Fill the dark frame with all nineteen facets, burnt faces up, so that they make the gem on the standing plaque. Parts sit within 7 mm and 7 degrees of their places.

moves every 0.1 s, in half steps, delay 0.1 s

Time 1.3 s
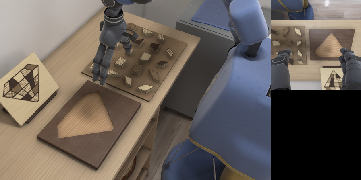C548 R490680445500600500448500415152t500408677i515590678m485590678e573598524

R502498498
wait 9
B499504499
B497515496
B495529492
B493541489
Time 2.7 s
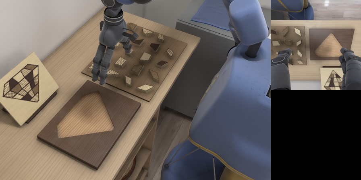C548 R489680445499600500447499415152t500408677i515590678m485590678e572598521

B492552486
B491559484
B490561483
B490559484
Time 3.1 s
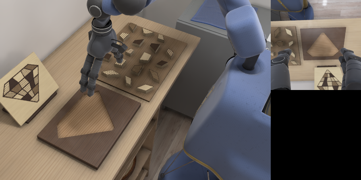C548 R481680432500600500445500417152t500408677i515590678m485590678e566598504

B491554486
B493545488
B495533491
B497518495
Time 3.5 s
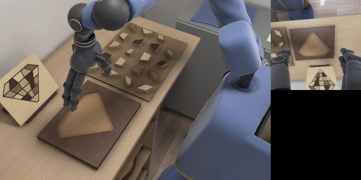C548 R470680415500600500441500420152t500408677i515590678m485590678e560598486

hold
hold
hold
hold
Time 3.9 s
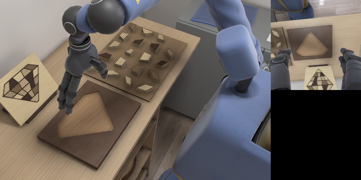C548 R468680413500600500440500420152t500408677i515590678m485590678e559598483

hold
hold
hold
R504500502500498500500t500504500i500496500m500496500
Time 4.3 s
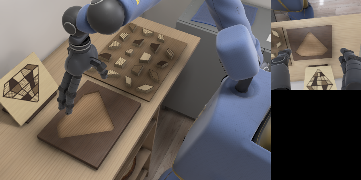C548 R468680412500600500440500420152t500408677i515590678m485590678e558598482

R505502508500494500500t500512500i500488500m500488500e514494505
R512506527500482500500
R522512546500470500500t500510499i500490499m500490499
R532522573500456500500t500507499i500490499m500490499
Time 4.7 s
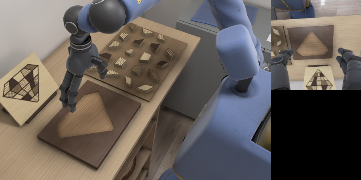C548 R469681415500600500445500417138t500419677i515580679m485580679e561596484

R538528593500444500500t500507500i500489500m500489500
R545530608500434500500t500506500i500488500m500488500e561486587
R549532616500428500500t500507500i500487500m500487500e571486582
R548534618500426500500t500507500i500488500m500488500e574488578
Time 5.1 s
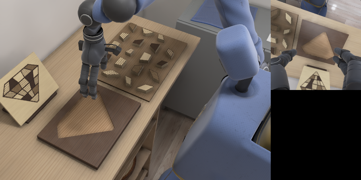C548 R475686431500600500475500403120t500426677i515569678m485569678e570594501

R549536616500426498500t500508500i500488500m500488500
R549536616502426498500t500508500i500488500m500488500
R547536616502426500500t500509500i500488496m500488496e574494554
R547534616502426500500t500509500i500488490m500488490e574494546
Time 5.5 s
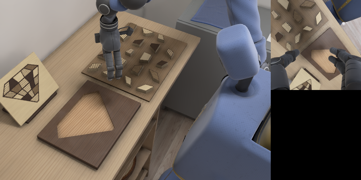C548 R485694456500600500528500404096t500435677i515554678m485554678e586593517

R549534616502426500500t500510500i500487483m500487483e573496542
R547536616502426498500t500510500i500488486m500488486e569498536
R546536618502426498500t500511494i500496493m500496493e566500531
R547534616502426498500t500512488i500497498m500497498e562500527
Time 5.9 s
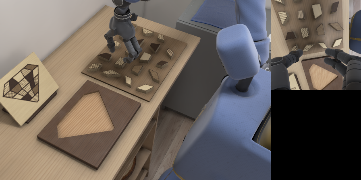C548 R495702482500600500574500433067t500447677i515536665m485536665e602592527

R547534616502426500500t500512484e560502525
R547534616502426500500t500510489e556502523
R547534616502426498500t500506500i500495498m500495498e549504520
R547534616502426498500t500496505i500499500m500499500e545504516
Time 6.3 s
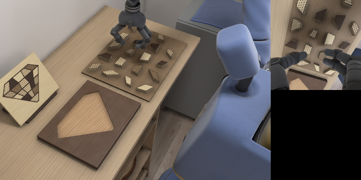C548 R506711510500600500599500488045t500464661i515532660m485532660e615593534

R547536616502426498500t500500498e541504513
R545532612502430500500t500502494e535504515
R541530606502434500500t500506495i500496499m500496499e529518539
R540526600504436500500t500502498i500501500m500501500e528538569
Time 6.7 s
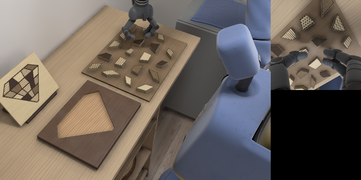C548 R515718532501600500594499534044t500464662i515530660m485530660e624594538

R536522597504440498500e529552583
R531510583502448498500e526548570
R525502564502458498500e522538552
R517500540504472498500e513526537
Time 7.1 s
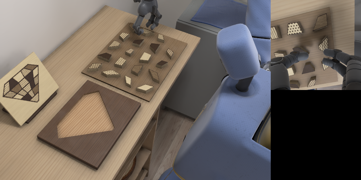C548 R524724556500600500566500575041t500467659i515531660m485531660e632603553

R508504523504484498500e504522530
R501504510e496516520
Re497508510
R498496498500500500500
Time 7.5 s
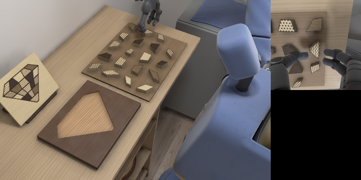C548 R527726562501600501555498584041t500467659i515531660m485531660e634608559

hold
hold
R496502496
R493510493500498502500e494518524
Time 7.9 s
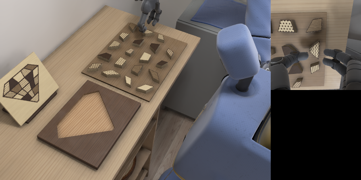C548 R526726562501600501555499584041t500467659i515531660m485531660e634608559

R493518493e495534542
R496526496e496544552
R498524496e496544546
R500520496e497536538
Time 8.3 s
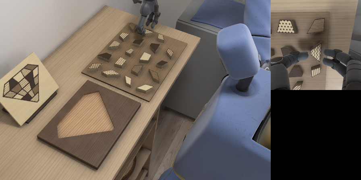C548 R525730562500600501554499584041t500467659i515531660m485531660e632614566

R500510496e498524524
hold
hold
hold
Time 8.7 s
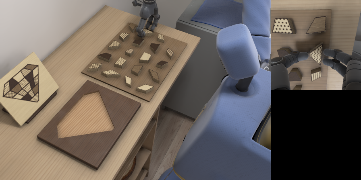C548 R525733562500600501554499584041t500467659i515531660m485531660e632618570

R500498498
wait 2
R500496496
R500496494
hold
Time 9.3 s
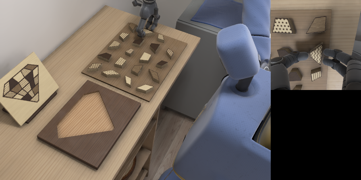C548 R525733562500600501554499584041t500467659i515531660m485531660e632618570

hold
R500498498e499510512
R500498498502502500500e499518518
hold
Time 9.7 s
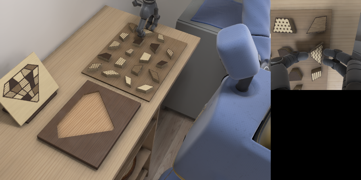C548 R525733561500600501554499584041t500467659i515531660m485531660e632619571

R500498498
hold
hold
Rt500505500i500496500m500496500
Ri500495500m500495500
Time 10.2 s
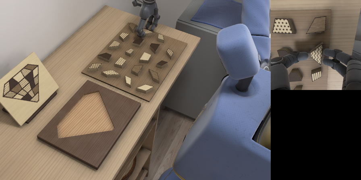C548 R525733561500600502555499584041t500467659i515531660m485531660e632620572

Rt500505500i500495500m500495500
Rt500503500i500495500m500495500
Rt500502500i500495500m500495500
Rt500497500i500499500m500499500
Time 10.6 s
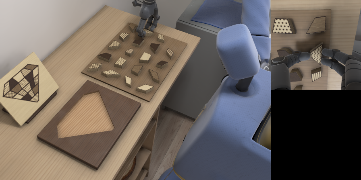C548 R525733562500600502555499584031t500472659i515526660m485526660e632620572

Rt500500499
Rt500501498i500499499m500499499
hold
Rt500503499i500497499m500497499
hold
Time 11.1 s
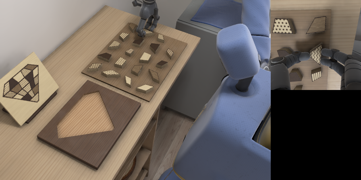C548 R525733562500600502555499584030t500472658i515524660m485524660e631620572

R500496498e501512512
R500492498t500504499i500497499m500497499e503518518
R500488498t500505498i500496499m500496499e503518518
R500484494e503514514
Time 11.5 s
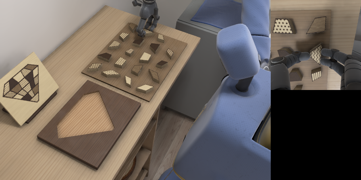C548 R525732562500600502555499584029t500472658i515524660m485524660e632621574

R499476490500498500500
R495470482500494500500
R489466459500486500500
R481468434500480500500
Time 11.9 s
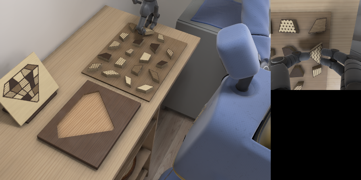C548 R525728560500600501553499585029t500472659i515524660m485524660e632622574

R475474408500472498500
R469482389500464500500e456472468
R468490377498462500500e443492487
R466494371498460500500e434504497
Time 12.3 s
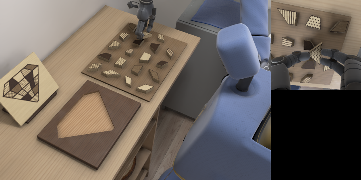C548 R519723542500600502535498594029t500472659i515524660m485524660e625616568

R465498371498458500500e429496486
R465498369498458500500e430484470
R467496367498458500500e429478462
R467498367496458500500e427480456
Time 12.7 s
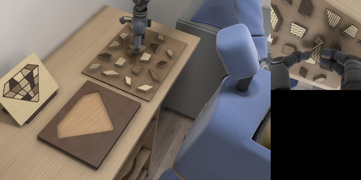C548 R512722516500600502506498600029t500472659i515524660m485524660e610613562

R465500369496458500500e428482452
R465500371498460502500e426484448
R465498369498460502500e424486444
R465496369498458502500e425486440
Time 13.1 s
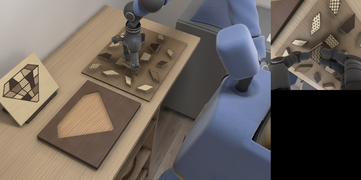C548 R505723488500600502476498597029t500472659i515524660m485524660e593607550

R465498369498458500500e425488434
R463498368498458500500e428490428
R465498369498458500500e430492424
R465498369498458502500e434492418
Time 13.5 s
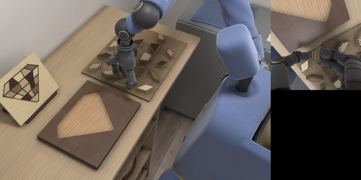C548 R499723465500600502452498588029t500472659i515524660m485524660e577604533

R465498369498458502500e437494415
R465498371498460502500e441498411
R466498381498462500500e449498416
R471498395498466500500
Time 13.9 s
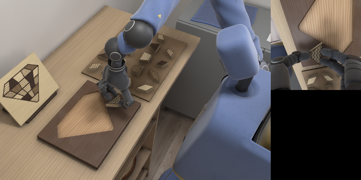C548 R491723438499600502427498569029t500472659i515524660m485524660e564601513

R477500418498474502500
R483504440498482502500
R491508465498490502500
R495508482498494502500
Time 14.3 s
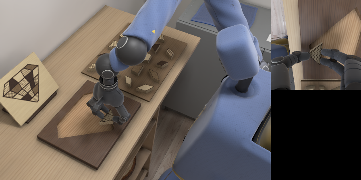C548 R485723416499600502413498550029t500472659i515524660m485524660e557601498

R499504492
R500500496
hold
hold
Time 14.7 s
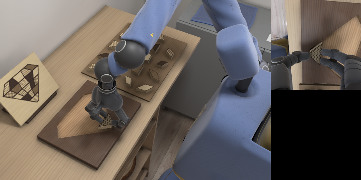C548 R484725414498600501412498548029t500472659i515524660m485524660e555602497

hold
R502500502
R503504506
R503504508500498500500
R503506506
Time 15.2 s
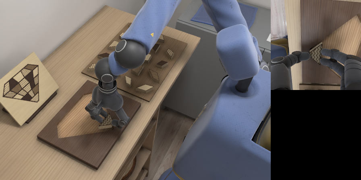C548 R485725415498600501412498548029t500472659i515524660m485524660e555602498

R502508502
R502510500
R502510498
R502510498
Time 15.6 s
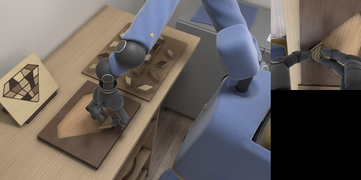C548 R485727416498600500412498547029t500472659i515524660m485524660e554603499

R500510498
R502508496
R504506496
R506506497
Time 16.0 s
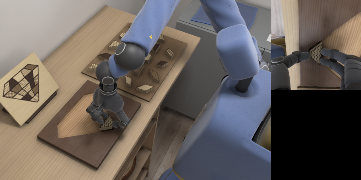C548 R485729416498600501412498547029t500472659i515524660m485524660e553604499

R506508497
R504506496
hold
hold
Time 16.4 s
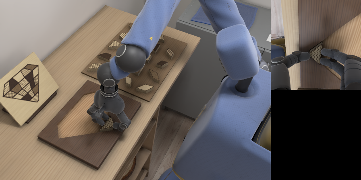C548 R486731415498600501412498547029t500472658i515524660m485524660e552604499

hold
Rt500503499i500498499m500498499
R500496498t500501500i500499500m500499500
R500494498t500498500i500502500m500502500
R502492498t500497500i500503500m500503500
R502486498t500495500i500506500m500506500
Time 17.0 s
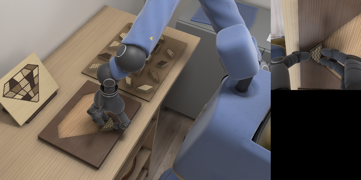C548 R486731415498600501412498547029t500472659i515524660m485524660e552604499

R502480500502502500500t500496500i500506500m500506500
R503474514502510500500
R505470533500520500500
R509476565498534500500
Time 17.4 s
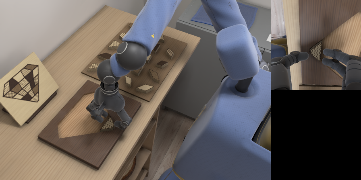C548 R486727417498600501413498549040t500467659i515530660m485530660e555603500

R513484591500550500500
R515494612500562498500e537510589
R518498622500570498500e542514598
R518498628500572500500e546518600
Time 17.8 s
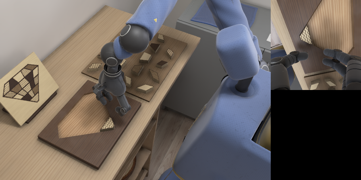C548 R488724431498600501430498571042t500467659i515531660m485531660e561604515

R518498628500572500500e548518596
R518500628502572498500e551520588
R518498626502572498500e551522582
R518498626502572498500e556524579
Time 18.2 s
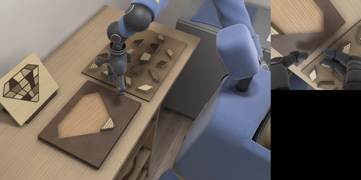C548 R491724459499600499475500597042t500467659i515531660m485531660e572608537

R518498626502572498500e558524573
R516498626502572498500e557526567
R516498628502572498500e557524563
R516498628502572498500
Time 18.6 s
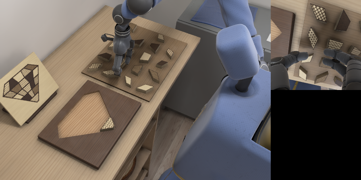C548 R496724489499600499534501594042t500467659i515531660m485531660e585614554

R516498628504572498500
R516498628504570498500
R516496628504570498500e557520539
R516496628502572498500e561498515
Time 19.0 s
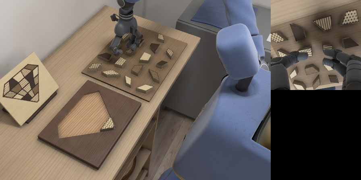C548 R499724517500600499577501564042t500467659i515531660m485531660e597620567

R518496626504572498500e555498513
R516494628504572498500e544512526
R516496628504572498500e535524533
R514498620504566498500e530524529
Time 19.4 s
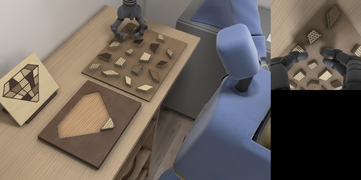C548 R503724544501600498599500517042t500467659i515531660m485531660e609622572

R514498603504560498500e523510512
R509502581504548500500e516494495
R505508559504534500500e508496499
R503518536504520500500e499508508
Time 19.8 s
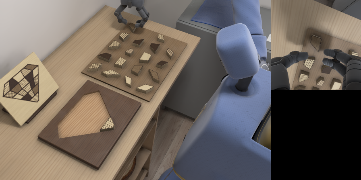C548 R506724565501600498597499477042t500467659i515531660m485531660e614624575

R500526520502512500500
R502530506
R502528500
R500516496
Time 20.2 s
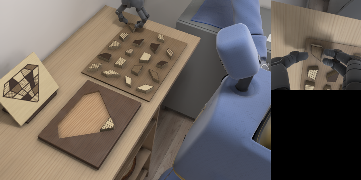C548 R506730573501600499593499463042t500467659i515531660m485531660e615627577

hold
hold
hold
hold
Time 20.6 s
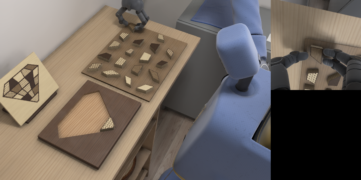C548 R506733572501600499593499463042t500467659i515531660m485531660e614628578

hold
Rt500508500i500495500m500495500
hold
Ri500495500m500495500
Ri500495500m500495500
Rt500498499i500499499m500499499
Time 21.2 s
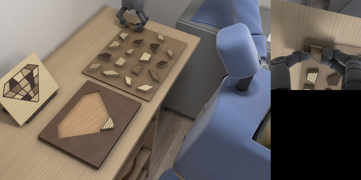C548 R506733572501600499593499463031t500473659i515527661m485527661e614628578

Rt500500499i500498499m500498499
R500498498m500499499
R500494498t500502499i500497499m500497499
R500490498
R500486496t500503499
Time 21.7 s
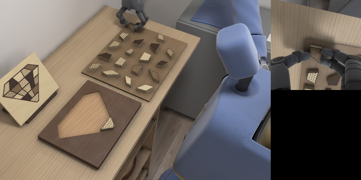C548 R506733572501600499593499464030t500473658i515525660m485525660e614628578

R500478494500498500500i500497499m500497499
R499472488502494500500t500504498
R496466472502484500500t500505498i500496499m500496499
R492466449500470500500e490476475
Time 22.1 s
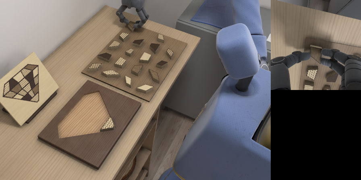C548 R506729572501600499594499465029t500473658i515525660m485525660e615626577

R486472423500456500500e484472471
R482478398500442500500e477472468
R479486384500432500500e472474470
R480492376498426500500e467476467
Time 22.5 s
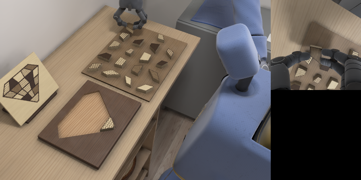C548 R504723557500600500600500495029t500473658i515525660m485525660e612620570

R478496372498424502500e463476467
R478498372498424502500e461476465
R478498372498426502500e457478462
R478498372498424500500e453480458
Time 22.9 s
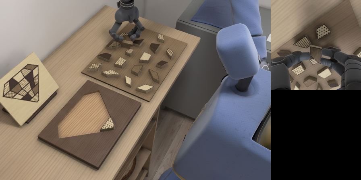C548 R499723531500600501588499548029t500473658i515525660m485525660e603613561

R479498370498424500500e452480454
R479498370498424502500e452480452
R479496370498424502500e452480450
R478496372498424502500e448480444
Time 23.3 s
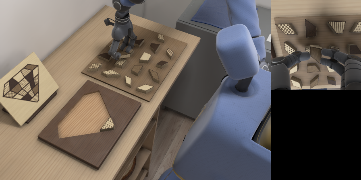C548 R494723504500600501550499587029t500473658i515525660m485525660e593607549

R478498372498424500500e447482439
R476498372498424500500e447484435
R476498372498424500500e449484432
R476498372498426502500e452484428
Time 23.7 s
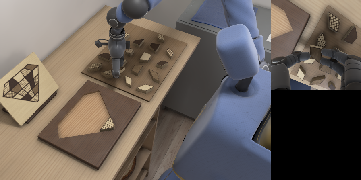C548 R491723481500600502503498600029t500473658i515525660m485525660e581602534

R479496370498424502500
R478496372498424502500
R478498378498428500500
R479498388500434500500
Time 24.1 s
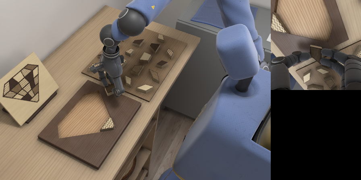C548 R485723451499600501444498583029t500473658i515525660m485525660e572598516

R484500406500446502500
R488502429498460502500
R492504455498474500500
R494508475498484500500
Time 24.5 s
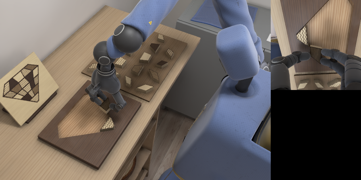C548 R482723431498600502416498554029t500473658i515525660m485525660e565597501

R499508488e495502494
R500504494
hold
hold
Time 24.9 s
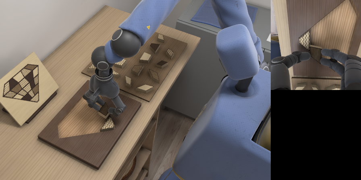C548 R481725428499600501412498548029t500473658i515525660m485525660e564597498

hold
R500500496
R500504494500498502500
R498508494
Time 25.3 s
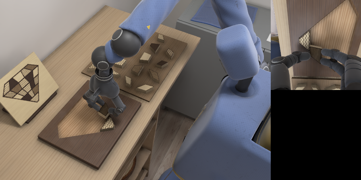C548 R481725428499600501412498548029t500473658i515525660m485525660e564597498

R500510496
R500510498
R502510498
R500508498
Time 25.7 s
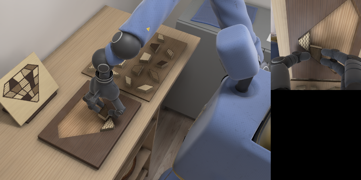C548 R481727427498600501412498547029t500473658i515525660m485525660e562598498

R500508498
R502508496
R506508495
R506506495
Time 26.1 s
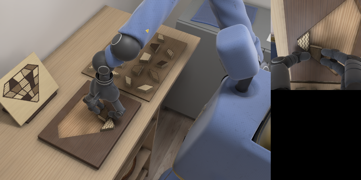C548 R481729427498600501412498547029t500473658i515525660m485525660e561599498

R504504496
R504502496
hold
hold
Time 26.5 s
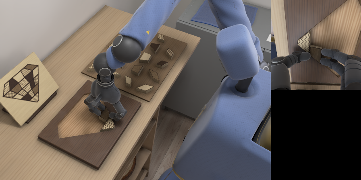C548 R482731427498600501412498547029t500473658i515525660m485525660e561599499

Rt500504498i500497499
R502498498t500502500i500499500m500499500
R502496498t500499500i500501500m500501500
R500494498t500498500i500502500m500502500
R500486498t500496500i500504500m500504500
R500480500500502500500i500504500m500504500
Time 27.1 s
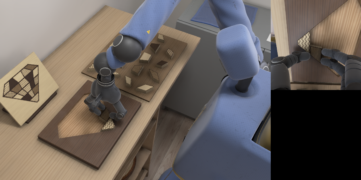C548 R482730427498600501412498547032t500472659i515526660m485526660e561599499

R503472512500512500500
R508470527500528500500
R514476551500552500500
R518486576500574498500
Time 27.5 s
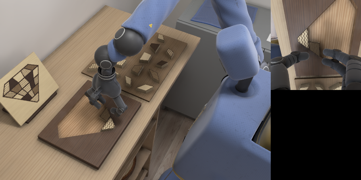C548 R483725430498600501417498555037t500469659i515529660m485529660e564598502

R522494594498590498500
R524498602500598500500e528520593
R526498604500602500500e535518587
R526498602500604498500e537522585
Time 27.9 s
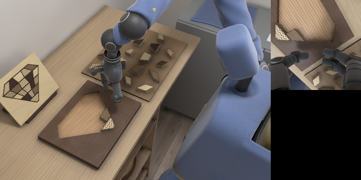C548 R487724449498600500464499593037t500469659i515529660m485529660e570601520

R526498604500604498500e537526585
R524500604500602498500e540526580
R524498604502602498500
R524498604502604498500
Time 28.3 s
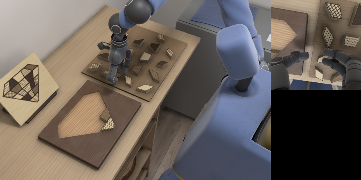C548 R493724474499600499547501588037t500469659i515529660m485529660e579606539

R524498602502604498500e545528568
R526498604500604496500e549528562
R526498604502602496500e549528558
R524498604502602498500e548530556
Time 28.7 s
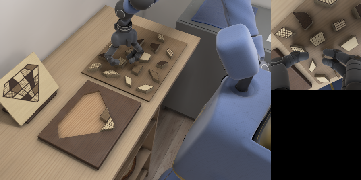C548 R497724494499600499592501540038t500469659i515529660m485529660e589612555

R520496594502594498500e544526548
R519498584502584498500e537524541
R515504565502566498500e525522532
R512512549502550498500
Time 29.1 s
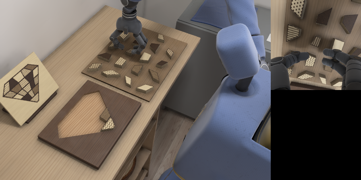C548 R502724517500600498594499467038t500469659i515529660m485529660e599618566

R508522529502532498500
R503526512502516498500
R500530502
R500528498
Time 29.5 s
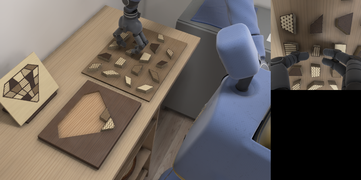C548 R504728523501600499586499448038t500469659i515529660m485529660e601623571

R502518498
hold
R500498496
hold
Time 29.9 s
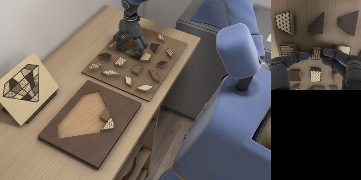C548 R504733523501600499586499448038t500469659i515529660m485529660e600625572

hold
hold
Rt500507500i500495500m500495500
hold
Rt500506500i500495500m500495500
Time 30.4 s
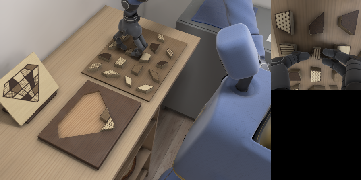C548 R504733523501600499586499448032t500472659i515527660m485527660e599625572

Ri500495500m500495500
Ri500495500m500495500
Rt500502500i500495500m500495500
Rt500503500i500495500m500495500
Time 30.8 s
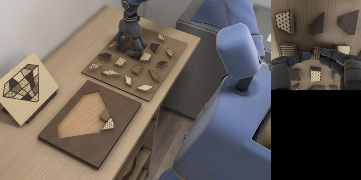C548 R504733523501600499586499448022t500476659i515521660m485522660e599625572

Rt500499500i500499500m500499500
Rt500501498i500499499m500498499
Rt500503497i500498498m500497498
R500498498i500499499m500498499
R500494498t500505498i500497499m500497499
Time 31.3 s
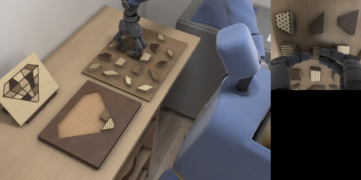C548 R504733523501600499586499448021t500476659i515519660m485520660e599625572

R500490498m500496499
R500486496t500505498i500496499
R499480492502502500500t500506498m500495498
R497472488502504500500e505486486
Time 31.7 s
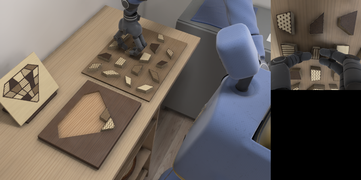C548 R504731523501600499586499448021t500476659i515520660m485520661e600624572

R492468471500510500500e497484482
R488468449500520500500
R480472422500530500500
R474480400500538500500
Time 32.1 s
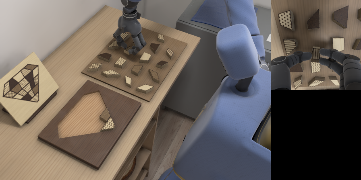C548 R502725517501600499581499442021t500476659i515520660m485520661e598620568

R469486385500544500500e429490460
R468494377500548500500e424490454
R466496373500550500500e418496453
R466498373498550500500e416504453
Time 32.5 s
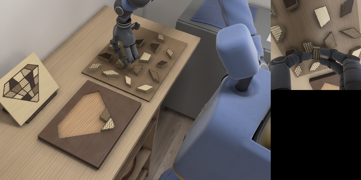C548 R496723494500600500559500419021t500476659i515520660m485520661e584617558

R466498375498550500500e416506449
R468500373498550500500e416506443
R468498373500550502500e417508439
R466498373500550502500e417510433
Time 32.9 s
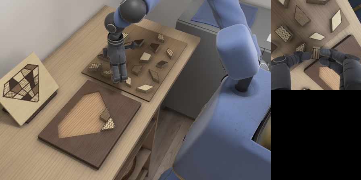C548 R489723468501600500526500404021t500476659i515520660m485520661e566617545

R466500373498550500500e420512429
R466498373498550500500e424514424
R468498381498548502500e430514424
R471498391498544502500e440516429
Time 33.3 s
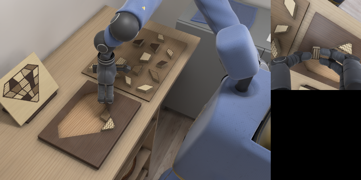C548 R482723441500600500490500401021t500476659i515520660m485520661e549618528

R477500410498536502500e449516440
R484504430498526502500e468508451
R488506455498518502500e489494463
R494508475498510500500e500488476
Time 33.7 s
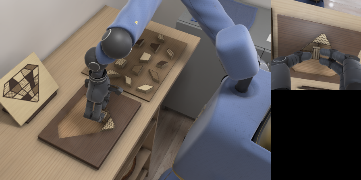C548 R477723422500600500464499407021t500476659i515520660m485520661e539620513

R499508488500504500500e501492488
R500502496
hold
hold
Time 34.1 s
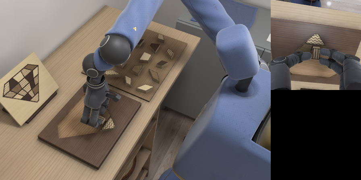C548 R476725419500600500459499409021t500476659i515520660m485520661e539618509

hold
R502500498
R502504496500504502500
R502508496
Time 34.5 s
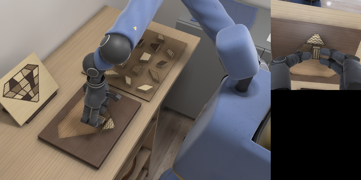C548 R476725419499600499459499409021t500476659i515520660m485520661e539618509

R502510496500502500500
R502510496
R502510498
R502510498
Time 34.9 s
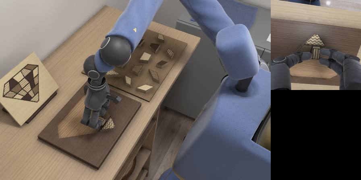C548 R476727418499600499457499410021t500476659i515520660m485520661e538619510

R502510498
R502508498
R504506498
R506506500
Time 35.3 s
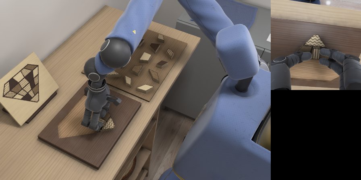C548 R476729418499600499457499410021t500476659i515520660m485520661e537620510

R506506500
R504504498
hold
R502500498
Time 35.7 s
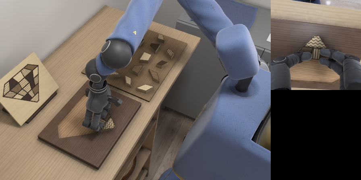C548 R477731419499600499457499410021t500476659i515520661m485521661e536621511

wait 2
Rt500503499i500498499m500497499
R500498498t500499500i500499500m500499500
R500496498t500498500i500502500m500502500
R502494498t500497500i500503500m500503500
R502486498t500494500i500508500m500507500
R502480500t500492500i500511499m500510499
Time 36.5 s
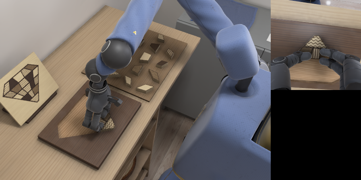C548 R477730419499600499457499410024t500475659i515521661m485522661e536621511

R505472512500494500500
R509470531500488500500e532480523
R519476562500478500500i500502500e547480544
R527486587500470500500e555484567
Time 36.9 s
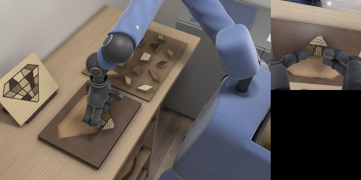C548 R478725422499600499461499408041t500467659i515531660m485531660e541618513

R535494609500462500500e563490583
R536496617502458500500e569492586
R538498622502456500500e575494584
R536498619502456498500e578494577
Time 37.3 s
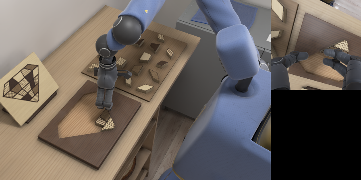C548 R484724444499600499487499401042t500467659i515532660m485532660e554615530

R536498619502456498500e580494573
R536498619502458498500e583496567
R536498619502458498500e583500563
R536498621502456500500e585502559
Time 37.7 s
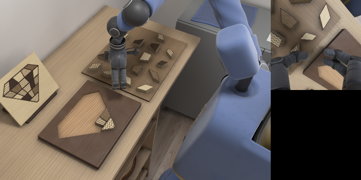C548 R491724466499600499515499401042t500467659i515532660m485532660e572614546

R536498619502456500500e586502555
R538496620502456500500e582504549
R536498619502458498500e581508545
R536498621502458498500e579508539
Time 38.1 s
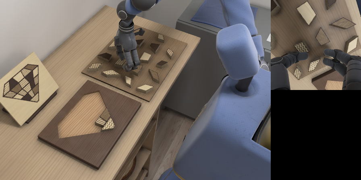C548 R500724495500600498549499413042t500467659i515532660m485532660e590615559

R536498621504456500500e577510534
R536496619504456500500e574508530
R533496609502460500500e564510525
R528498597502466500500e553510520
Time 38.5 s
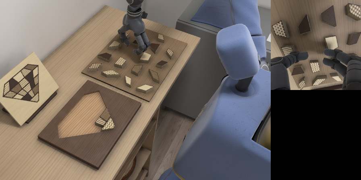C548 R508724522500600498574499433042t500467659i515532660m485532660e608618567

R522504576504472500500
R515512555504480498500
R509518535504488498500
R505524516502494500500
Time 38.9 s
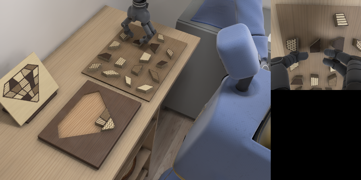C548 R513725539501600498587499450042t500467659i515532660m485532660e617620572

R502528504
R500530500
R500518498
R500504496
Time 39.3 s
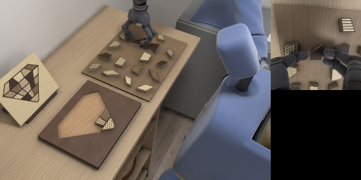C548 R514732542501600499588499452042t500467659i515532660m485532660e616623575

hold
hold
R500498498t500506499i500496500m500496500
Ri500495500m500495500
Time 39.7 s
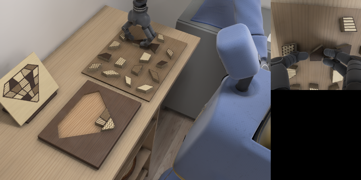C548 R514732542500600499588499452042t500467659i515532660m485532660e616624575

Rt500506500i500495500m500495500
Rt500503500i500495500m500495500
Ri500495500m500495500
Rt500502500i500495500m500495500
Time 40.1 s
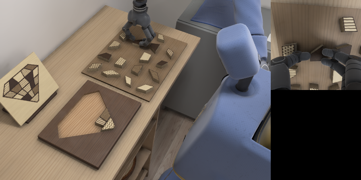C548 R514733542501600499588499452031t500473659i515527660m485527660e616624575

Rt500499499i500500499m500500499
Rt500502498i500499499m500499499
hold
R500494498t500505498i500496499m500496499
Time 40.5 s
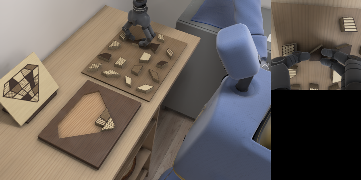C548 R514733542501600499588499452029t500473658i515525660m485525660e616624575

R500492496e502494494
R500488496e503492492
R500482496500498500500t500505498e502494494
R499476492500494500500e500494494
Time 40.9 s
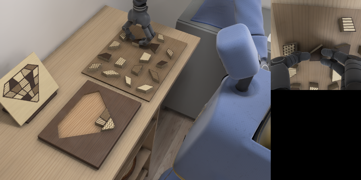C548 R514732541501600499588499452029t500473658i515525660m485525660e617622574

R495472482500488500500
R487468459500474500500
R479468436502458500500
R471476411502442500500e459468461
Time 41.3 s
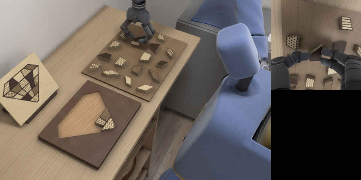C548 R512725536501600499594499465029t500473658i515525660m485525660e616619571

R465484391500428500500e450466454
R462490378498418502500e440470451
R460494374498414502500e436474451
R460498372498412502500e432476446
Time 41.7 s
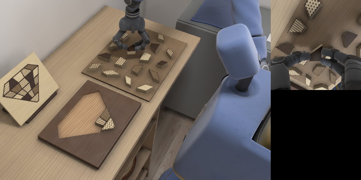C548 R504723513500600501598499518029t500473658i515525660m485525660e605612560

R461498370498412502500e431478440
R461498370498412502500e431480436
R460498372498414502500e431480432
R458498372498414502500e434482426
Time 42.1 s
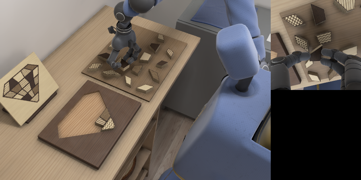C548 R496723487500600501568499573029t500473658i515525660m485525660e590605545

R458498372498412502500e436484422
R460498372498412500500e439486417
R458498372498414502500e441486411
R458498372498414502500
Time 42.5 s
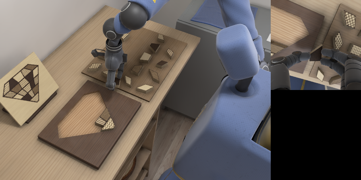C548 R488723464500600501519499598029t500473658i515525660m485525660e576601526

R458498372498412502500
R458498372500412502500
R458498374500414502500
R462498382500420500500
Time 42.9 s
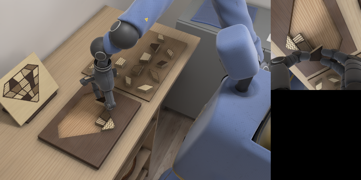C548 R479723434499600502450498586029t500473658i515525660m485525660e565598504

R468498397498430500500e475498408
R475502420498446502500e482500430
R483502444498462502500
R489506467498476502500
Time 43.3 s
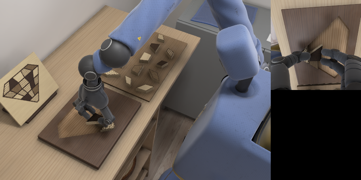C548 R473723416499600502418498558029t500473658i515525660m485525660e560597483

R494508481498486502500
hold
hold
hold
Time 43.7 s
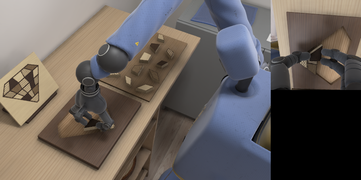C548 R471725411498600501412498547029t500473658i515525660m485525660e558598479

R502498498
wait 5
R502500498
R500504496
R500506494
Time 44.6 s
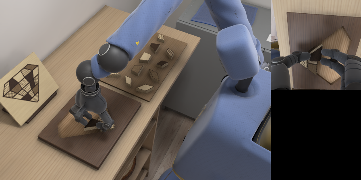C548 R471725411498600501412498547029t500473658i515525660m485525660e558598480

R500508496
R502510498
R502510500
R502510498
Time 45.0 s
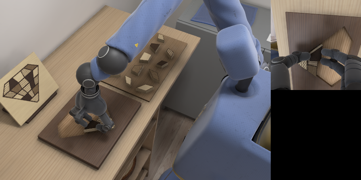C548 R471727410498600501412498547029t500473658i515525660m485525660e556599479

R502510498
R504508498
R508504499
R510502499
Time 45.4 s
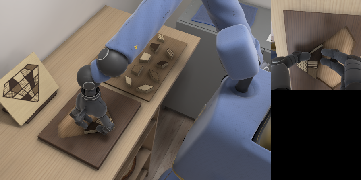C548 R471729410498600501412498547029t500473658i515525660m485525660e555599480

R510504499
R508504497
hold
R502500498
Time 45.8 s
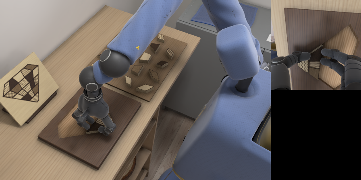C548 R473731410498600501412498547029t500473658i515525660m485525660e555599480

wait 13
Rt500504499i500495498m500495498
hold
hold
hold
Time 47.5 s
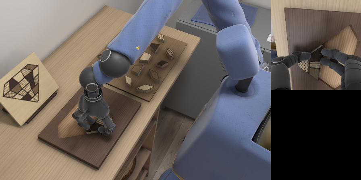C548 R473731410498600501412498547029t500473659i515525660m485525660e555599480

hold
R502498498t500502499i500497499m500497499
R502496498t500501500i500499500m500499500
Rt500499500i500501500m500501500
R502494498t500497500i500503500m500503500
R502486502502504500500t500496500i500505500m500505500
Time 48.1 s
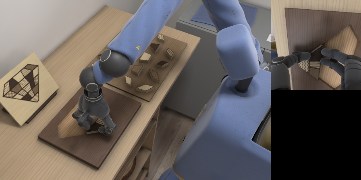C548 R473730410498600501412498547029t500473659i515525660m485525660e556599480

R503478506500508500500
R511474517500522500500
R518476530500538500500
R524480546500558498500
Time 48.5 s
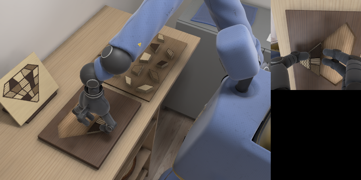C548 R474727411498600501414498551037t500469659i515529660m485529660e558598482

R529486561500574498500
R532492569500586500500
R538496573500592500500e515514590
R538498575500596500500e517514588
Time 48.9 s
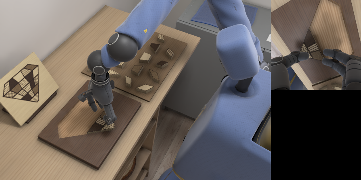C548 R479724422499600501446499584038t500469659i515529660m485530660e560599498

R538498573500596498500e517516586
R536498573500596498500e519518584
R538500575502598498500
R538498573502596498500
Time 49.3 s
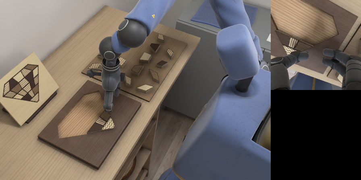C548 R487724440499600500521500598038t500469659i515530660m485530660e565602517

R536498573502596498500
R536498573502596498500e534520573
R536500573502594498500e539520567
R535498567502588498500e537518561
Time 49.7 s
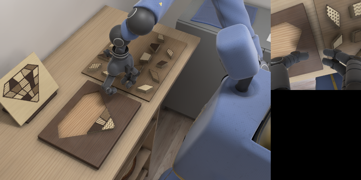C548 R494724455500600500574500567038t500469659i515530660m485530660e571607535

R529500559502578498500e532518555
R522504546502562498500e523518542
R517514534502546498500e513518533
R510520519502530498500e502514522
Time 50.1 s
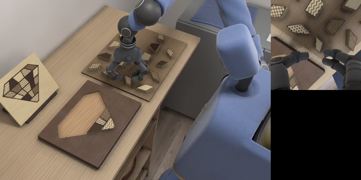C548 R502725470500600500600500507038t500469659i515530660m485530660e578611547

R507526509502516498500
R504530500
R502530498
R500518498500500500500
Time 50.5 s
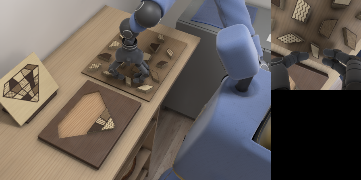C548 R503730473501600501600499492038t500469659i515530660m485530660e577614550

R500506498
hold
R500498496
hold
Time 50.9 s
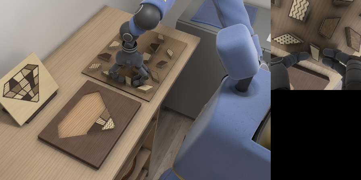C548 R503733474501600500600499492038t500469659i515530660m485530660e576616551

hold
hold
R498498496
hold
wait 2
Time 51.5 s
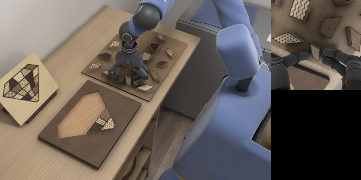C548 R503733473501600500600499492038t500469659i515530660m485530660e575616551

Rt500508500i500495500m500495500
hold
Ri500495500m500495500
Ri500495500m500495500
Ri500495500m500495500
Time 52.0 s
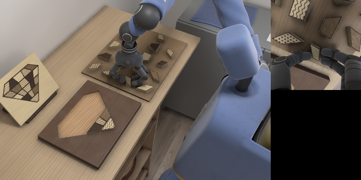C548 R503733473501600500600499492026t500476659i515525660m485525660e575616551

Rt500501500i500495500m500495500
Rt500503500i500495500m500495500
Rt500503500i500495500m500495500
Rt500504500i500495500m500495500
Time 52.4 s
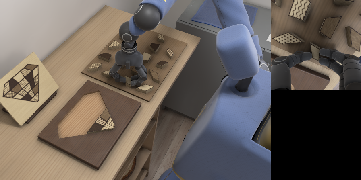C548 R503733473501600500600499492018t500478659i515519660m485519660e575616551

Rt500501498i500499499m500499499
Rt500503497i500498498m500499498
Rt500505496i500497497m500497497
Rm500497498e497510510
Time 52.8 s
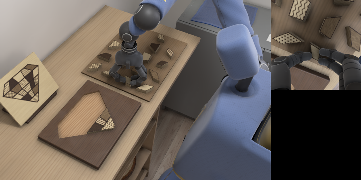C548 R503733473501600500600499492018t500478659i515518660m485518660e575616551

Ri500495499m500496499e488524523
Re477536530
Re473540532
Re473542532
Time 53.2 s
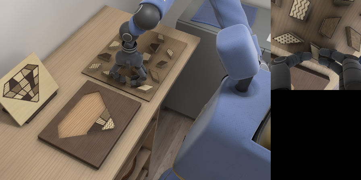C548 R503733473501600500600499492018t500478659i515518660m485518660e573620554

Re473544530
Re474544528
Re474542526
R500496496
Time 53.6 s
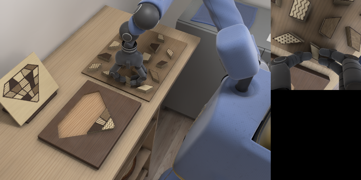C548 R503733473501600500600499492018t500478659i515518661m485518660e567628559

R500492496e506494498
R500488496e519478490
R500484496500498500500e523472488
R497478492500496500500e528460478
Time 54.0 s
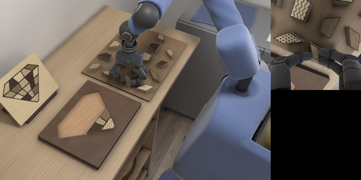C548 R503732473501600500600499492018t500478659i515518661m485518660e567628559

R493472487500492500500e529450466
R483470468500480500500e510458457
R470470449500464502500e484470451
R454476428500448502500e459476434
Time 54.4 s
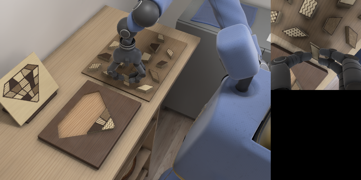C548 R500726469501600500600499503018t500478659i515518661m485518660e571619552

R445480411500436502500e444476419
R438488399500428500500e437480407
R436494394500426500500e438482401
R436500394500424502500e436492402
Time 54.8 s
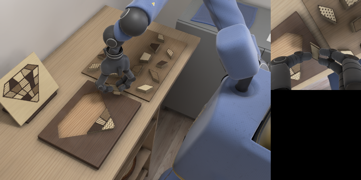C548 R488723450501600501587498549018t500478659i515518661m485518660e561613534

R434498394498424502500e435500406
R434500394498424502500
R434500394500424502500
R442498401500430502500
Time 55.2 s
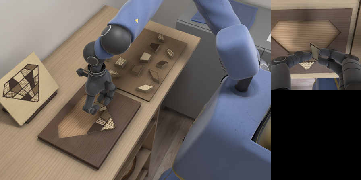C548 R474723428501600502548498588018t500478659i515518661m485518660e548611512

R447498413500438502500
R459500432498452502500
R470504451498464502500i500495497
R482506472498478502500
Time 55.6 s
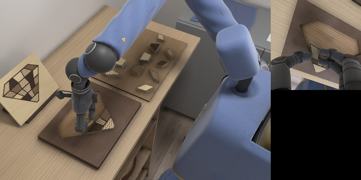C548 R464723411500600502508498600018t500478659i515518661m485518660e542610490

R493508485500488502500e484514495
R498506494
hold
hold
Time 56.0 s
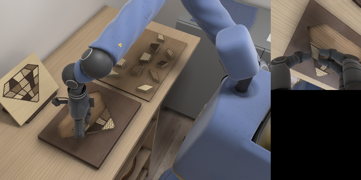C548 R462725409500600502500498600018t500478659i515518660m485518660e539612486

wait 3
R502498500
hold
R502496500
hold
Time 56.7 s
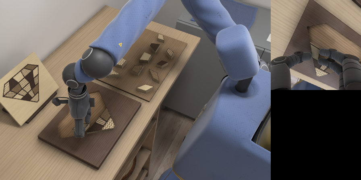C548 R462725409499600502500498600018t500478659i515518660m485518660e539612487

R502498500
hold
R502502500500496500500
R502504498500492500500
R502506498500492500500
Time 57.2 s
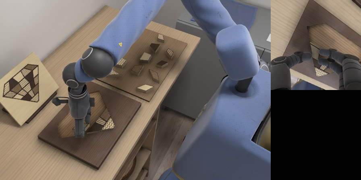C548 R462725409499600502499498600018t500478659i515518660m485518660e539612487

R500508498
R500510500
R502510498
R502508498
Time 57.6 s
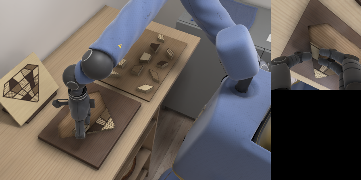C548 R462727409499600502496498600018t500478659i515518660m485518660e539613487

R502508498
R504508498
R504506496
R504506496
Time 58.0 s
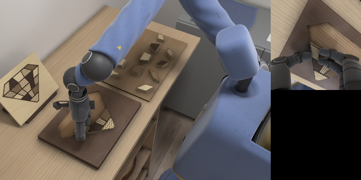C548 R462729409499600502496498600018t500478659i515518660m485518660e538614487

R504506496
R504504498
hold
hold
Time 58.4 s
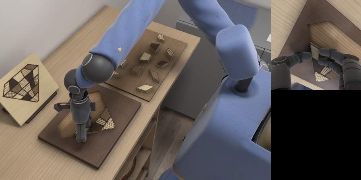C548 R463731408499600502496498600018t500478659i515518660m485518660e537614488

hold
R500496498t500503499i500497498m500498499
Rt500501500i500499500m500499500
R502494498t500499500i500501500m500501500
R502492500t500497500i500503500m500503500
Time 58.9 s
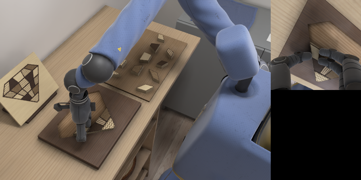C548 R463731408499600502496498600018t500477659i515518660m485517660e537614487

R504486504500502500500t500495500i500505500m500505500
R507482511500504500500t500491500i500511500m500511500
R516476525500508500500t500494500i500509500
R528474544500514500500
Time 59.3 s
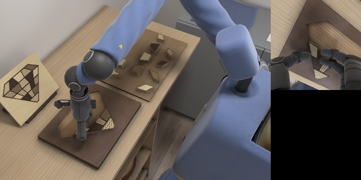C548 R464728410499600502498498600032t500470659i515525660m485525660e538613488

R542478570500522500500
R553484589500528500500
R558490603500532500500
R563494610500534500500
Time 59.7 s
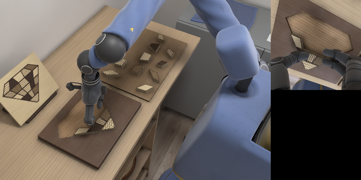C548 R471724423499600502512498599038t500469659i515529660m485529660e545611503

R565498612500536498500e559502609
R567498612500536498500
R567498612500536498500
R565498612502534498500
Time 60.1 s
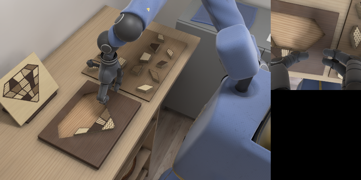C548 R486724450499600501540500592038t500469659i515529660m485529660e558611527

R565498614502536498500e579508589
R565498612502536498500e585510585
R563496610502536498500e590514582
R563498612502536498500e592520578
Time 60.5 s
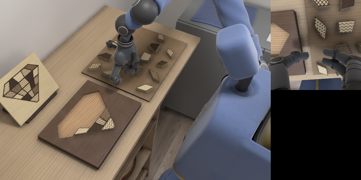C548 R500724474499600500562500578038t500469659i515529660m485529660e575614548

R563496612502536498500e596520574
R565498612500534498500e601524570
R565496612502534498500e601526563
R565498614502536498500e602528557
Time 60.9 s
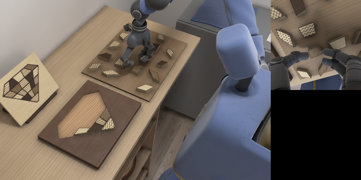C548 R514724498499600500580501560038t500469659i515529660m485529660e596619565

R563496612502536498500e600530550
R563496612502536498500e601534546
R563498612502536498500e599538542
R563496612502536498500e600532530
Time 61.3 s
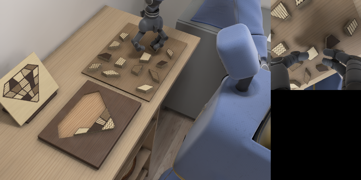C548 R527724522500600499593501537038t500469659i515529660m485529660e619626577

R558496603502532498500e600506504
R553496591504528498500e592482479
R540502570504524498500e568488483
R530510553502518498500e542510501
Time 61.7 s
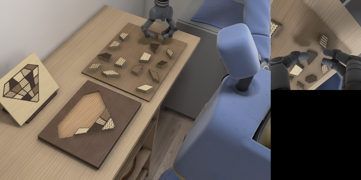C548 R539724543500600499599500515038t500469659i515529660m485529660e640629580

R517520536502510498500
R510524519502506498500
R504528504
R500528498502500500500
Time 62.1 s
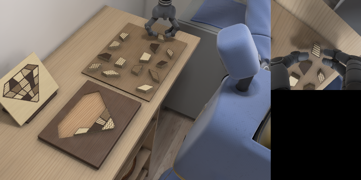C548 R543729550501600499600499508038t500469659i515529660m485529660e646631581

R500518496
hold
hold
hold
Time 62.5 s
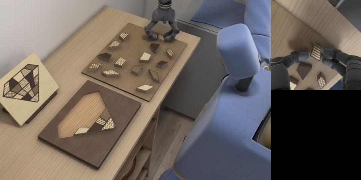C548 R543733550501600500600499508038t500469659i515529660m485529660e645633583

hold
hold
R500496496
R498496496
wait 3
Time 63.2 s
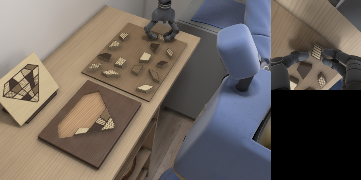C548 R542733550501600500600499508038t500469659i515529660m485529660e645633582

Rt500507500i500495500m500495500
hold
Ri500495500m500495500
Ri500495500m500495500
Rt500502500i500495500m500495500
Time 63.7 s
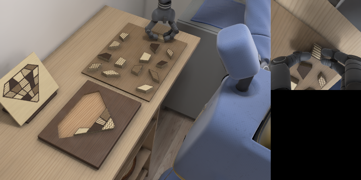C548 R542733550501600500600499508027t500475659i515525660m485525660e645633583

Ri500495500m500495500
Rt500500498i500500499m500499499
Rt500502497i500499498m500498498
R500498496t500503497i500498498
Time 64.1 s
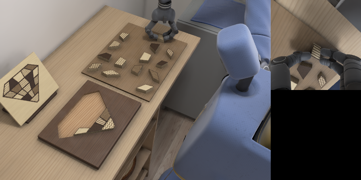C548 R542733550501600500600499508024t500475660i515522661m485522661e645633582

R500494496t500505498i500496499m500496499
R500488496
R500484498
R498480494500502500500t500505498m500495498
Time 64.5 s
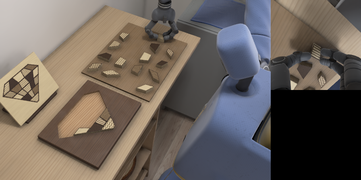C548 R542732550501600500600499508024t500475659i515522660m485522660e645633582

R495474490500504500500
R486468475502508500500e491478485
R476468456502514500500e476470480
R461472433500522500500e456470478
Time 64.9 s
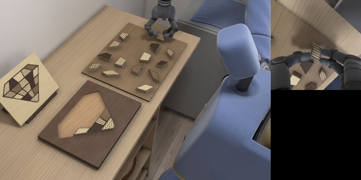C548 R541727548501600500600499505024t500475659i515522660m485522660e644630580

R451478416500530500500e438470479
R442486401500534500500e422470477
R439492393500536500500e412472475
R437496390498538502500e410478475
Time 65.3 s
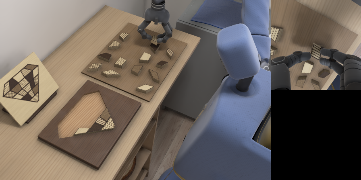C548 R531723531501600501599499485024t500475659i515522660m485522660e631622574

R437498390498538502500e408482472
R437498390498538502500e404486470
R437498390498538502500e404490466
R435498388498538502500e403492462
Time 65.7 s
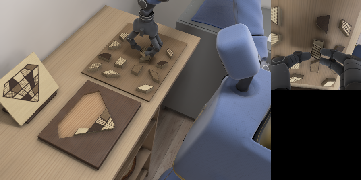C548 R520723512501600501592499462024t500475659i515522660m485522660e610616566

R437498390498538502500e403494458
R437498388498538502500e403496454
R435498390498538502500e404498450
R435498390498538502500e404502446
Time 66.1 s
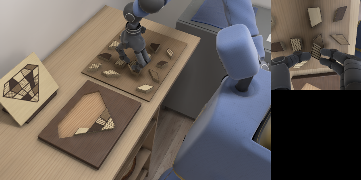C548 R505722486501600501576500435024t500475659i515522660m485522660e588613554

R435498390498538502500e404506442
R437498390498538502500e409508436
R437500390498538502500e411510432
R437498390498538502500e414512429
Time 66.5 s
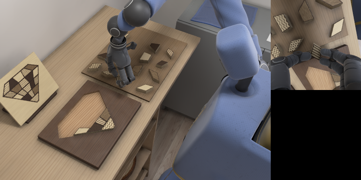C548 R491722464501600500556500417024t500475659i515522660m485522660e568612540

R437498390500538502500e416514425
R437498390500538502500e418518421
R435500390498538502500e425520418
R438498397498536502500
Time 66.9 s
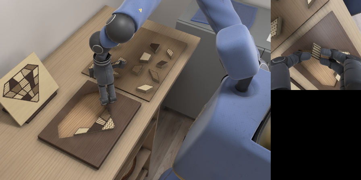C548 R478722441501600500530500405024t500475659i515522660m485522660e550614522

R446498405500532502500
R456500422500526502500
R467504441500520502500
R479506462498514502500
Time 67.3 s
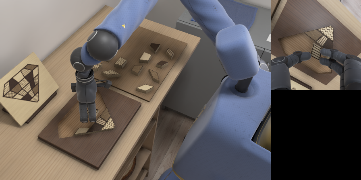C548 R466723421500600500507500400024t500475659i515522660m485522660e537618505

R488508479498508502500
R495506492
hold
hold
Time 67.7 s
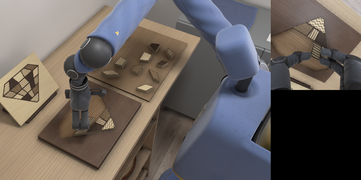C548 R462724416500600499500499400024t500475659i515522660m485522660e533621501

R502498498
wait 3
R504498500
hold
hold
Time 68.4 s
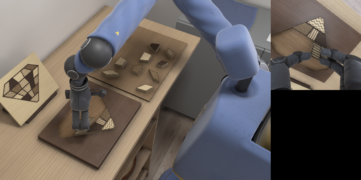C548 R462725415500600499500499400024t500475659i515522660m485522660e533621501

hold
R502502500
R502506500e500498498
R502508500500498500500e498500498
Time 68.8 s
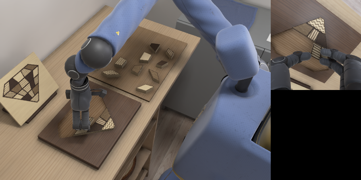C548 R463725416500600499500499400024t500475659i515522660m485522660e533621502

R502508498
R502510498
R500510498
R500510498
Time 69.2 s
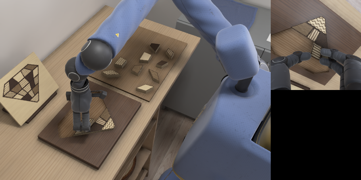C548 R463727416500600499501499400024t500475659i515522660m485522660e533621502

R502508498
R502508498
R502506496
R502506494
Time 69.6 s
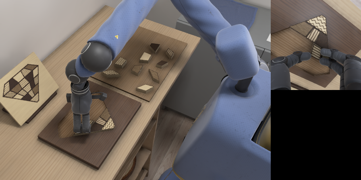C548 R463729416500600499501499400024t500475659i515522660m485522660e532622502

R504504494
R502504496
R502500498
hold
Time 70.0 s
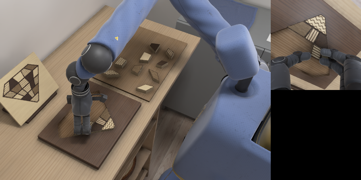C548 R463731415500600499501499400024t500475659i515522660m485522660e531623502

hold
Rt500504499m500496498
R502496498t500501500i500499500m500499500
Rt500499500i500501500m500501500
R502492498t500498499i500503500m500503500
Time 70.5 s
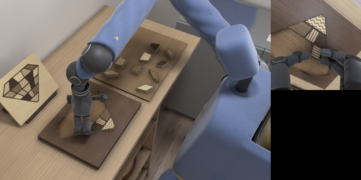C548 R463731415500600499501499400024t500474659i515521660m485521660e531623502

R504486502t500496500i500504500m500504500
R507480507500504500500t500495500i500506500m500506500
R518476522500508500500t500497500
R533474537500512500500
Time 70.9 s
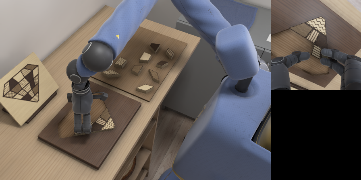C548 R464729415500600499501499400030t500472659i515524660m485524660e532622503

R551478558502518500500e537488563
R564486572500522500500e544492580
R573492584500526498500e550500596
R579498591500528498500e554506603
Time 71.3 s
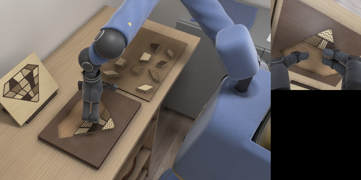C548 R473724427499600499488499401036t500470659i515528660m485528660e540620516

R581500593500530498500e562506601
R581498593502530498500e585482583
R581496593502528498500e596480576
R583496591502528498500e592494582
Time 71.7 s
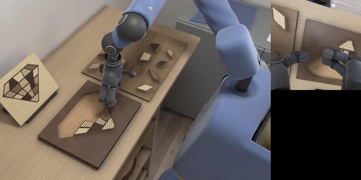C548 R490725447499600499467498406036t500470659i515528660m485528660e554619537

R581498591500530498500e585510587
R579498593500530498500e587514585
R579498593500530498500e594518582
R581498591502528498500e598520576
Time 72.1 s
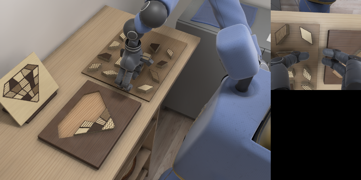C548 R507724467498600499448498415036t500470659i515528660m485528660e574620555

R581498591502528498500e604522573
R581498593502530498500e609526569
R581498593500530498500e613532564
R581498593500530496500e618534558
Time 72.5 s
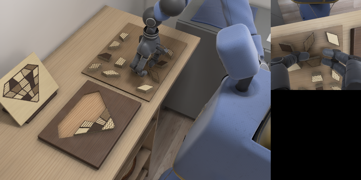C548 R522724484498600499433498426036t500470659i515528660m485528660e597624571

R581496591502530498500e620536552
R577496591502528498500e619540546
R573496584502526498500e613542539
R566498574502524498500e600538528
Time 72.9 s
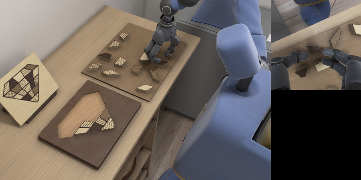C548 R539724504498600499419497442036t500470659i515528660m485528660e623632583

R551504558502520498500e585522513
R537512543502514498500e570504498
R522520524502508498500e549494490
R513524511502504498500e533488487
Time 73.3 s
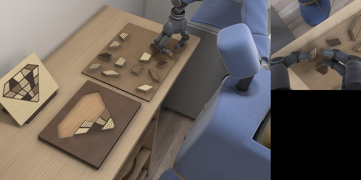C548 R551725519498600499410497456036t500470659i515528660m485528660e642637586

R506528504e521486486
R502528500e515486487
R500518498e509492493
hold
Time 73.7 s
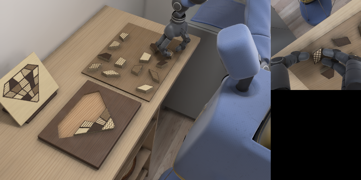C548 R554731522499600500409499458036t500470659i515528660m485528660e646634583

hold
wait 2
R500498496
R498498496
hold
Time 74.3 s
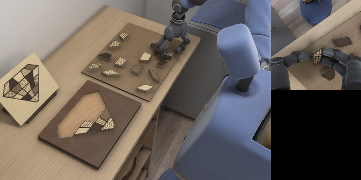C548 R554733522499600500409499458036t500470659i515528660m485528660e646633582

hold
hold
Rt500508500i500495500m500495500
hold
Ri500495500m500495500
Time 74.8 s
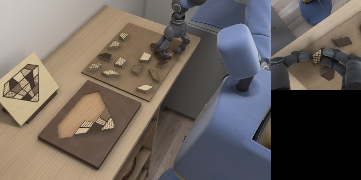C548 R554733522499600500409499458034t500471659i515527660m485527660e646633582

Ri500495500m500495500
Rt500497500i500495500m500499500
R500498496t500498499i500499499m500499499
Rt500501498i500499499m500499499
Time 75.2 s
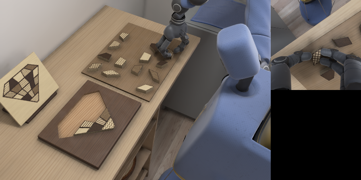C548 R554733522498600500409498458023t500476659i515522660m485522660e646633582

Rm500498499
R500496498t500504499i500497499m500497499
R500494498m500496499
R500490496t500504499i500496499
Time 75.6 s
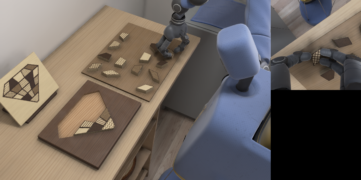C548 R554733522499600500409499458023t500476658i515521660m485522660e646633582

R500486496t500505498m500496499
R497480494500498500500
R493472491500494500500i500495498
R484468479500480500500m500496498
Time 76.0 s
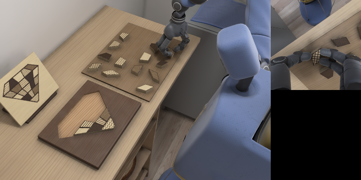C548 R553730522498600500409498458023t500476659i515521660m485521660e646632582

R469468463502464500500e470468479
R450474446502444500500e442456469
R436478428502426500500e419454465
R425486418500414500500e403458462
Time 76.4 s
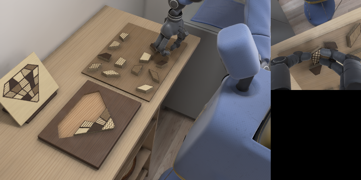C548 R547725515499600500423499436023t500476659i515521660m485521660e639625577

R419492413500408500500e393460457
R417496411500406500500e391466453
R419496411500404500500e394470449
R419498409498404500500e396474445
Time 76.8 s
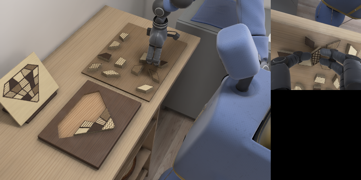C548 R530723497500600501477501403023t500476659i515521660m485521660e616615566

R417498411498406500500e401474440
R417498409498406502500e403478434
R417498409498404502500e409480430
R417498411498404502500e414482425
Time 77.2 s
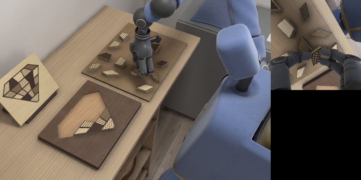C548 R515723481501600501537501407023t500476659i515521660m485521660e593608551

R417500411498404502500e419484417
R417500411500406502500e425486412
R417498411500406500500e429486406
R421498415498408500500e437488409
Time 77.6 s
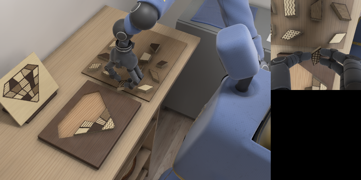C548 R498723463501600501588500453023t500476659i515521660m485521660e575603532

R428498424498418502500e449490416
R441500437498432502500e460494430
R456502452498450502500e470500447
R470506469498466502500
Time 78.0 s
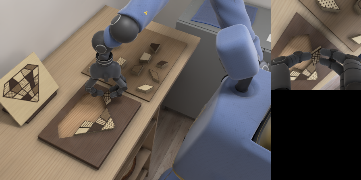C548 R480723444501600502598498520023t500476659i515521660m485521660e564601512

R485508483500480502500
R493506491
R498502496500498502500
hold
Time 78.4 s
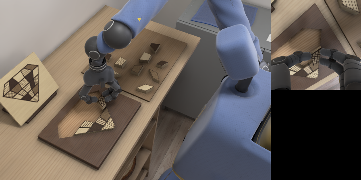C548 R476724440501600502593498536023t500476659i515521660m485521660e561601506

hold
hold
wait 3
R500502498
R500504498500498500500
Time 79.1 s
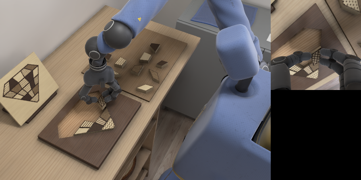C548 R476725440500600501593499537023t500476659i515521660m485521660e561601507

R500508500
R500508500
R500510498
R500510496
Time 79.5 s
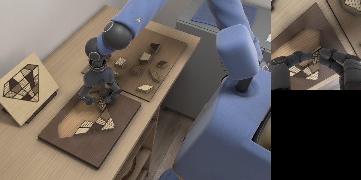C548 R476726440500600501593499537023t500476659i515521660m485521660e560602507

R502510496
R502508498
R502508498
R502508500
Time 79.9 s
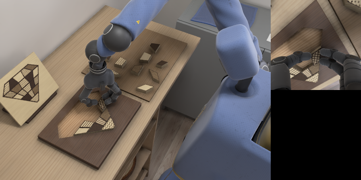C548 R476728440500600501593499537023t500476659i515521660m485521660e559603508

R502506500
R502506498
R502504498
R502502498
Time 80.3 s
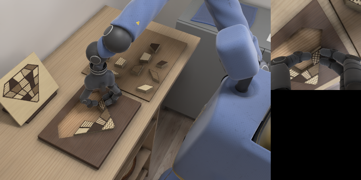C548 R476730440500600501593499537023t500476659i515521660m485521660e558603508

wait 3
Rt500503498i500498499m500498499
R500496496t500501500i500499500m500499500
R500494496t500498500i500502500m500502500
R502492498t500497500i500503500m500503500
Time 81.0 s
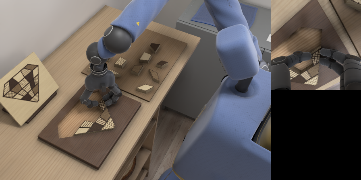C548 R476731441500600501593499537023t500476659i515521660m485521660e558604509

R504488502t500495500i500506500m500505500
R507480507500504500500t500497500
R521474518500512500500i500503500m500503500
R537474533500520500500
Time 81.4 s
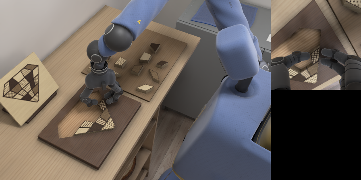C548 R477728441500600501593499536031t500472659i515526660m485525660e559603509

R558478553500530500500e553492561
R572486570500540500500e566494576
R586492581500548500500t500501500e575500588
R591496586500550498500e578508595
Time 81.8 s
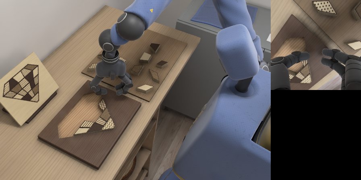C548 R488724452500600501599500516033t500471659i515527660m485527660e571601522

R593498588500550498500e585512593
R593498588500550498500e591516588
R593498588500552498500e598518582
R593498588502552496500e604520577
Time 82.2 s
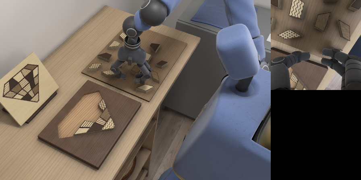C548 R507724471499600500598501479032t500472659i515527660m485527660e590603542

R593498588502552496500e607524569
R591498588502550498500e613528566
R586496581500546498500e610528559
R576498571500542496500e597528546
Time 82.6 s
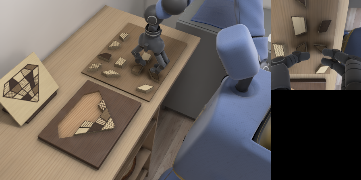C548 R527724490499600499583500445032t500472659i515527660m485527660e613609558

R560504555502534496500
R543512540502526498500
R526520524502516498500
R515528513502508498500
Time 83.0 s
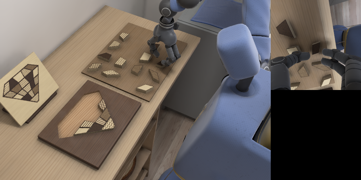C548 R540725503500600499566499425032t500472659i515527660m485527660e630615567

R506530502e491508509
R502528498e489506507
R500518496
hold
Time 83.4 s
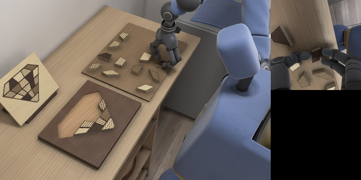C548 R542732505500600499564499423032t500472659i515527660m485527660e629617569

hold
hold
hold
Rt500504500i500495500m500496500
Rt500505500m500495500
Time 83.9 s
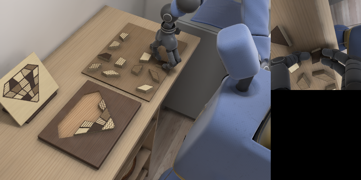C548 R542733505500600499564499423032t500472659i515527660m485527660e629617569

Ri500495500m500495500
Rt500503500i500495500m500495500
Rt500502500i500495500m500495500
Rt500499500i500495500m500495500
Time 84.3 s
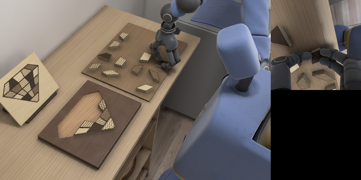C548 R542733505500600499564499423021t500477659i515521660m485521660e629617569

R500498498t500500498i500499499m500500499
Rt500502498i500499499m500500499
Rt500503498
R500496498t500505498i500497499m500497499
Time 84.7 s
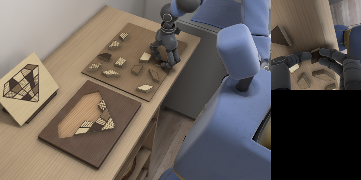C548 R542733505500600499564499423020t500476658i515519660m485519660e629617569

R500492496
R500488496i500496499m500496499
R500484496t500505498
R497476494500498500500i500495498
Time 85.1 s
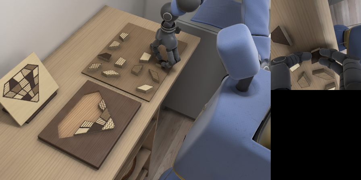C548 R542731505500600499564499423020t500477658i515519660m485519660e629617569

R489470487500494500500
R474468472500484500500
R460470455500474500500e459472466
R441476435502464500500e432464454
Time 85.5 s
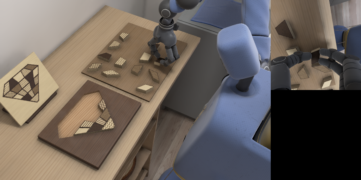C548 R540726503500600499568499427020t500477659i515519661m485519660e628614567

R428482422502456500500e414466449
R421490415500452500500e402472446
R419494415498450500500e402478444
R417496411498448502500e400482442
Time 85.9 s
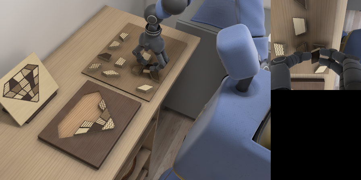C548 R523723485501600501589499454020t500477659i515519661m485519660e610606554

R417498411498448502500e405484436
R417498411500448502500e407486432
R417498411500448502500e412490428
R415500411498448502500e416492423
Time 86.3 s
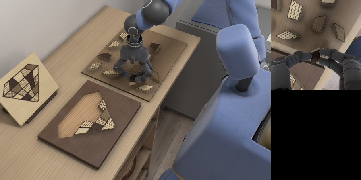C548 R506722467501600501600499490020t500477659i515519661m485519660e589602539

R415500411498448502500e422494419
R415498411498448502500e425498416
R417498413500450502500e431500414
R424498420500454502500e441502417
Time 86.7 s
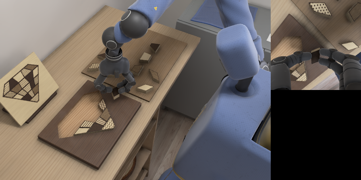C548 R488723449502600501596498528020t500477659i515519661m485519660e571600520

R433500430500460502500m500495498e452504426
R448500446498468502500e463504443
R463504461498476502500e471506461
R478506476500486502500
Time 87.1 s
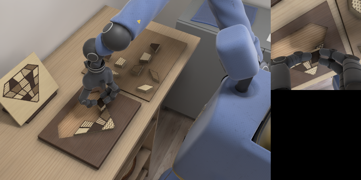C548 R475723435501600502585498553020t500476659i515519660m485519660e561600502

R489508487500494502500
R497504494
hold
hold
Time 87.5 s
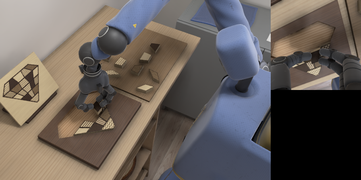C548 R472725433501600502582498557020t500476659i515519660m485519660e558601499

hold
R502500500500498500500
R500504500
R500508498
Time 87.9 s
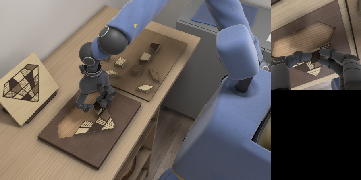C548 R472725433501600502582499558020t500476659i515519660m485519660e558601499

R500510498
R502510498
R502510498
R502510498
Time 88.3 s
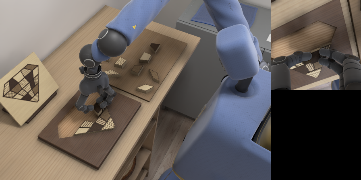C548 R472727433501600502582499558020t500476659i515519660m485519660e557602499

R500508498
R500508498
R502506498
R504506498
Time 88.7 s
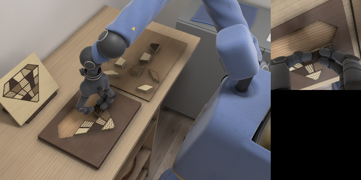C548 R472729433501600502582499558020t500476659i515519660m485519660e555603500

R504504498
R504504498
hold
hold
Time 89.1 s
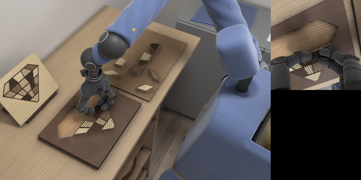C548 R473731433501600502582499558020t500476659i515519660m485519660e555603500

hold
R500496498t500503499i500498499m500498498
Rt500500499i500499500m500499500
R500494498t500498500i500502500m500502500
R502494498t500497500i500503500m500503500
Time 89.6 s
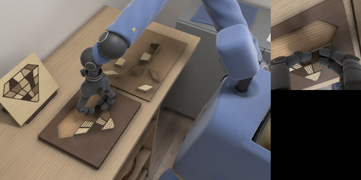C548 R473730433501600502582499558020t500476659i515519660m485519660e555603500

R502488502t500495500i500507500m500506500
R503480510500502500500t500491501i500511500m500511500
R506474529500508500500t500493500m500510500
R510474551500516502500t500496500
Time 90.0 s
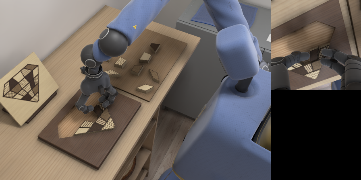C548 R473728434501600502582499557032t500471659i515525660m485525660e557602501

R516480578500522502500
R522486598500528500500e545496568
R525492614500534500500e548500574
R524496624500536500500e550504578
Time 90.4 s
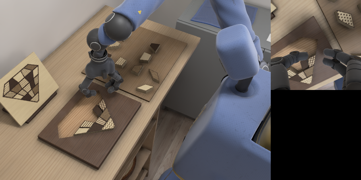C548 R476724450500600501590500544042t500467659i515531660m485531660e564601513

R524498628500536498500
R526498627502536498500
R526498627502538500500
R526498627502538500500e555510563
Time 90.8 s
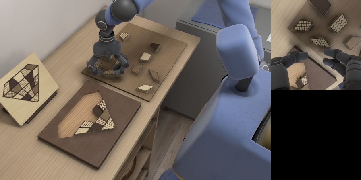C548 R482724480500600500599500516042t500467659i515531660m485531660e576602530

R524496626502536498500e554510553
R524496626502536498500e552512550
R524498626502536500500
R524498626502536500500e540536574
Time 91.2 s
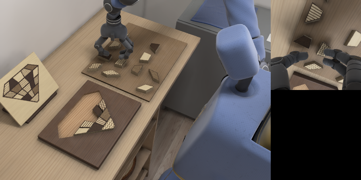C548 R487724508500600499599500489042t500467659i515531660m485531660e588605544

R524496626502538498500e536542573
R524498624502536498500e537536561
R523496616504534498500e531542563
R520498602504530498500e525540556
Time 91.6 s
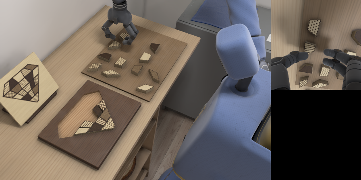C548 R493724535500600498593499463042t500467659i515531660m485532660e598613559

R515506582502524498500
R511512557502518498500
R505518535504510500500
R503524516504506500500
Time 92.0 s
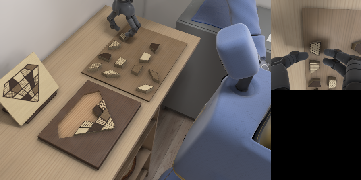C548 R496726551501600498585498448042t500467659i515531660m485531660e603620568

R502528504
R500528500
R500518498
hold
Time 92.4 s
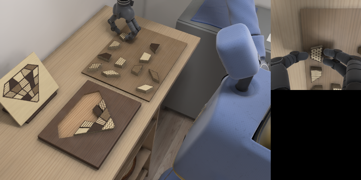C548 R496732553501600499584499447042t500467659i515531660m485531660e602623571

hold
hold
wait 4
R498496496
hold
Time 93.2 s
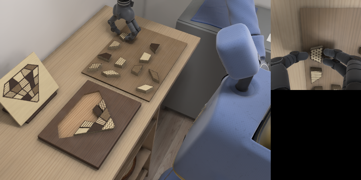C548 R496733553501600500585499447042t500467659i515531660m485532660e602623572

hold
hold
Rt500507500i500495500m500495500
hold
Ri500495500m500495500
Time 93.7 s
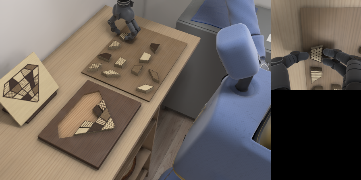C548 R496733553501600500585499447040t500468659i515530660m485531660e602623571

Rt500503500i500495500m500495500
Ri500495500m500495500
Rt500498499i500499499m500499500
Rt500500498i500499499m500499499
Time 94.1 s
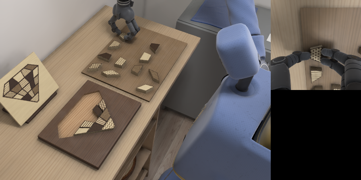C548 R496732553501600500585499447029t500473660i515525661m485525660e602623571

Rt500501498
R500496498t500503499i500497499m500497499
R502492498
R502490498t500503499
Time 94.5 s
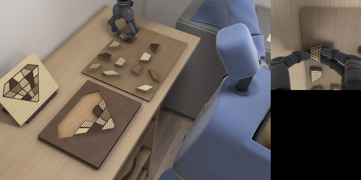C548 R496732553501600500585499447029t500472658i515524660m485524660e602623571

R500486496t500504498i500496499
R499480492500496500500t500505498m500497499e501490490
R497472488500492500500i500495499m500496499
R494468471500482500500t500506498
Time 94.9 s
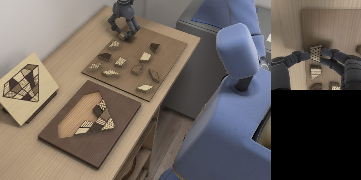C548 R496729552501600499586499448029t500472658i515524660m485524660e602622570

R490468451500466500500
R484472424500448500500
R478478402500432502500e471470458
R475486388500420502500e464468451
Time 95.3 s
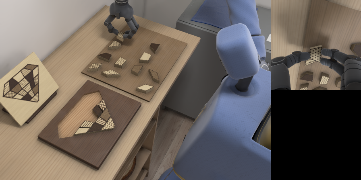C548 R493724540500600500597500475029t500472659i515524661m485524660e600617564

R476492378500414500500e458472450
R474496375498412500500e454476450
R474500375498412502500e454478446
R474498375498412502500
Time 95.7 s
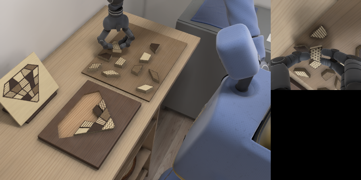C548 R487723515500600501593499537029t500472659i515524661m485524660e591610552

R474498373498410502500
R474498373498410502500
R472498375498412502500e454478428
R472496375500412500500
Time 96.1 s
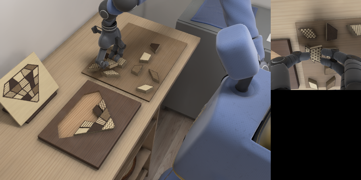C548 R482723489500600501551500586029t500472659i515524661m485524660e581605538

R472496373500412502500
R474498373498412502500
R474498375498410500500
R474498375500410500500e462486407
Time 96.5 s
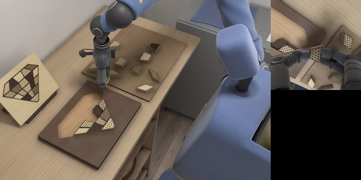C548 R476723463499600501489499599029t500472659i515524661m485524660e572600520

R472498375500412502500e466488403
R474496379498416502500e472492407
R475496392498424500500
R481500412498438500500
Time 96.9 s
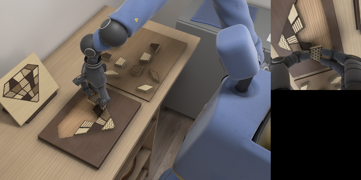C548 R471723438499600502432498574029t500472659i515524661m485524660e565596498

R485502435498452502500
R489504457498468502500
R496506476500482502500
R499508488
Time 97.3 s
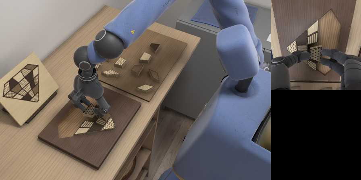C548 R468724426499600501413498549029t500472659i515524661m485524660e561596485

hold
R500498498498500500500
hold
R502498498
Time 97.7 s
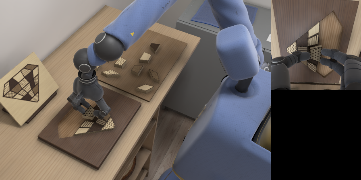C548 R467725425498600501412498547029t500472659i515524661m485524660e560597484

hold
hold
R504500498
hold
hold
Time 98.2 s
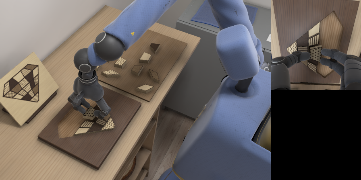C548 R468725425498600501412498547029t500472659i515524661m485524660e561597485

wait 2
R500502498502500500500t500505498i500494497
R500506498
R500508498
R500508498
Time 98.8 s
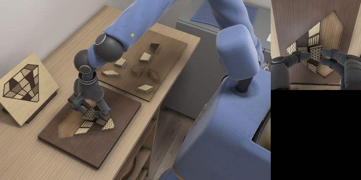C548 R468726425498600502412498547029t500472659i515524660m485524660e560597484

R502510498
R502510498
R500508498
R502506498
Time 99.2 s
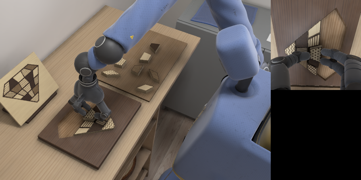C548 R468728425498600502412498547029t500472659i515524660m485524660e559598484

R506506497
R511504493
R511504493
R508504495
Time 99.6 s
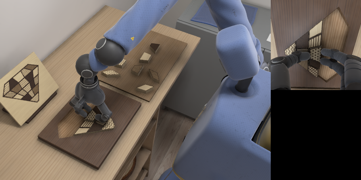C548 R469730424498600502412498547029t500472659i515524660m485524660e558598484

R504504496
hold
R502500498
hold
Ri500495498m500497499
Rt500502499i500498499m500499499
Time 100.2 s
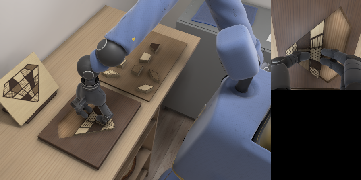C548 R470730424498600501412498547029t500472659i515524660m485524660e558598485

R502498498t500499500i500501500m500501500
R502496498t500498500i500502500m500502500
R500494498t500496500i500503500m500503500
R500488502500502500500t500496500i500506500m500505500
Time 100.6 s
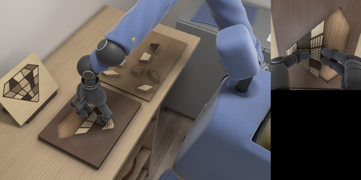C548 R470730423498600501412498547030t500472659i515525660m485525660e558598484

R502482506500504500500
R500476520500510500500t500499500m500503500
R501474538502518500500
R499478564502528500500
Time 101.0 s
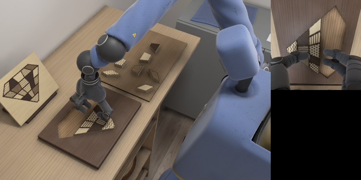C548 R470726427498600501415498552039t500468659i515530660m485530660e560597486

R499484586500538500500
R497490604500546500500
R499496614500550500500
R498498616500552500500
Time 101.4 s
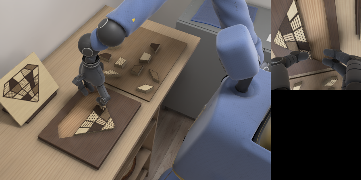C548 R469724446499600501433498574040t500468659i515531660m485530660e564597497

R498498616502552500500
R498498616502554500500e519508558
R499498614502554500500
R497498608502548500500
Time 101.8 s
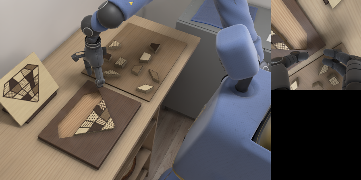C548 R469724468499600501462499592040t500468659i515531660m485530660e568599513

R498498600502544500500
R497502580502536500500
R499510560502528500500
R499518536504518500500
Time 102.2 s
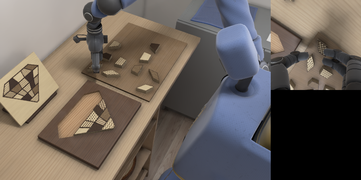C548 R468724491499600501496499600040t500468659i515531660m485530660e572602525

R500524520504510500500
R500530506502504500500
R500532500
R500522496
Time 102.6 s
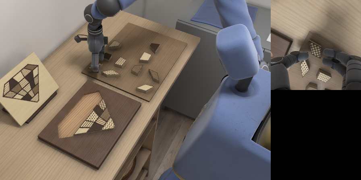C548 R468729496499600502503498600040t500468659i515531660m485530660e571604529

hold
hold
R500498498
hold
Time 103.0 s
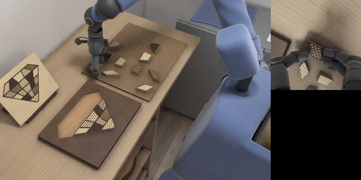C548 R468732496499600502503498600040t500468659i515531660m485530660e569605530

hold
hold
R498496496
hold
hold
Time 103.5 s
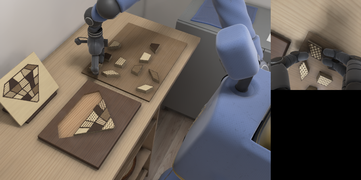C548 R468733496499600502503498600040t500468659i515531660m485530660e569606529

hold
Rt500507500i500495500m500495500
hold
Ri500495500m500495500
Ri500495500m500495500
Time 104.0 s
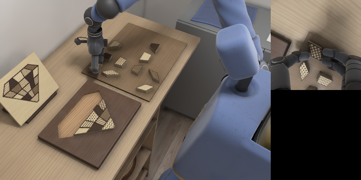C548 R468732496499600502503498600031t500473659i515527660m485527660e569606529

Rt500501500i500495500m500495500
Rt500497500i500499500m500499500
Rt500500498i500499499m500500499
Rt500501498i500499499m500499499
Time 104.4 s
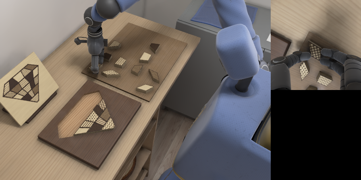C548 R468732496499600502503498600027t500474659i515524661m485523660e569605529

Ri500499499m500499499
Rt500503499i500497499m500497499e490516523
Re484532543
Rt500504499i500496499m500497499e482540551
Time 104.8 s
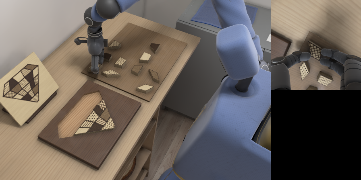C548 R468732495499600502503498600027t500473658i515523660m485523660e569606531

Rm500496499e482542549
Rt500505498i500496499e480542547
Re478544544
Re476546542
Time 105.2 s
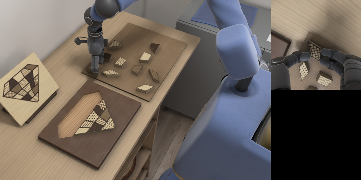C548 R468732496499600502503498600026t500473658i515523660m485522660e565614541

Re477546540
Re477548540
Re477550538
Re475552536
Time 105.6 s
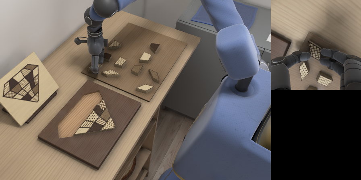C548 R468732496499600502503498600026t500473659i515523660m485522660e561624550

R500498496
R500494498
R500490496e503490492
R500486496
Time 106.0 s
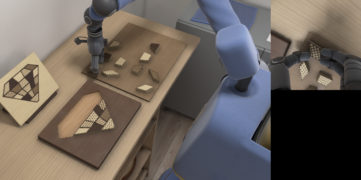C548 R468732496499600502503498600026t500473659i515523660m485522660e559630554

R499478492
R497472488
R494470471
R492470449
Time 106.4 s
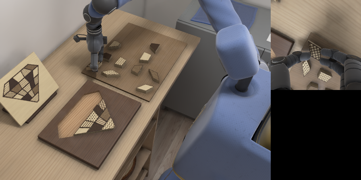C548 R467728494499600502503498600026t500473659i515523660m485522660e560627552

R488472423
R482478400
R479488386500498500500
R480494380
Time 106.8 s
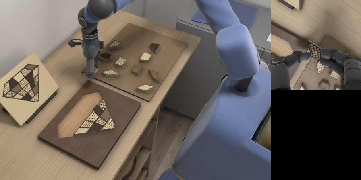C548 R465723480499600502503498600026t500473659i515523660m485522660e554624542

R480496378e446498425
R480498376e446498419
R478498376500498500500
R478500378
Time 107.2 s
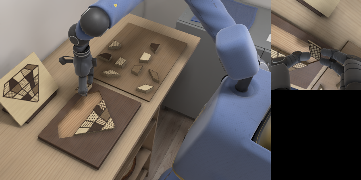C548 R460722455500600503502497600026t500473659i515523660m485522660e542622526

R478500378
R480498378
R481496384498498502500
R483498394
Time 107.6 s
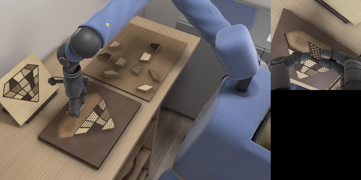C548 R455722426500600503501497600026t500473659i515523660m485522660e532623506

R487500417
R491504437
R495506461
R498508478e483518491
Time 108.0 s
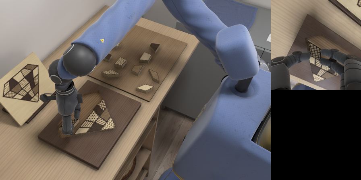C548 R452723410500600502501498600026t500473659i515523660m485522660e527625490

R501506490e484520503
hold
hold
hold
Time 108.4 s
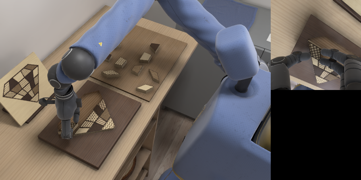C548 R452725408500600502501498600026t500473659i515523660m485522660e524627489

hold
hold
R502498502
hold
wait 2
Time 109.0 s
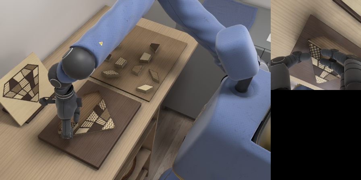C548 R452725408499600502501498600026t500473659i515523660m485522660e525627490

hold
R504502498500496500500e502494498
R504506500500492500500e508488495
R504508500e508490495
R502510500e506494497
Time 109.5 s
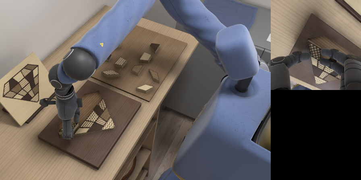C548 R452725408499600502498498600026t500473659i515523660m485522660e526626489

R502510500
R502508498
R502508498e500500500
R502508498e502496496
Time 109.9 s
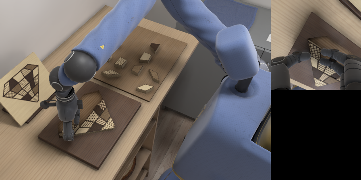C548 R452728408499600502497498600026t500473659i515523660m485522660e526625489

R502506496e496504502
R502506496e485516507
R502504496e483522509
R502504496e483522509
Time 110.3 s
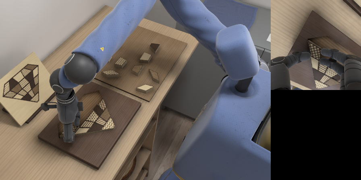C548 R452730408500600502497498600026t500473659i515523660m485522660e526626489

hold
hold
hold
R502496500t500504499i500497499e504496496
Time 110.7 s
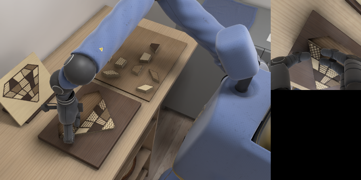C548 R452731407499600502497498600026t500473659i515523660m485522660e524628490

Rt500501500i500499500m500499500e509488493
R502494498t500499500i500501500m500501500
R502492500t500497500i500503500m500503500
R504486502500502500500t500496500i500504500m500504500e508490499
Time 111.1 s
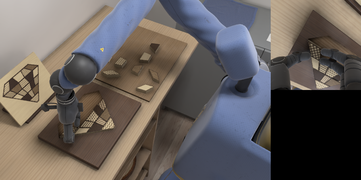C548 R453730407499600502497498600027t500473659i515523660m485522660e525626488

R507480509500506500500t500494500i500508500m500509500e518482501
R518474524500516500500m500507500e520482524
R531474543500528500500e533476543
R547478566500544500500t500499500e543472568
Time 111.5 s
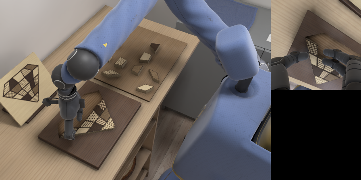C548 R454727409500600502503498600039t500468659i515530660m485530660e528623490

R559486583500556500500e540486594
R568492596500564500500e545492612
R572496604500568500500e559488609
R576496605500572500500e563492610
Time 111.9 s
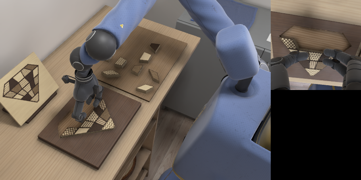C548 R467724429499600501545499589042t500466659i515532660m485531660e537619508

R576496603500572498500e559508613
R574498604500572498500e572496600
R574500604500572498500e585490591
R576496603500570498500e583500593
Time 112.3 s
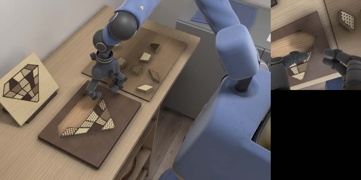C548 R481724449499600501580500559042t500466659i515532660m485531660e552618532

R574498602500570496500e576518597
R572498604500572496500e587510587
R572498602500572496500e603494567
R569496594502566498500e600496558
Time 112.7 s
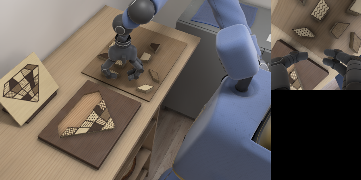C548 R498724474500600499600500504042t500466659i515532660m485531660e571619552

R560498581502558498500e581512559
R545506566502546498500e558520551
R532514549502534498500e537520539
R522520528502520498500e518518528
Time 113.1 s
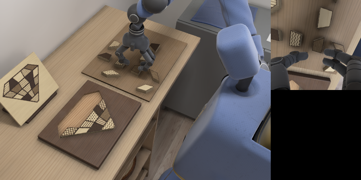C548 R510725491500600499594500466042t500466659i515532660m485531660e589621564

R511524513500510498500e503518518
R504530502500504498500
R502530500
R502520498
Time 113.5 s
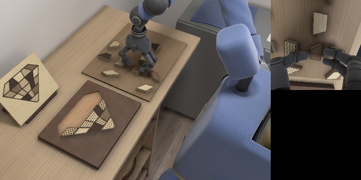C548 R512731494501600499591499459042t500466659i515532660m485531660e591624568

hold
hold
hold
hold
hold
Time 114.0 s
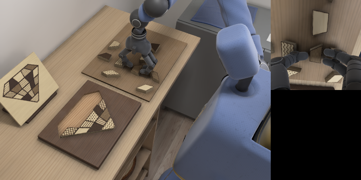C548 R512733494501600499591499459042t500466659i515532660m485531660e589625569

R498498496
hold
R498498496
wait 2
Rt500506500i500495500m500496500
Rt500507500m500495500
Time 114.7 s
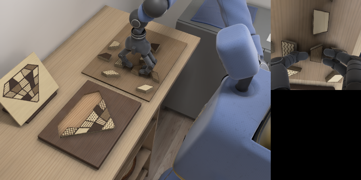C548 R512733494501600499591499459042t500466659i515532660m485531660e589625569

Ri500495500m500495500
Rt500503500i500495500m500495500
Rt500502500i500495500m500495500
Rt500497500i500499500m500499500
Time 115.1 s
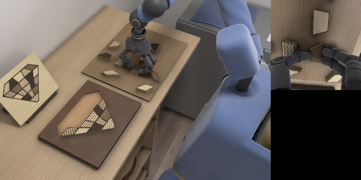C548 R512733494501600499591499459030t500473659i515526660m485526660e589625569

Rt500499499i500499499m500499499
Rt500501498i500499499m500499499
hold
Rt500503499i500497499m500497499
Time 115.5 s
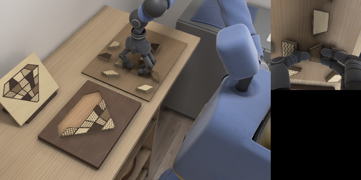C548 R512733494501600499591499459030t500472658i515524660m485524660e589625569

hold
Rt500504499i500496499e493514509
Rt500505499m500496499e486526519
Rt500506498i500496499e482534523
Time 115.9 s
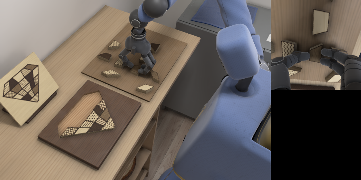C548 R512733494501600500591499459029t500472658i515524660m485524660e588626569

Rm500495499e482536523
R500498496e485530517
R500496496e498508506
R500492496e506492497
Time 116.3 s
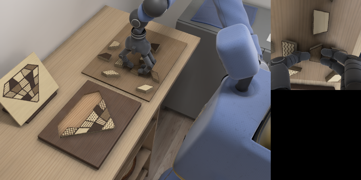C548 R512733494501600499591499459029t500472659i515524660m485524660e585632573

R500486496e504498500
R498482496502498500500e498506504
R497476494500494500500
R491472485500486500500
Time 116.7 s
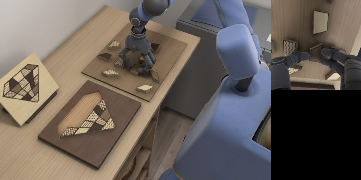C548 R512731493501600500591499459029t500472659i515524660m485524661e585632573

R480468470500470500500
R468470453502450500500
R455476438500432502500
R446484425500418502500e445472441
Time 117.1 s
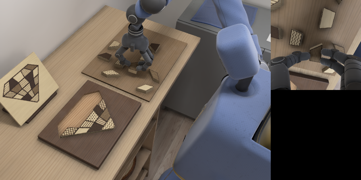C548 R508725488501600500598499480029t500472659i515524660m485524661e581628567

R442492421500410502500e439472433
R443496417500406502500e437476431
R443496417500406502500e441480431
R441498417500406502500e444480427
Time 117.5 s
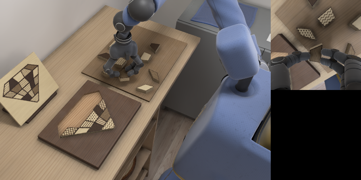C548 R496723472501600501590499543029t500472659i515524660m485524661e568621553

R439498417498406502500e446482423
R441498417498406502500e450482422
R441498417500406502500e455480416
R441498417500406502500e459482412
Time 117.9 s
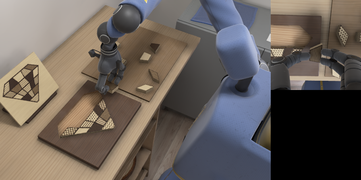C548 R483722455500600501543499591029t500472659i515524660m485524661e557616535

R439498417500406502500e463484411
R439498417500404502500e468484407
R441498417500406502500e470484403
R442498419500408502500e476486404
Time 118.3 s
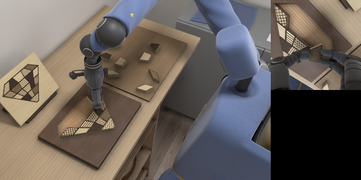C548 R470722438500600501475499597029t500472659i515524660m485524661e548612514

R446500427500416502500e479488410
R453500438500426502500
R464502453500444502500
R477504466498462502500
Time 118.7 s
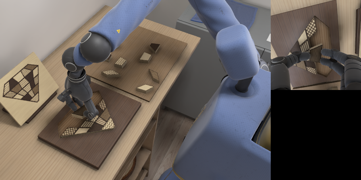C548 R459723422499600502423498564029t500472659i515524660m485524661e544609493

R488506481498478502500e498500478
R495506490500488502500e503496484
Re503498492
hold
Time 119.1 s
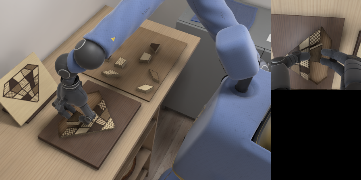C548 R455724417499600502412498547029t500472659i515524660m485524661e543608486

hold
hold
hold
hold
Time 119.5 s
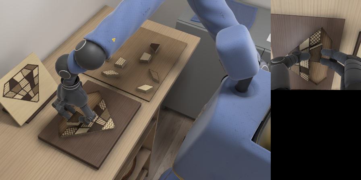C548 R455724417498600502412498547029t500472659i515524660m485524661e544608486

R502498500
R504500500
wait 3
R502500498
R500504498
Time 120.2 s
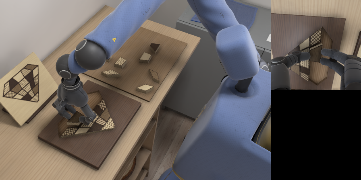C548 R455725417498600501412498547029t500472659i515524660m485524661e544608486

R500508498
R502508498
R502508498
R502510498
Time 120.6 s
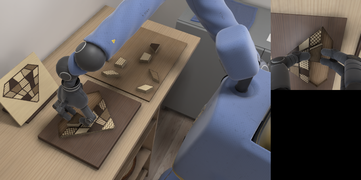C548 R455727417498600502412498547029t500472659i515524660m485524661e543609486

R502510500t500505498m500495497
R502508500
R502506498
R502506494
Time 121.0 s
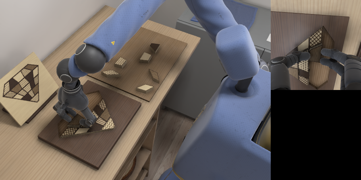C548 R455729417498600502412498547029t500472659i515524660m485524660e542610486

R502506494
R502504496
hold
R500500498
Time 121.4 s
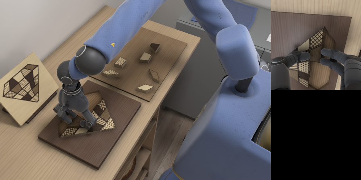C548 R455730417498600502412498547029t500472659i515524660m485524660e541611486

hold
hold
R502500498
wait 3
R502498498t500504498i500497499m500497498
R502496498t500501500i500499500m500499500
Rt500499500i500501500m500501500
R502494500t500497500i500503500m500503500
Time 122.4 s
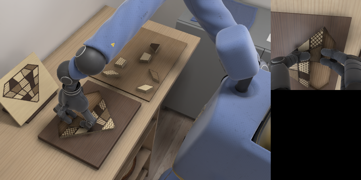C548 R455730417498600501412498547029t500472659i515524660m485524660e541611486

R502486502500502500500t500496500i500504500m500504500
R505478508500508500500t500495500i500507500m500507500
R510474521500522500500
R519474538500540500500
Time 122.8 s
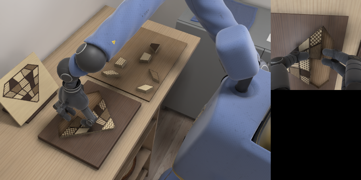C548 R456727418498600501414498551039t500468659i515529660m485529660e542610487

R527478556498560500500
R534484573498576500500
R539492586498588500500t500501500
R543496590500594500500
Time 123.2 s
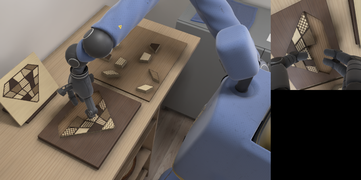C548 R461724429498600501440498580043t500466659i515532660m485532660e545610501

R542498594500598498500
R543498592500598498500e528522597
R542500594500598498500e533520591
R544500594500598498500
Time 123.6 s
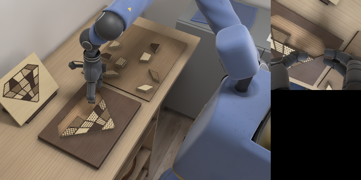C548 R470724451498600500515500599042t500467659i515532660m485532660e551615524

R543498592500598498500
R543498592500600498500e553510569
R541498592502600496500e564494553
R543496590502598496500e562504557
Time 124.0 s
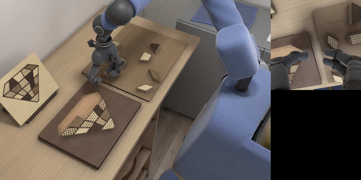C548 R479724472499600500577501564042t500467659i515532660m485532660e561619543

R543498590502598498500e566502556
R541500592502596498500e570496546
R537496585502590498500e562502545
R534498575500580498500e557502537
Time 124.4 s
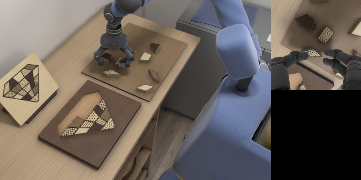C548 R488724491500600500600500498042t500467659i515532660m485532660e575618554

R527506558500564498500e549492518
R521512542502548498500e531498513
R512520523502528498500e509510517
R507526511502514498500
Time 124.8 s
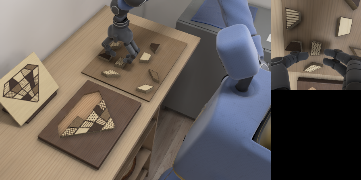C548 R493725502500600499591500458042t500467659i515532660m485532660e586618560

R502530502502506500500
R500530498
R500518498500500500500
hold
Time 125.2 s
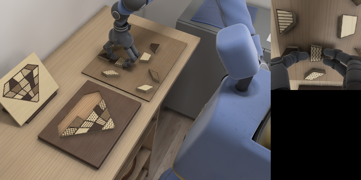C548 R494732504501600500588500452042t500467659i515532660m485532660e584621563

hold
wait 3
R500498496
R498498496
hold
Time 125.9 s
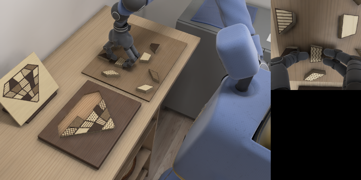C548 R494733504501600500588499452042t500467659i515532660m485532660e584622563

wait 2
Rt500506500i500495500m500495500
hold
Ri500495500m500495500
Rt500503500i500495500m500495500
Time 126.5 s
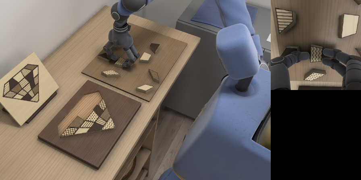C548 R494733504501600500588499452037t500470659i515530660m485530660e583622563

Ri500495500m500495500
Rt500497500i500498500m500499500
Rt500499498i500499499m500499499
Rt500502498i500499499m500499499
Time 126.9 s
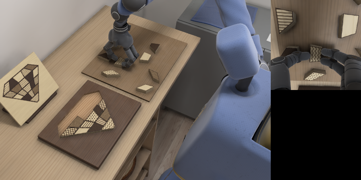C548 R494732504501600500588499452030t500472659i515524660m485525660e584622563

Rt500502499i500499499
R502494498t500504499i500497499m500497499
R502490496i500496499
R500484496t500505499m500496499
R498480494500496500500t500505498i500495499m500495499
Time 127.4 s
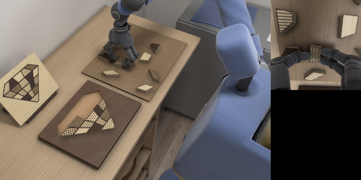C548 R494732504501600500588499452029t500472658i515524660m485524660e584621563

R497474492500492500500t500506498
R494470481500480500500i500495498
R487468467500464500500e493476467
R478472448500444500500e482472456
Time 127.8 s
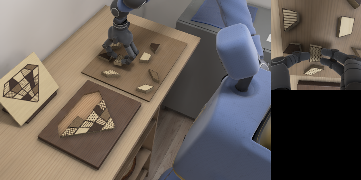C548 R493727503501600500591499459029t500472659i515524661m485524660e585619561

R473478434500426502500e472472450
R468486425500412502500e464474445
R466492421500406502500e459476440
R467496419500404502500e459480438
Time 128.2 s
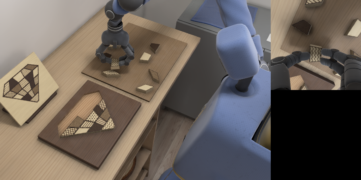C548 R488723490500600500600500509029t500472659i515524660m485524660e579612549

R467498419500404502500e459480436
R467498419500404500500e461482435
R467498417498402500500e463482433
R465498417498404502500e468482431
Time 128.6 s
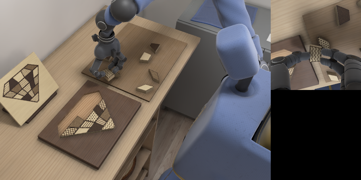C548 R481723476500600501576499565029t500472659i515524660m485524660e570607534

R465498419500404502500
R467498419500404502500
R467498417500404502500
R467498419500404502500
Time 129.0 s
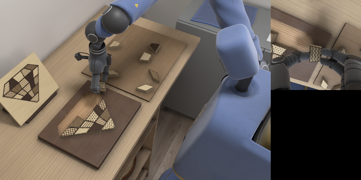C548 R474722459499600502515499599029t500472659i515524660m485524660e564603517

R467498419500402500500e479486412
R468498421500408500500e483488414
R470498429500418500500e486492423
R477500442500430500500
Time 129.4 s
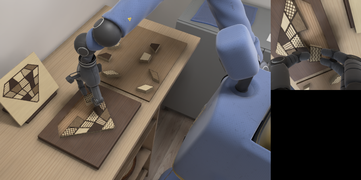C548 R467723442499600502447498585029t500472659i515524660m485524660e559599498

R482502456498448502500
R488506473498466502500
R493508485500482502500
R499506492500492500500
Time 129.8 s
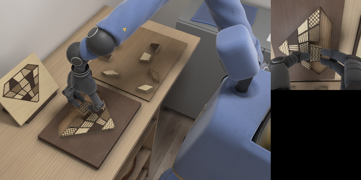C548 R461723430498600501414498551029t500472659i515524660m485524660e557599487

hold
hold
hold
hold
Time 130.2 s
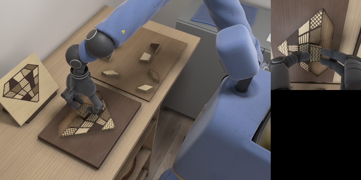C548 R461724429499600501412498548029t500472659i515524660m485524660e557599486

hold
R502498498
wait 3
R502500498500498500500
R500504498
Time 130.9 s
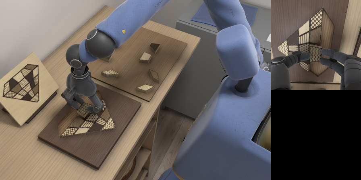C548 R461724429498600501412498548029t500472659i515524660m485524660e557599486

R500506498500498502500
R500508498
R502510498
R502510498
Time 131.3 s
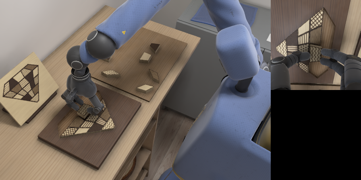C548 R461726429498600501411497546029t500472659i515524660m485524660e556600486

R502510498
R502508498
R502508496
R502506494
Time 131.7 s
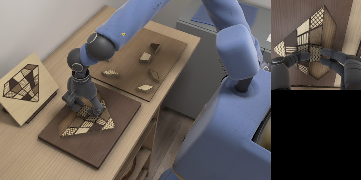C548 R461729429498600501412497547029t500472659i515524660m485524660e555600487

R503506492
R502506494
R502504496
hold
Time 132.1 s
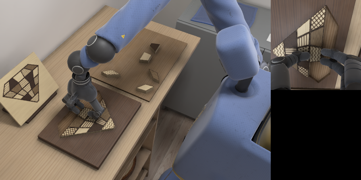C548 R461730428498600501411497546029t500472659i515524660m485524660e554601486

hold
Rt500503498i500498499m500498499
R502498498t500499500i500499500m500499500
R502496498t500498500i500502500m500502500
R502492498t500497500i500503500m500503500
R504486500t500495500i500507500m500507500
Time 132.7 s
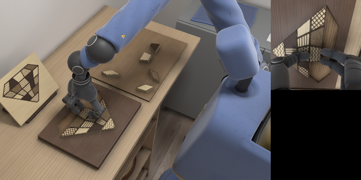C548 R461730428498600501411498546030t500472659i515524661m485524660e554601486

R510480503500502500500t500497500
R523476512500508500500
R538474523500512500500
R559480537500516500500
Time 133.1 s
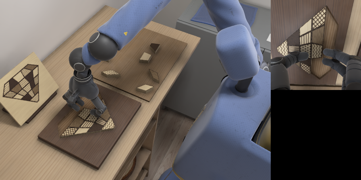C548 R463727429498600501412498547039t500468659i515530661m485530660e557599488

R577486544500520500500
R590492552500524498500
R596496556500528498500
R598498558500528498500e566488572
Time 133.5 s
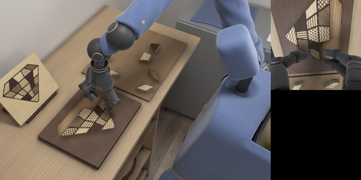C548 R479724438497600501420497560040t500468659i515531661m485531661e568595501

R598498558500528498500e571488568
R598498556502526498500e573494566
R596498556502526498500e575498568
R588498551500526498500e569504566
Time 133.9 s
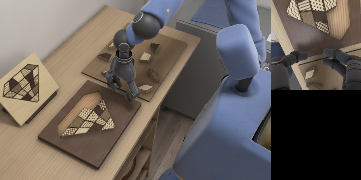C548 R499724451497600501434497575040t500468659i515531661m485531661e584593517

R579498545500522498500e545520582
R563506535500518496500e526528574
R544514526500514496500e516520547
R527520512502508498500e504510522
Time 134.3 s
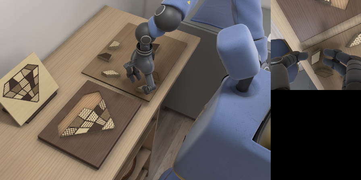C548 R516725462498600501447498585040t500468659i515531661m485531661e596596533

R516524505e493508513
R506530500e481510508
R502532498e479510506
R500520498e486506505
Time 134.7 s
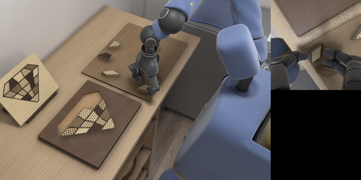C548 R520730464498600502451498587040t500468659i515531661m485531661e595598536

Re496502504
R500498498500502500500
hold
R500498496500500500500
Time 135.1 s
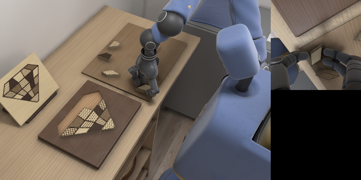C548 R520733464499600502451498587040t500468659i515531661m485531661e593599536

hold
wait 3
R498498496
hold
hold
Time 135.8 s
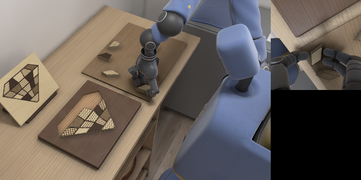C548 R520733464499600502451498587040t500468659i515531661m485531661e593599536

hold
Rt500508500i500494500m500494500
hold
hold
Ri500494500m500494500
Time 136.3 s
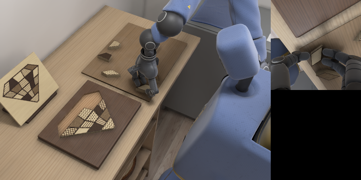C548 R520733464499600502451498587034t500471659i515528661m485528661e592599536

Rt500496499i500499499m500499499
Rt500498499i500498499m500498499
Rt500501498i500498498
Rt500504499i500497499m500497499
hold
Ri500497499m500497499
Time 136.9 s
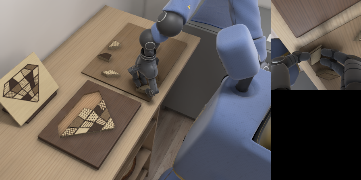C548 R520733464499600502451498587028t500473658i515523660m485524660e592599536

Rt500504499i500496499m500496499
R500494498t500505498
R500490498i500495499m500495499
R500486498
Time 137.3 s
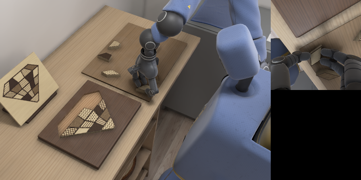C548 R520732464499600502451498587027t500473659i515523660m485523660e593599536

R498482496500504500500
R494474496500508500500
R481470492500520500500
R463470487500536500500e486494481
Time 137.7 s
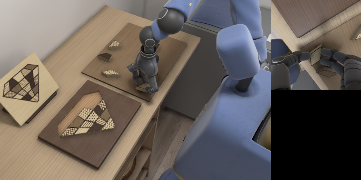C548 R519730464499600501453498588027t500473659i515523660m485523661e595598536

R442474479500556500500e464498473
R424480474500574500500e442506471
R414486473500586500500e426514472
R408490472500592500500e420518473
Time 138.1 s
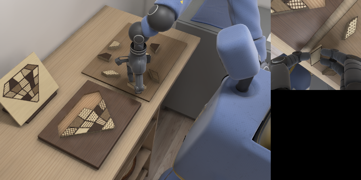C548 R508723460499600501490499600027t500473659i515523660m485523661e588598531

R406494472502594500500e416524473
R406498470502594502500e414528471
R410500471502590502500e420530473
R420498473502582502500e430528474
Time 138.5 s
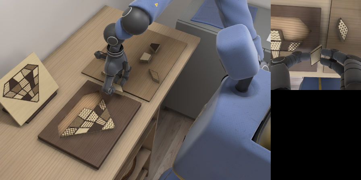C548 R488722455501600501555498583027t500473659i515523660m485523661e570603524

R434502478502568502500e442526479
R451504482500552502500e455522484
R467506487500534502500e468518493
R483508493502520502500
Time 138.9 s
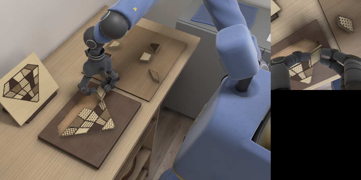C548 R474723451501600501587498549027t500473659i515523660m485523661e557608519

R492506495
R498502496500502502500
hold
hold
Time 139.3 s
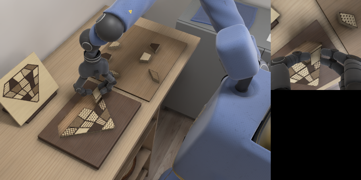C548 R471724450501600501593499537027t500473659i515523660m485523661e554609518

hold
R502502500500502500500
R502504502
R502508500
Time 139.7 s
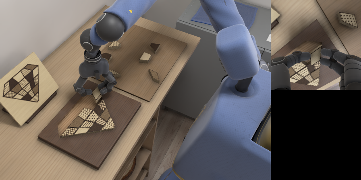C548 R471725450500600501593499536027t500473659i515523660m485523661e554610519

R500508498
R500510496
R500510498
R500510498
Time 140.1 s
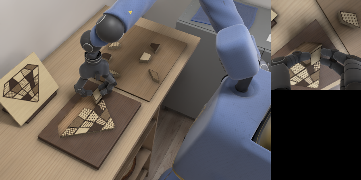C548 R471727450500600501593499536027t500473659i515523660m485523661e554611520

R500508498
R502508498
R506506498
R506506500
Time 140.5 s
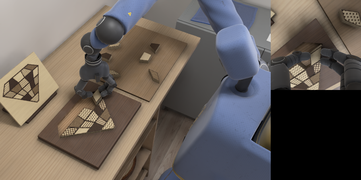C548 R471729450500600501593499536027t500473659i515523660m485523661e552612521

R504504500
R502502498
hold
hold
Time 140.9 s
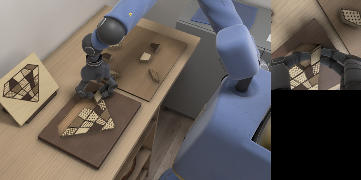C548 R472730451500600501593499536027t500473659i515523660m485523661e552612522

hold
Rt500503499i500497499m500498499
R500496498t500501500i500499500m500499500
Rt500498500i500502500m500502500
R500494498t500497500i500503500m500503500
R502488502t500495500i500506500m500506500
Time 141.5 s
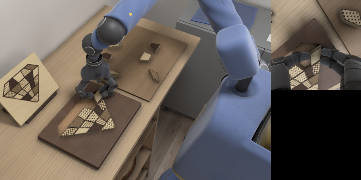C548 R472730451500600501593499536027t500473659i515523661m485523661e553612522

R501480508500498500500t500495500i500508500m500507500
R504474526500490500500
R506474547500484500500
R508480573500476500500
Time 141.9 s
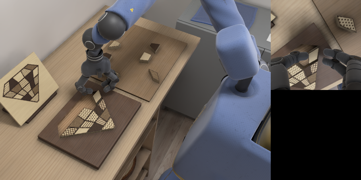C548 R472726455500600501591499540041t500467659i515531661m485531661e556611523

R508488595500470500500e549486534
R511494609502464498500
R512496617502460500500
R512498621502460500500
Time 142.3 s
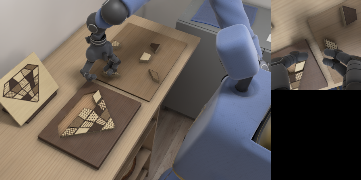C548 R474724473500600501582499557042t500467659i515532661m485531661e566607530

R512498621502462500500
R511498611502464500500e544494526
R510498597502468500500e539492517
R508504575502474500500
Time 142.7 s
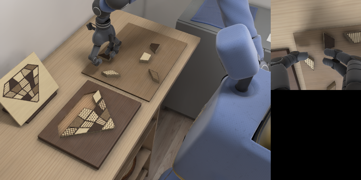C548 R476724499500600501562499578042t500467659i515532661m485531661e577606539

R505512557502480500500
R503520534502488500500
R503526516502494500500
R502530504
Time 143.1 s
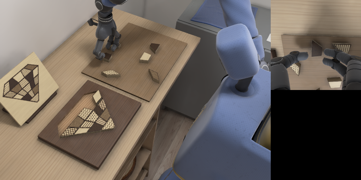C548 R478726512500600501550499587042t500467659i515532661m485531661e582607542

R500530498
R500518496
hold
hold
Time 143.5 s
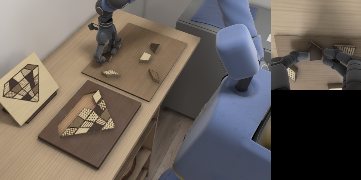C548 R478733513500600502549499587042t500467659i515532661m485531661e579609544

hold
R500498498
Rt500507500i500494500m500494500
hold
hold
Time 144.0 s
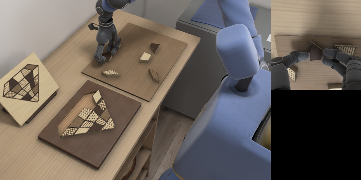C548 R478732513500600502549499587040t500468659i515531661m485530661e579609544

Rt500503499i500494499m500494499
Rt500497499i500494499m500499499
Rt500498499i500499499m500499499
Rt500501499i500500499m500499499
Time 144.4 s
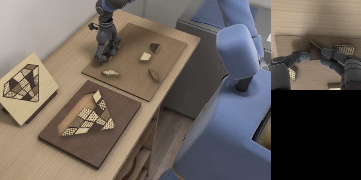C548 R478732513500600502549499587030t500471659i515524660m485525660e579609544

Ri500500499m500498499
Rt500504499i500498499m500496499
R500494498t500504499i500497499
R500490498i500496499m500496499
R500486496t500505498m500495499
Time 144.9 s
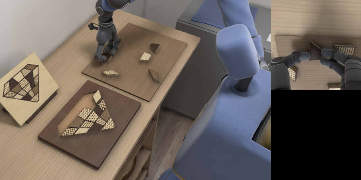C548 R478732513500600502549499587029t500472658i515524659m485524660e580609544

R501480492500502500500i500496499
R499472488500506500500t500506498
R496468474500514500500
R492468451500528500500
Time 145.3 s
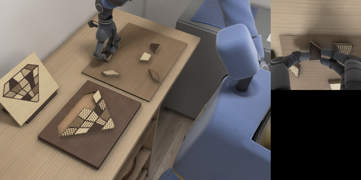C548 R477728511500600501552499586029t500472659i515524660m485524660e581608543

R488474427500542498500e472496474
R484478404500556498500
R481484388500566500500
R482492382500570502500
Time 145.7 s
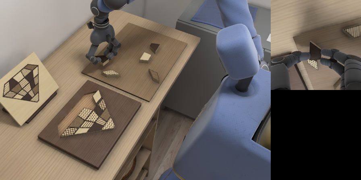C548 R475723495501600501577499563029t500472659i515524660m485524660e576607538

R482498380500570500500
R480498376500572500500e433520462
R480500376498572500500e431520458
R480498378498572500500
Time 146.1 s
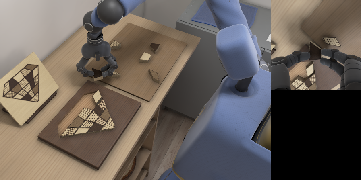C548 R471722473500600502597499523029t500472659i515524660m485524660e563610531

R483498384498570500500
R485500394500562500500
R487500413500550500500
R489502433498540500500
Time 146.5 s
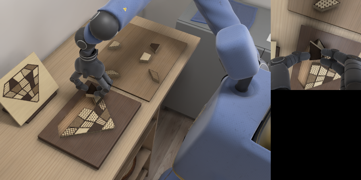C548 R467722447501600501595499469029t500472659i515524660m485524660e549614521

R493506457498526500500
R496510476500514500500
R499506488500506502500
R500502494
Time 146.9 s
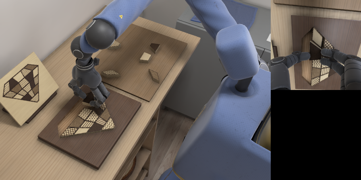C548 R465724439501600500588499453029t500472659i515524660m485524660e542618516

hold
hold
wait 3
R502498500
hold
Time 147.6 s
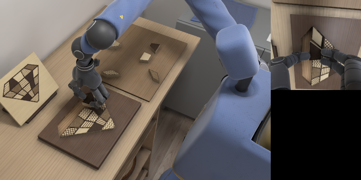C548 R465724438500600500588500453029t500472659i515524660m485524660e542618517

hold
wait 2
R498502498
R496506500
R498510500e496504500
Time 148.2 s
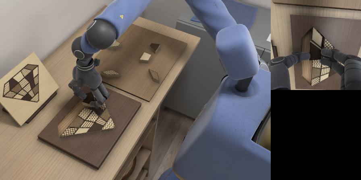C548 R465725439500600500588500453029t500472659i515524660m485524660e542618517

R500510498
R500510498
R500510498
R500510498
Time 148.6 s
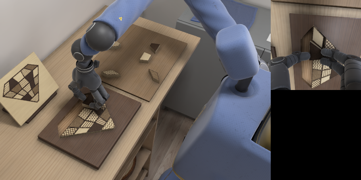C548 R465727439500600500588500453029t500472659i515524660m485524660e541619517

R502508496
R504506496
R508504495
R511504493
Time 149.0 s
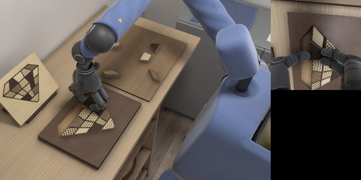C548 R465729439500600500588500453029t500472659i515524660m485524660e540620517

R511504493
R508504495
hold
R502500496
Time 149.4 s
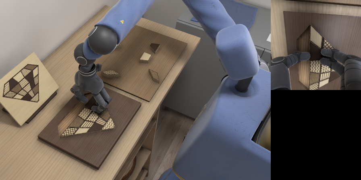C548 R467730438500600500588500453029t500472659i515524660m485524660e540621518

R502498496500500498500
hold
R500500498
hold
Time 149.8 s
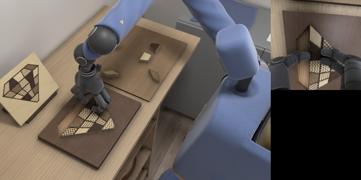C548 R467730438501600500588499453029t500472659i515524660m485524660e540621518

hold
R500498498t500504498i500498499m500497499
R500496498t500501500i500499500m500499500
R500494498t500499500i500501500m500501500
R502492498t500497500i500503500m500503500
R502488500500496500500t500496500i500504500m500504500
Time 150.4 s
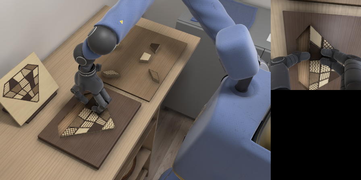C548 R467730438501600500588499453029t500472659i515524660m485524660e540621518

R502480504500490500500t500498500i500504500m500504500
R505476514500478502500
R510474525500462502500
R513478539500444500500e543470512
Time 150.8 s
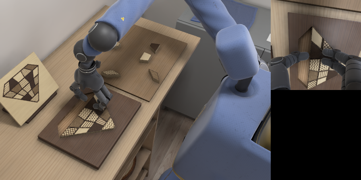C548 R467727439501600500592499461036t500469659i515528660m485528660e543618518

R516486549500426500500t500501500e549468514
R519492558500414500500e553470520
R521496564500408500500e553472520
R521498566502406502500e555472519
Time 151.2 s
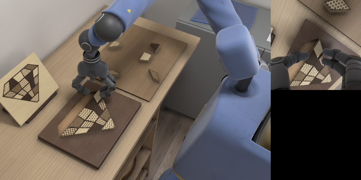C548 R470724448501600500600499502036t500469659i515528660m485528661e553612521

R521500564502404502500e553472516
R521498564502404500500e551474512
R519498562502408500500e550476508
R519498562502408500500e550476506
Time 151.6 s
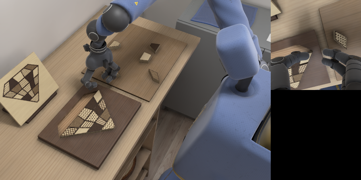C548 R475724464499600501570500572036t500470659i515528660m485528661e565606525

R519496560502410500500e548476504
R517498558502414498500e544480504
R516500553502420498500e538484501
R512504543502434500500e530488500
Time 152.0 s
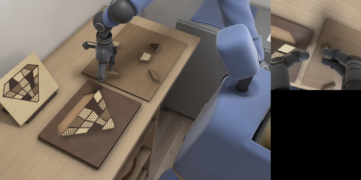C548 R479724477499600502511499599036t500470659i515528660m485528661e575601526

R511508531502450500500
R508518519502468500500
R503524508500484500500
R502530502500494500500
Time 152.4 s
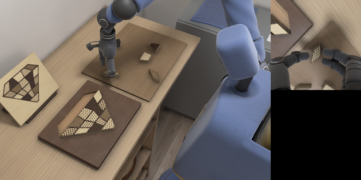C548 R481726485498600502473498596036t500470659i515528660m485528661e580599526

R502532500
R502522496
R500508496
hold
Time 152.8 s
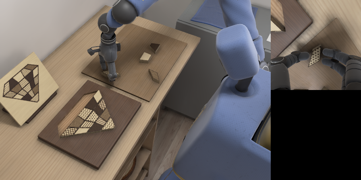C548 R481732486499600502470498595036t500470659i515528660m485528661e577601529

hold
Rt500503500i500497500m500497500
Rt500505500i500495500m500494500
Ri500495500
Rt500504500i500495500m500494500
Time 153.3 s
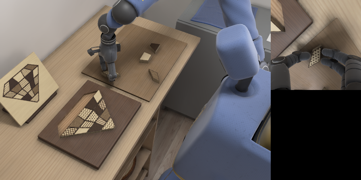C548 R481733485498600502470498596031t500472659i515526660m485526660e577601529

Ri500495500m500494500
Rt500503500i500495500m500494500
Rt500498499i500495500m500499499
Rt500500499i500499500m500498499
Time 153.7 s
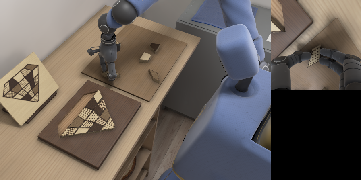C548 R481733485498600502471498596022t500475660i515521660m485521661e577601529

Rt500503497i500499499m500498498
Rt500504498m500497499
Ri500499499
Rt500504499i500497499m500496499e493508511
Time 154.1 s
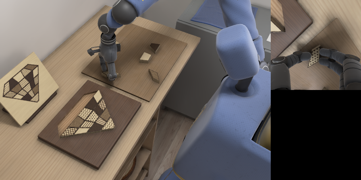C548 R481733485498600502471498596022t500475659i515519660m485520660e577601529

Rt500505499m500495499e485522531
Rt500506498i500496499m500495498e480532545
Re480536547
Re478538544
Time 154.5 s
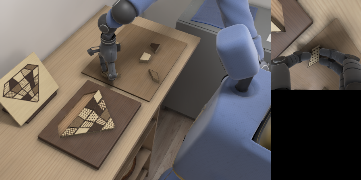C548 R481732485498600502471498596021t500475659i515519660m485519660e575604534

Re476540544
R500498496e479536538
R500496496e488522523
R500492496e496508506
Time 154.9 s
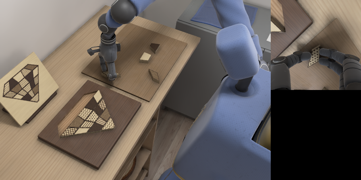C548 R481732485498600502471498596021t500475659i515519660m485519660e572612542

R500488496
R500484496
R497476492500502500500
R492470481500508500500
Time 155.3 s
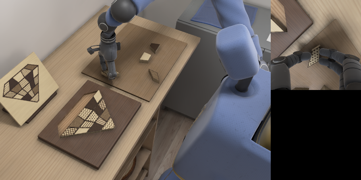C548 R481730485498600502471498596021t500475659i515519660m485519660e572612543

R479468460500520500500
R467470439500534498500
R453476416500548498500
R444484399500556500500
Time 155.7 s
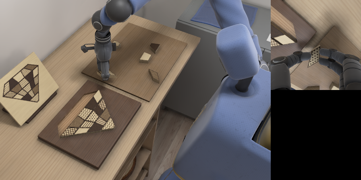C548 R476724476499600502489498599021t500475659i515519660m485519660e568611537

R439490389500562500500e416516429
R437494384500564500500
R437498382500566502500
R437500382500566502500
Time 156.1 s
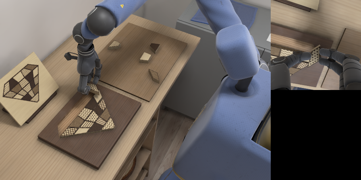C548 R463722453501600502534498594021t500475659i515519660m485519660e551613522

R437500384500564502500
R437498384500564500500e430528398
R443500393500560500500e444522397
R449498408500552502500e453526412
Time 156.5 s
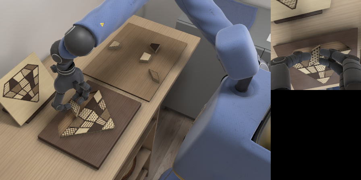C548 R449722429502600502573498568021t500475659i515519660m485519660e534620502

R465500435500536502500e456536448
R483502468500518502500
R497500494
hold
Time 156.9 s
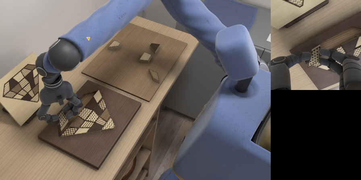C548 R443723417502600502586498550021t500475659i515519660m485519660e526625488

hold
hold
hold
Re489516511
Re481526516
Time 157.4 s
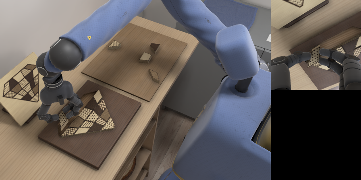C548 R443723417501600501586498550021t500475659i515519660m485519660e526625489

Re477530516
Re479528512
R499502490500506502500
R494506481500514502500e491508487
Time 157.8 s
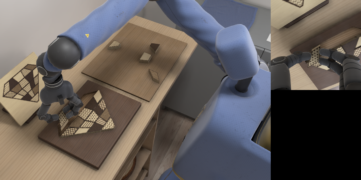C548 R443723418501600501586499550021t500475659i515519660m485519660e522630492

R494506481e492508481
R495504486e487514491
Re488514499
hold
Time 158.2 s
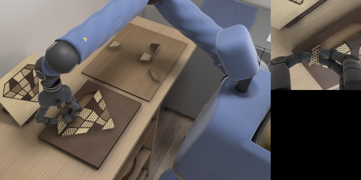C548 R442724414500600501589499545021t500475659i515519660m485519660e520632490

hold
hold
hold
hold
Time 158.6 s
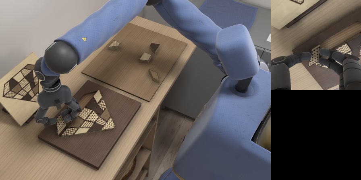C548 R441724414500600501589499545021t500475659i515519660m485519660e520633490

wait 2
R504498502500502500500
R506500504500504502500e504496504
R506504504500504502500e508490503
R504506502e508490499
R504508498500502500500e504492496
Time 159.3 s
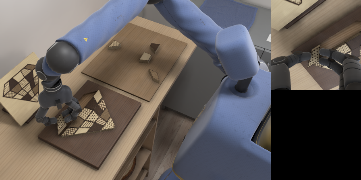C548 R442725415500600501590500543021t500475659i515519660m485519660e521632490

R502508498e504492494
R502504500e506490497
R506502502e510488499
R508502503e510488501
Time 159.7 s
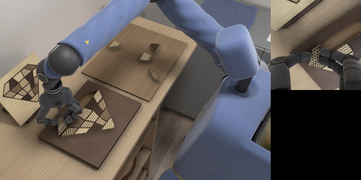C548 R442727415500600501591500542021t500475659i515519660m485519660e523629489

R506502500e508490499
R504502500e506492497
R502504498
R500506498
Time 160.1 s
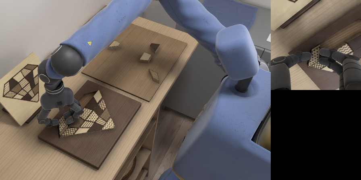C548 R443728415500600501591500542021t500475659i515519660m485519660e525627489

R498508496e486516505
R498506496e483520507
R500502498
hold
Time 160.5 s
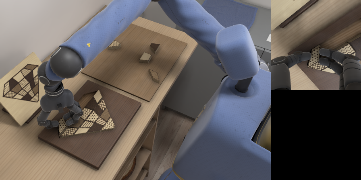C548 R442730415500600501591500542021t500475659i515519660m485519660e523629489

hold
hold
Re502496496
R502496500t500502499i500499500m500498500
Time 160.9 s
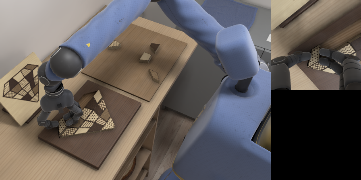C548 R442730415500600501591500542021t500475659i515519660m485519660e523629489

R502494498t500499500i500501500m500501500e506492495
R502492500t500498500i500502500m500502500
R504486504t500496500i500504500m500504500
R509480509500502500500t500492500i500510500m500510500
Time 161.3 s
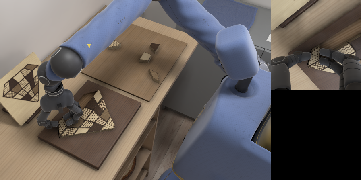C548 R442729415500600501591500542023t500474659i515519660m485520660e524627488

R520474524500506500500t500492500i500513500m500512500e524476520
R535474541500508500500i500510500e533472541
R553480565500512500500e536480575
R565490584500518500500e538492601
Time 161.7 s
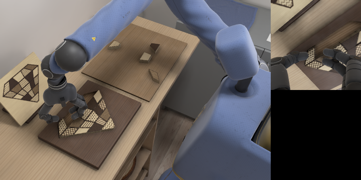C548 R446725420500600501592500539042t500466659i515531661m485531661e529623493

R574494596500520500500t500500499e547494614
R580496601500522498500e570474602
R582496603500522498500e578472595
R584496601500522498500e576486601
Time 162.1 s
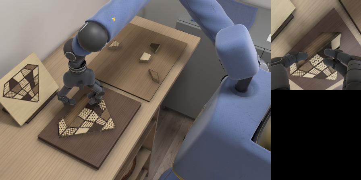C548 R461724439499600501597501526045t500465658i515533661m485533661e540619515

R582498603500522498500e572500604
R580500605500524498500e574504602
R580498605500524498500e578506597
R582498603500522496500e585510591
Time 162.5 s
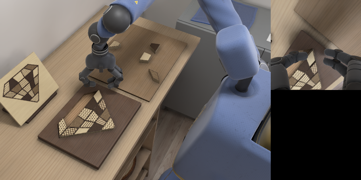C548 R478724461499600500600501509045t500465658i515533661m485533661e557617537

R582498601500522498500e589512586
R580498601502522498500
R580496603502522498500
R580498603502522496500e600518572
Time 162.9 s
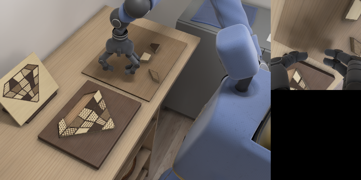C548 R495724484499600500600501493045t500465658i515533661m485533661e577620557

R580498603500522496500e605518567
R580496601502522498500e607522561
R580496603502522498500e610528557
R578498601502522498500e612526547
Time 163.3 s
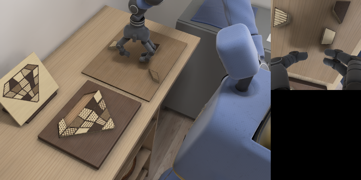C548 R510724503500600499598500479045t500465658i515533661m485533661e600624572

R573496594502522498500e617498518
R565496584502518498500e615474489
R551502564502514498500e587484491
R538510547502512498500e554508506
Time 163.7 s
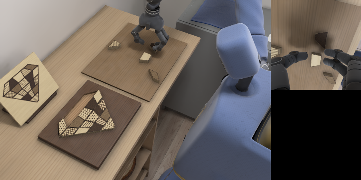C548 R528724526500600499593500463045t500465658i515533661m485533661e625625577

R522520530
R511524515
R506530504
R502530498502502500500
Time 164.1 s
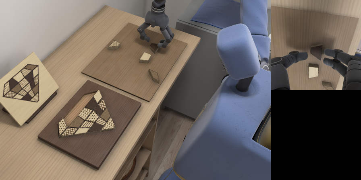C548 R533728534500600500591500458045t500465658i515533661m485533661e632627579

R500518496500502500500
hold
hold
hold
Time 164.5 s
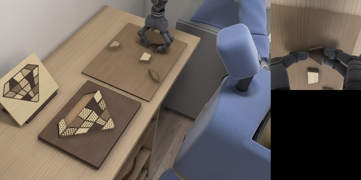C548 R534733534501600500590499457045t500465658i515533661m485533661e631630581

hold
hold
R498498498
R498498496
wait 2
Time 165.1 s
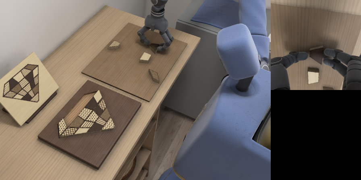C548 R533733534501600500590499457045t500465658i515533661m485533661e631629581

hold
Rt500507500i500494499m500494499
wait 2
Rt500503500i500495500m500495500
Rt500498500i500500501m500500501
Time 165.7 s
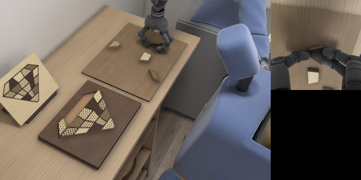C548 R533733534501600500590499457034t500471658i515528660m485528660e631629581

Rt500500499i500499500m500499500
Rt500501499i500499499m500499499
hold
R500498498t500503499i500497499m500497499
hold
R500496498t500504499i500496499m500496499
R500494498
R500490496t500505498i500496499m500496499
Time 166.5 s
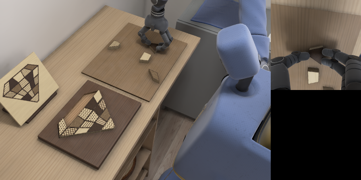C548 R533733534501600500590499457033t500471658i515527660m485527660e631629581

R500486496i500496499
R497480494t500506498m500496499e503490492
R493472489
R482466474
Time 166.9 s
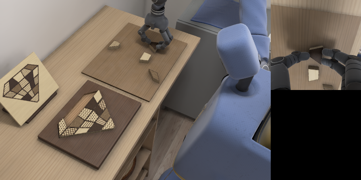C548 R533730533501600500590499457033t500471659i515527660m485527660e631628580

R468468455
R451474434e440470469
R437480415e419466461
R426484402500502500500e403468458
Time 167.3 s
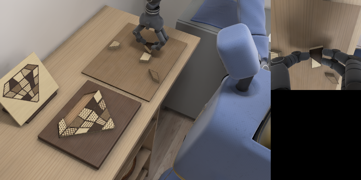C548 R527724525501600500590499457033t500471659i515527660m485527660e623622574

R420490395e395476455
R419494391e393482453
R419498391e394486449
R419498391500502502500e394490445
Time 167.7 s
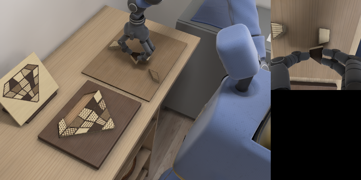C548 R508722501501600501590499456033t500471659i515527660m485527660e601615563

R417498391e394494441
R417498391e397498437
R417498391498502502500e401500432
R417498391e406502426
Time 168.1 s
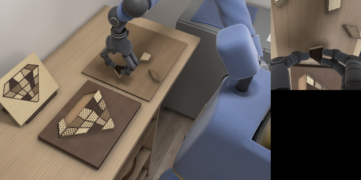C548 R491722479501600501589499455033t500471659i515527660m485527660e577612548

R417498391e408504420
R417500391e411508416
R419498391500502502500e417510413
R419498393e421512407
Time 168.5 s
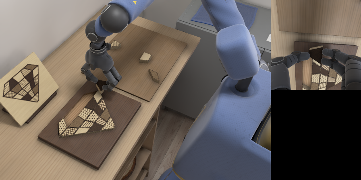C548 R473722456502600501589499454033t500471659i515527660m485527660e558612529

R417498393e426516404
R420498397e432518404
R427498406e441518409
R440500423500502504500e454518424
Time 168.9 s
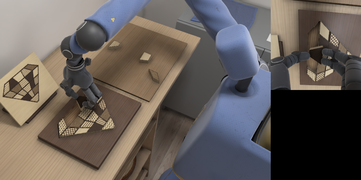C548 R458722437502600501589499454033t500471659i515527660m485527660e542615507

R455504442e466518445
R473506464e477514468
R486506481498500502500e485512487
R495504492
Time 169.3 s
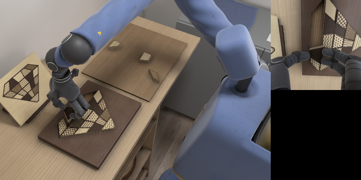C548 R448724423501600501588500453033t500471659i515527660m485527660e534618493

R498502498
hold
hold
hold
hold
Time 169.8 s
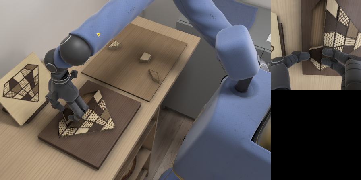C548 R447724422500600500588500453033t500471659i515527660m485527660e533619493

hold
R504498500
hold
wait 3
R502502500
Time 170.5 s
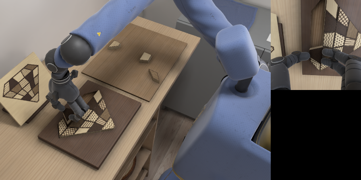C548 R447724423500600500588500453033t500471659i515527660m485527660e533619493

R502506502
R502508500
R502508500
R502508498
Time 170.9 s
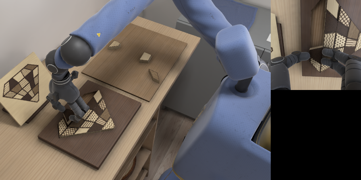C548 R447726423500600500588500453033t500471659i515527660m485527660e533619494

R502506498
R500502494
R501500490
R501502488
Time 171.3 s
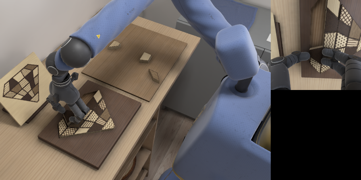C548 R447727422500600500588500453033t500471659i515527660m485527660e532620494

hold
R500502498
R502504500
R502508500
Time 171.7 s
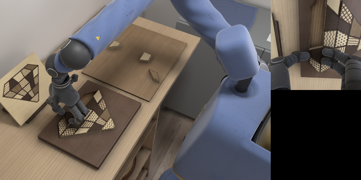C548 R447728421500600500588500453033t500471659i515527660m485527660e531621493

R502508498
R502506498
hold
hold
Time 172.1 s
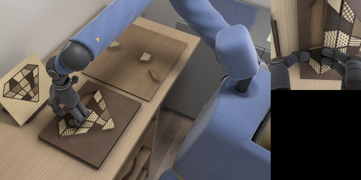C548 R447730421500600500588500453033t500471659i515527660m485527660e531622494

Rt500506497
hold
Rt500504498i500497499m500498499
Rt500501500i500499500m500499500
R500496500t500499500i500501500m500501500
R500494500t500497500i500503500m500503500
R502490500t500496500i500504500m500504500
R506484500
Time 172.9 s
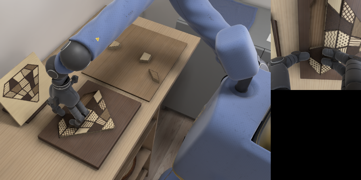C548 R447730421500600500588500453035t500470659i515528660m485528660e531621494

R515478507500498500500
R530474521500494500500
R551476534500490500500
R572482550500486500500e549472564
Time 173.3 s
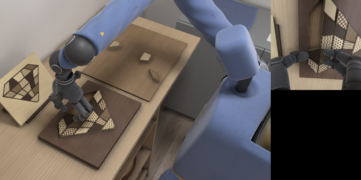C548 R451726424500600500589500455041t500467659i515531661m485531661e534619496

R587490561500482498500
R599494568500480498500
R604498573500478498500
R606498575500478498500e577482593
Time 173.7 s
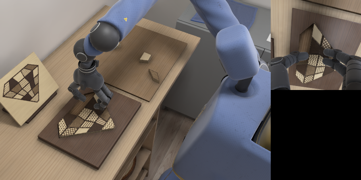C548 R470724438500600500595500467041t500467659i515531661m485531661e546613512

R606498573500478498500e581484585
R606496573500478498500e585488583
R606498573500478498500e588494581
R606498573500478496500e590496580
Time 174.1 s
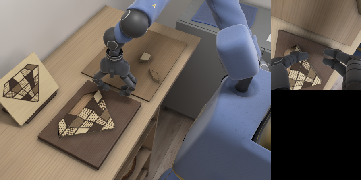C548 R492724454499600500599501483041t500467659i515531661m485531661e563610532

R606498573502478496500e594500574
R604498573502478498500e600504572
R601498570500480498500e601508569
R593498564500482496500e597508560
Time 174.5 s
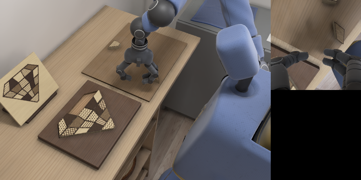C548 R514724470499600500600501499041t500467659i515531661m485531661e584610548

R582500555502484496500
R563506541502486498500
R544514530502490498500
R525522516
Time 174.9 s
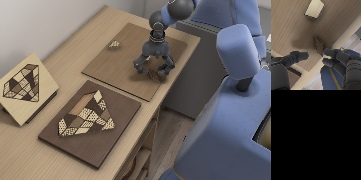C548 R530725481499600500599501510041t500467659i515531661m485531661e603612560

R512528505500498498500
R504530500e489512511
R502526498e487508507
R502514496e492506503
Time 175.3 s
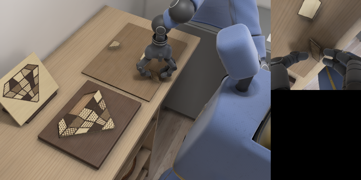C548 R532731483500600500599500512041t500467659i515531661m485531661e603615563

hold
R500498498
hold
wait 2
R498498496
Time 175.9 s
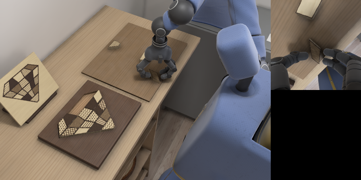C548 R532733483500600500599500512041t500467659i515531661m485531661e602615563

hold
hold
hold
Rt500508500i500494500m500494500
hold
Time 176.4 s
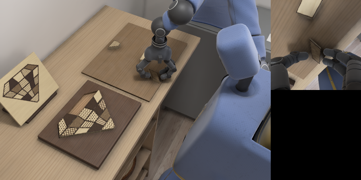C548 R532733482500600501599500512041t500468659i515531661m485531661e602615563

hold
Ri500494500m500494500
Ri500494500m500495500
Rt500501500i500494500m500494500
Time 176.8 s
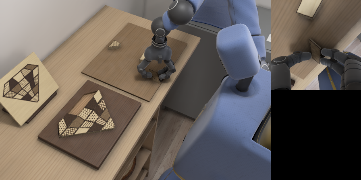C548 R532733482500600501599500512025t500475659i515523661m485523661e602615563

Rt500503500i500494500m500494500
Rt500504500i500494500m500494500
Rt500501499i500499499m500499499
Rt500503497i500498498m500499498
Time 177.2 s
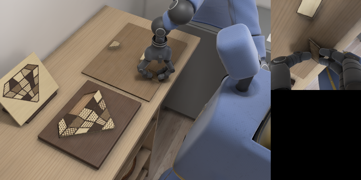C548 R532733482500600501599500512020t500475660i515519661m485519661e602615563

Rm500498498
R500496498t500506497i500495498m500496498
R500490496
R500486496
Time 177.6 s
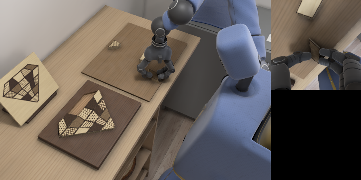C548 R532732482500600501599500512021t500476659i515519660m485519660e602615563

R498482496
R492476495500504500500
R479470488500512500500
R460468479500524500500
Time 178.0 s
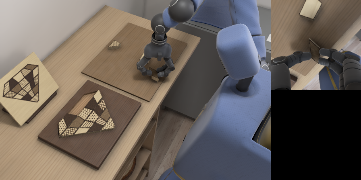C548 R531728482500600500600500509021t500476659i515519660m485519660e603614562

R436472469502538500500e453484464
R413478461502552500500e430486454
R397484453500562500500e414494451
R390490451500566500500e404502452
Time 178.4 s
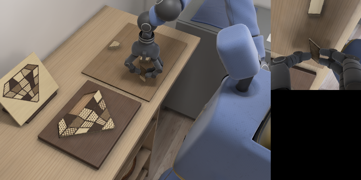C548 R519724477501600501599500484021t500476659i515519660m485519660e593611555

R388494451500568502500e402508450
R388498451500570502500e402512450
R386500448500570502500e404518448
R384500448502570502500
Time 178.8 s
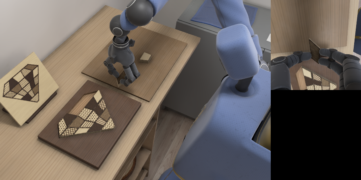C548 R492722465502600500575499434021t500476659i515519660m485519660e572612543

R390500451502568504500
R399498456500562504500
R415500463500554504500
R434502470500540502500e451518462
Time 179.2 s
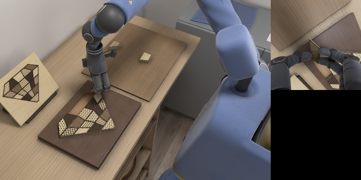C548 R470722456501600499537499407021t500476659i515519660m485519660e553617531

R456506476500528502500
R475508486500516502500
R488508495500508502500
R496504498
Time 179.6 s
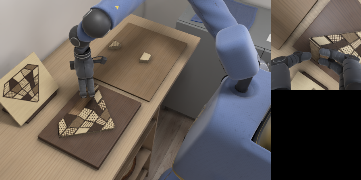C548 R461724452500600499519499402021t500476659i515519660m485519660e545620524

hold
hold
hold
R500500496502498500500
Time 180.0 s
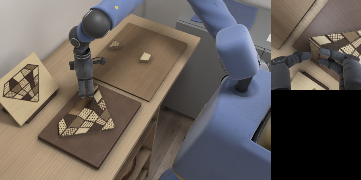C548 R461724452500600499518499402021t500476659i515519660m485519660e544620525

R500504494502496500500
R502508494500496500500
R502510496
R500508498
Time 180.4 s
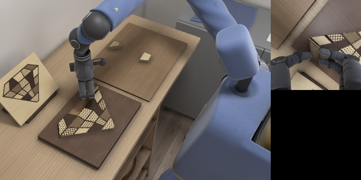C548 R461725452500600499520499402021t500476659i515519660m485519660e544621524

R500506498
R502504494
R505502490
R505502490
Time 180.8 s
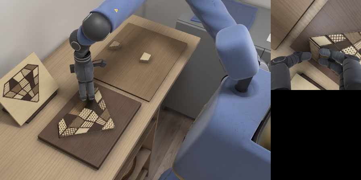C548 R461727451500600499521499402021t500476659i515519660m485519660e543622525

R504502494
R502504496
R500506498
R500508498
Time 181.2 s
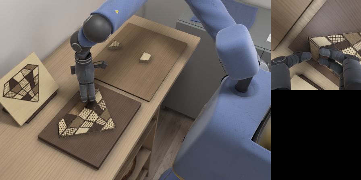C548 R462728451500600499521499402021t500476659i515519660m485519660e543622525

R502508500
R502506502
hold
hold
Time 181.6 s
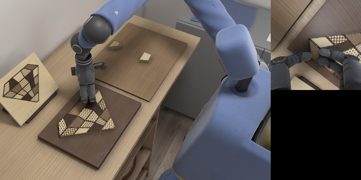C548 R462730451500600499521499402021t500476659i515519660m485519660e542623526

Rt500507497i500494498m500496500
hold
Rt500504498i500496499m500498500
Rt500501499i500499499m500499498
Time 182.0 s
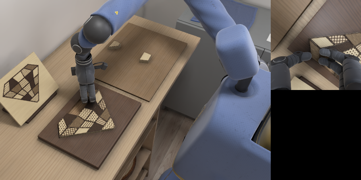C548 R462730451500600499521499402020t500476659i515519661m485519661e542623526

R500496498t500498500i500501500m500501499
Rt500497500i500503499m500503499
R502492498t500496500i500504500m500504500
R502486502500504500500t500489501i500512500m500512500
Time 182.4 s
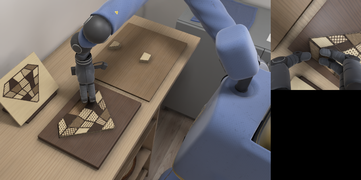C548 R462730451500600499521499402024t500474659i515521661m485521660e542623526

R505478510500510500500t500491501i500512500m500512500
R510474529500524500500t500494500
R516474549502540500500t500499499e529494535
R524480574502558500500e551480538
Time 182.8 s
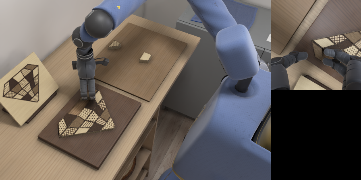C548 R463726456500600499508499400045t500465659i515533661m485532660e545622528

R530488593500572500500e560486553
R533492607500584500500e558500571
R535498615500590498500e565498566
R535500615500592498500e565500564
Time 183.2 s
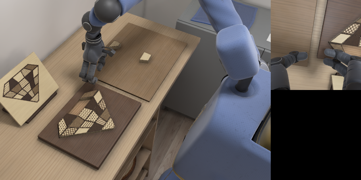C548 R469724476499600499455499411045t500465659i515533661m485533660e557620540

R537498613502592498500e567504560
R535496613502592500500e570498552
R535498613502592500500e568502550
R537498615502592500500e571494540
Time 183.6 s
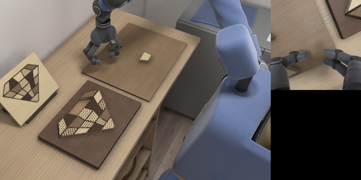C548 R476724498499600499413499451045t500465659i515533661m485533660e572620553

R535498613502588500500e567500538
R532494603502582500500e557510543
R527500590502572500500e542522546
R520508570502558500500e529524537
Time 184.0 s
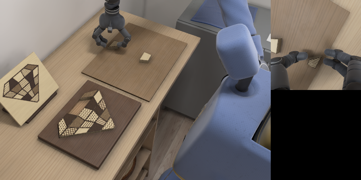C548 R483724522498600500401498513045t500465659i515533661m485533660e586620563

R516514547502540500500e518522528
R510520527502524500500e506520521
R505526512500512500500e499518518
R502532502
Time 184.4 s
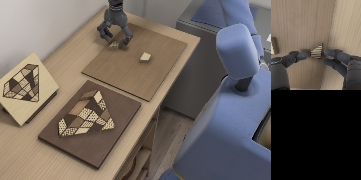C548 R487728535498600501411498545045t500465659i515533661m485533660e591625569

R500528498
R500516496502500500500
hold
hold
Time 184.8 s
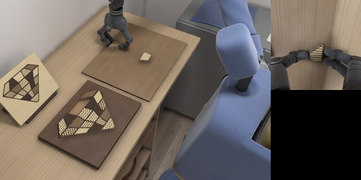C548 R487733535498600501411498546045t500465659i515533661m485533660e590627571

hold
Rt500503500i500494500m500495500
hold
Rt500503500m500495500
Rt500506500i500494500m500495500
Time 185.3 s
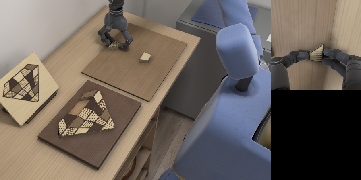C548 R487733535498600501411498546040t500467659i515530661m485530660e590627571

Rt500505500i500494500m500495500
Rt500501500i500494500m500495500
Rt500500499i500499499m500499499
Rt500503497i500498498m500499498
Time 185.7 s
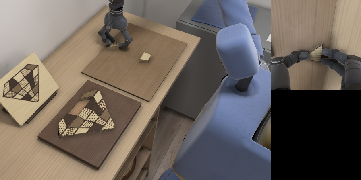C548 R487732535498600501411498546033t500470660i515525661m485526661e590627571

Rt500503498
R500494498t500505498i500497499m500497499
R500490498t500505499
R500486498i500496499
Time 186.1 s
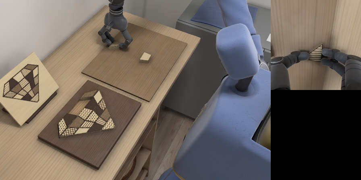C548 R487732535498600501411498546033t500470658i515525660m485526659e590627571

R500482494500498500500t500505498i500495498m500496499
R499476490500494500500
R495470482500484500500
R489468465500468498500
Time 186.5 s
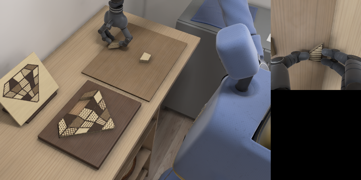C548 R487729534498600501410498544033t500470659i515526660m485526660e591626570

R483470444502450498500e477470460
R476476424502430500500e470466451
R473482411500418500500e462470449
R472488403500410498500e456474446
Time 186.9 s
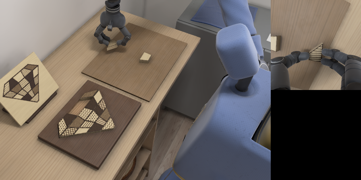C548 R484724526498600501402498518033t500470659i515526660m485526660e587620562

R470494401500406498500e453476442
R470498399500404500500e453476440
R470498399500404500500e455476438
R470498399498402500500e455478434
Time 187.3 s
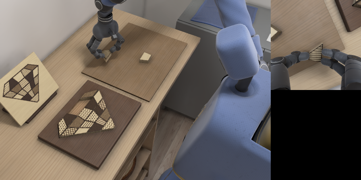C548 R478722506499600501411500454033t500470659i515526660m485526660e577613549

R470498399498404500500e458480430
R470498399498404500500e460480428
R470496399498404500500e460482426
R468496399498404500500e462482423
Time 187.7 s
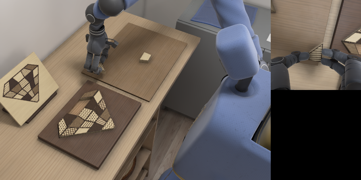C548 R471723483500600501471501404033t500470659i515526660m485526660e568608532

R470500399498404500500e465484419
R470498399498404500500e467486415
R472498403498406500500e471488417
R473498411498414502500e474490424
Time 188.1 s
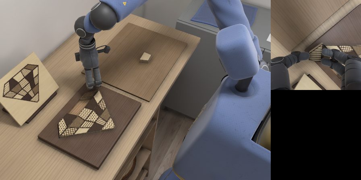C548 R465722464501600501532500405033t500470659i515526660m485526660e561603513

R476498424498426502500e479492434
R483502442498444502500e484498451
R487506459498462500500
R494508475498478500500
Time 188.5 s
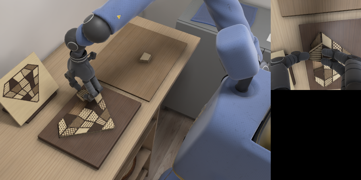C548 R459723446501600501582500443033t500470659i515526660m485526660e556601498

R497506488498488502500
R500504494
hold
hold
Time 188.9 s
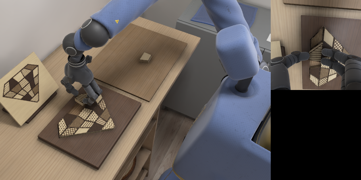C548 R458724442500600500588500453033t500470659i515526660m485526660e555602496

hold
R500500498
R502502498
R502506498502498500500
R502508498
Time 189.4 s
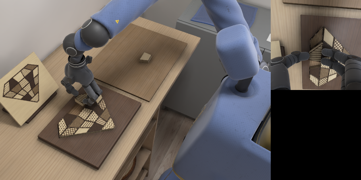C548 R458725442500600500588500453033t500470659i515526660m485526660e555602496

R500508498
R500506498
R504506500
R508504505
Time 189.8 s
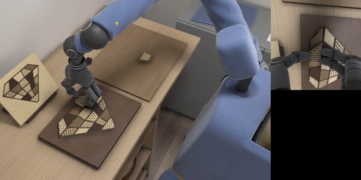C548 R458727442500600500588500453033t500470659i515526660m485526660e554602496

R508502505
R504502500t500506497i500495499
R500504498
R500506498
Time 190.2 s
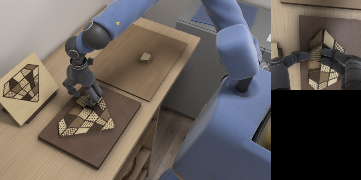C548 R459728443500600500588500453033t500470659i515526660m485526660e554603497

R500506498
R502508498
hold
R500502498
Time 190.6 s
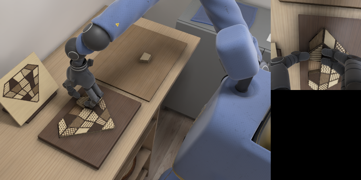C548 R459730443500600500588500453033t500470659i515526661m485526660e553603497

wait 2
Ri500495498
R502496498t500503499i500498499m500498499
Rt500499500i500501500m500501500
R500494498t500498500i500502500m500502500
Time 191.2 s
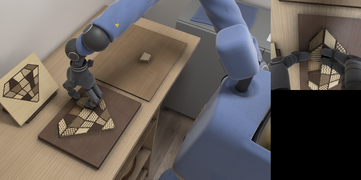C548 R459730443500600500588500453033t500470659i515526661m485526660e553603497

R500492498t500497500i500503500m500503500
R504486500t500495500i500508500m500506500
R509480507i500506499
R522476522t500498500
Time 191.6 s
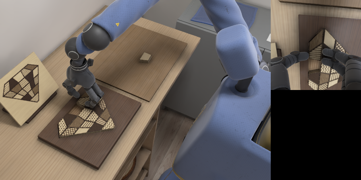C548 R459729443500600500588500453037t500468659i515528661m485528660e554603497

R537474539e542480530
R557480561500498500500e558478547
R572488576e569480562
R583494589500496498500e576482571
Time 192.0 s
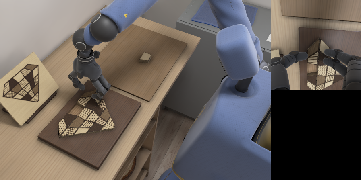C548 R466724451500600500589500454045t500465658i515533660m485533660e563599504

R586496595500496498500e584482571
R590498598e589486570
R590498598502498498500e593490566
R590496596502496498500e593492562
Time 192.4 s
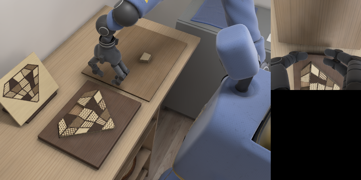C548 R482724469500600500590500456045t500465658i515533660m485533660e581595519

R590498598502496498500e598494556
R590498598500496498500e600498552
R590498596500496498500e600506554
R583496589e584528579
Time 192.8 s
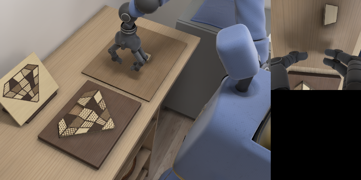C548 R503724493500600499591500459045t500465658i515533660m485533660e603594532

R572498578502498498500e564552604
R557506563e542558598
R542512546502498498500e524552576
R526518526e503548562
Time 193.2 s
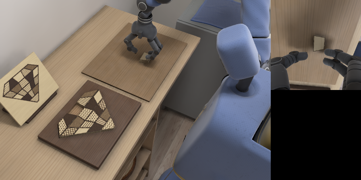C548 R519725510500600499592500460045t500465658i515533660m485533660e619603552

R513524511e483546555
R506530502e472548550
R502530500502500498500e470546548
R500518498e479532530
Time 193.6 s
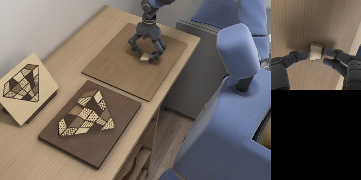C548 R523730514500600499592500461045t500465658i515533660m485533660e618613564

hold
R500498496
hold
Rt500502500i500496500m500495500
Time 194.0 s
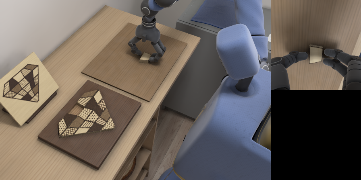C548 R523732514501600500592499461045t500465658i515533660m485533660e615617568

Rt500503500i500495500
Ri500495500m500495500
Rt500506500i500495500m500495500
Ri500495500m500495500
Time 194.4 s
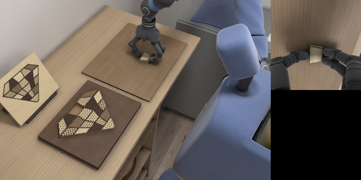C548 R523733514501600500592499461039t500467658i515530660m485529660e615617568

Ri500495500m500495500
Rt500499499i500499499m500499499
Rt500502499i500498499m500498499
Rt500504498i500497498m500497498
Rt500505498
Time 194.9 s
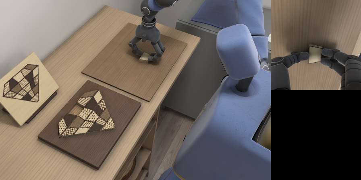C548 R523733514501600500592499461033t500470659i515526660m485525660e615617568

Rt500506498i500496499m500495499
R500496496
R500492496
R500488498m500495498
R498484496
R495476492
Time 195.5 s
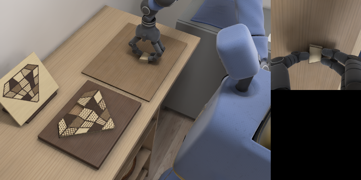C548 R523732514501600500592499461033t500470659i515526660m485525661e616616567

R489470485
R474468470
R460470451500502500500e458478468
R442476429e433476456
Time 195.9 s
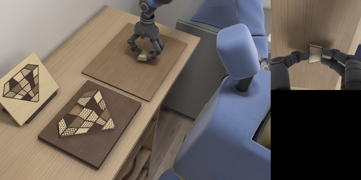C548 R520726511501600500592499461033t500470659i515526660m485525661e614614565

R427480414500502500500e414478451
R418488405500504500500e400486448
R416494403e398492445
R416498399500502502500e398496441
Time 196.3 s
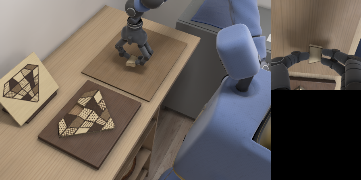C548 R506722495501600500591499459033t500470659i515526660m485525661e596608553

R416498399500504502500e401500438
R416498401e403502434
R414498401e407506430
R414500401498502502500e412508427
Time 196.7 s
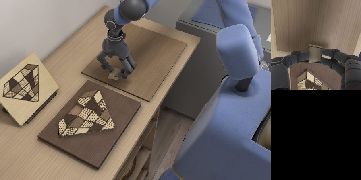C548 R488722474502600501590499457033t500470659i515526660m485525661e574607538

R414500401500504502500
R416498401500504502500
R418498401
R423498409500504504500e432516420
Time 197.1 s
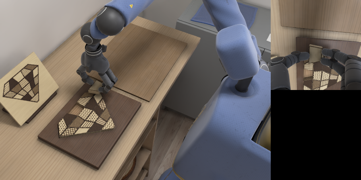C548 R469722453502600501589499455033t500470659i515526660m485525661e556609519

R430498420e446514425
R447500439e459514442
R463504457e467516461
R478506474498502502500e477514482
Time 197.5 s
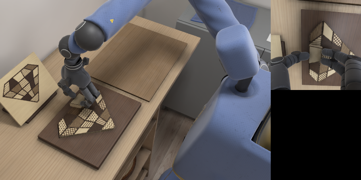C548 R456722438501600501588500453033t500470659i515526660m485525661e543612502

R489508487
hold
R502500498
hold
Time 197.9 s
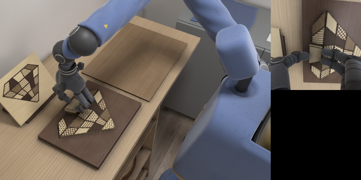C548 R452724433501600500588500452033t500470659i515526660m485525661e540614499

hold
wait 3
R502498500
hold
hold
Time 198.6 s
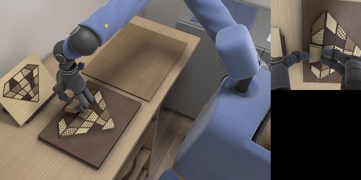C548 R452724433500600500588500453033t500470659i515526660m485525661e540614500

hold
R502500498500498500500
R502502498
R502506498500498500500
R502508498
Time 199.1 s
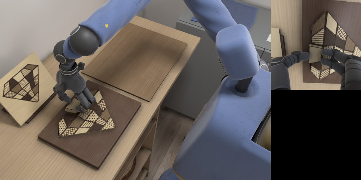C548 R452725433500600500588500453033t500470659i515526660m485525661e540614500

R502508498
R502506498
R504504496
R506502497
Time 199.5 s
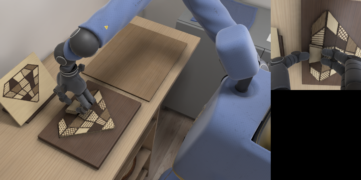C548 R452727433501600500589499454033t500470659i515526660m485525661e540615501

R508502497
R506502497
R504504496
R502506498
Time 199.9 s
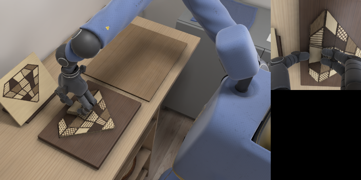C548 R453728433500600500589500454033t500470659i515526660m485525661e539615501

R502506498
R500508498
R500508498
hold
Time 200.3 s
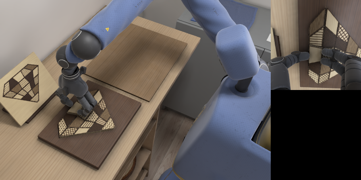C548 R453729432500600500589500454033t500470659i515526660m485525661e539616502

R502500498
hold
hold
Rt500504498i500497499m500497499
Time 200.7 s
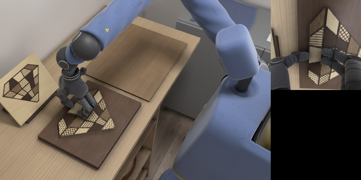C548 R453730432500600500589500454033t500470659i515526660m485525661e538616502

R500496498t500501500i500499500m500499500
R500494498t500499500i500501500m500501500
R502492498t500497500i500503500m500503500
R502488498t500496500i500504500m500504500
R502482500t500492503i500511504m500512504
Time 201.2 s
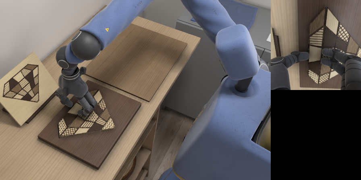C548 R453730432500600500589500454035t500469659i515526660m485526661e539616502

R504464498t500490511i500518516m500518516
R506442495t500486517i500514515m500514515
R515418491t500490513
R523404488i500504504m500504504e547454470
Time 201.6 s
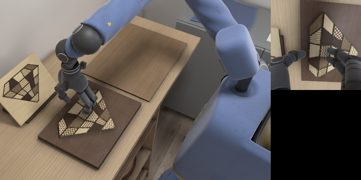C548 R454721432500600500589500454067t500455673i515545675m485545676e542613501

R529398484t500497502e555452466
R536400479t500500499e553456468
R538410479t500499499e546464474
R536422479
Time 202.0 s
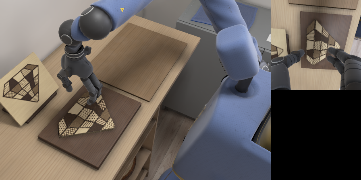C548 R461700428500600500589500454074t500451677i515548678m485548678e553603495

R530444482
R521460486
R513478493
hold
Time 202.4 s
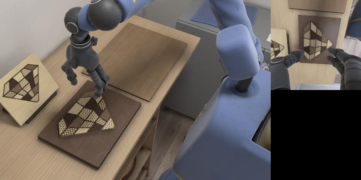C548 R466689425500600500589500454075t500450676i515548678m485548678e561598492

hold
R500500498
hold
hold
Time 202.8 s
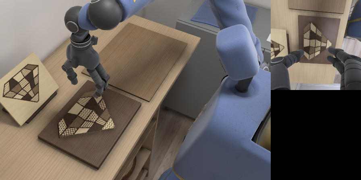C548 R467689425500600500589500454075t500450676i515548678m485548678e561597491

hold
hold
hold
hold
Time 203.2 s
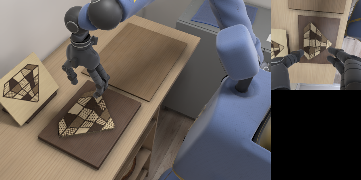C548 R467689425500600500589500454075t500450676i515548678m485548678e561597491

hold
hold
hold
hold
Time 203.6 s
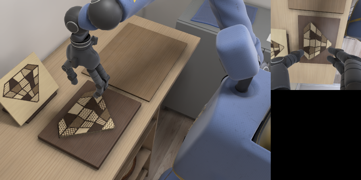C548 R467689425500600500589500454075t500450676i515548678m485548678e561597491

done
